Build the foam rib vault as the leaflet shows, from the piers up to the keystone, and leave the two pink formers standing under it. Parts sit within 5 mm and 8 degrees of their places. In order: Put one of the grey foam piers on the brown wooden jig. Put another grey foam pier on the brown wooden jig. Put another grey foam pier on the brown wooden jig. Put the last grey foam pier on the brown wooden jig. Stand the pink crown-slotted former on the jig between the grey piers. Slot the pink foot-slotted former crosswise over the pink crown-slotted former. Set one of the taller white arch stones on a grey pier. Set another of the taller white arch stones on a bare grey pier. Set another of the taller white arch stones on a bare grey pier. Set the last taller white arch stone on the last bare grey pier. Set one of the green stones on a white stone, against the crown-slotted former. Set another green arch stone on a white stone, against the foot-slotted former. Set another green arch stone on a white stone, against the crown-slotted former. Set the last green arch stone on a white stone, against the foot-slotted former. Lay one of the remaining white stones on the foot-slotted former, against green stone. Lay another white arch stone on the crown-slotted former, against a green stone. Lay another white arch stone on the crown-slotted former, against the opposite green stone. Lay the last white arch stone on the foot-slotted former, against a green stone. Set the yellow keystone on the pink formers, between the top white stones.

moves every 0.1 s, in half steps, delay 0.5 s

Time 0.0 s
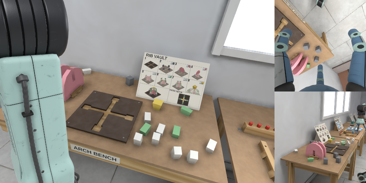C534 R402587373500600500400500492142t500418647i571541647m429541647e461516309

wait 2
R500502500e498494499
Re497486501
Re496478499
Re494474501
Re494470501
Re493466503
Re493462503
Re492462504
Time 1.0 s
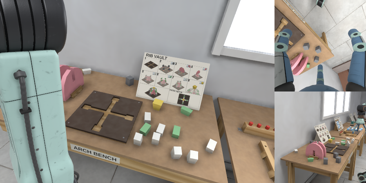C534 R402587373500600500400500492142t500418647i571541647m429541647e461515309

Re494462505
Re493462507
Re493462507
Re493462507
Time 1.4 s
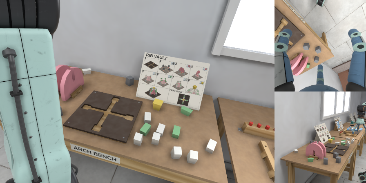C534 R402587373500600500400500492142t500418647i571541647m429541647e460508309

Re493466507
Re493472507
R501498498e494476505
Re498484503
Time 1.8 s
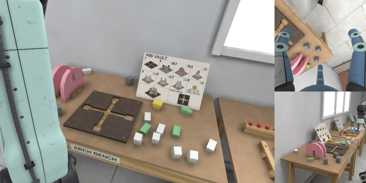C534 R402587373500600500400500492142t500418647i571541647m429541647e458500310

hold
hold
hold
hold
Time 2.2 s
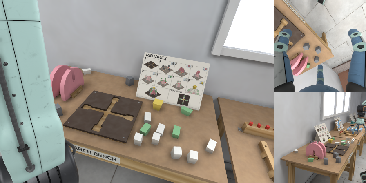C534 R402587373500600500400500492142t500418647i571541647m429541647e456493312

hold
R487520525500504500500
R473542549500510500500t500505500i495497500m505497500
R462562569500516500500t500512500i490494500m510494500
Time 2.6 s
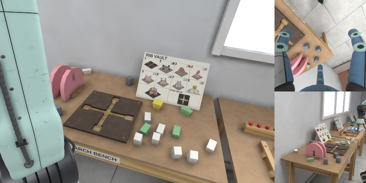C534 R402587372500600500400500492142t500418647i571541647m429541647e456490313

R458570578500520500500t500511500i490494500m510494500
R457572580502524501500t500509499i491495499m509495499
R459574581502526501500t500506500i491495500m509495500
R459576581502526501500t500505500i490495500m510495500
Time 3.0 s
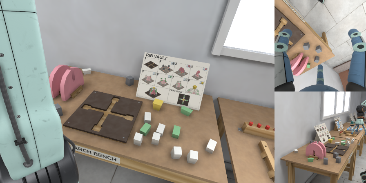C534 R400590376500600500400500494142t500418647i571541647m429541647e454491315

R457578580502528501500t500506500i490494500m510494500
R459580576502528501500t500507500i490494500m510494500
R459584576502526501500t500508500i490494500m510494500
R461586570503524502500t500508500i490494500m510494500
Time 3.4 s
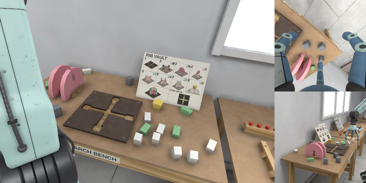C534 R391606393500600499401501511118t500432647i558533647m442533647e440498332

R466588564503522502500t500508500i496498500m504497500
R475578546502516501500t500509500i496498500m504498500
R486560527502508501500t500509500i496498500m504498500
R495532511503504499500t500502500i499499500m502499500
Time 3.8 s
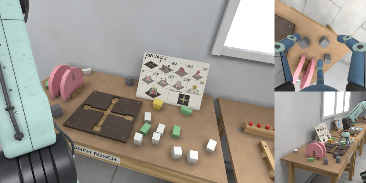C534 R382623410501600499405501530095t500440647i546526647m454526647e428511350

Rt500508499i487493497m513493497
R500500500502500501500t500505500i499499500m501499500
R500500500t500509499i490494498m509495498
Rt500501500i505503501m495503501
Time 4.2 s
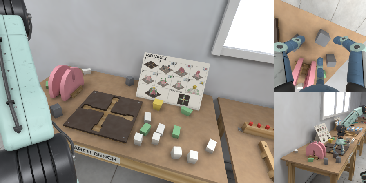C534 R376641422500600499410501543077t500451647i539523647m461522647e419528363

R500506500
R499532497501498498500
R498560496
R498562499501498498500i501500500
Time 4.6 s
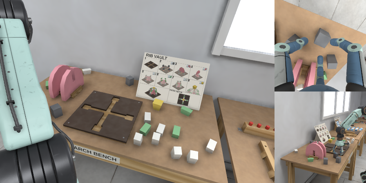C534 R376644423500600500410500544062t500458646i532519646m468519646e418531365

R499548502t500505500i495497500m505497500
R500528500t500511500i490494500m510494500
R500512500t500511500i490494500m510494500
Rt500511500i490494500m510494500
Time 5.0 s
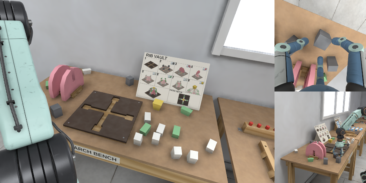C534 R376649422501600500410500543067t500459646i536521647m464521647e417532366

Rt500499500i498499499m502499499
Rt500500499i495498498m505498498
Rt500503498i491496496m509496496
Rt500506498i489495496m511495496
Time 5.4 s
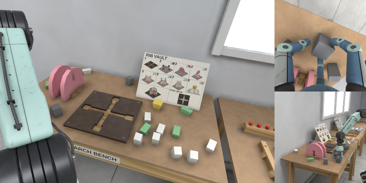C534 R375658422501600501410501543053t500466646i530517647m470517647e414538368

Ri490496497m510496497
R503494499
R508466498
R517436497500498500500
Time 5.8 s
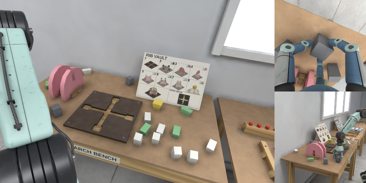C534 R375658422501600501410501543046t500470646i528514646m472514646e414539368

R542418492498496499500
R570416487498494496500m507498498
R589426484498494496500i493498498m507497498
R600440482498494496500
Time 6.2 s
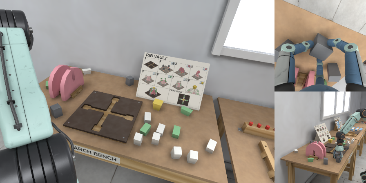C534 R376656422501600501410501543040t500473645i526513645m474513645e415538368

R607456482496492495500
R613466481496492495500i494497498
R616476481497492493500m506497498
R620486478497492493500
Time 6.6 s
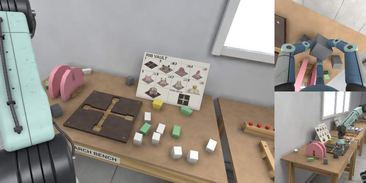C534 R387639420502600501408502540039t500473645i525512645m475513645e422525363

R617498479496492495500
R619506480496492495500t500503499
R617516479497492493500
R614526479497492493500
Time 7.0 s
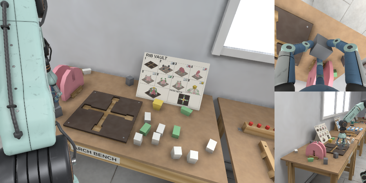C534 R411630416505600499406505535039t500473645i525512645m475512645e435513356

R610540482499494494500
R599552484498496496500i495497498m505496498
R568556489498496496500
R539554493
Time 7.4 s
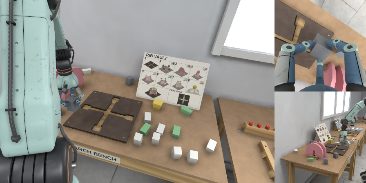C534 R437630411508600498404508528039t500473645i525512645m475512645e446507352

R517534497i495497498m505499499
R506512499
hold
Rt500505499i492496498m508497498
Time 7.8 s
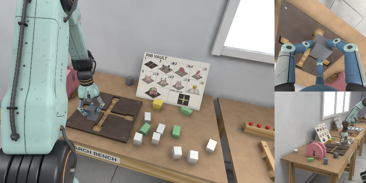C534 R459639407510599496404511524038t500473645i525512645m476511645e454508354

R497502501t500506499
R496510499502500501500i492496498
R496520499505500503500t500504499i491497497m508497497
R497524501i490496497
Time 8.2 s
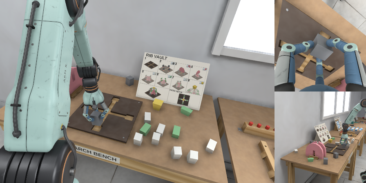C534 R463645407511599496404512523037t500474645i525511645m476511645e455512358

R499522502
R499522502m507498498
R500522500
R500516500m507499498
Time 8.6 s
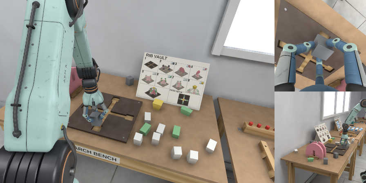C534 R462647407511599497403511523035t500477645i525510645m477510645e455512359

R500510500m508499498
R497504501
R494502501
R497502501503500507500
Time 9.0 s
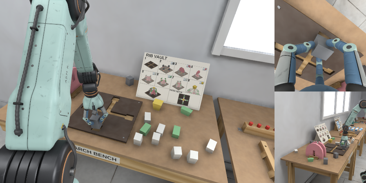C534 R462652407510599498403510524034t500476645i524510646m477509645e455515362

R504504498504500512500
R509506497504500515500
R508508498504500515500i492497497
R506508499503500509500
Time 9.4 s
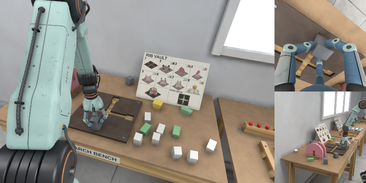C534 R461654407510599499403510524034t500477645i524510646m477510645e455516363

R503510499
R500508500
Rt500502499i494498498m506499498
Rt500501500i498499500m502500500
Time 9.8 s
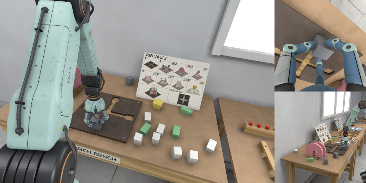C534 R462655407501600501403501524033t500477645i524510645m477510645e458516363

Rt500499500i501501500m499501500
Rt500497500i503502500m497502500
Rt500495500i504503500m496503500
Rt500488501i510508500m490508500
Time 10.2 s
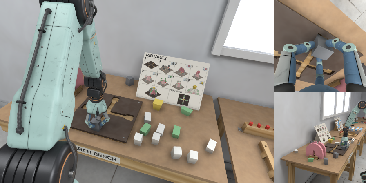C534 R463656407498600502403498524033t500477645i523510645m477510645e459517364

Rt500488502i508507501m492508501
hold
Ri502503501
Rt500498500
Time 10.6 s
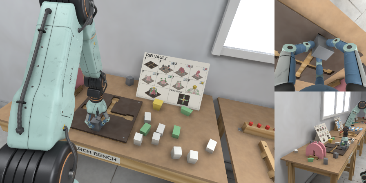C534 R463656407498600502403498524038t500475645i526511646m475511646e460517364

hold
hold
hold
R500468500
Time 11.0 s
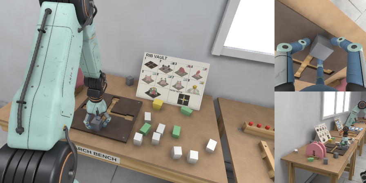C534 R463656407498600502403498524061t500462647i534519647m466519647e459517364

R494436501500502500500t500497500i502501500m498502500
R473430508500508500500
R447440520498516499500t500498500
R421454533497522501500i501501500
R401466541497526501500
R392478544497530501500
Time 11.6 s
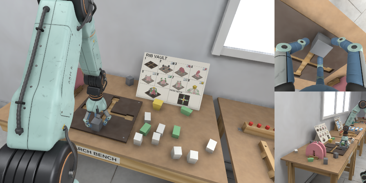C534 R462652407498600502403498524062t500461647i534519647m466519647e459515362

R390488546497532501500
R393498545499532502500
R392504544500532500500
R393512542500530500500
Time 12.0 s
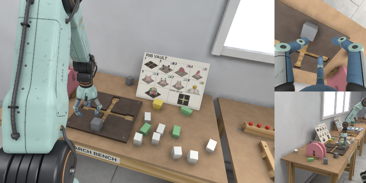C534 R449640412499600502407499537067t500458646i536520647m465521647e454509355

R401522541499524502500
R425530531499518502500
R452532520502512501500
R476520510
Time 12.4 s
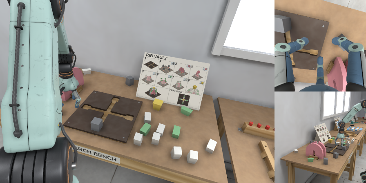C534 R425637422500600500418500558067t500458646i536521647m464521647e444514360

hold
R500502500
hold
hold
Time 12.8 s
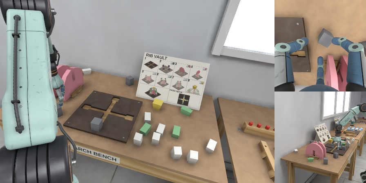C534 R406642429501600499429501571067t500458646i536521647m464521647e433524367

hold
R501530498
R501560496498500499500
R499562497
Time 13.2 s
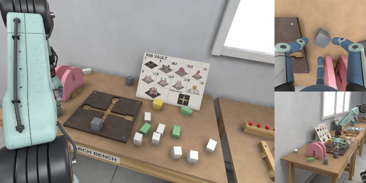C534 R404644430500600500430500572067t500458646i536521647m464521647e431527368

R500548500t500506500i495497500m505497500
R500528500t500512500i489494500m510494500
R500512500t500512500i489494500m510494500
Rt500512500i489494500m510494500
Rt500500499i498499499m502499499
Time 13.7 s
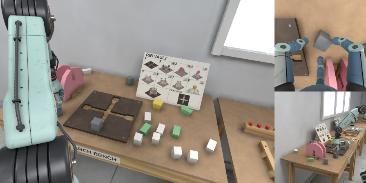C534 R404651430501600500430501572067t500458646i536521647m464521647e430530370

Rt500500498i494497497m506497497
Rt500503498i490495496m510496496
Rt500505498i489495496m511495496
Rt500504499m510496497
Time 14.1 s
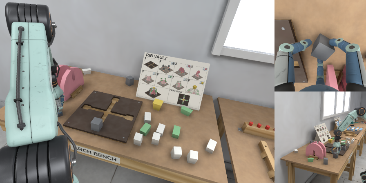C534 R404658430501600499430501572049t500469647i529516647m471517647e429534373

R502496501
R507474505501496498500
R518450510499490497500
R546442522498478496500i492498497
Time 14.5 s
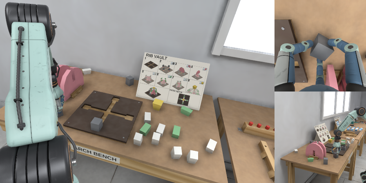C534 R404658430501600499430501572043t500472645i527513646m473514646e429534373

R574448537497466493500
R593458548494456491500
R597472550492454490500i494497498m507498497
R597486550494456491500
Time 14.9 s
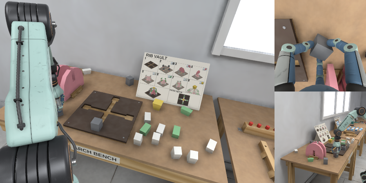C534 R405655430501600500429501571039t500474645i525512646m474513646e430533372

R589500544495464494500
R563514532496476495500m506497498
R532524517498488496500
R513518509t500503499
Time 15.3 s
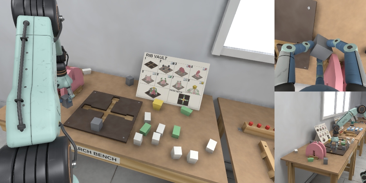C534 R419644437506600498415506552038t500474645i524512645m475512645e437529372

R503508502m505497499
hold
Ri495497498
hold
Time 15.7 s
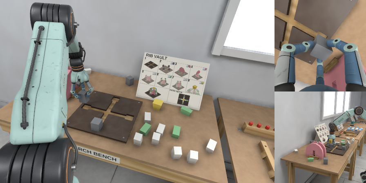C534 R438643446511599496404512527038t500474645i525512645m476513645e444534377

R496508499
R492518497502502501500m505497498
R494522498
R498522499
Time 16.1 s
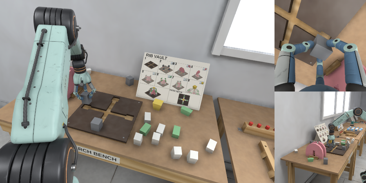C534 R440646447512599496404513525038t500474645i524512645m475512645e444536378

R500522500i495497499m505497498
R500522500
R500516500
R500508500t500507499i492496498m508496498
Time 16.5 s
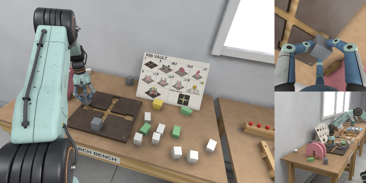C534 R439648447512599496404512526038t500474645i524511645m475512645e444537378

R496504502
R493502503t500506498
R497502501501500506500i492496497
R504504498504500512500m507496497
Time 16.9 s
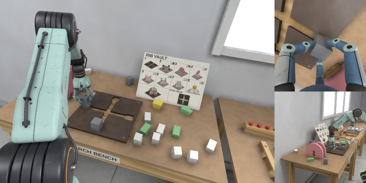C534 R439652447512599496404512526038t500474645i525511645m475511645e444539380

R509506497506500516500m508496497
R511506498504500515500
R507508500503500509500t500504499
R503510499
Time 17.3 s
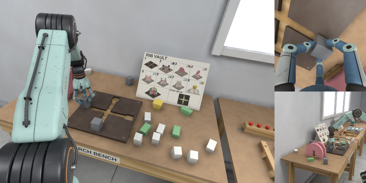C534 R438654447512599496404512526036t500476645i524511646m476511645e443540380

hold
R500502500t500503499i494497498m505498498
Rt500501500i498499500m502499500
R500502500t500499500i501501500m499501500
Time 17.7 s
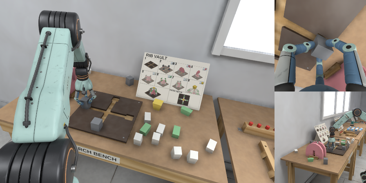C534 R439655447502600499403502526034t500477644i524510645m476510645e447538380

Rt500497500i503502500m497502500
Rt500495500i504503500m496503500
Rt500488501i510508501m490508501
Rt500489502i508507501m492507501
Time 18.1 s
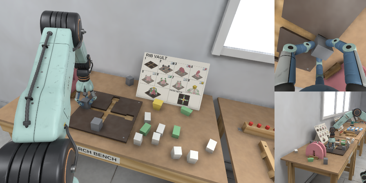C534 R440656447500600500403500526034t500477645i524510645m476510645e448539380

Rt500492501i505506500
Rt500496500i501503500m499503500
Rt500498500
Rm500501500
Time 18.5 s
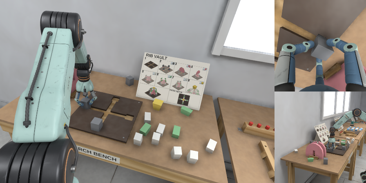C534 R440657447500600500403500526041t500473645i527512646m473512645e448539380

hold
hold
R497464501500504500500
R490428500500508500500t500497500i502501500m497501500
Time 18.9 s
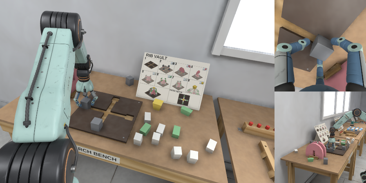C534 R440657447500600500403500526061t500462646i534519646m466519646e448539380

R464416499503518499500
R432424499504528501500i502501500m498501500
R404436502506538502500
R388452500508546503500
R381466500507552505500
R377476502508558506500
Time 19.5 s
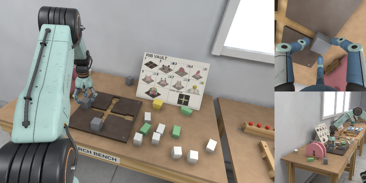C534 R439649447500600500404500529063t500461646i534520646m466519646e447534377

R374486503510560507500
R374494503510558507500
R373504504509556508500
R376514507509554511500
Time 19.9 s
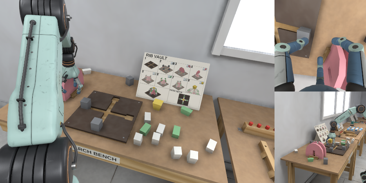C534 R419635447500600505416497554067t500458646i535520646m464520646e439528371

R384530510509550511500
R393544511508542510500
R419558512507532507500
R454560514504522505500
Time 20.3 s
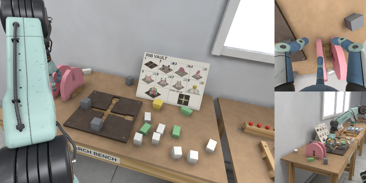C534 R392631448500599512447490584067t500458646i535520646m464520646e427531370

R482538509502510504500
hold
R502500501502500501500
hold
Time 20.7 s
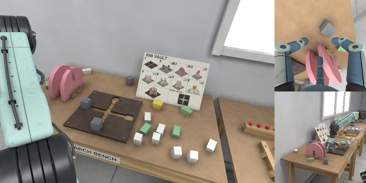C534 R366637450499598518482482597067t500458646i536520646m464520646e413545371

R500504500
R500516500
R502530501501502498500
R502538504
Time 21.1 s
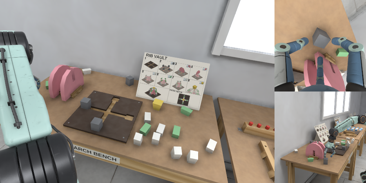C534 R360645452498598520493480598067t500458646i536520646m464520646e409554372

R500540507
R502540508
R500532507t500505500i495497500m505498500
R499520504t500512500i490494500m510495500
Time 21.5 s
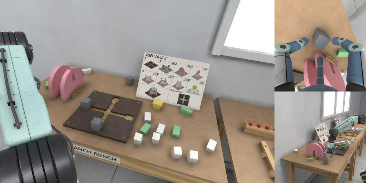C534 R360646452498598520493479598067t500458646i536520646m464520646e408554373

R499508504i490494500m510494500
R502504501t500511500i490494500m510494500
Rt500499500i499500500m501500500
Rt500501499i495498498m505498498
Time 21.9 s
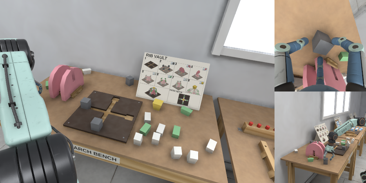C534 R360655453499598521493479598067t500458646i536520646m464520646e407561374

Rt500503498i490496496m509496496
Rt500506498i489495496m510495496
hold
R500494500
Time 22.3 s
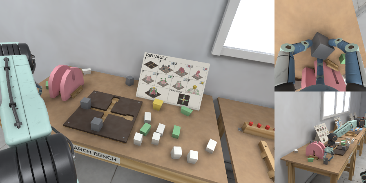C534 R360658454499598521493479598047t500471646i528515647m472515647e407563375

R507464497
R518432491500502500500
R549418478499504502500
R579426470497506501500
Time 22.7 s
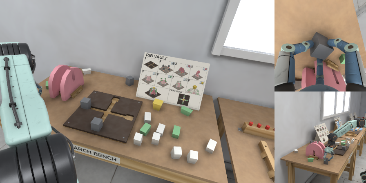C534 R360658454499598521493479598042t500473645i527513646m473514646e407563375

R602436469497506501500
R614450469496506499500t500503499i493497498m507497498
R622462475494508501500
R625472482494510501500
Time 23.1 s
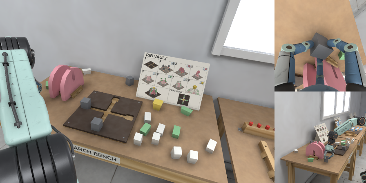C534 R362650453499598521494479598040t500473645i525513645m474513645e409556373

R627480488493510500500
R628484498494510498500i494497498m506497498
R629490507496510499500
R627496513494508501500
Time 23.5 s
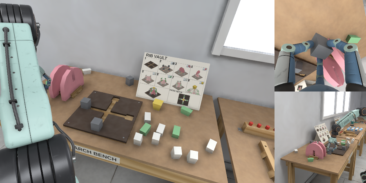C534 R382636446499598520498480598040t500473645i525513645m475513645e422532368

R628498523496508499500
R625504531496510499500
R623508537496510499500i494496498
R618512543496508499500
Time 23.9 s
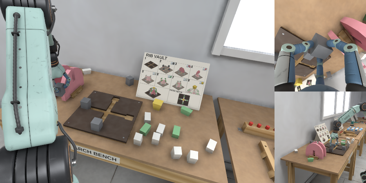C534 R410631444499599517506483598039t500473645i524513645m475513645e436521365

R613518551497508498500m505496499
R612524560498508499500t500504499
R605532566498508499500
R594542565498506499500t500502499m506499498
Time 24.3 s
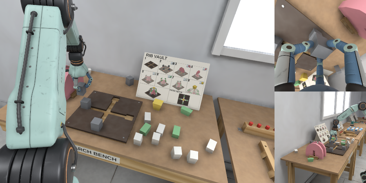C534 R438631448499599514512487598039t500473645i524513645m475513645e448521367

R566552548498504499500
R537552531i494499498
R513532514
R502510504
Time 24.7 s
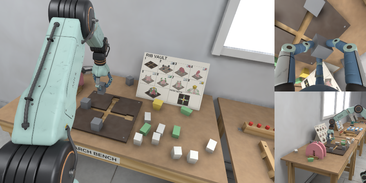C534 R464634459500599510518490598037t500475645i524511645m475511645e459531376

hold
hold
R498504499494506501500
R499510497489510502500
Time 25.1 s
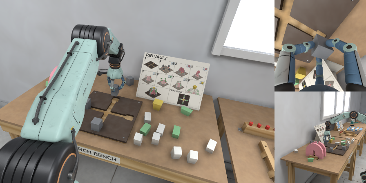C534 R479645469500600508522492597036t500476644i524510645m475511645e467549385

R501516498492506502500m506500498
R500520500
R500522500i494500498
R500522500
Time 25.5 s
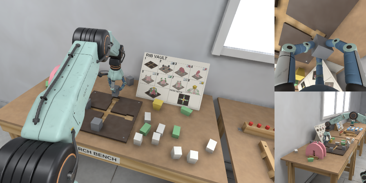C534 R479646470501600509522491597036t500476644i524510645m475511645e467550385

R500516500
R500510500i493499498
R501504503
R503502507
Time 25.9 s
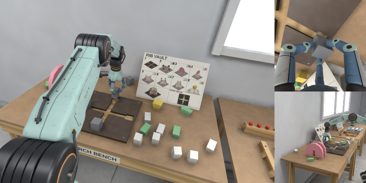C534 R479649469500600503526497597035t500476644i524510645m476511645e468555387

R501502503506502499500
R499504494512502496500
R497504491516500494500i494499498
R497508491515498496500
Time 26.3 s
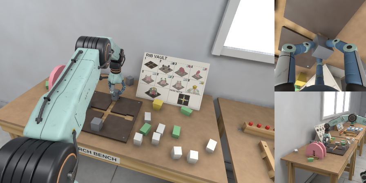C534 R479653469500600504526497597035t500476644i524511645m476511645e468557387

R497510493508500498500
R499510497503500499500
Rm506499498
R500502500i495499499m505499499
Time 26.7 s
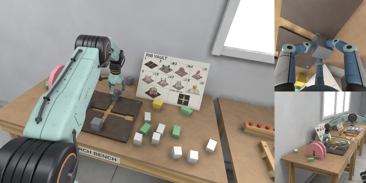C534 R479654470501600508527492596035t500476644i523511645m476511645e467554387

Ri498500500m502500500
Rt500499500i501501500m499501500
Rt500497500i503502500m497502500
Rt500494501i504502500m496503500
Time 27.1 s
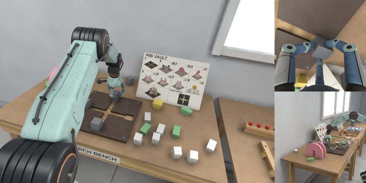C534 R479655469503599515526485595035t500476644i523511645m476511645e466549385

Rt500489502i509506501m492506501
Rt500490502i507506501
Rt500492501i505505501m496505501
Rt500496501m498503501
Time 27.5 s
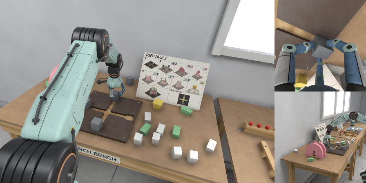C534 R479656469503599515526485595037t500476644i524511645m475512645e466549385

hold
Ri501501500
Rt500499500
hold
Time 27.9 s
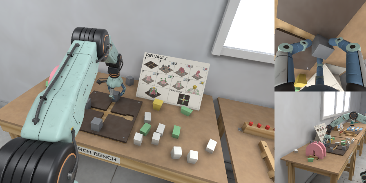C534 R479656469503599515526485595055t500466646i532516646m468517646e466549385

hold
R499470494
R500436493500504500500t500497500i502502500m498501500
R509414497501508498500
R519414504504512498500t500498500
R522428510504512498500m499501500
R519450511501508498500
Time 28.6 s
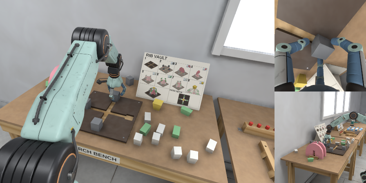C534 R479656469503599515526485595062t500461646i534519646m466519647e466549385

R510476507
R503494502
hold
R500500500
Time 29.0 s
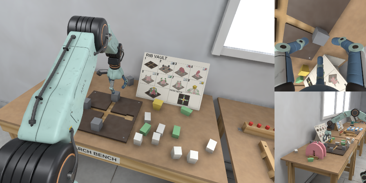C534 R481639468505598517531483594066t500458646i535521646m465520647e466539380

hold
B503502498
B507507494
B513512490
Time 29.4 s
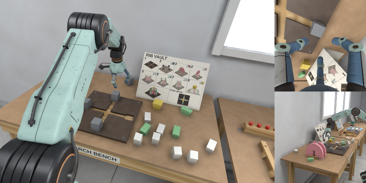C534 R484633470506598517534482592067t500458646i536521646m464521647e467538379

B518516487
B523520483
B527524480
B531528477
B534530474
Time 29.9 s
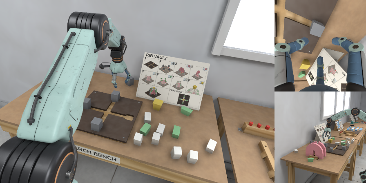C534 R484632471506598517535482592067t500458646i536521646m464521647e466538380

B536532473
B539534471
B541536469
B542536469
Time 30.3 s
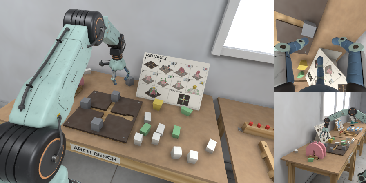C534 R483632479507598517540482590067t500458646i536521646m464521647e461538389

B542536469
B541535469
B538534471
B536532473
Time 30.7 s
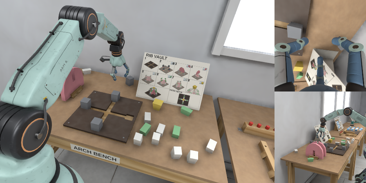C534 R482632492509598516547482586067t500458646i536521646m464521647e453538403

B534530475
B530526477
B527523480
B522520483
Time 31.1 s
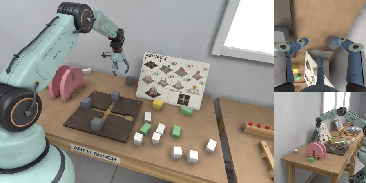C534 R483633506510598515555482581067t500458646i536521646m464521647e445538420

B517516487
B512511491
B506506495
hold
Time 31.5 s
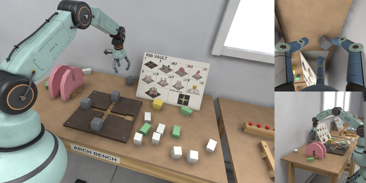C534 R484633517511598514561482577067t500458646i536521646m464521647e440538435

hold
hold
hold
hold
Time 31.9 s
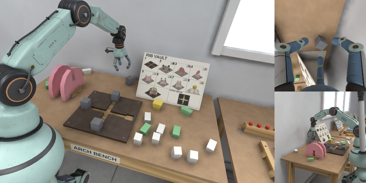C534 R485633522512598513564482575067t500458646i536521646m464521647e438538443

R518508498500502500500
R540518499501506498500
R554532499501510498500
R556540500502512497500
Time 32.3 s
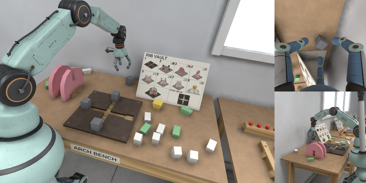C534 R485632522512598514564482575067t500458646i536521646m464521647e438538443

R540542501504510498500
R523536502503508499500
R510522502501504498500
hold
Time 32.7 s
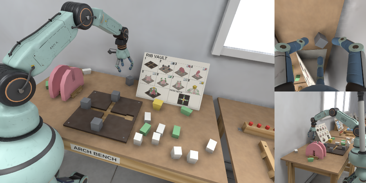C534 R491635522513598514566481573067t500458646i536521646m464521647e440540444

hold
hold
R499520497
R501540496
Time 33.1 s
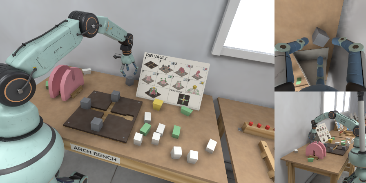C534 R498643522514598514571480567067t500458646i536521646m464521647e445549445

R503546499
R507542505
R507538505
R507532505501502498500t500506500i495497500m505497500
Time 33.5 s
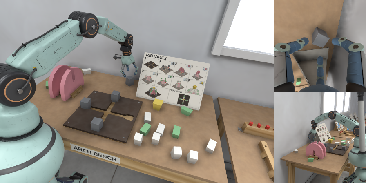C534 R498644522515598514571479567067t500458646i536521646m464521647e445549445

R502520504t500512500i490494500m510494500
R501510503500500500500t500512500i490494500m510494500
Rt500512500i490494500m511494500
Rt500500499i499499500m502499499
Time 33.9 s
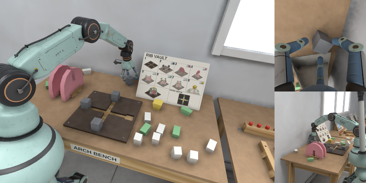C534 R499654522515598514571480568067t500458646i536521646m464521647e446555447

Rt500500499i495498498m506497498
Rt500502498i490496496m510495496
Rt500505498i489495496m511495496
Rm510496496
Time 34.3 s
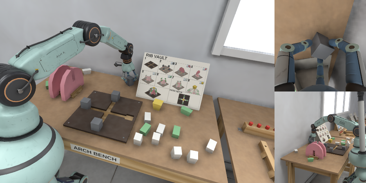C534 R500658523515598514571479567048t500470646i529516647m472516647e447559448

R498494499
R494466491500498500500i491497497
R485438480500494500500
R468426451497490501500m508497498
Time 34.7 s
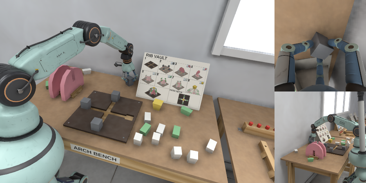C534 R500658523515598514571479567043t500473645i527514646m473513646e447559448

R452430423496486502500i493497498
R447444400495484504500m507497498
R454458388493482503500
R462470379493478503500t500504499
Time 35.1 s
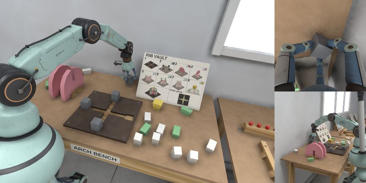C534 R499653522515598514570479568040t500473645i526513645m475513645e446556447

R471478373494476505500
R485486370494476505500
R499490368492476504500
R511498371492476504500m506496498
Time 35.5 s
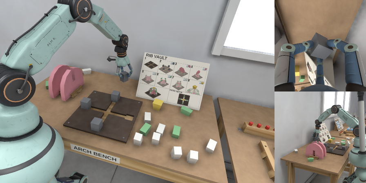C534 R489639504513598514563481576040t500473645i525513645m476513645e440532438

R523504372494478505500i494496498
R537510377495478504500
R549516381495478504500m506498498
R558524389495482504500
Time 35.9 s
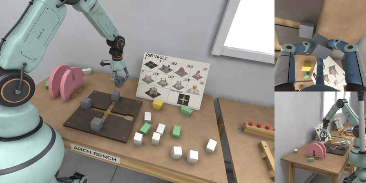C534 R484635476509599513548485586039t500473645i525513645m476513645e436514423

R562534400496486502500m505498498
R549544429497490501500
R532546461497494501500
R516530484
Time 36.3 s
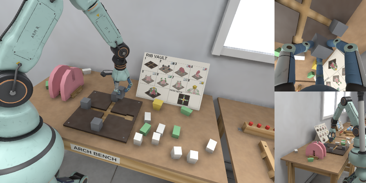C534 R490636448504599511533488594038t500474645i525512645m476511645e438508411

hold
hold
R500500500
R500502500
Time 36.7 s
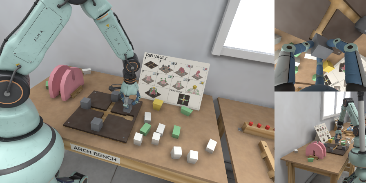C534 R501644430501600510524491597038t500474645i525512645m476511645e449511406

R502514501496498499500
R503526502493498500500
R503528502
R500524500i495496498
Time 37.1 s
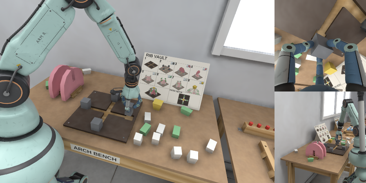C534 R502646429501600509523491597038t500474645i525512645m476511645e452514406

R501516498500498500500
R500510500
R502504504t500506499i491496498m507496499
R501502506
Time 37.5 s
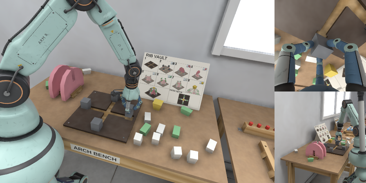C534 R503650429501600506522494597038t500474645i525512645m476511645e454516408

R499502502507500497500i491497498
R498504496512500496500m508497497
R497506493517500497500m509498497
R498508492515500496500
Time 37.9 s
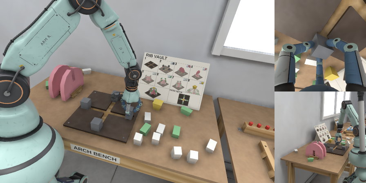C534 R503653429501600505522495597037t500475645i526511645m476511645e456518409

R500510493509500497500t500504498
R501510496
hold
R500502500t500503499i494498498m506498498
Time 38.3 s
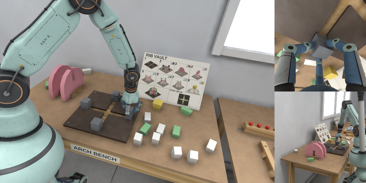C534 R503654429502599512521488597035t500476645i524511646m476510646e456518408

Rt500501500i498499499m502499499
Rt500499500i501500500m499500500
Rt500497500i503502500m497502500
Rt500495500i504503500m496503500
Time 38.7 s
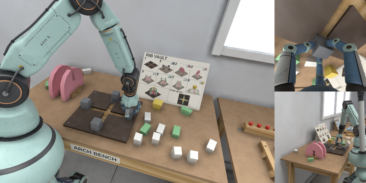C534 R503656428504598517521482596034t500477644i524511645m477511646e458518406

Rt500487501i510508500m490508500
Ri507506501
Ri504505501m494505501
Rt500496501
Rm500501500
hold
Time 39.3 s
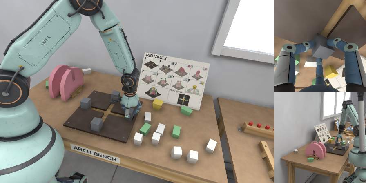C534 R503656428504598517521482596041t500474645i527512646m474512646e458519406

hold
R498464496498498499500
R491424496496494499500t500504500i497498500m503498500
R472406509493484500500t500503499i495497499m504498499
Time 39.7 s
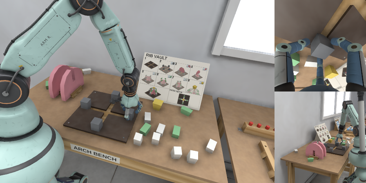C534 R503656428504598517521482596062t500461646i534519647m466519647e458519406

R452408530490476500500t500503500i497498500m503499500
R436418553486470500500t500503499i496498499m504498499
R424430567483464503500t500499501i500500501m499501501
R418442577482458505500t500502500i496498499m504498500
R416452583482454505500t500500501i501501501m499500501
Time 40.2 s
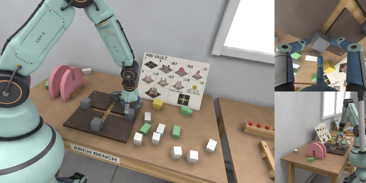C534 R501645428504599516518484597059t500463646i532519647m467518646e453513404

R412458588481452506500
R411464589480450508500
R412472588482450512500i501501500m499501500
R411476589483450515500
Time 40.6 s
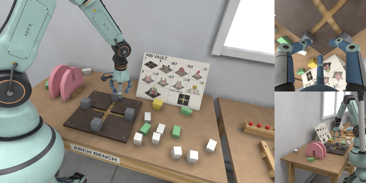C534 R487628439501600506494495600053t500465646i529517646m470517646e436503404

R411480589481450516500
R407482591483450517500
R410488588485454519500
R408490590484456520500
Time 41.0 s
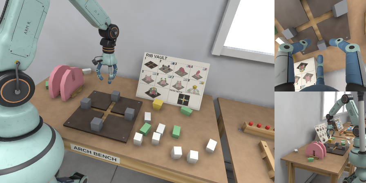C534 R467619458498600490458508591053t500465647i530517647m470517647e426502410

R410496588486460520500
R406502586489462519500
R406512583489466519500
R409522575492472519500
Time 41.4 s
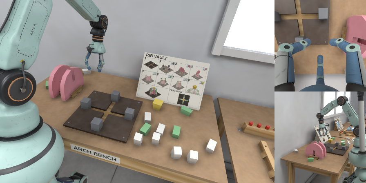C534 R447614477493597475427513567054t500465647i530518647m469518647e422508422

R429534550495480514500
R450540526496486509500
R477526508498494506500
hold
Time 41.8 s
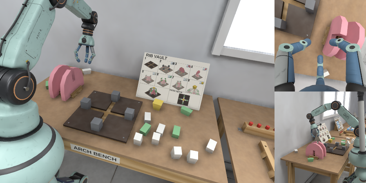C534 R427613495490592462409507541054t500465647i530518647m469518647e417521438

hold
R500500500
hold
R496508495
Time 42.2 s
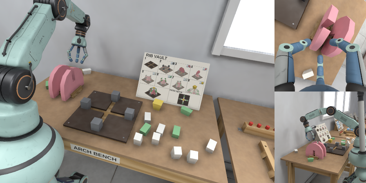C534 R413620505488589456404501527054t500465647i530518647m469518647e411535450

R491524484503500499500
R489534480504498498500
R492536480
R495538482
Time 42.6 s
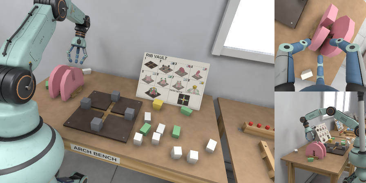C534 R413621505488589456404500527054t500465647i530518647m469518647e411536450

R497534483
R496524488t500512500i489493500m510494500
R497512493t500513500
R499506497t500513500i489493500m511494500
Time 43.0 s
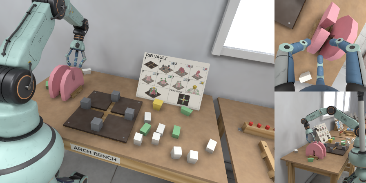C534 R411626501489590457404501527054t500465647i530518647m469518647e410534449

Rt500505500i488493500m511494500
Rt500505498i496496498m504497498
Rt500510495i492493494m507494495
Rt500516493i489490491m510491492
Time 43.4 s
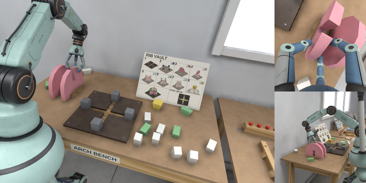C534 R410632498489590457404501527043t500471647i525515647m474515647e410534449

Rt500515493i489490492m510490493
R500492500t500516493i490489494m509490494
R500460500i493490496m506491497
R500422500t500514494i495490496m505491497
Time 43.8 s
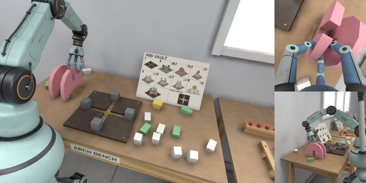C534 R410633498489590457404501527029t500476648i517512648m482512647e410534449

R500394500
R500380500
R500376500i496490496m503491497
R500372500
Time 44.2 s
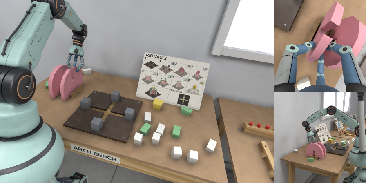C534 R410631498489590457404501526020t500479646i512510644m487510643e410533449

R500374500
R500378500t500513495i491493495m509494495
R507402490500494500500
R518426478504484501500
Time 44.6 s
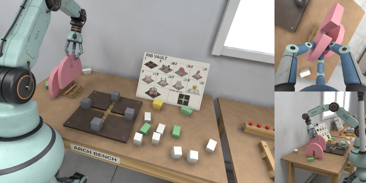C534 R410608498489590458404501527019t500479646i512509644m487509644e409525443

R539458451507470500500t500513494i494492495m505493496
R557482428510458500500i495491496m503492497
R570504413513446499500
R575522406514434497500
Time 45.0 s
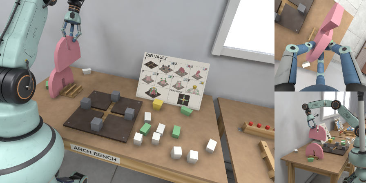C534 R410581498489590458403501526018t500479646i511509644m489509643e408519438

R573534409511430495500t500514494i497490496
R570540413508426491500
R566546415504426488500
R565552416500426486500t500513494m502492497
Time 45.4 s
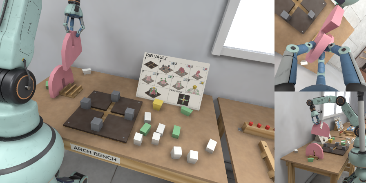C534 R421574486499593463400499501016t500479646i508510643m491509642e409508426

R564560418496426485500
R563568420493430483500
R560580425491436482500i498489496m501491498
R551586433490446483500
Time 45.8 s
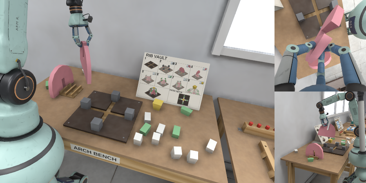C534 R437581467519595476414505450016t500479646i508509643m491509642e408496403

R534582455492462487500
R518570478496476492500
R506542492498488496500
R501514496
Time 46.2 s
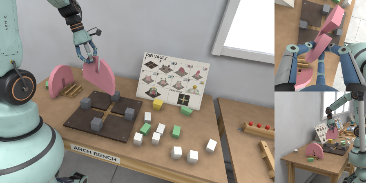C534 R452595449540591488452509413016t500479646i508509643m490509642e405491388

hold
R500500500
R502502501501500498500t500515494i499489497m500492498
R498506499498498496500
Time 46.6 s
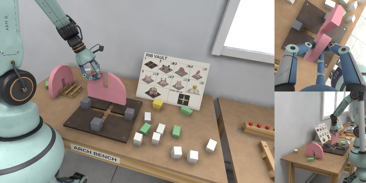C534 R459611441549587494477507403015t500478646i509509643m490508643e406492389

R495508497496498492500
R496510499497498493500
R497510501498498496500
R500510500
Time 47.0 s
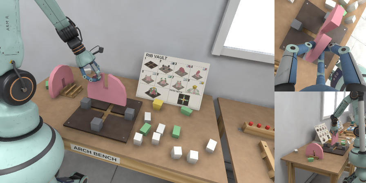C534 R459612441550587495477507403015t500478646i509509643m490508643e406492390

R500512500
R500512500t500515493i500489497m499492499
R500512500
R500510500
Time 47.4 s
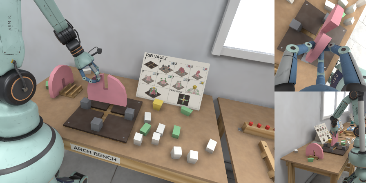C534 R458614440554584494479506402016t500478647i509508643m490508643e407492393

R500510500
R498512499
R498512499
R497508501
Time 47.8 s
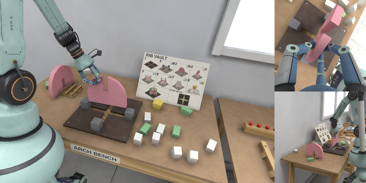C534 R458616440554584494479506402016t500478647i509508643m490508643e408493395

R496506502i501489498m498491499
R499508502502500501500
R504508498502500504500
R507508497503500507500
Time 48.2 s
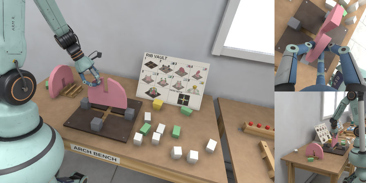C534 R458619440554584494479506402016t500478647i509508643m490508643e408494398

R507508497
R507510497501500503500
R506510499501500503500
R503510499501500503500
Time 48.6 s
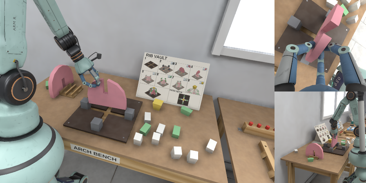C534 R458621441553584494479507402016t500478647i509508643m490508643e409494399

R501510498
R500510500
R499510502
R500512500
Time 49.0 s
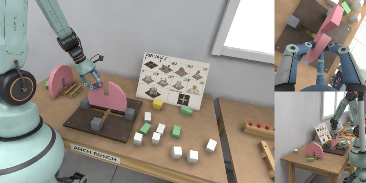C534 R459623440550586495479507402016t500478647i509508643m490508643e410495400

R500512500
R500510500
R500510500
R500512500
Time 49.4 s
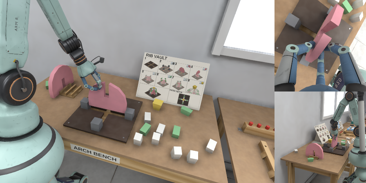C534 R459625440550587495479507402016t500478647i509508643m490508643e411495402

R500512500
R500510500
R500510500
R500510500
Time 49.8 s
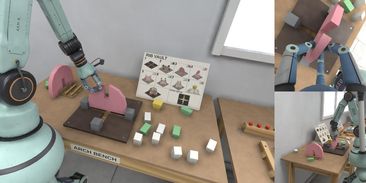C534 R459628440550587495479507402016t500478647i509508643m490508643e412496404

R500510500
R500512500t500516492m498491498
R500512500
R500508500
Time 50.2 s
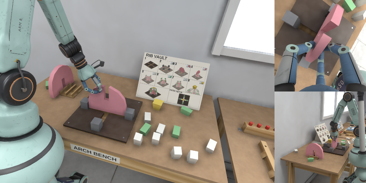C534 R459630440550587495479507402016t500478647i509508643m490508643e413498406

R500506500
hold
hold
hold
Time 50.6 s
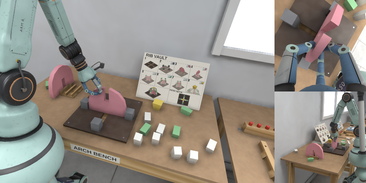C534 R459633440550587495479507402016t500478647i509508643m490508643e414499409

Rt500508497i500496499m499497500
Rt500500501i499500500m501500500
Rt500498500i502501500m498501500
Rt500496499i504502500m496502500
Rt500491499i514506501m487505501
Rt500491499i518507502m484507502
Rt500495500i514505503m487505503
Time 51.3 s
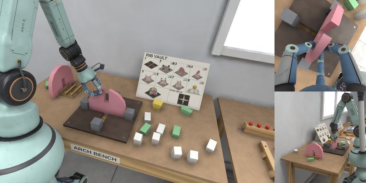C534 R459634440550587495479507402016t500477647i509508643m490508643e414500410

Rt500501500i507502502m493503502
hold
hold
hold
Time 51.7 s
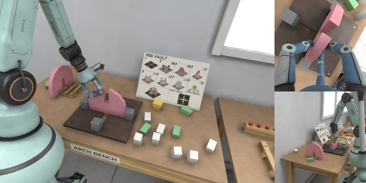C534 R459634440550587495479507402032t500470646i517512644m483512644e414500410

R482468502
R462434510502504501500t500496500i503502500m497502500
R446426526504518505500
R435430545506530512500
R425444570509542516500
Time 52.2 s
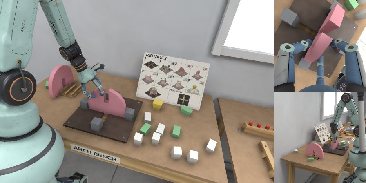C534 R459634440550587495479507402047t500469646i527516646m473516646e414500410

R424458586507552517500
R425472594506560516500
R424482598504564515500
R426490600501568516500
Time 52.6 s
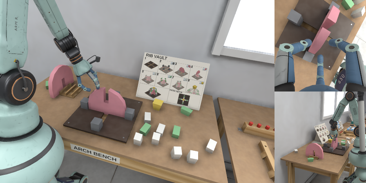C534 R452623442548587494474508404052t500466646i529517647m471517646e409495400

R428494604500572514500
R429500606496574509500
R429506606492572509500
R428512604488568506500
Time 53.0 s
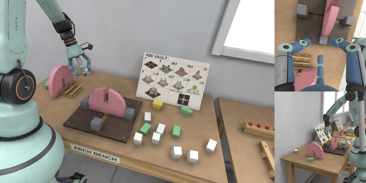C534 R435612459534593484439509421054t500465646i530518647m470518646e406496405

R428518604488564504500
R430528600486556503500
R432536591486550500500
R447544563490536500500
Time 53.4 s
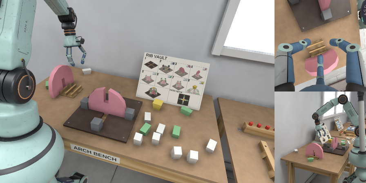C534 R419611481514595471407503462054t500465646i530518647m470518646e406507424

R462546534493524500500
R481528514
R495512504
hold
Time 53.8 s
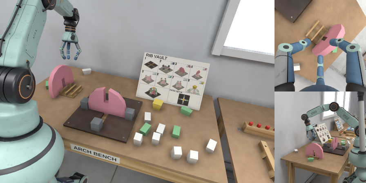C534 R403614503496592460400499508054t500465646i530518647m470518646e404527445

hold
R493530485
R488556472500502500500
R489558470
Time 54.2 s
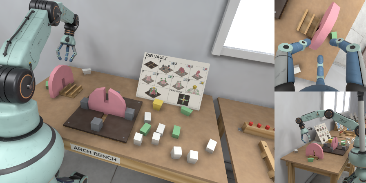C534 R394622512488589456404501526054t500465646i530518647m470518646e402543455

R493544478t500505500i495497500m504497500
R496526488t500511500i490494500m509494500
R499510494t500511500i490494500m509494500
Rt500511500i490494500m509495500
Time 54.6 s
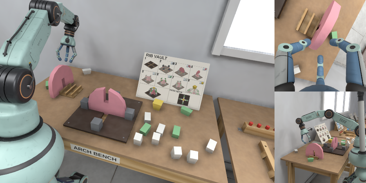C534 R393624510488589456404500527054t500465646i530518647m470518646e402542455

Rt500501500i495497500m510494500
Rt500498500i502500500m510494500
Rt500505498i496496498m502497498
R500494500t500514496i490493495m504496496
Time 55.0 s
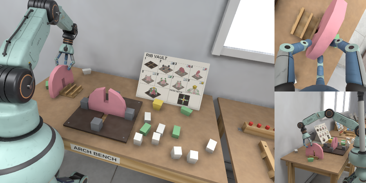C534 R392634506488589456404500527045t500470646i526516647m473515646e401541454

R500460500t500518493i484490492m508493493
R501420498t500517493i486489492m510491493
R508396496i491489494m509490494
R517388490498500499500t500515494i495489496
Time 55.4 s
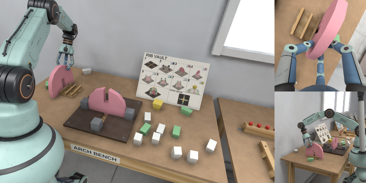C534 R392634505488589456404500527031t500473647i519512647m483511647e401541454

R542396475i497490497m504491497
R569404460496498499500
R586424450
R595436444494498498500i497489496m502491497
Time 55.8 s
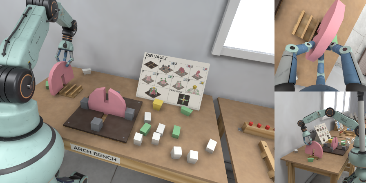C534 R392626505488589456404500527021t500478646i511511644m487511644e401537452

R601444439494498498500
R603452440493498500500
R605460439493496500500i498489497m501491498
R609466437492496497500
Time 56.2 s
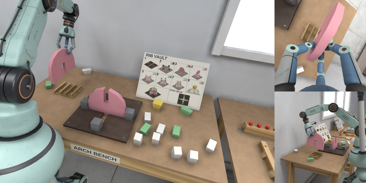C534 R401603500489589456404501527018t500478646i511509644m489509643e405525443

R610470435492498497500
R612476434494498498500
R610484435494498498500i499489497m500491498
R612488434495498497500
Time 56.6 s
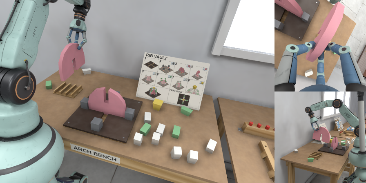C534 R422590487489588453404502526018t500478646i511509644m488509643e413515433

R608502436495496497500
R603514440
R575530459497498498500
R542542478
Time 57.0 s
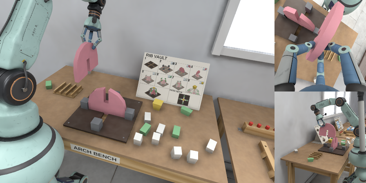C534 R446583473490586449403503525018t500478646i511508644m488508644e421510426

R517532490t500514494i491493494m508494495
R504510498
hold
hold
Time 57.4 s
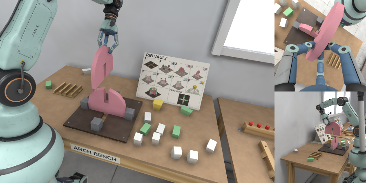C534 R469583459492584447403505524018t500478647i511508644m488508644e428509421

R499502502491500503500i495492496m504493497
R495504504481498506500
R494508505478498507500
R495508504481500506500i496491496
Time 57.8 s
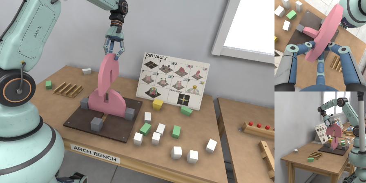C534 R475588456492584446403506523016t500478647i509509643m490509643e431511421

R497510501488500504500
R498514499i496490496m503492497
R500520500
R500528500
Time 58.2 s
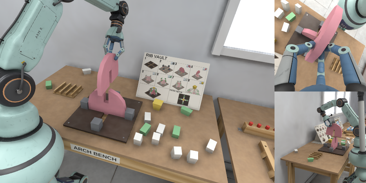C534 R474588456491580440403506522015t500478647i508509643m491509642e432514424

R500540500
R500548500
R502554501i497490496m502491497
R501556498
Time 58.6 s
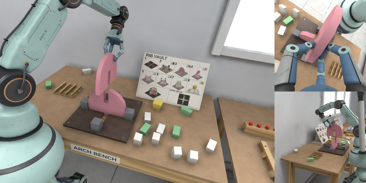C534 R474591456489574433402505521015t500478647i508509643m491509642e434518429

R501552498
R500540500
R500524500i498490497
hold
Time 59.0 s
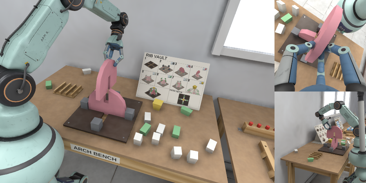C534 R474599456489573433402505521015t500478647i508509643m491508642e435521431

hold
hold
R499502502
R499506502497498501500i499489497m501491498
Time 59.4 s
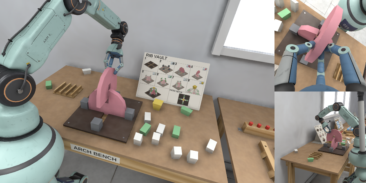C534 R474610456489573433402505521015t500478647i508508643m491508642e437525433

R500510500494498501500
R500512500496498499500
R500512500
R498512499
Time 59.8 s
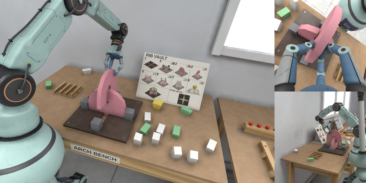C534 R474611456489574433402505521015t500478647i508508643m491508642e437525434

R500512500
R500510500
R498508499
R497506493
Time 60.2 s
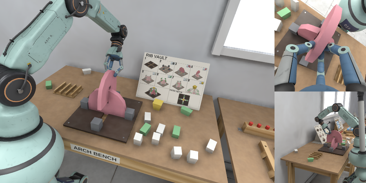C534 R474613456490572431402505520015t500478647i509508643m491508643e438527435

R497502491t500515493i499489497m499491498
R498500489506500499500
R496502488508500498500
R497504491507500497500
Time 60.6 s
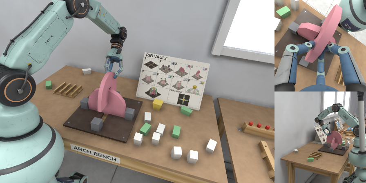C534 R474616456490572431402505520015t500478647i509508643m491508643e438528436

R499508494506500499500
R501510498
R500510500i500489497
R500512500
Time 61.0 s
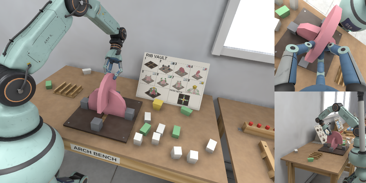C534 R473616454490573433402505520015t500477647i509508643m490508643e438526434

R500512500
R500510500501500498500
R500510500
R500510500503500499500
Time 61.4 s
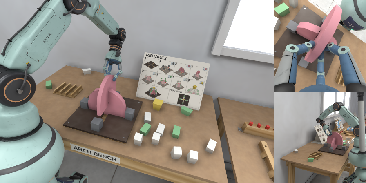C534 R473618453491576435402505520015t500477647i509508643m490507643e437524433

R499510497503500499500
R499508494504500498500
R499508494504500498500
R498510496504500501500
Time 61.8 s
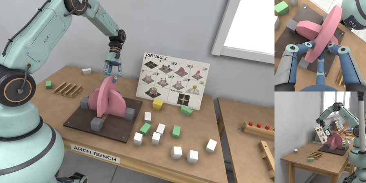C534 R473621453491576436402506520015t500477647i509507643m490507643e437525433

R499512497503500499500
R501510498
R500510500
R500512500
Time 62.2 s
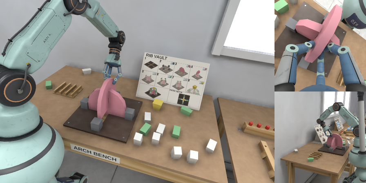C534 R473623452492578438402506520015t500477647i509507643m490507643e437524433

R500512500
R500510500
R500510500
R500510500
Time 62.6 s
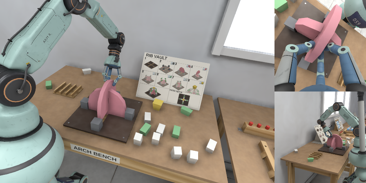C534 R473625452492579439402506520015t500477647i509507643m490507643e437524433

R500510500
R500512500
R500512500
R500512500
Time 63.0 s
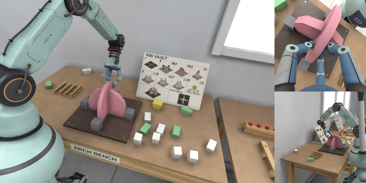C534 R473628452492579439402506520015t500477647i509507643m490507643e438525434

R500512500
R500510500i501490497m498491498
R500510500
R500512500
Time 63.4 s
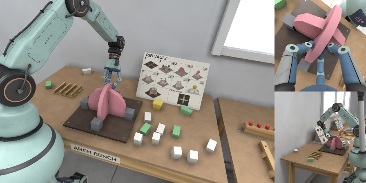C534 R473630452492579439402506520015t500477647i509507643m490507643e438526434

R500510500
R500508500
R500506500
hold
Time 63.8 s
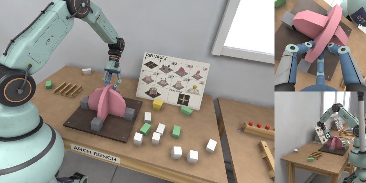C534 R473633452492579439402506520015t500477647i509507643m490507643e439528435

hold
Ri500492499m500494499
Rt500508497i500496499m500497499
Rt500499500i501500500m499500500
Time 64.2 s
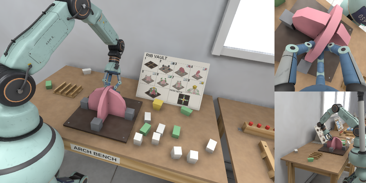C534 R473635452492579439402506520015t500477647i509508643m490507643e439529436

Rt500497500i502501500m498501500
Rt500496500i504502500m496502500
Rt500492500i514506502m487506502
Rt500492499i518507503m483507503
Rt500496499i513505502m488505503
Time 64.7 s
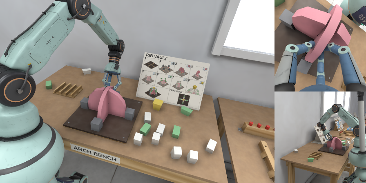C534 R473635452492579439402506520016t500477647i509508643m490508643e439529436

Rt500500499i507503502
Rt500502500i502501501
hold
hold
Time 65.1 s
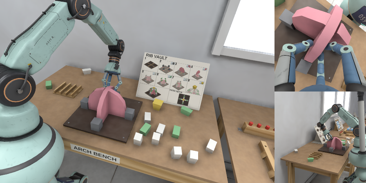C534 R473635452492579439402506520033t500469647i517512644m482512644e439529436

hold
R505470525501502498500
R510438546501508496500t500497500i503501500m496502500
R524428539501520484500
R542434517504534473500
R562448487506546467500
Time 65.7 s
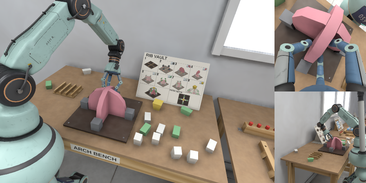C534 R473635452492579439402506520046t500468646i527516646m474515646e439529436

R575460462506556460500
R577474449507562459500
R570486444507562459500
R565494445506564460500
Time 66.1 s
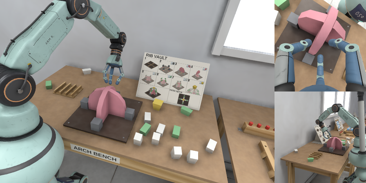C534 R476624459493580440405512528051t500466646i529517647m471517646e439528435

R562496446507564461500
R559500446509566462500
R554500447508566464500
R551502448508566467500
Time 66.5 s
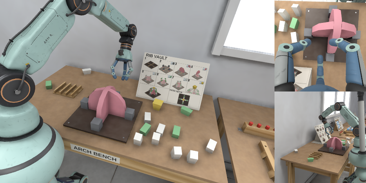C534 R491615452493585447430533563053t500465646i530517647m470517646e443523428

R553504449508568467500
R551504450509568470500
R549506451509570472500
R547508450509572472500
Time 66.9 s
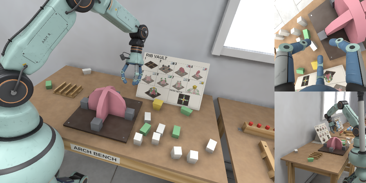C534 R505615440494590456481542589053t500465646i530517647m470517646e448519419

R548508448508572474500
R547508450509572477500
R547510450510574478500
R546510451512572479500
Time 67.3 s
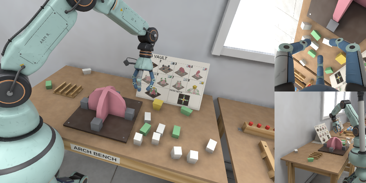C534 R516616429496593465537534586053t500465646i530517647m470517646e452517412

R547510450511572481500
R547512450511572484500
R547514450512572486500
R548514448511574488500
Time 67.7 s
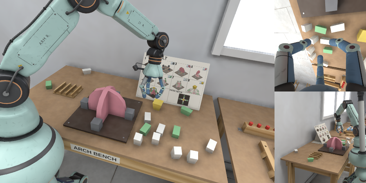C534 R527617418497596473582518554053t500465646i530517647m470517646e457517406

R548514448511574488500
R549516447511574491500
R549518444512574494500
R552520443513574495500
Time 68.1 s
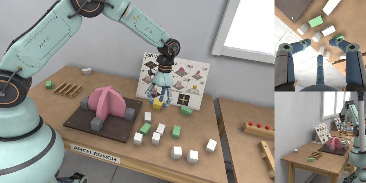C534 R537620407498599483600502502053t500465646i530517647m470517646e462519399

R553524442513574495500
R557528439512574496500
R559530436513576499500
R562540431513574502500
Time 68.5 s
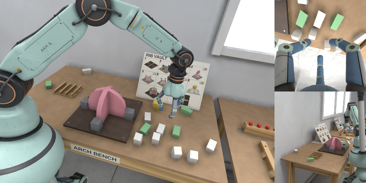C534 R548623396499600493585497447053t500465646i530517647m470517646e470524391

R564548432513570502500
R555558446512560504500
R537556465508542503500
R519536484504524501500
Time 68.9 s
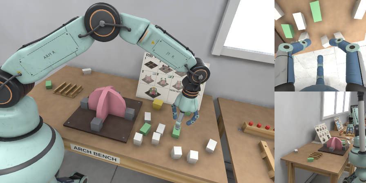C534 R559628383501600503543502410053t500465646i530517647m470517646e478532382

R505512496
hold
hold
R499520494
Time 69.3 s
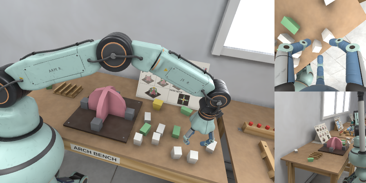C534 R572639370502599512492512401053t500465646i530517647m470517646e488551371

R496540488500498500500
R497548493499498502500
R499542502
R501538506
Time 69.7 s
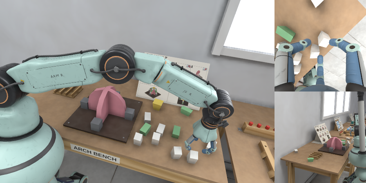C534 R575643367503599514481514403053t500465646i530517647m470517646e490556368

R501532506t500506500i495497500m504498500
R501522503t500512500i490494500m510495500
R499510502t500512500i490494500m509495500
Rt500511500i490494500m510494500
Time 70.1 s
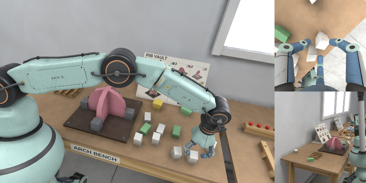C534 R574650366502599513482514403053t500465646i530517647m470517646e491560368

R500500500t500505500i500501500m499501500
Rt500500499i496500499m502500500
Rt500502498i492497496m506497497
R500494500
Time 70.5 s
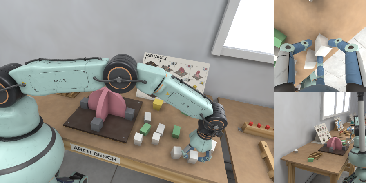C534 R574657367502599513482513403044t500471647i526515647m473516646e492564368

R500460500
R497422501500496500500m507498498
R482402505499482497500i494498498
R463400508496464495500
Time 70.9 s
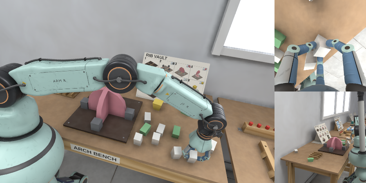C534 R574657367502599513482513403033t500480646i523512647m476513647e492564368

R434406515493448495500m505498498
R409420522493436495500
R396436523493428495500m505498499
R394450524492424497500
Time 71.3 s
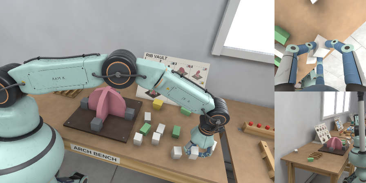C534 R574649367502599513483513402030t500480645i521510646m477512646e491558368

R395462525491424499500
R397470526493424500500
R402476525493424500500t500502499
R405480524492422502500
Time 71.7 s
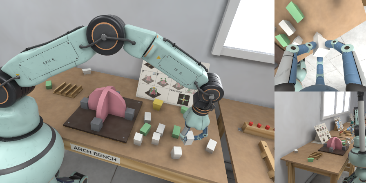C534 R561629370503599510519510402029t500480645i520510646m478512646e479533373

R407486525493424503500
R407490525495424504500
R404492526495422504500
R404494526492422504500
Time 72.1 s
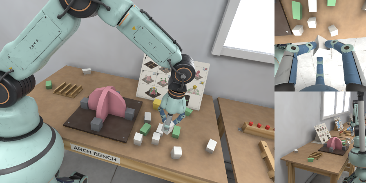C534 R538620375501600506569503428028t500481645i520510646m478511646e462514379

R405498529494424505500i496498499
R406502530495426507500
R405506532495426507500
R400510535494424508500
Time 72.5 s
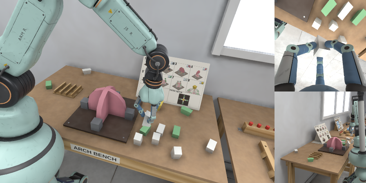C534 R518616380500600501597500477028t500481645i520510646m478511646e447503384

R395518539494426508500
R394528544496428509500
R403544549498434510500
R416560554498440510500
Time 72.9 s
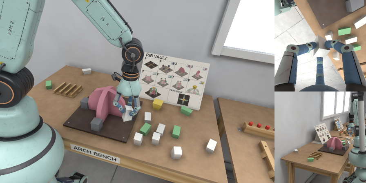C534 R497616387499600495594503534028t500481645i520510646m479511646e431496387

R449566550497456508500m503498498
R477564540499470504500
R495538521502486504500
hold
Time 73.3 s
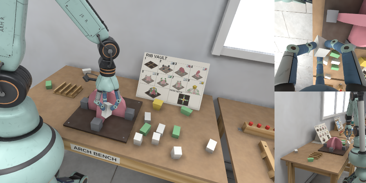C534 R474620395498599490560510579028t500481645i520510646m478511646e418493389

R500502500
hold
hold
R503510502503502499500
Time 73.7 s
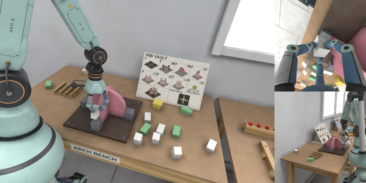C534 R462633406497599486528514595028t500481645i520509646m478511646e423496396

R505522503504502498500
R505526506
R503520509
R502514508
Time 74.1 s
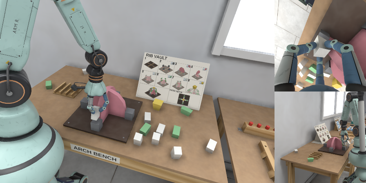C534 R462635406496599487527514595027t500481645i519509646m478511646e425497397

R501510506
R501506503
Rt500501500i497499499m503500499
Ri499500500m501500500
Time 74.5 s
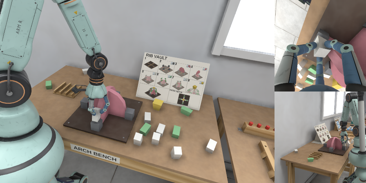C534 R462639407497599489528512595027t500482645i519509646m478510646e428499399

Rt500499500i501501500m499501500
Rt500496500i502502500m497502500
Rt500494500i504502500m496502500
Rt500489501i508506500m493506500
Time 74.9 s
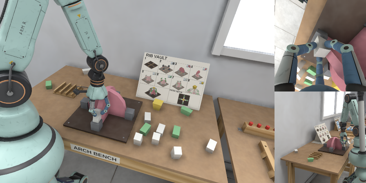C534 R463641409497599489528512595027t500482645i519509646m478510646e430500401

Rt500490501m495505500
Rt500493501i504504500m498503501
hold
Rt500498501
Rm501500500
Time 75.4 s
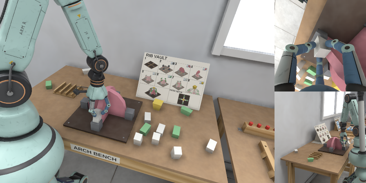C534 R463641409497599489528512595034t500478645i522511646m475512646e430500401

hold
hold
R503466502500506500500
R511432505501512498500t500498500i502502500m499501500
R529426496502526497500
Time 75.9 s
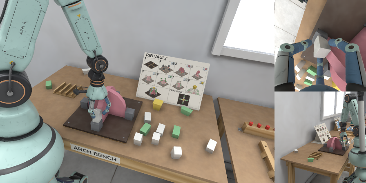C534 R463641409497599489528512595050t500467647i528516647m471516647e430500401

R555434484502544497500i502501500
R580454473503558495500m499501500
R596470464503568495500
R595484461503572495500
R587494463502572494500
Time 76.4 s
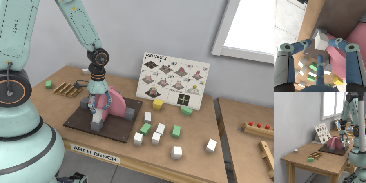C534 R465632409497599490535511593051t500466647i529517647m471517647e425497397

R584500463502574494500
R580504465503572495500
R578508464505574496500
R576510465505574496500
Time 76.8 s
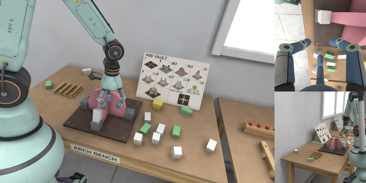C534 R482622403496600494572507569054t500465647i530517647m470517647e425495392

R574512466504572498500
R573512468503570499500
R573516468504572501500
R574518466504574501500
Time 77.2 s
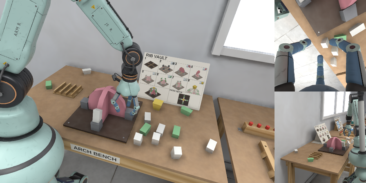C534 R500622395497600499598503520054t500465647i530517647m470518647e437499390

R577520466504574501500
R578522464506572502500
R582528462506572502500
R585534462505572503500
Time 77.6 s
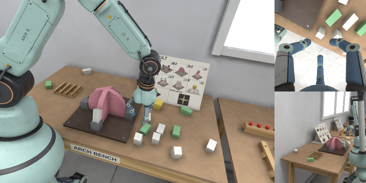C534 R517625387498600503594503465054t500465647i530517647m470518647e450505387

R589542462505570506500
R592550462505568506500
R571554471505550503500
R546552483502534501500
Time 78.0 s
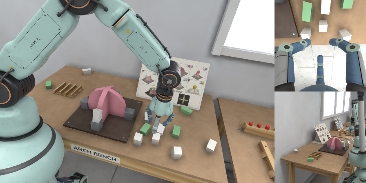C534 R534630380499600508561508421054t500465647i530517647m470518647e463514382

R522532493500518500500
hold
hold
R499500502
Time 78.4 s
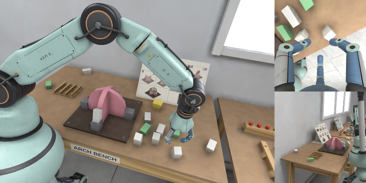C534 R553639371498599513514513402054t500465647i530517647m470518647e478530375

R501506503
R502528504
R501550506
R501554506
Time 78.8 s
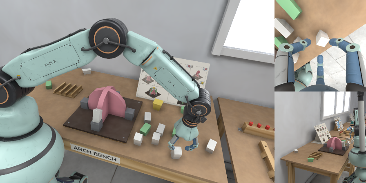C534 R557645370499599514502514401054t500465647i530517647m470518647e483539372

R501544506t500507500i495497500m505497500
R501528503t500513500i490494500m511494500
R499512502t500513500i490494500m511494500
Ri489494500m511494500
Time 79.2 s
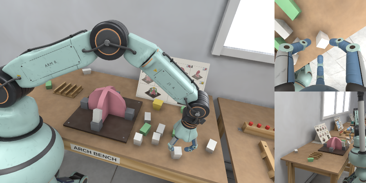C534 R557649371499599514502514401054t500465647i530517647m470518647e484540373

Rt500506500i500501500m500500499
Rt500502499i494499498m505498498
Rt500502498i493498496m507497496
R499494502
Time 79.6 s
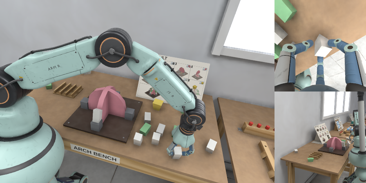C534 R557657371499599514503514401039t500474647i525514647m476514647e486545373

R495462504500496500500
R486428510500492500500t500502499m506498498
R461410521500488500500
R439406535500484500500i495499499
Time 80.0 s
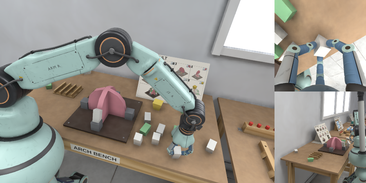C534 R557657372500599514503514401031t500481646i523512647m478512647e486545373

R422414546500480500500
R411426551499476502500i495498499
R406436554499474502500
R402440556499474502500
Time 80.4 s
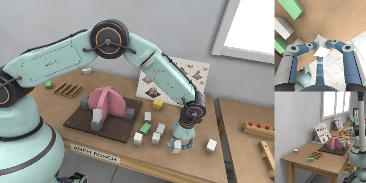C534 R555647373499599514506514401029t500481645i522511646m479511646e483540374

R398446559499472502500
R398454559499470502500
R397460560499470502500
R397464560499470502500
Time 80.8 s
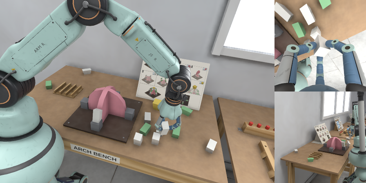C534 R537629383498599513522513403029t500481645i521511646m479511646e469520380

R396466562499468504500
R394470565499466504500
R394474565501468503500
R395478564501468503500m504498499
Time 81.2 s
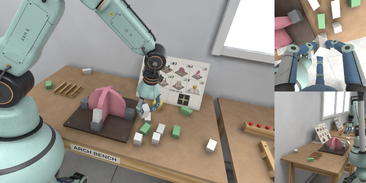C534 R515618396497599511542511410028t500481645i521511646m479511646e450505387

R394482565501468503500
R394488565501468503500i496498498
R394494565502470504500
R393498567502470504500
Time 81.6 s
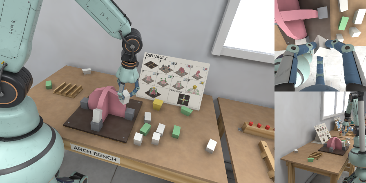C534 R493611410494599509562511423028t500481645i521511646m479511646e430497390

R394506568502472504500
R397518567502472504500
R403536566503474502500i497498499
R415552563503478502500m504497498
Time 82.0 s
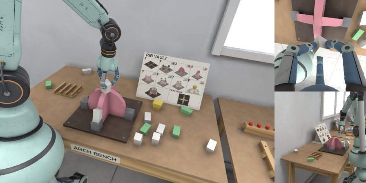C534 R470607424491599506579511439028t500481645i521511646m479510646e414492389

R443572548502482504500
R474588531502484504500
R503588514503488502500i496498499m504499499
R520576502502492501500
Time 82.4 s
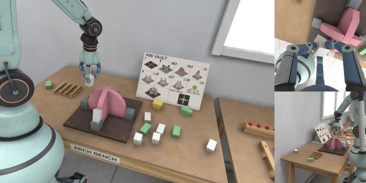C534 R447610438489599505590512458028t500481645i521511646m479510646e407491387

R517544497502496501500
R506516499
hold
hold
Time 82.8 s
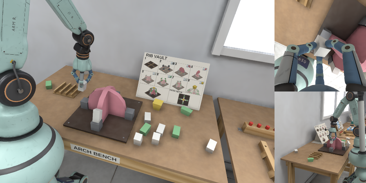C534 R437626447487599504595513470027t500481645i522510646m479509646e413495398

R502510497499500497500
R503522495501500496500
R505524496m504500499
R509522497
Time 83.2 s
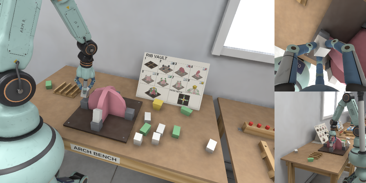C534 R439635447487599504595514473027t500481645i522510646m480509646e419499407

R509516497
R506510499
hold
R500502500t500501500i496499499m503499499
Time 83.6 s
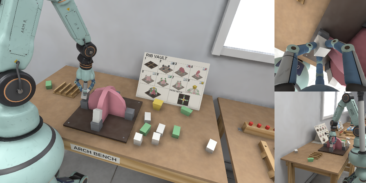C534 R440638447488599505596512473027t500481645i522510646m480509646e420500408

Ri499500500m501500500
Rt500499500i501501500m499501500
Rt500496500i503502500m497502500
Rt500494500i504502500m496503500
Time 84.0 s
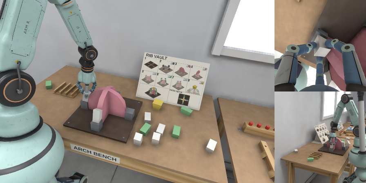C534 R441641446488599505596512473027t500481645i522510646m480510646e423502411

Rt500489501i507506500m492506500
Rt500490501i504505500m494505500
hold
hold
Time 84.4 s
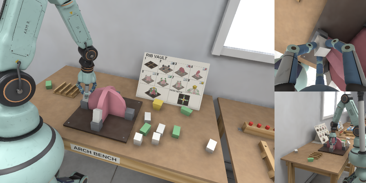C534 R441641446488599505596512473030t500481645i523510647m479510646e423502411

Rm500501500
Rt500499500
hold
hold
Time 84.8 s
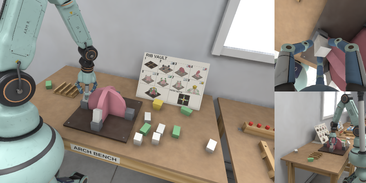C534 R441641446489599505596512473048t500469646i528516647m472515646e423502411

R507460497498504499500
R516420491498510499500t500498500i502501500m498501500
R533406474498524499500
R553408459498538499500
R573432444498546499500
R588458430497554498500
R596482421496560499500
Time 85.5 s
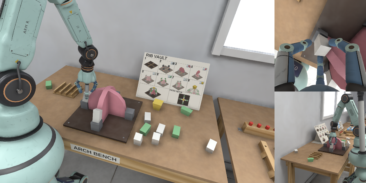C534 R442637446489599504595512472050t500467646i529516647m472517646e421500408

R599500417497564498500
R600516416497568498500
R596526418498568499500
R595534420498568499500
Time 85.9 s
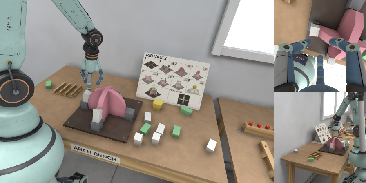C534 R453619437491599507585511449054t500465646i530517647m470518646e413493393

R592540420498568499500
R592548423501566498500
R591556425501562498500
R587564427501556498500
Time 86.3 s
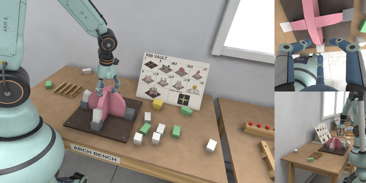C534 R474617420495599509552510415054t500465646i530517647m470518646e419494391

R580568434501548498500
R561568450501536498500
R539560471501522498500
R519538486501512498500
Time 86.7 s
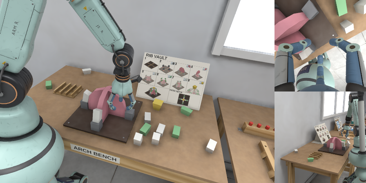C534 R494626403499599512504512401054t500465646i530517647m470518646e436499390

hold
hold
hold
R502530501498498499500
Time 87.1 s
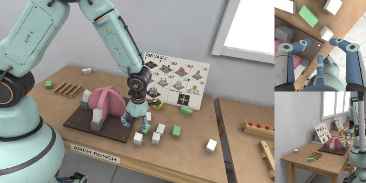C534 R511640389503599513469513406054t500465646i530517647m470518646e455509386

R503556502499494497500
R504558505
R504546505t500505500i494497500m505497500
R502528504500500500500t500512500i489494500m510494500
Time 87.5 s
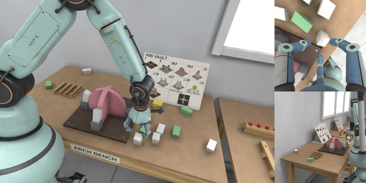C534 R514644387504599513465514407054t500465646i530517647m470518646e460512385

R499510502i489494500m510494500
R500502500t500512500i490494500m510494500
Rt500500499i497499498m502499499
Rt500499499i495499497m504499498
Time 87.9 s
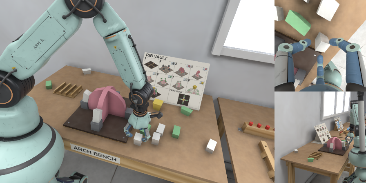C534 R514654388505599513467514407054t500465646i530517647m470518646e465517386

Rt500498499i495499497m504499497
Ri495499498
hold
hold
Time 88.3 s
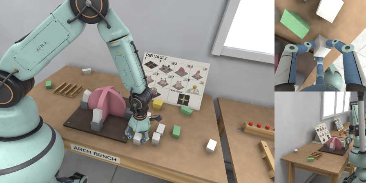C534 R514657388505599513467514407034t500478647i523512648m477512647e468520386

R498462506m504500499
R495422514
R489400534500498500500
R482398553
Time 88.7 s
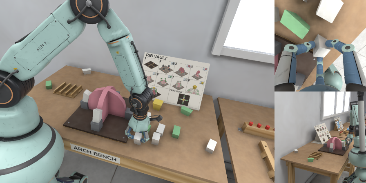C534 R515657388505599513467514407033t500477645i522511646m477511646e468520386

R478408574
R473420588499498502500
R470430599
R468440606502498501500
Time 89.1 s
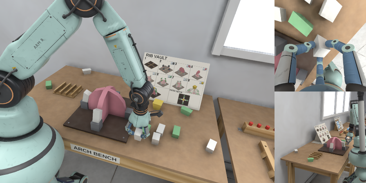C534 R514649390505599513467514407032t500477645i521511646m478511646e462515387

R464450611502496501500
R463458616
R461468616502498501500
R460476618
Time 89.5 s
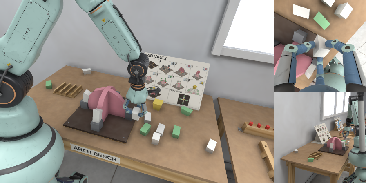C534 R509628405505599512468513406032t500477645i521511646m478512646e445504392

R457488618502496501500
R455498617
R453516616
R453534603502498501500
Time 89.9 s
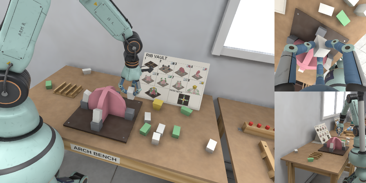C534 R502617429505599512470513405032t500477645i521511646m478512646e435500397

R455558576
R460574543503498499500
R473578508
R483570486
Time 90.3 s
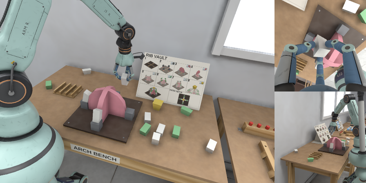C534 R492614455505599512472513405032t500477645i521510646m478512646e431502405

R493544485
hold
R501500498
hold
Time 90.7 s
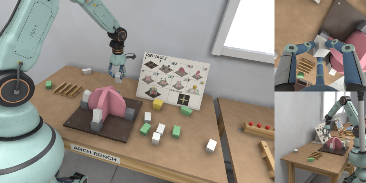C534 R482625472504599512473513405032t500477645i521510646m478512646e433508415

hold
hold
hold
hold
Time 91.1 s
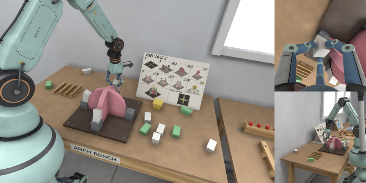C534 R480635470504599513473514405032t500477645i521510646m478512646e435510418

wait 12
R498512496498500503500
R494524491494502508500
R495526489
R497520491
R497514493
R499510494
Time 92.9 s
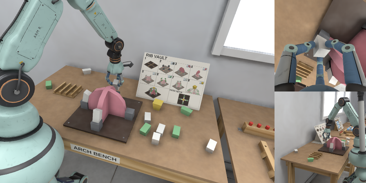C534 R480635470504599513473514405032t500477645i521510646m478512646e435510418

R499506497
hold
R498502499t500498500i499501499m501501499
Rt500493501i504504501m497503501
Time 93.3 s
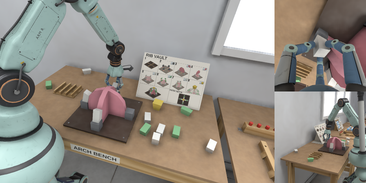C534 R479640468501599511472511405032t500477645i521510646m478512646e437513420

Rt500491501i507506501m494504501
Rt500492501i507505501m494504501
hold
Ri502501500
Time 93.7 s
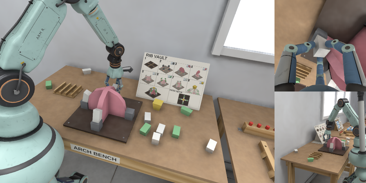C534 R479641467501599511472511405032t500477645i521510646m478512646e437513420

hold
hold
hold
R502460494
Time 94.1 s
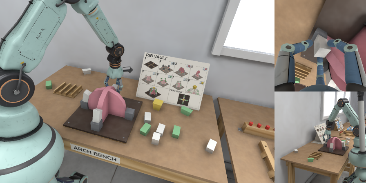C534 R479641467501599511472511405046t500469646i526515647m473515646e437513420

R507422483t500498500i502501500m499501500
R521412459
R541420434500500500500m499501500
R559438415
R567456403500500500500
R573474395
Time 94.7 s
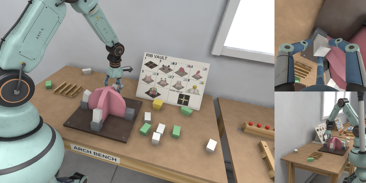C534 R479638467501599511472511405050t500467647i528516647m471516646e436511418

R576490394499500497500
R579504394
R577516395
R576526397501500498500
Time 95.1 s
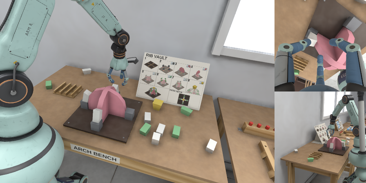C534 R487621453501599512472512405054t500465647i530517647m470517647e432503406

R576536397
R577546400
R573554405
R570566410499500497500
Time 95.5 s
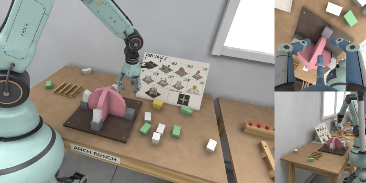C534 R504618430502599513472513405054t500465647i530517647m470517647e438502398

R563574420
R548572441
R532564464
R516540484
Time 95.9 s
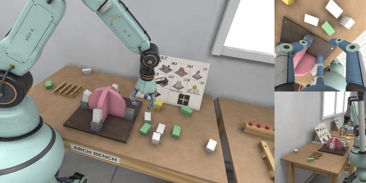C534 R520625408502599514472514405054t500465647i530517647m470517647e452508392

hold
hold
hold
R501530506499502497500
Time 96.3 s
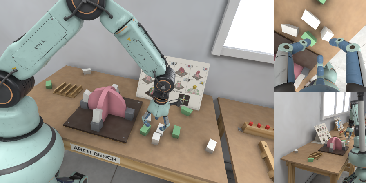C534 R533640391502599514473514405054t500465647i530517647m470517647e467519385

R503556507
R503558507
R503546507t500506500i495497500m505497500
R499528504t500512500i490494500m510494500
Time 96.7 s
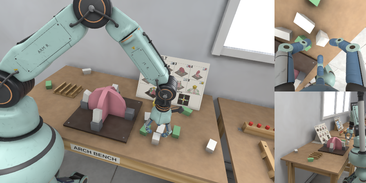C534 R535645389503599514473514405054t500465647i530517647m470517647e470522384

Rt500512500i490494500m510494500
R500502500t500511500i489494500m510494500
Rt500500499i497499498m503499498
Rt500499498i495499497m504499497
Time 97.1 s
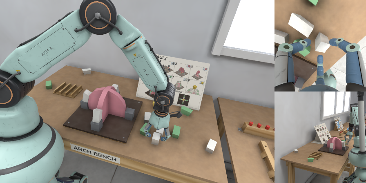C534 R536654390504599513472514405054t500465647i530517647m470517647e474527385

Rm504499497
hold
hold
hold
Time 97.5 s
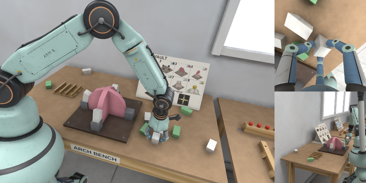C534 R536657390504599513472514405033t500478647i523512648m477512647e476530386

R500460500
R499424502500496500500
R494422505498470496500
R490442510494444491500
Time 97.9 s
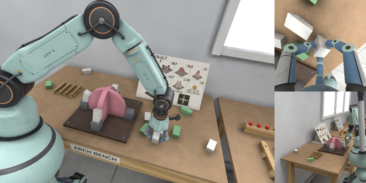C534 R536657390504599513472514405033t500477645i522511646m478511646e476530386

R487460518492430490500
R485470521494426491500
R484478520494426491500
R482482522492424490500
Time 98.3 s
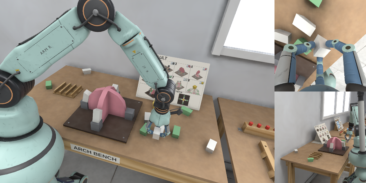C534 R536647391505599513476514404032t500477645i522511646m478511646e472525385

R484484523491424492500
R485488521493426493500
R484490520493426493500
R481490521493424493500
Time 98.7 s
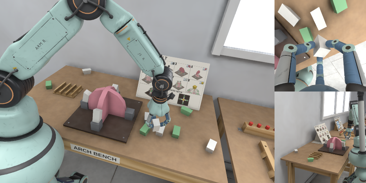C534 R533639394506599511528509405032t500477645i522511646m478511646e465518387

R484490520492426494500
R485492521492426494500
R484494520490424493500
R485494519490424493500
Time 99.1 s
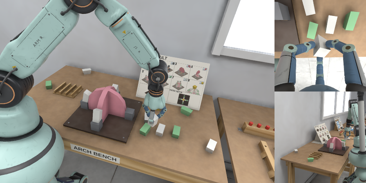C534 R529635399507599509577500436032t500477645i522511646m478511646e461515390

R485494519492424494500
R484494520491426496500
R484494520491426496500
R485494519491426496500
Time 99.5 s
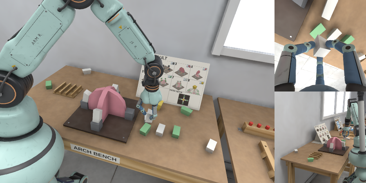C534 R526634404508599507599493487032t500477645i522511646m478511646e457512393

R485496519491426496500
R485496519491424496500
R484496520490426498500
R484496520490426498500
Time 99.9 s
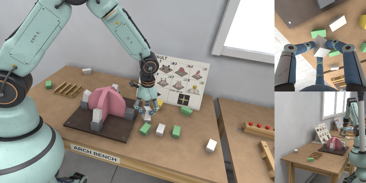C534 R522632408509600504589490544032t500477645i522511646m478511646e454510395

R484498520490426498500
R484498520488426499500
R482498522488426499500
R481498521490426500500
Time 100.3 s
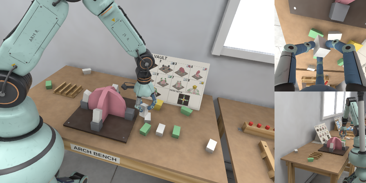C534 R519631412510599502551493586032t500477645i522511646m478511646e451509397

R481500521490426500500
R481500524488426499500
R478500524488426499500
R477502526490426500500
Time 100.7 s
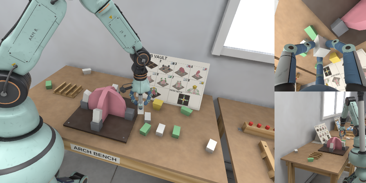C534 R515631417511599500496501600032t500477645i522511646m478511645e448508399

R475506529489426502500
R473510528487430501500
R472518522490440500500
R477522516494460501500
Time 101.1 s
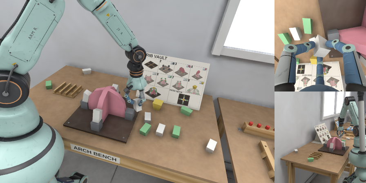C534 R511630422512599498443509581032t500477645i522511646m478511645e445507402

R487514508497480501500
hold
R500500500
hold
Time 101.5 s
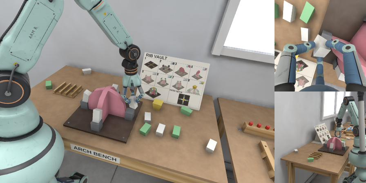C534 R505632427513599495409514539032t500477645i522511646m478511645e442507405

hold
hold
hold
hold
hold
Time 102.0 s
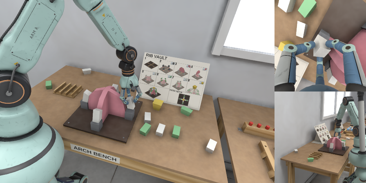C534 R503635429514599495404514526032t500477645i522511646m478511645e442507406

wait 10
R496512502501496503500
R495524504503494507500
R492528504
R491522503
R492514502
R494510501
R497506501
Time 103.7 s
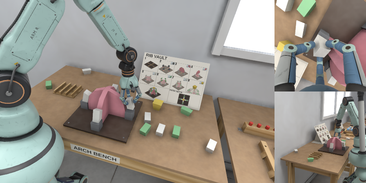C534 R502636429512599496404513524032t500477645i522511646m478511645e443508407

hold
Rt500498501i499501500m501501500
R500500500t500493502i504503501m497504501
Rt500491502i506505501m494505501
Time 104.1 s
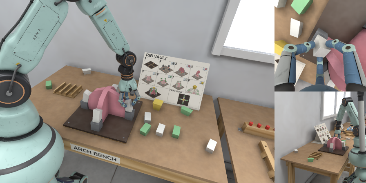C534 R500641430511599497403511523032t500477645i522511646m478511645e445510408

Rt500492501i506504501m494505501
Rt500496500i504503500
Rm498501500
hold
hold
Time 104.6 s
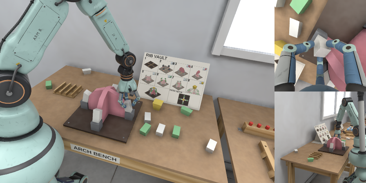C534 R500641430511599497403511523038t500473646i523513646m477513646e445510408

hold
R500466500500504500500
R502432497503510499500t500496500i503502500m497502500
R523424484507524500500
R550436469510538500500
R582456455513554502500
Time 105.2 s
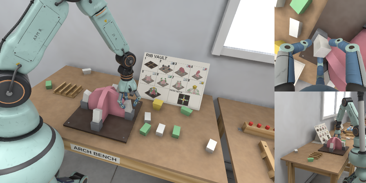C534 R500641430511599497403511523050t500467646i528517646m472516647e445510408

R601478446518566503500
R604500445519572504500
R598514446520574506500
R594526448519574508500
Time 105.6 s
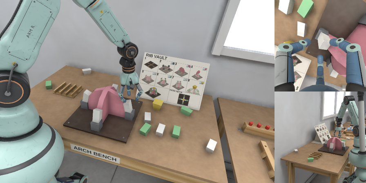C534 R504628428511599499407510536055t500464646i531518647m469518647e440505404

R592534452519572508500
R590544455519572508500
R591556453519572511500
R590568455518568513500
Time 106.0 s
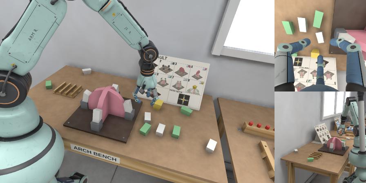C534 R525625416510599507436500577057t500464646i531518647m469518647e449508398

R583574460516562511500
R564572474512546508500
R542560488507528505500
R519536496504514501500
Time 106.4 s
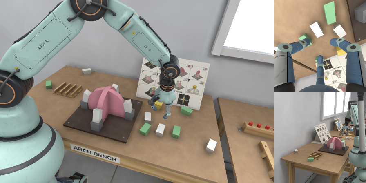C534 R545633406508598517488484598057t500463646i531519647m469518647e466519391

hold
hold
R501500503498500499500
hold
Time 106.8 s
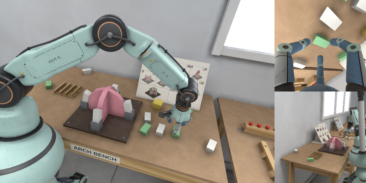C534 R561648399508597524529475593057t500463646i531519647m469518647e481538384

R500502500500500500500
R500502500
R505514503
R510528510498500499500
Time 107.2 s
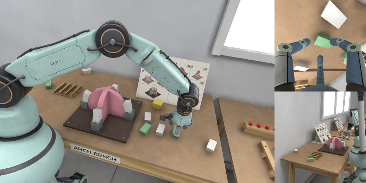C534 R562651398509597525532474591057t500463646i531519647m469518647e484543384

R509536511
R505538511
R503536509
R503534507t500506500i495497500m505497500
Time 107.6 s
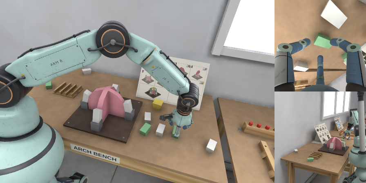C534 R562652399509597524532474591057t500463646i531519647m469518647e484543384

R502522504t500512500i490494500m510494500
R501508503t500512500i490494500m510494500
Rt500512500i490494500m510494500
Rt500500499i499499499m502499499
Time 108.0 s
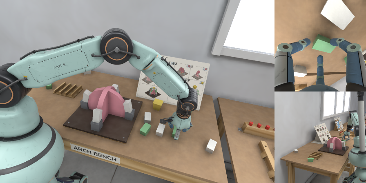C534 R564659401509597524532475591057t500463646i531519647m469518647e486549385

Rt500501498i495497497m505497497
hold
R499494502t500502499i495498498m504498498
R493464503499506504500i496499499m504499499
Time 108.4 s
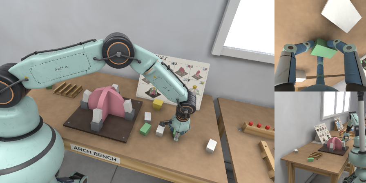C534 R564663402509597524532475591037t500475647i524514647m476513647e487552386

R483428507501516513500
R457408519500530524500
R435406530498544535500
R421414537494552540500i497499499
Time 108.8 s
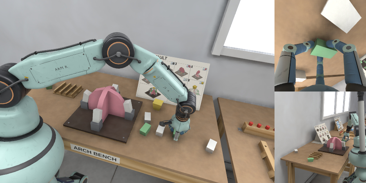C534 R564663402509597524532475591035t500475646i523512646m477512646e487552386

R411424541491558545500
R404434543489560548500
R405442542484560547500
R403446545479560548500
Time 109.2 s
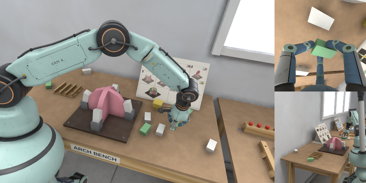C534 R557647405501597523550480584035t500475646i522513646m478512646e483543387

R400452545477558547500
R394458548474558548500
R391464548472554544500
R391474548471546538500
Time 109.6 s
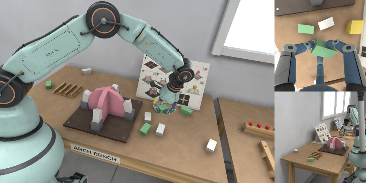C534 R538631414479596520584507554035t500475646i522513646m478512646e475531392

R396488545476536532500
R424512532484524523500i497498499
R459530518491514513500m502498499
R483524507495506507500
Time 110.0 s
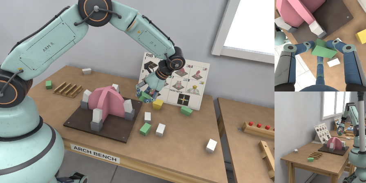C534 R515621424457588518590542510035t500475646i522513646m478512646e468524397

hold
Rt500503500i496498499m504498499
Ri496499499
hold
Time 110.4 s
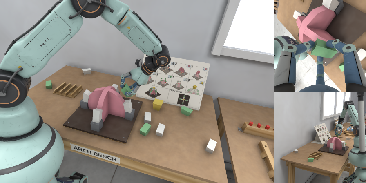C534 R495621432444581516579558482035t500475646i522513646m478512646e462520402

R497502498m505498498
R495506494499500502500
R495512494
R497516498m504499499
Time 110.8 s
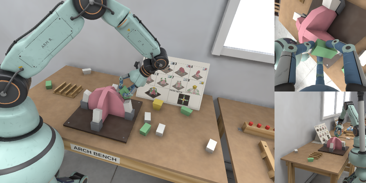C534 R494623432443581516578559480033t500476646i522512646m478511646e462521403

R499520502
R499522502
R498518499
R498512499
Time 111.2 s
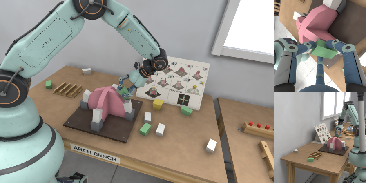C534 R493624432442580515578560479032t500477646i521512646m478511646e462521403

hold
R500502500i498500499m503498499
Rt500501500i499500500m501499500
Rt500499500i501501500m499501500
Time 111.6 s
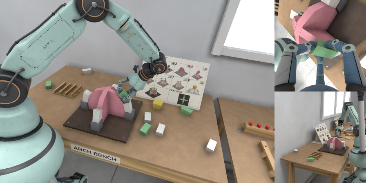C534 R493628432442580515577560479032t500477646i521512646m479512646e464523403

Rt500496500i503502500m497502500
Rt500494500i505503500m495503500
Rt500492500i507504500m493504500
Rt500494500i505503500m495503500
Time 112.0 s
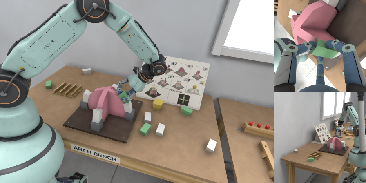C534 R493629432442580515577560479032t500477646i521512646m479512646e464523404

Rt500496500
Ri501501501
hold
hold
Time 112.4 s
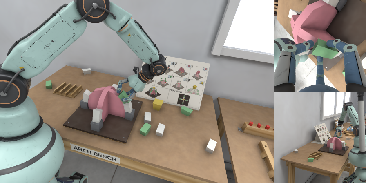C534 R493629432442580515578560479041t500472646i525514646m475514646e464523404

R519476494502496497500
R540454484506492492500t500496501i502501500m498502501
R549466468514480483500
R549492451522468472500t500497500m498502500
R546512444526458459500i501501500
R540526442527452453500
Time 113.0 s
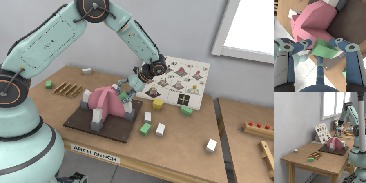C534 R493629432442580515578560479051t500467646i529517647m471516646e464523404

R533534445523448453500
R530540450519446452500
R527544453515444450500
R527548453511444449500
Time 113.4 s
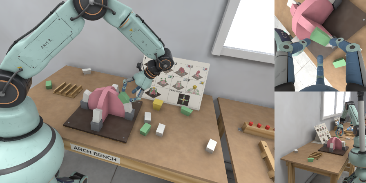C534 R503623425451586516586550497056t500464647i531518647m469518647e463520399

R526556455506442449500
R526564459504444452500
R522566472500456461500
R516560484498470472500
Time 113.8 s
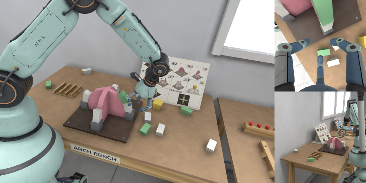C534 R511630413476595519591515539057t500463646i531518647m469518646e460515393

R506538495497482483500
hold
hold
hold
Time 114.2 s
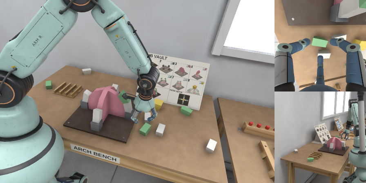C534 R518643404503598522565481574057t500463646i531518647m469518646e461514390

R505514503
R510528507501500498500
R512536508
R507538507
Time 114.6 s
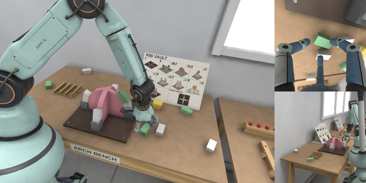C534 R521651401513597522550474583057t500463646i531518647m469518646e464518390

R504536508
R504532508t500505500i494497500m505497500
R504520505t500511500i489494500m510494500
R501508503t500511500i489494500m510494500
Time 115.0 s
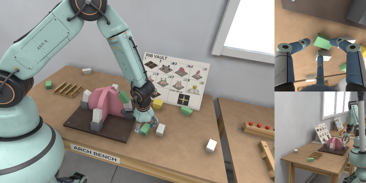C534 R522654402514597522550474583057t500463646i531518647m469518646e466520391

Rt500512500i489493499m510494500
Rt500503500i498499499m501499500
Rt500502498i494497497m505497497
Rm506497497
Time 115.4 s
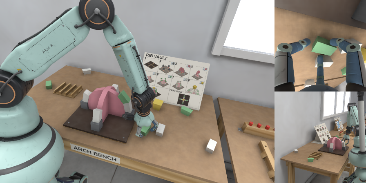C534 R523662404514596522550474583055t500464646i530518647m470518646e471526392

R500496500498500499500
R498464503496500499500m505499498
R492426512492498502500
R482400526487496505500
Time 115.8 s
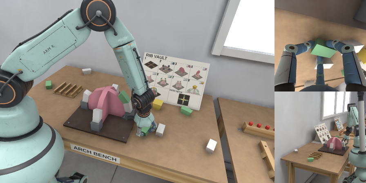C534 R523663404514596522550474582036t500475647i522513648m476513648e472526392

R472390541480494508500
R465392551473492511500
R461394556470490511500m504498499
R455398561466490513500
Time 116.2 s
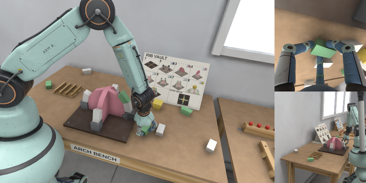C534 R523660404515597521550475583035t500474646i521512646m477513646e469524393

R450406568465490515500
R445414576465488515500
R441424581467488516500
R434436588466490518500
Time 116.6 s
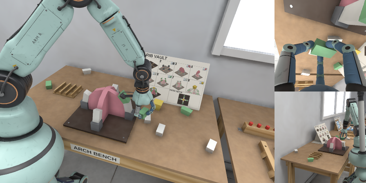C534 R517637412509599508547489588035t500474646i521512646m478513646e453511397

R428452594466490518500
R426478597469490517500i496498499
R423502600470492518500m503498499
R427538591474494516500
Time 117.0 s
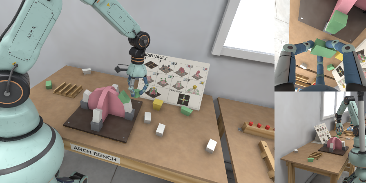C534 R506616426500599483540515591034t500474646i521512646m478513646e441506404

R436566575478494514500
R458578546485496511500
R478574521492498509500
R492544504
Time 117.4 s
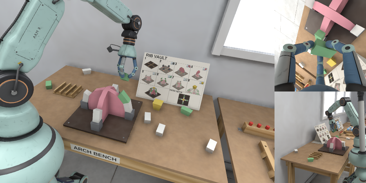C534 R491605445492591460530541586034t500474646i521512646m478513646e438511416

R497514501t500501500i498499499m502499499
hold
hold
R503510499i498499499
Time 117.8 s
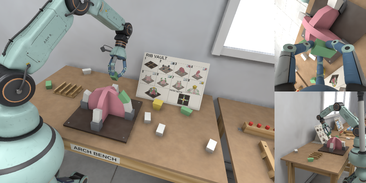C534 R478617460486582444521557579034t500474646i521512646m478512646e440526433

R503522499501500503500
R503524499
R501522498
R499518497
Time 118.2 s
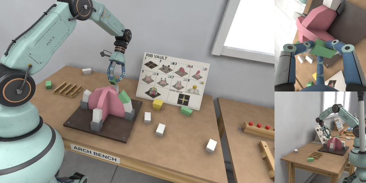C534 R476623461484581443520559578035t500474646i521512646m477512646e441529435

R500512500
R500506500
Ri499499500m502499500
Rt500501500m501500500
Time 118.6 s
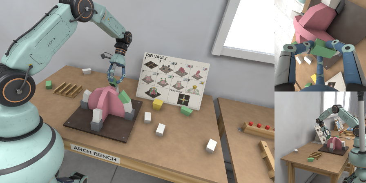C534 R477626461483581444519559579035t500474646i521512646m477512646e442531436

Rt500499500i501501500m499501500
Rt500496500i503502500m497502500
Rt500494500i504503500m495503500
Ri506504500m495503500
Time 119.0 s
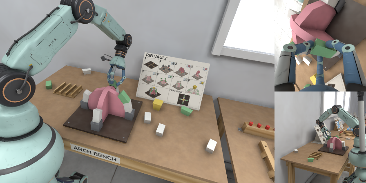C534 R477629461483581444519559579035t500474646i521512646m477512646e443532437

Rt500497500m497502500
hold
hold
hold
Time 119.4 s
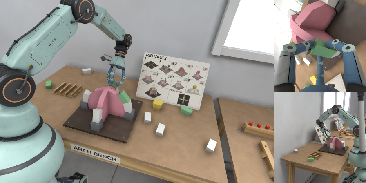C534 R477629460483581444519559579038t500473646i523513647m476513646e443532436

R504470522500498500500t500499500
R504442544502496501500t500496501i503502500m497502501
R484440552506496502500
R456450552510494502500
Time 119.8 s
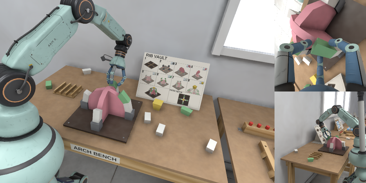C534 R477629460483581444519559579049t500468646i528516647m472516646e443532436

R421468547515490503500t500499500m499501500
R397484543519488504500
R384498537523488506500
R380508529523486506500
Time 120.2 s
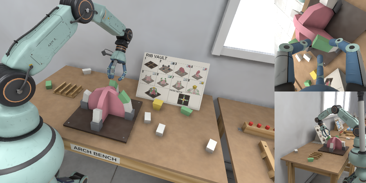C534 R477621467484582444518558580053t500465647i530517647m470517647e442532437

R379516523525484505500
R383522521527482504500
R380526519529480503500
R382530516528482502500
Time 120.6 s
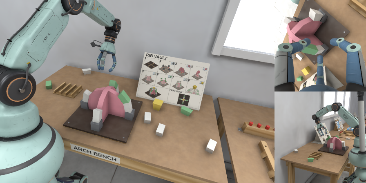C534 R459615477486588454510548587057t500464647i531518647m469518647e433525436

R385534515528482502500
R385536515528480502500
R386540513527480499500
R384544512526482498500
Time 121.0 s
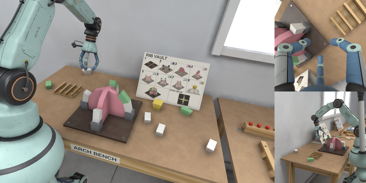C534 R432620483489594469496531595057t500464647i531519647m469518647e419515432

R386548511524482500500
R390552511523482499500
R394560512521484498500
R402564512518488498500
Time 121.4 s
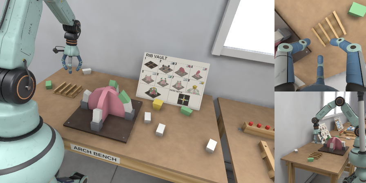C534 R407627487492599488482511598057t500464647i531519647m469518647e409510428

R423564510514490497500
R451558507508492498500
R477536506504496501500
hold
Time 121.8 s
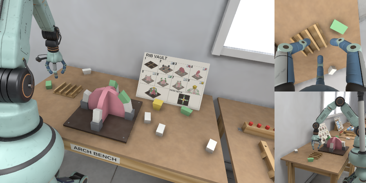C534 R382638490494600504469495595057t500464647i531519647m469518647e398511430

hold
hold
hold
hold
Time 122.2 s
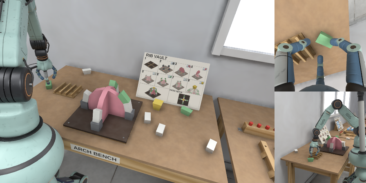C534 R367651492496599512462488592057t500464647i531519647m469518647e388517436

R497514505503502499500
R494528508
R494536508
R498538506
R499540504
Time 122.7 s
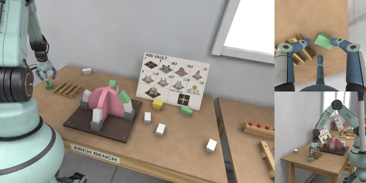C534 R367651492495599512462487591057t500464647i531519647m469518647e388518437

R499534504t500506500i495497500m506497500
R498520503t500512500i490494500m511494500
R499510502t500512500i490494500m511494500
Rt500513500i490494500m511493500
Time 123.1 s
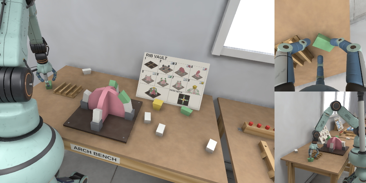C534 R366656494496599513463486592057t500464647i531519647m469518647e386522440

Rt500503500i500500499m501500500
Rt500502498i495497497m505497497
Rt500502497i492496496m508496495
R501494498m507497496
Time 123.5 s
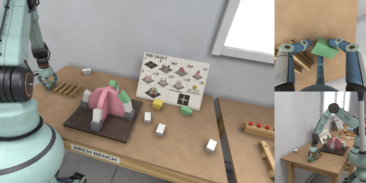C534 R366664495496599513463486592047t500469647i527516647m473516647e385527444

R505466496499498497500t500503499i493498498m506498498
R513434492497494493500
R532414478495486487500
R552412468492480480500i495498498
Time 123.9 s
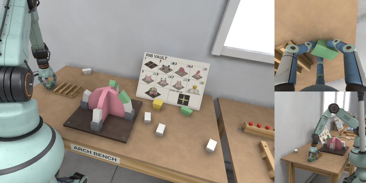C534 R366664495496599514463486592035t500477647i524514647m478513647e385527444

R566420458489478478500
R577428452487476474500
R585436447483472471500
R586444446481470472500
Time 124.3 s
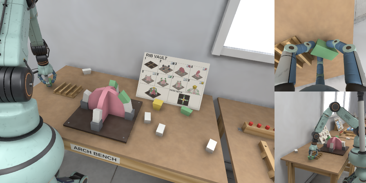C534 R367656494498599513460487591033t500477646i522513646m479512646e386522440

R588450444479470471500
R589454442477470470500
R592460442474470470500
R595464440473470472500
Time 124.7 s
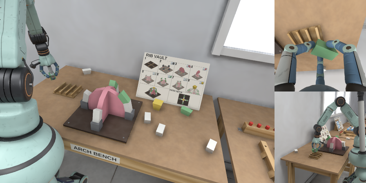C534 R381639485512599507445501583033t500477646i522513646m479512646e392509428

R595468440472472473500
R599472437472472473500
R599478437473474476500
R598484439474478477500
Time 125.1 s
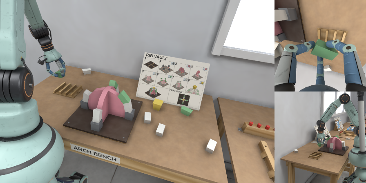C534 R401627473531595498430524567032t500477646i522513646m480512646e396502418

R595496440476482481500
R590510443480486484500
R563526461485492487500
R535536478490494493500
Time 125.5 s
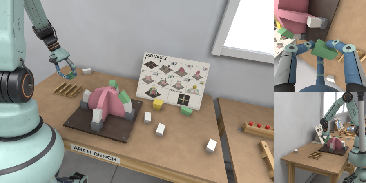C534 R423619459550586489425549544032t500477646i522513646m480512646e400499411

R513526492
R504508498
hold
Ri496497499m505499498
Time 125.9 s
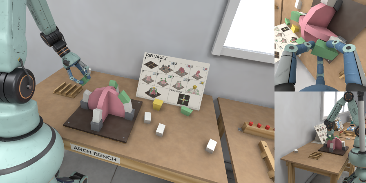C534 R443618446563576484428565524032t500477646i522513646m480512646e405498408

hold
R501504506501500496500
R503508509501500491500
R503512507m503498499
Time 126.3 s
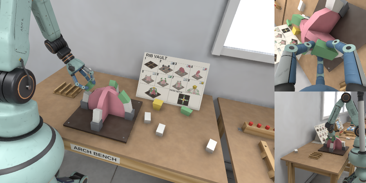C534 R448623443565574482429568519032t500477646i522513646m480512646e406500413

R501516503
R501520498
R501520498
R502516501
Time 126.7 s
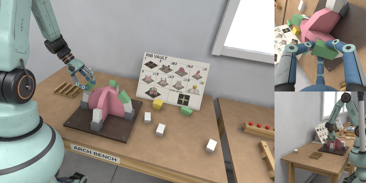C534 R448623444566573482430569519032t500477646i522512646m481512646e406500414

R502512501
hold
R500502500i497499499m503498499
Rt500501500i499500500m501499500
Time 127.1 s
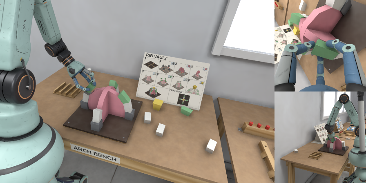C534 R449627444568571482432570520032t500477646i522512646m480512646e406503419

Rt500499500i501501500m499501500
Rt500496500i503502500m497502500
Rt500494500i504503500m496503500
Rt500492500i506504500m493504500
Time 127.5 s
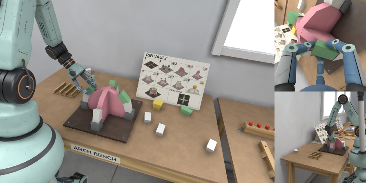C534 R449629445568571482432570520032t500477646i522512646m480512646e406505421

Ri504503500
Rt500496500
hold
hold
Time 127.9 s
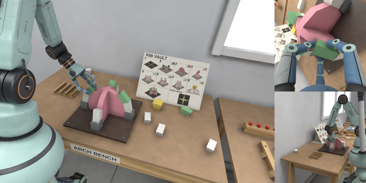C534 R449629445568571482432570520035t500476646i524513646m478513646e406505421

hold
R478476507501500503500
R461450514502500504500t500497500i503502500m497501500
R469436527506502509500
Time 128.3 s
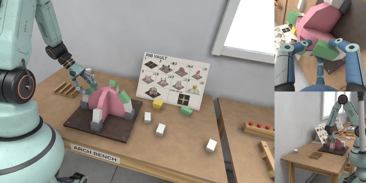C534 R449629445568571483432570520050t500467646i529517646m472517646e406505421

R494440544510506514500
R529450564514508522500m499501500
R555464579518510530500
R573484585520512534500
R583502587524512536500
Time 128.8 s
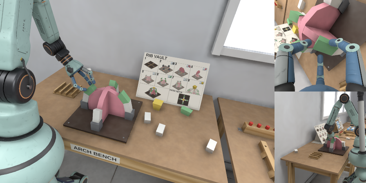C534 R445624446567572483431569520051t500466646i529517646m471517646e404501416

R588520583524512536500
R589530579521514536500
R590536577519514535500
R587538575517512531500
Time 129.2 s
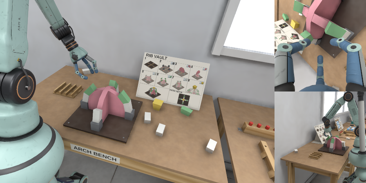C534 R449613459553584488422554531056t500464646i532519646m469518646e407497408

R573532563513508524500
R556524549509504516500
R531514526
hold
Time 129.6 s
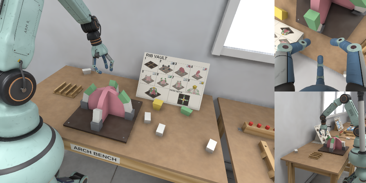C534 R467617477527596497415526546057t500464646i532519646m469518646e419504416

R498500499
hold
hold
B499498500
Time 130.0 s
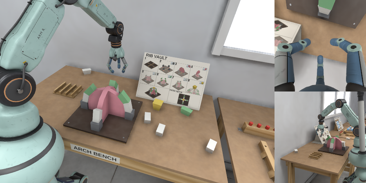C534 R482623491509599505415505552057t500464646i532519646m469518646e434516427

B498495500
B497492500
B496489500
B495486500
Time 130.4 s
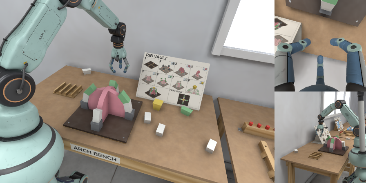C534 R484624492508599506415504553057t500464646i532519646m469518646e435517427

B494483500
B493481500
B492478500
B491476500
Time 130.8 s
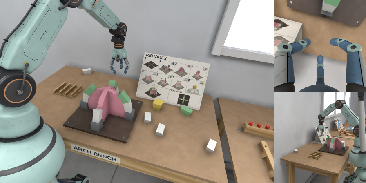C534 R485624491509599506415504553057t500464646i532519646m469518646e436517426

B490473500
B489471499
B488468499
B488466500
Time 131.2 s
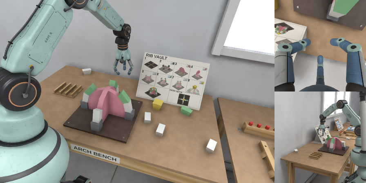C534 R491624487509599506415504553057t500464646i532519646m469518646e442517422

B488465500
B487465500
B486463500
R500500500 B486462500
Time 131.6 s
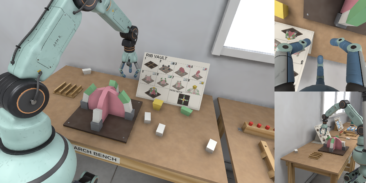C534 R501624479509599506415504553057t500464646i532519646m469518646e452517414

B486461499
B486461499
B486461500
B485461500
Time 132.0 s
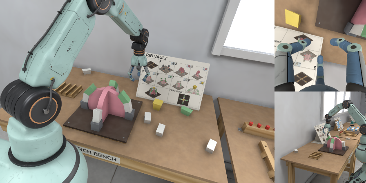C534 R515624470508599506415504553057t500464646i532519646m469518646e466517405

R501500498 B486462500
B486463500
B487464500
B487464499
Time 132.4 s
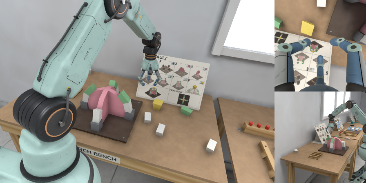C534 R530624459508599506415504553057t500464646i532519646m469518646e480517394

B487466499
B488468500
B489469500
B490471500
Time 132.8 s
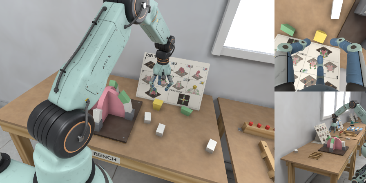C534 R544624448508599506415504553057t500464646i532519646m469518646e495517383

B490473500
B491476500
B492479500
B493482500
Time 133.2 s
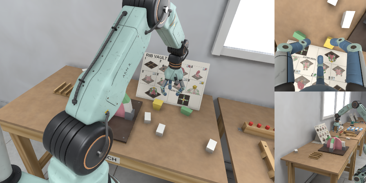C534 R557624439508599506415504553057t500464646i532519646m469518646e508517374

B494484500
B496487500
B497490500
B498493500
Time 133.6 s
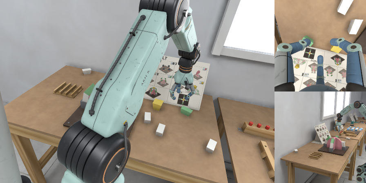C534 R568624431508599506415504553057t500464646i532519646m469518646e518517366

hold
hold
hold
hold
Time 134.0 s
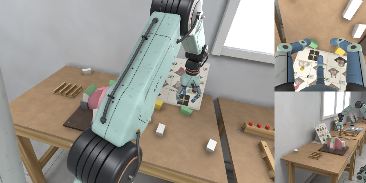C534 R574624427508599506415504553057t500464646i532519646m469518646e524517362

hold
R520520516501502506500
R540540533505504511500
R559560548508508520500
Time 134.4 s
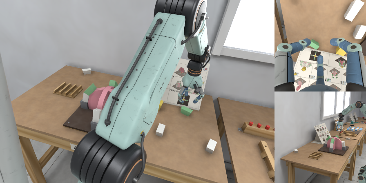C534 R575624426508599506415504553057t500464646i532519646m469518646e526517361

R568570557511510527500
R568578557509510528500
R562578555511510527500
R542570541509508518500
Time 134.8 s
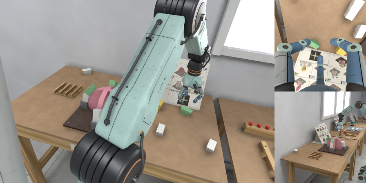C534 R577625427507600506416503553057t500464646i532519646m469518646e527519362

R521554526506506512500
R508530513
R504510505
hold
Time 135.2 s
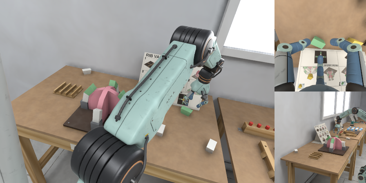C534 R590640439490599511420485559057t500464646i532519646m469518646e543544371

hold
R494512508501498498500
R490526515
R488536514501498498500
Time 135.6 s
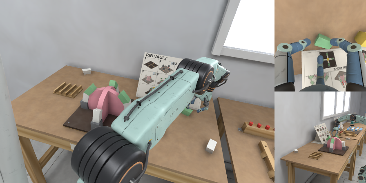C534 R595651445480597516425474561057t500464646i532519646m469518646e551566374

R492538509
R494538505
R495532507t500505500i496497500m505497500
R497522505t500511500i490494500m510494500
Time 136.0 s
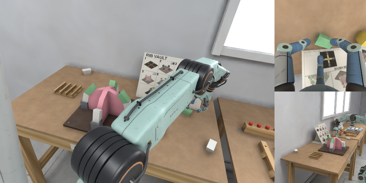C534 R595652446480597516425474561057t500464646i532519646m469518646e551566374

R498510503t500511500m510494500
Rt500511500i490494500m510494500
Rt500502501i498499500m502499500
Rt500501499i496498498m505498498
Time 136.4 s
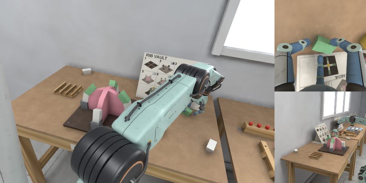C534 R593660448481597517424475560057t500464646i532519646m469518646e550572376

Ri495498497m505498497
R498494499
R494464498503496499500t500502499m504498498
R486428495505488496500i497499499
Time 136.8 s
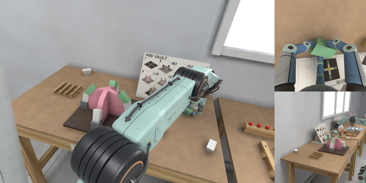C534 R593663449481597517424475560037t500475646i524514647m477513647e550574376

R465408488508480491500m503499499
R441402483512472489500
R422408475512468486500
R413416471513464485500
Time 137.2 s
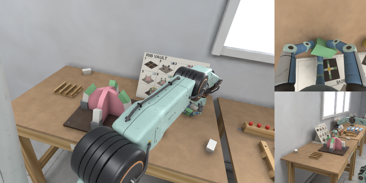C534 R592663449481597517424475560035t500475646i523513646m478512646e550573376

R406428471513460485500
R401434470513458482500
R398442468512456479500i497498499
R394444468514454476500
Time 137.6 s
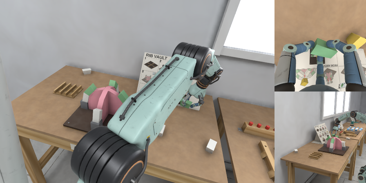C534 R585645447484596521415475547035t500475646i523513646m478512646e544548373

R392450466514452476500m502498499
R389454467513452475500
R391458468511452474500
R391462468511452471500t500504499i496498499m504498499
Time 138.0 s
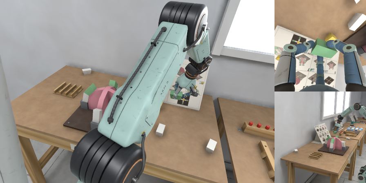C534 R565628441489595528403484518035t500475646i523513646m478512646e528522364

R386466467509452470500t500503499
R385470466509452470500
R394476470509458472500
R400482472507462476500
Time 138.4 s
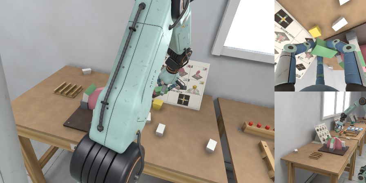C534 R541617434497593536402504481035t500475646i523512646m478512646e512504351

R402488473504466476500
R405494475504468476500
R407498477504470476500
R399508474503470475500
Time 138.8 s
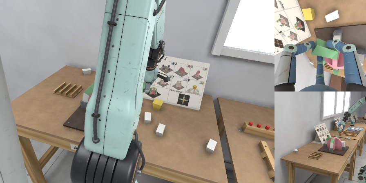C534 R517609427504590544419528449033t500476646i522512646m478511646e499495336

R391520471503468475500m504499499
R398540475503472478500
R417556483504476481500
R445568491501482484500
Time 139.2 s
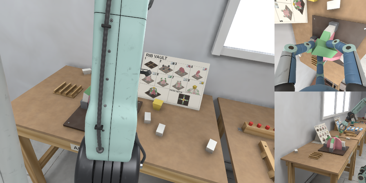C534 R495606422509586549442545432033t500476646i522512646m479511646e495492327

R477566498501488491500
R493540500499494497500
R498514499
hold
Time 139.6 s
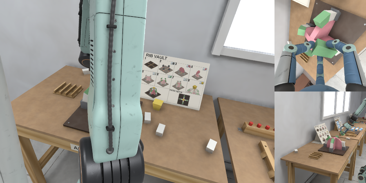C534 R473610416514583554467556424033t500476645i522512646m479512646e490493330

hold
R498502506503500499500
R493506510504502501500
R495512507
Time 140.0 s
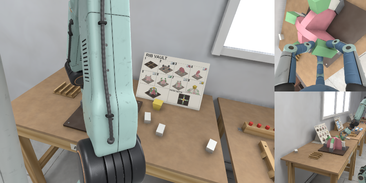C534 R465622415516581556480559422033t500476645i522512646m479512646e482498342

R499514504
R502518501
R502520501
R499516502m503498499
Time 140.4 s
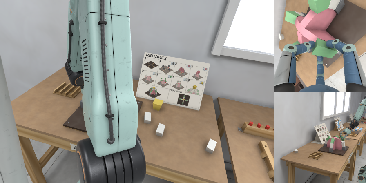C534 R465623415515581557480559422033t500476645i522512646m479512646e482498342

R500512500
R500506500
Ri497499499m503499499
R500502500t500501500i499500500m501500500
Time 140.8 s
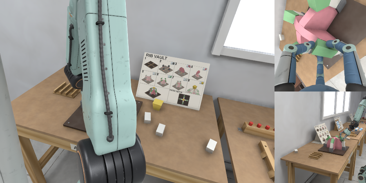C534 R464626417516580558479560423033t500476645i522512646m479512646e480500345

Rt500499500i501501500m499501500
Rt500497500i503502500m497502500
Rt500494500i505502500m496503500
Rt500493500i506503500m494504500
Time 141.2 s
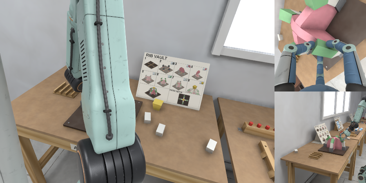C534 R464629417516580558479560423033t500476645i522512646m479512646e479501348

Rt500494500i504502500
Rt500496501
Ri501501500
hold
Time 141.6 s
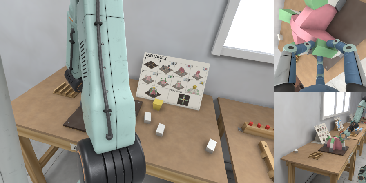C534 R464629417516580558479560423036t500475646i523513646m478512646e479501348

hold
R499462487501506503500
R504424473502512508500t500497500i502502500m497502500
R529412462500522517500
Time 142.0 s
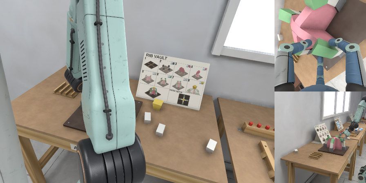C534 R464629417516580558479560423050t500467646i529516646m472516646e479501348

R558418458500536524500
R586438457500548532500
R605456458499556536500
R617472462500562539500
R617486464500566539500
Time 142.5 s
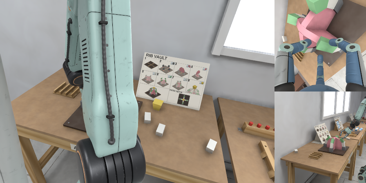C534 R465618413516580557471559425053t500465647i530517646m470517646e483497340

R611496470499566536500
R602500476499564533500
R601504477499566533500
R604506477499570533500
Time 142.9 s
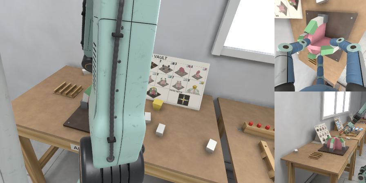C534 R485606403515584552432547443056t500464647i531518646m469518646e495490316

R605510478497570532500
R606516476497572532500
R602520479497572529500
R602524479496574527500
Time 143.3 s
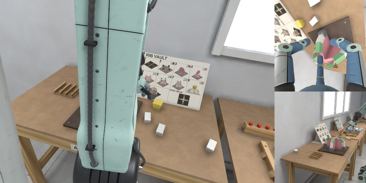C534 R509605396514588545404523484056t500464647i531518646m469518646e494489306

R601528480496574527500
R603530481496576527500
R601534480496576524500
R601538480495576521500
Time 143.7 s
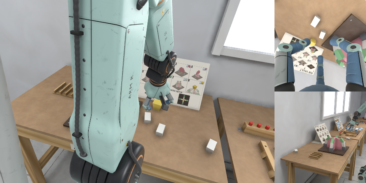C534 R531608391512592537406498535056t500464647i531518646m469518646e492490312

R605542483496576519500
R606548484496576519500
R606558484496574517500
R608568485495574514500
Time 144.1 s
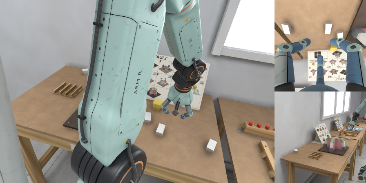C534 R553614387510595529442482579056t500464647i531518646m469518646e501492324

R601578487495570511500
R592588491496564509500
R570592497497552508500
R544588504498538503500
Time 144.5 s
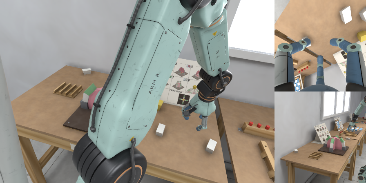C534 R576623383509598520497480598056t500464647i531518646m469518646e517499335

R522558503499522502500
R506520502500508500500
hold
hold
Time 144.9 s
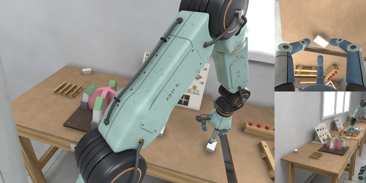C534 R597641380507599513547485587056t500464647i531518646m469518646e538512344

R504514505499498497500
R507528507498498496500
R508538506
R507540505
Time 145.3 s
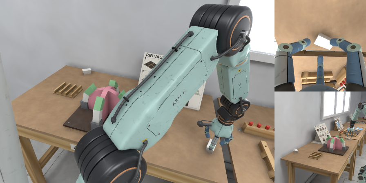C534 R601651381507599511559487580056t500464647i531518646m469518646e547522348

R502538504
R502534504t500506500i496497500m505497500
R502520501t500512500i490494500m510494500
R500510500t500512500m510494500
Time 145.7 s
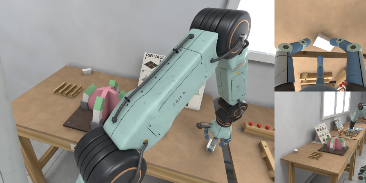C534 R602655382509599510558487580056t500464647i531518646m469518646e548524350

Rt500512500i490494500m510494500
Rt500505500i499500500m501500500
Rt500502499i497499499m503499499
Rt500503498i494497497m507497497
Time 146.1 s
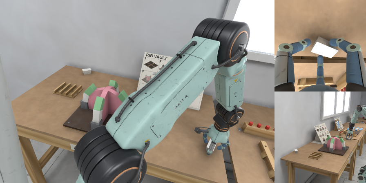C534 R603663383509599510558487580051t500467647i529517646m471517646e551530352

R500494500t500502498m507496497
R499466502497498501500t500504498i492496497m508496497
R497432508494494501500t500504499
R489406519489490505500i493497498m507497498
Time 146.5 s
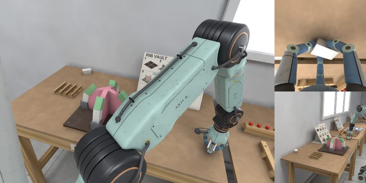C534 R603663383509599510558486580035t500478647i524513647m477513647e552531353

R484392530483486507500
R480390540482482509500
R478394543482484509500
R479416537485488507500
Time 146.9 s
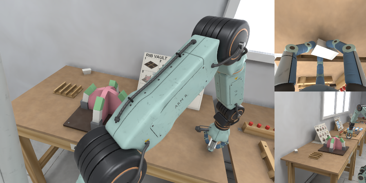C534 R603658383509599509557488581033t500478646i522512646m478512646e550529352

R482436529489492505500
R491466516
R498490506
hold
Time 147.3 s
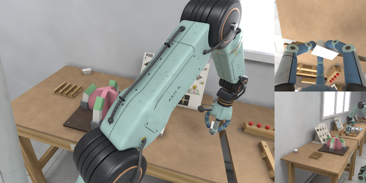C534 R599635389504600498548500588032t500478646i521512646m479512646e541519351

hold
hold
B501502500
B502505500
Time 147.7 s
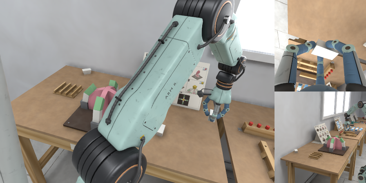C534 R596624394502600492544506590031t500478646i521512646m479512646e537517352

B503508500
R497500501 B504511500
B505514500
B506517500
B507520500
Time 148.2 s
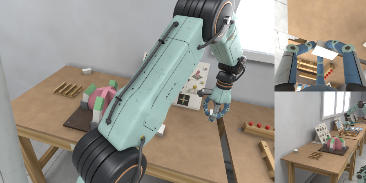C534 R596624394501600492544506590031t500478646i521512646m479512646e536517352

B509522501
B510525501
B510527500
B511530500
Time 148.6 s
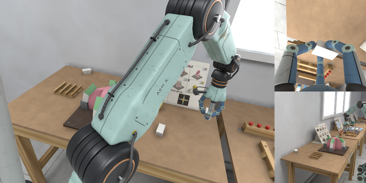C534 R591624398501600492544506590030t500478646i521512646m479512646e532517355

B511531500
B512533501
B513535501
B514536500
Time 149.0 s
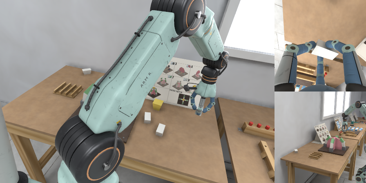C534 R582624405501600492544507590030t500478646i521512646m480512646e524517361

B514537500
B514538501
B514539501
B515539500
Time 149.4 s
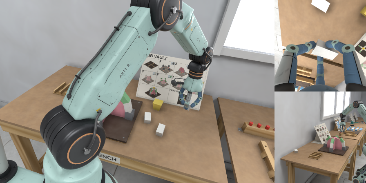C534 R570624413501600492543506590030t500478646i521512646m480512646e512517370

B515539500
B515539501
B514538501
Ri495498498m504496498 B514538500
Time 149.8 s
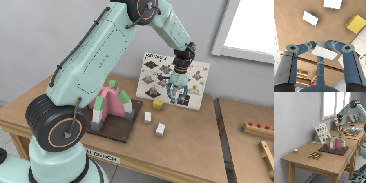C534 R556624424501600492543506590030t500478646i521512646m480512646e498517380

B513536500
B513535501
Rm505499499 B512533501
B512531500
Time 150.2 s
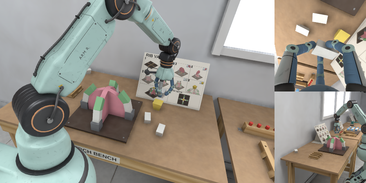C534 R541624435501600492543507590030t500478646i521512646m480512646e483517391

Rm506499498 B511530500
B510528500
B510525500
Ri495498499 B509522500
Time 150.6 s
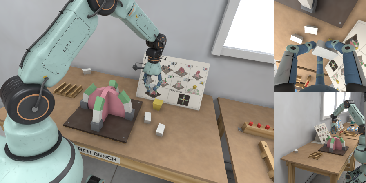C534 R527624445501600492543507590029t500479646i520512646m479510646e469517402

B508520501
B506517501
B505515500
B504512500
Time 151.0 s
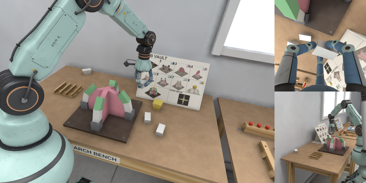C534 R515624454501600492543507590029t500479646i520512646m480511646e458517410

B503508500
B502505500
hold
hold
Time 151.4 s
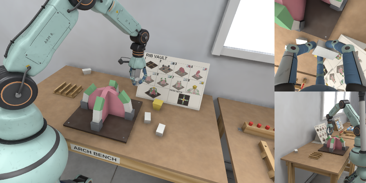C534 R508624459501600492543507590029t500479646i521512646m480511646e450517416

Rm505499498
hold
hold
R479482492497498501500
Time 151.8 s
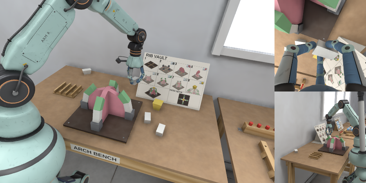C534 R505624461501600492543507590029t500479646i521512646m480511646e447517418

R455460484495494504500
R437440476491492506500
R429432473487488508500i494498498m505499499
R420432471484486509500
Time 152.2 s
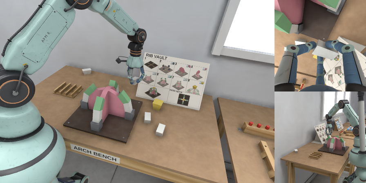C534 R506624461501600492543507590029t500479646i521512646m480512646e447517418

R417444469484486509500
R420472471486490510500
R432502475489492509500
R454528483493494507500
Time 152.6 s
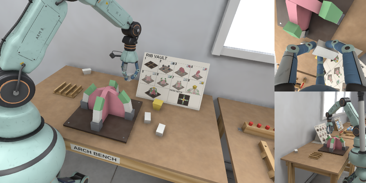C534 R495614457499599487538512592029t500479646i521512646m480512646e440511415

R474540492495496504500
R491528496
R497510498m506498498
hold
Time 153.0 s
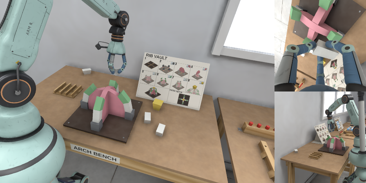C534 R477605450495597477529523593029t500480646i520512646m480512646e429502409

hold
Rm505499498
hold
R502504494504502501500
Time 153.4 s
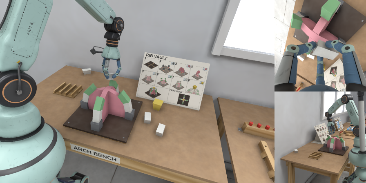C534 R473611448494596474526527593029t500480646i520512646m480512646e428503410

R506508487507502500500
R505510489t500501499
R502514497
R500524500i494498497
R500530500t500501500
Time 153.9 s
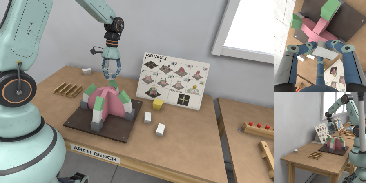C534 R472611448493596475526526593028t500480646i520512646m480512646e428503410

R500528500
R500524500i494499498
R500518500
R500510500m506499498
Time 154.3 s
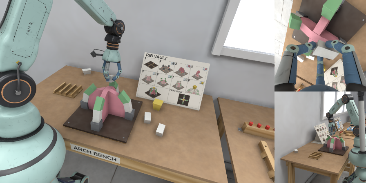C534 R473614446493597477527524593029t500480645i520512646m480512646e428502409

R500504500
Ri496499499m504499499
Rt500501500i499500500m501500500
Rt500499500i501500500m499501500
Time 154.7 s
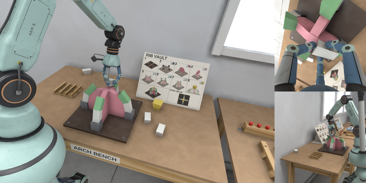C534 R473620446493597477527524593029t500480646i520512646m480512646e431504411

Rt500496500i503502500m497502500
Rt500494500i504502500m496503500
Rt500489500i509505500m492505500
Ri506504500m494503500
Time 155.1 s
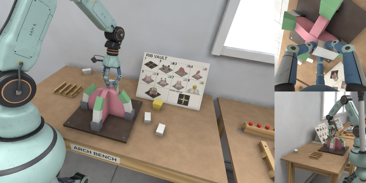C534 R473621446493597477527524593029t500480646i520512646m480512646e431505412

Ri504502500
Rt500497500
hold
hold
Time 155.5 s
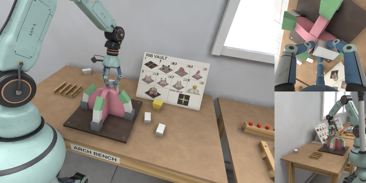C534 R473621446493597477527524593037t500475646i524514646m476514646e431505412

R501464513501502498500
R499428526501504498500t500494500i505503500m495503500
R484424547504508498500
R468440570505512496500
R452464593509518494500
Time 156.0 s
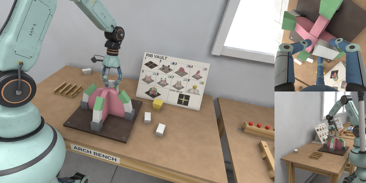C534 R473621446493597477527524593051t500467646i529516646m471516646e431505412

R441490603512520494500
R433508607512524494500
R428520608513526495500
R430532605516526494500
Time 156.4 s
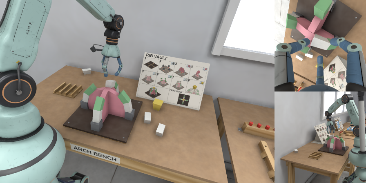C534 R471608455494598480532521593060t500462646i533519646m467519646e427502410

R431538603518528495500
R432542601518530495500
R432546599519530496500
R432552599519530496500
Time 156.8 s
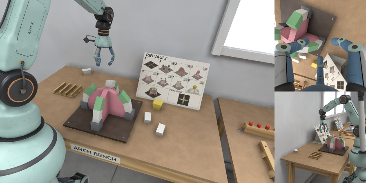C534 R458606477497599488547512587062t500461646i534519646m466519646e423504415

R432556599518530498500
R434558595520528499500
R437562595520528499500
R437568595519526501500
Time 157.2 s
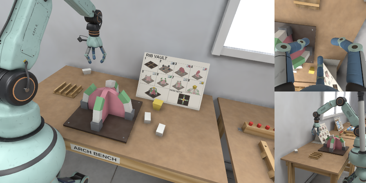C534 R443614500500600500565500576062t500461646i534519646m466519646e420510425

R438572593517524500500
R443576589516522501500
R448580586515518503500
R462576569512514501500
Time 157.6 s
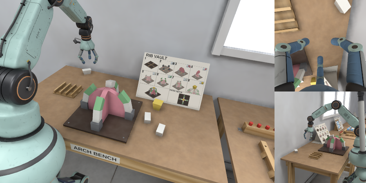C534 R428626522503599513580490559062t500461646i534519646m466519646e415519437

R478566546510510500500
R491540523
hold
hold
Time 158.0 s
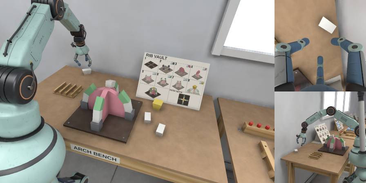C534 R415641542506597522589485543062t500461646i534519646m466519646e409535450

hold
R500502500
hold
R502514504500498500500
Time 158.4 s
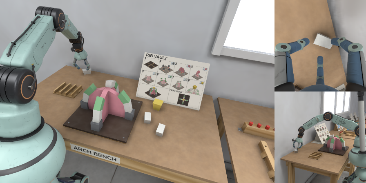C534 R411652551507596527592483536062t500461646i534519646m466519646e405550457

R503536509500496500500
R504550512500496500500
R503548514
R502536511t500511500i490495500m510494500
R502518504
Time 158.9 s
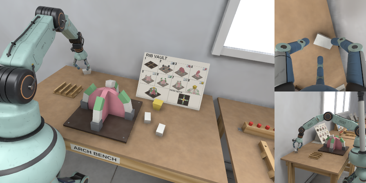C534 R411653551507596527591483537062t500461646i534519646m466519646e405550457

R502506501t500511500i490494500m510494500
Rt500511500i490494500m510494500
Rt500508501i493496500m507496500
Rt500500499i497499498m504498498
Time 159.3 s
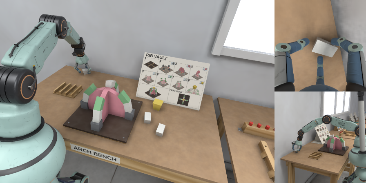C534 R411663553506596527591483539062t500461646i534519646m467519646e406558460

Rt500499498i496498497m505498496
R501482498498496499500i496499497
R503444492497488498500i497500499m504499498
R510414478493478495500
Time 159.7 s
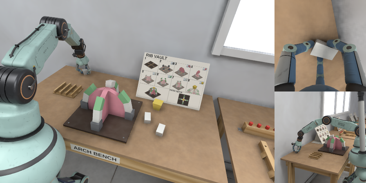C534 R412664554506596527591483539037t500475647i524513647m476513647e406561461

R520402453490468490500
R528406435486458488500i497499499
R536410420482452487500
R539422413480446486500t500502500i496498499m504498499
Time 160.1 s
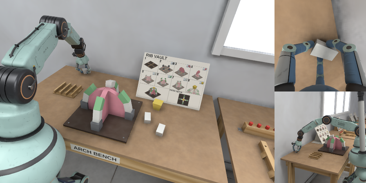C534 R412661553506596527590483541036t500474645i523512646m477512645e406560461

R542430408479440488500
R542438405478438490500
R545440400475434490500t500501500m504499499
R547446397474432492500
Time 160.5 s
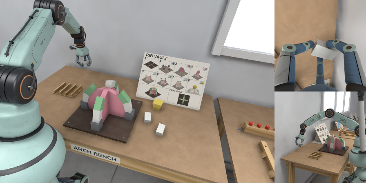C534 R417641542507597521574481564035t500474645i523512646m478512645e408541453

R546450395473430493500
R547454394473428496500
R547458394472430498500
R548462392474430499500
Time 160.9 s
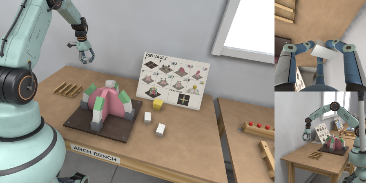C534 R426626522509599511536487592034t500475646i522512646m478511645e411523441

R548464392473430501500
R548468392473434503500
R550474393474438506500
R549480391475442507500
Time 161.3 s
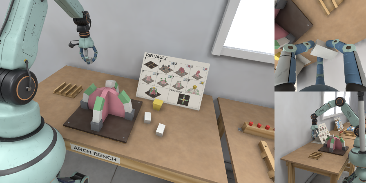C534 R436615499511599498485503599034t500475646i522512646m479511645e414510428

R550484389477446508500
R550492389478452507500m503499499
R547506394481458506500
R538524414484468506500
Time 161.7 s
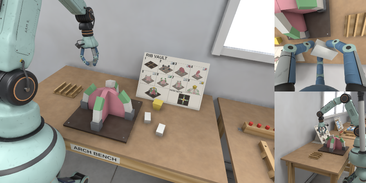C534 R446608475513598486438519576034t500475646i522512646m479511645e415502414

R524540448491480503500
R510536478494490501500
R503518492497496501500
Ri497499499
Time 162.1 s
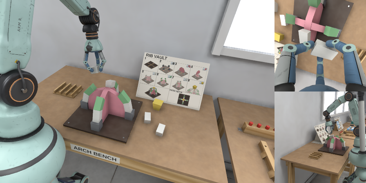C534 R457605451514596477413524544034t500475646i522512646m479511645e415496403

R500500500
Rt500502499
hold
hold
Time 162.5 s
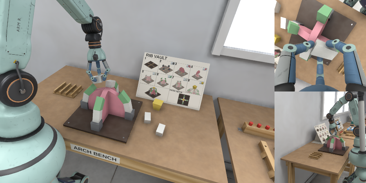C534 R461612440515595473408523530034t500475646i522512646m479511645e416496401

R500502500506496499500
R502504501512492496500
R501504503515492496500
R499504502515492496500
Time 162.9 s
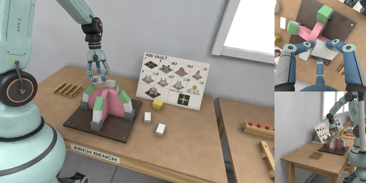C534 R461612440515595473408524530034t500475645i522512646m479511645e416496401

R500508500509494497500
R501516498
R500524500
R502530501
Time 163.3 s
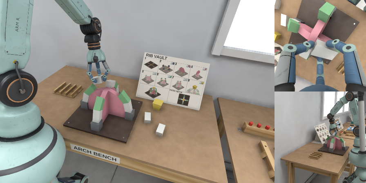C534 R462613441518596479407523528034t500475645i522512646m479512645e415495400

R500528500m503498499
R500524500
R500516500
R500510500
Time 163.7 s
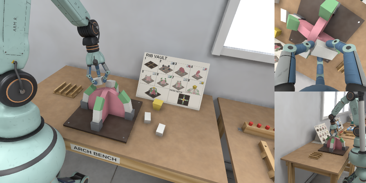C534 R462616441520597485406523526034t500475645i522512646m479512645e414494398

Rm503499499
R500502500t500501500i498499500m502499500
Ri499500500m501500500
Rt500499500i501501500m499500500
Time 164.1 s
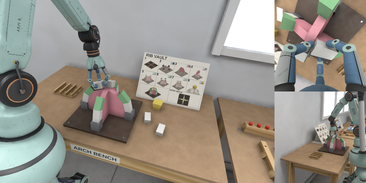C534 R462621441520597485406523526034t500475645i522512646m479511645e416496401

Rt500497500i503502500m497502500
Rt500495500i504503500m496503500
Rt500492500i506504500m493505500
Rt500493501
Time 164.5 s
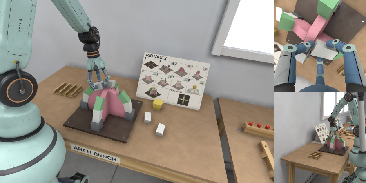C534 R462622441520597485406523526034t500475645i522512646m478511646e417497402

Rm496503501
Ri502502501m498502501
hold
hold
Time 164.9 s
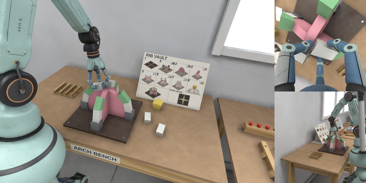C534 R462622441520597485406523526042t500471646i526514646m475513646e417497402

R495466504502502501500
R493432507503506499500t500498500i501500500m498501500
R509426497506514499500
R537440485507522500500
R570460469510532500500
R594482456513540499500
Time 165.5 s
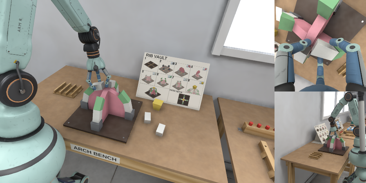C534 R462622441520597485406523526054t500465647i530518647m470517647e417497402

R606502449516548499500
R608518446518554498500
R608532446520558499500
R604542448519560501500
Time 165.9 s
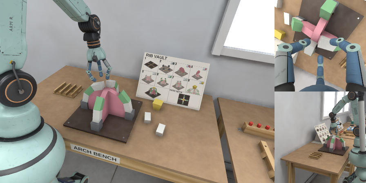C534 R465608440519597487410522537057t500464647i531518647m468518647e412493393

R604550448518564503500
R601554449518564503500
R599560449517564504500
R597568451515564506500
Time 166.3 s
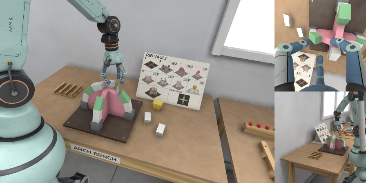C534 R487607430515599493428515568057t500464647i531518647m468518647e419494394

R592574455515558506500
R588578457514554505500
R583584460513550506500
R577586466510544507500
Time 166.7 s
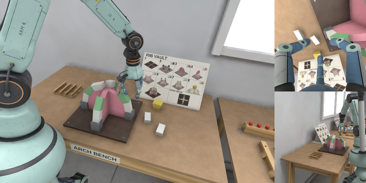C534 R509617419510599501467502594057t500464647i531518647m468518647e437501396

R558580477507534505500
R536566486505522503500
R516538494503510499500
hold
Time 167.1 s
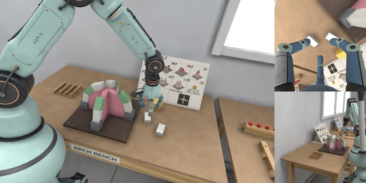C534 R529633408507599509511490599057t500464647i531518647m468518647e459513394

R499502502
hold
hold
hold
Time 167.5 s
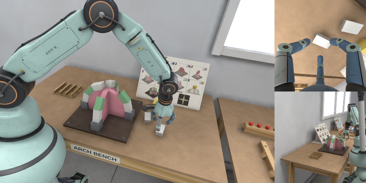C534 R542649403505599513536486592057t500464647i531518647m468518647e475528391

R503528502497500501500
R508554506
R507556507
R504546505t500506500i494497500m506497500
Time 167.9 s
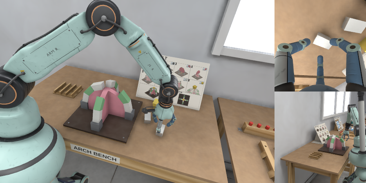C534 R542651403506599514538485592057t500464647i531518647m468518647e475529391

R502526504t500512500i489494500m511494500
R501512503t500512500i489494500m511494500
Rt500512500i489494500m511493500
Rt500501499i497498498m503498498
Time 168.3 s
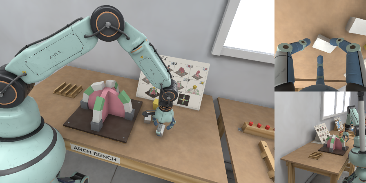C534 R544658403505599512538487592057t500464647i531518647m468518647e478533392

Rt500501498i494497496m506497496
Rt500501498
R500494500i495498498m505499498
R493462503499508502500m504499499
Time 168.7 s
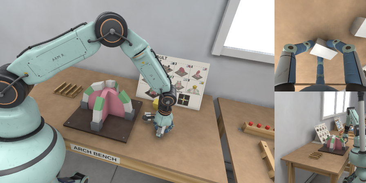C534 R544663404506599512537487592037t500475647i523513648m476514647e481538393

R485428507498518506500i496499499
R465406519499530512500
R443400529499544516500
R431402537499554519500
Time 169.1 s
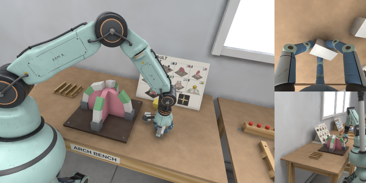C534 R544663404506599512537487592035t500475646i522512646m477512646e481538393

R420410542498560520500
R416418544494564523500i497498499
R411422548493566524500
R407426550492568526500
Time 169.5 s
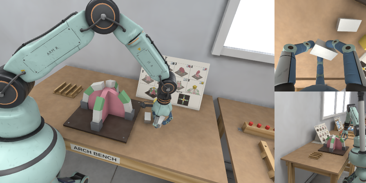C534 R538647407502599511554490584035t500475646i522512646m478513646e474528393

R404432550490566525500
R400436553487564523500
R397444553488558521500t500502499
R401458551490548518500m503498499
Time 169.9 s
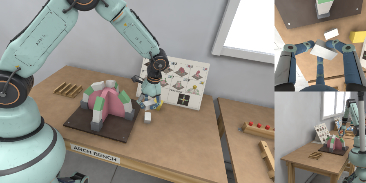C534 R520628416493599510586502550034t500475646i522512646m478513646e459514396

R409474547490538515500
R438500533493526510500
R465522519497514508500
R487520508499506504500
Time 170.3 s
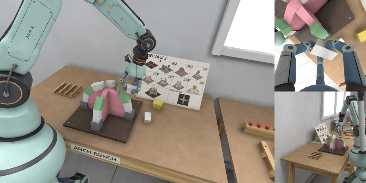C534 R499613427481598508598518503034t500475646i522512646m478513646e444504398

R496508502
hold
R500500500
Ri497498499
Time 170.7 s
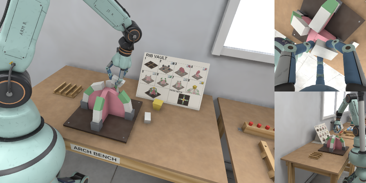C534 R482610436476597507594525477034t500475645i522512646m478512646e433500399

R498506496501500503500
R496510492502502504500
R497512493
R499516497
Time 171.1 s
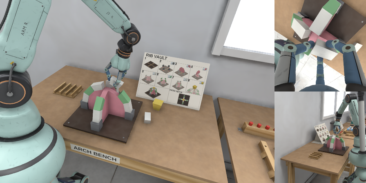C534 R481612436474596508593527476034t500475645i522512646m478512646e434500399

R500524500
R500530500
R500528500
R500524500
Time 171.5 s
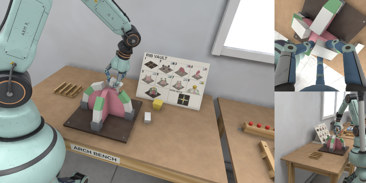C534 R480613435473596509593529475034t500475645i522512646m478512646e435500399

R500516500
R500510500
hold
R500502500m502499499
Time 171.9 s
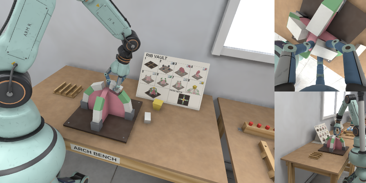C534 R480619435473596509592529475034t500475645i522512646m478512646e437502401

Rt500501500i499500500m501500500
Rt500499500i501501500m499501500
Rt500496500i503502500m497502500
Rt500494500i505503500m495502500
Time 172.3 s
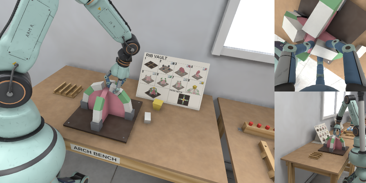C534 R480622435473596509593529475034t500475645i522512646m478512646e439503402

Rt500494500i506504500m495503500
Rt500496500
Rt500498501
Rt500499501
Rt500499501
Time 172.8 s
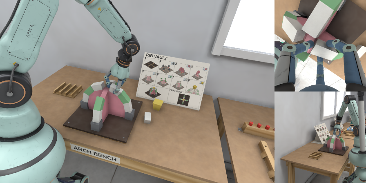C534 R480622435473596509593529475039t500473646i524513646m476514646e439503402

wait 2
R512466496497504501500
R528436495494510498500t500497500i502502501m497502501
R551444497488520496500
R574470502481534496500i502502500m497502500
R590508507473550493500
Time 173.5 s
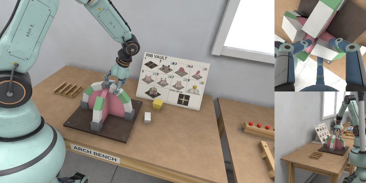C534 R480622435473596509593529475050t500467647i529516646m472516646e439503402

R598536510469562488500
R589554508470566484500
R578566508469568481500
R570576507472568478500
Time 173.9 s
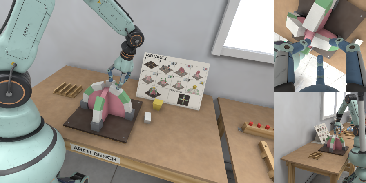C534 R487612434475597506590526466054t500465647i530518647m470517647e438502400

R568584508474568475500
R564594506475568473500
R560600505479562474500
R545592502486546478500
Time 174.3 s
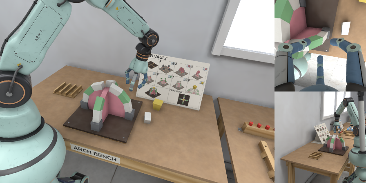C534 R507618435482598495568509427057t500464647i531519647m468518646e450512406

R528572498490530483500
R512540496495516489500
hold
hold
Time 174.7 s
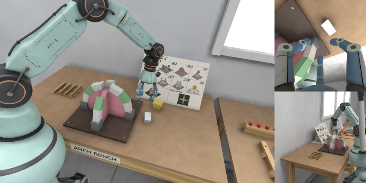C534 R522636436492598481522483404057t500464647i531519646m468518646e462527414

hold
R495514497
R494528491
R494538488
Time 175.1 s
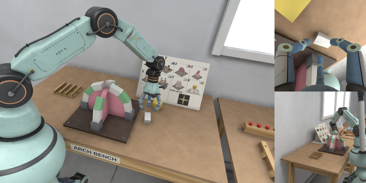C534 R529651436498597474494474404057t500464647i531519646m468518646e469539419

R498540489
R500538490
R498532492t500506500i495497500m505497500
R499520494t500512500i490494500m510494500
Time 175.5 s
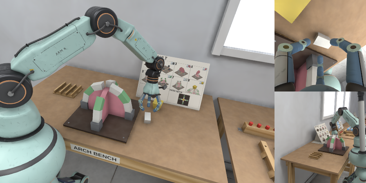C534 R529652436498597474494474404057t500464647i531519646m468518646e469539419

R499508497t500512500i490494500m510494500
Rt500513500i490494500m510494500
Rt500503500i497498500m504498500
Rt500502499i495498498m504498498
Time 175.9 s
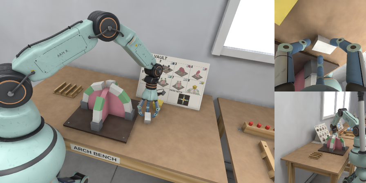C534 R528661433498597474494474404057t500464647i531519646m468518646e471543419

Rt500501498i493497497m507498497
R500494500i494498497m506498497
R498464499502502501500
R491428499504502501500
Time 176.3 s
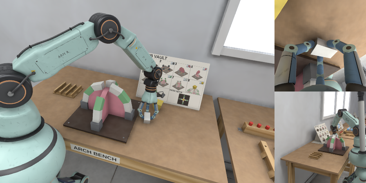C534 R528663432498597474494474404036t500476647i523513647m476513647e471544419

R480402498508504498500t500502499i495499498m505499498
R466390496511506498500
R452388496512506496500
R443394495514506497500
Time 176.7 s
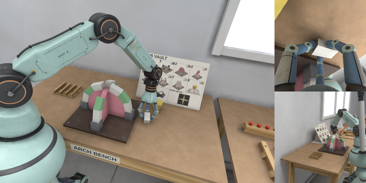C534 R528663432498597474494474404033t500477646i522512647m477512646e471544419

R433398495516508499500
R426402495516508499500
R420406493516508499500
R415412492517508500500
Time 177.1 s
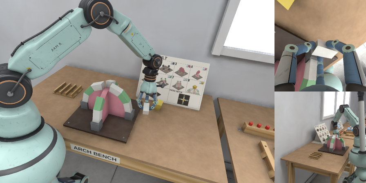C534 R524643432499598480491480402032t500477646i521512646m478512646e463528414

R408420492516508501500
R401428492514508500500
R395446493514508500500
R395468493513508502500
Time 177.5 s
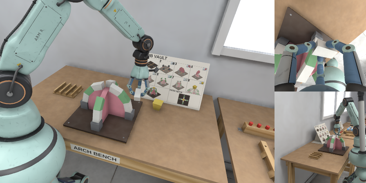C534 R510621431501600492485492401032t500478646i521512646m478513646e445508405

R414504494510506502500i496499499
R435534496507504500500
R465556498504502501500
R484562499503502502500
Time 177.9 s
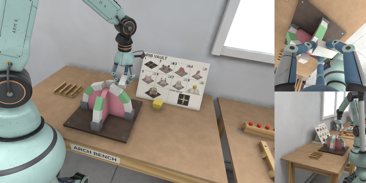C534 R490603430503600504480504402032t500478646i521512646m479513646e422495393

R496542499
hold
R498500499
hold
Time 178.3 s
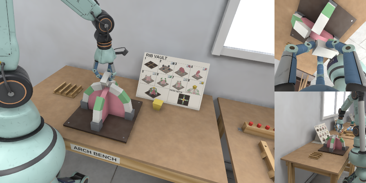C534 R471602429504599512475512404032t500478646i521513646m479513646e407491385

R500502500503500499500
R497510501504500498500
R494518501502500497500
R494526501
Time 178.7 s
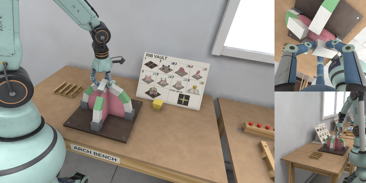C534 R469611429503599513474514404032t500478646i521513646m479513646e411491387

R497532501
R500530500
R501522498
R500516500
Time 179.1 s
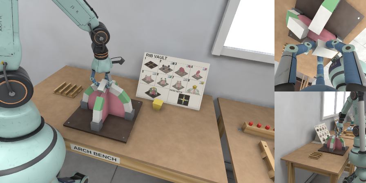C534 R469612429504599515474515405032t500478646i521513646m479513646e411491387

R500510500
hold
R500502500t500501500i497499499m503498499
Ri499500500m501499500
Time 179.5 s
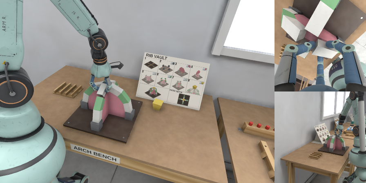C534 R468618429505599515475516405032t500478646i521513646m479513646e414492390

Rt500499500i501501500m499501500
Rt500497500i503502500m497502500
Rt500494500i505503500m496503500
Rt500491500i507503500m493504500
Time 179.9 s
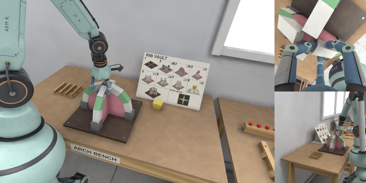C534 R468621429505599515475516405032t500478646i521513646m479513646e416493391

Ri505502500m496502500
hold
Rm499500501
Rt500499501
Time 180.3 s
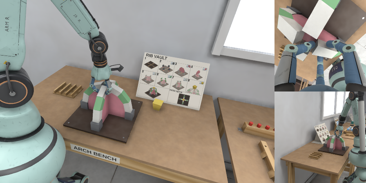C534 R468621429505599515475516405035t500476646i522514646m477513646e416493391

hold
hold
hold
R501464496
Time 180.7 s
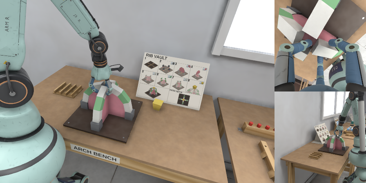C534 R468621429505599515475516405050t500467647i529516646m471516647e416493391

R505430493t500494500i505503501m495503500
R526424501498502499500t500487500i512507501m489507500
R557438515497502501500
R589462533496504502500i507504500
R611486543495504504500
R618508548493504503500
R618526548494506501500
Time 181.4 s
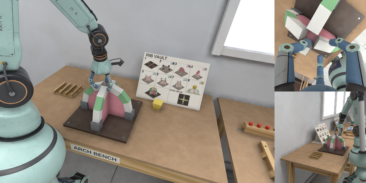C534 R469611428505599515474516405056t500464647i531518647m469518647e411491387

R613540547494506501500
R611548548494506501500
R605556549496506499500
R603564547496506499500
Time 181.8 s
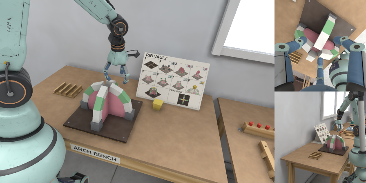C534 R489605435503599512472512405076t500454647i540523647m460523647e420494392

R600572545496506499500
R597580543496506499500
R586584540497506501500
R579588538497504501500
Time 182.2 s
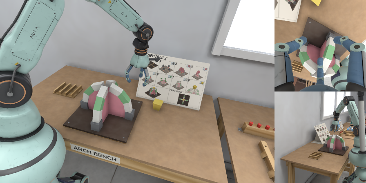C534 R514613445501600506467506406076t500454647i540523647m460523647e443506404

R561584528498504499500
R540572520499502497500
R518540510
hold
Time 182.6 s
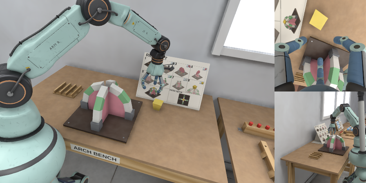C534 R535629454500600502463502407076t500454647i540523647m460523647e463528414

hold
hold
R499520502
R496540499500502500500
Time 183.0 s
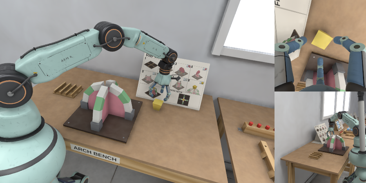C534 R547646459499600500461499408076t500454647i540523647m460523647e475552419

R496548499
R497544501t500506500i495497500m505497500
R500528500t500512500i489494500m510494500
R500512500t500512500m510494500
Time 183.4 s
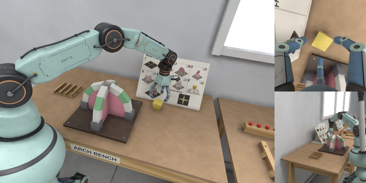C534 R547646459500600500461500408076t500454647i540523647m460523647e475553419

R500504500t500512500i489494500m511494500
Rt500501499i497499499m503499499
Rt500499499i495498498m504499498
Rt500498499m504499498
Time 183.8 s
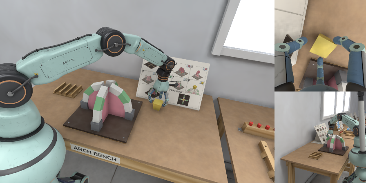C534 R546656459500600500460500408071t500457647i538522647m462522647e476557420

hold
hold
hold
R494462498
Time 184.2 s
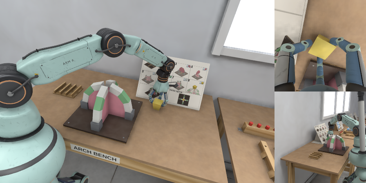C534 R546657459500600500460500408055t500468647i532517647m467517647e477558420

R483422496500498500500
R464398489500496500500
R444396483500496500500i497500499
R429396480500496500500
R418400477499496502500
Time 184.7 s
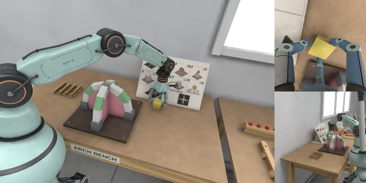C534 R546657459500600500460500408054t500467646i531516646m468517646e477558420

R414410477499494502500
R407414477499494502500
R401418475499494502500
R400422472498494503500
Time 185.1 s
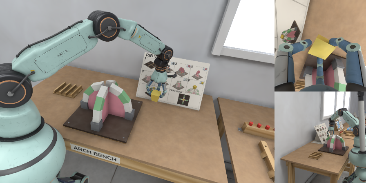C534 R539637457501600501462501408054t500467646i531516646m468517646e469539418

R398428471498494503500
R393432472499494502500
R390440470499494502500
R387452470
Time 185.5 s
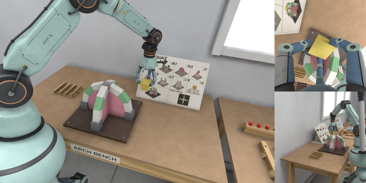C534 R520617452501600501466501406054t500467646i531516646m468517646e452516411

R396478471498496503500
R409504476
R443532485499498502500
R470548491
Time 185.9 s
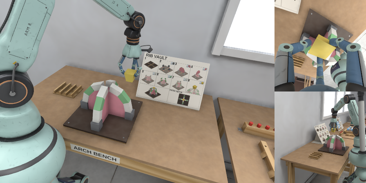C534 R498601446501600501470501405053t500467646i531516646m468517646e432500402

R490534498
R497512501
hold
hold
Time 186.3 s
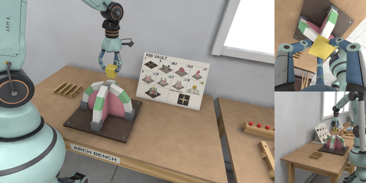C534 R475595440501600500473501404053t500467646i531516646m468517646e414493391

hold
hold
hold
hold
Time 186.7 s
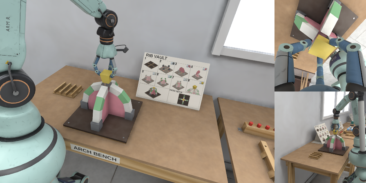C534 R471602439501600500473500404053t500467646i531516646m469517646e414493391

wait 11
R500510500499500502500
R498520499498500503500
R500528500498500503500
R500530500
R500528500
R498528499
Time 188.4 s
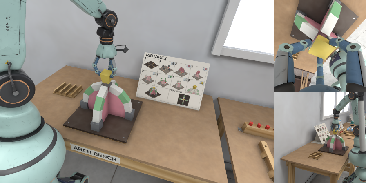C534 R471602439501600500473500404053t500467646i531516646m469517646e414493391

R498522499
R500516500
R500512500
R500508500
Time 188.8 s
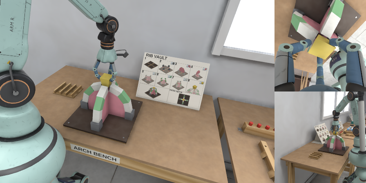C534 R471608439499600499473499404053t500467646i531516646m469517646e418494394

R500504500
hold
Rt500497500i500501500m500501500
Rt500492501i504504501m496504501
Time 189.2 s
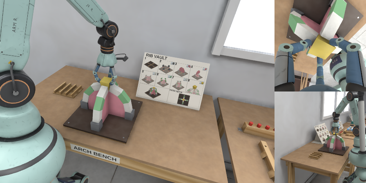C534 R471613439499600499473499404053t500467646i531516646m469517646e420495396

Rt500490501i507505501m493505501
Rt500492500i507505500
Ri505503500m496503500
hold
hold
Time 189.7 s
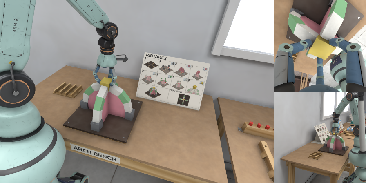C534 R471614439499600499473499404054t500466646i531517646m469517646e420495397

hold
hold
R502468501
R508434503t500494500i505503500m495503500
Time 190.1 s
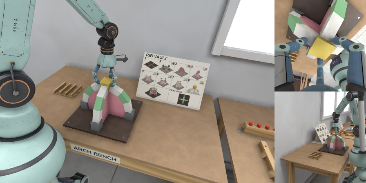C534 R471614439499600499473499404071t500456646i538522646m462521647e420495397

R522414510t500482500i516509500m484509500
R535416517503500499500
R538432519t500489500i510506500
R533454516
R520476509
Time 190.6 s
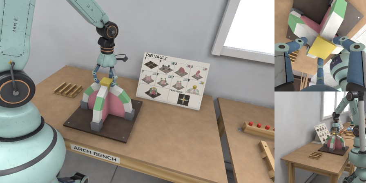C534 R471611439499600499473499404073t500456646i538522646m462522647e419495396

hold
hold
hold
hold
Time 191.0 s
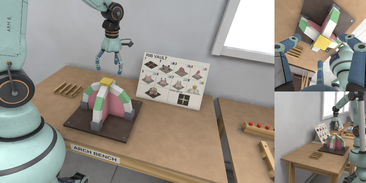C534 R477594442499600501473500404107t500439646i553530647m447531647e416493393

hold
hold
hold
hold
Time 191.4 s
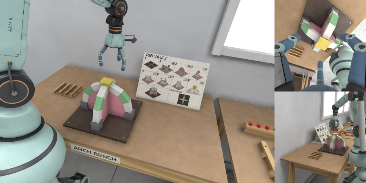C534 R480591443499600500473500404109t500438647i554531647m446531647e417494393

hold
hold
hold
hold
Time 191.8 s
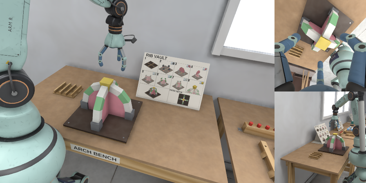C534 R480591443499600500473500404109t500438647i554531647m446531647e417494393

hold
hold
hold
hold
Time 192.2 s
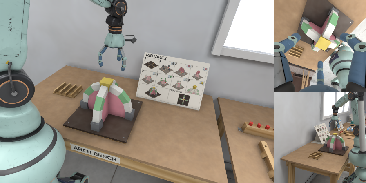C534 R480591443499600500473500404109t500438647i554531647m446531647e417494393

done
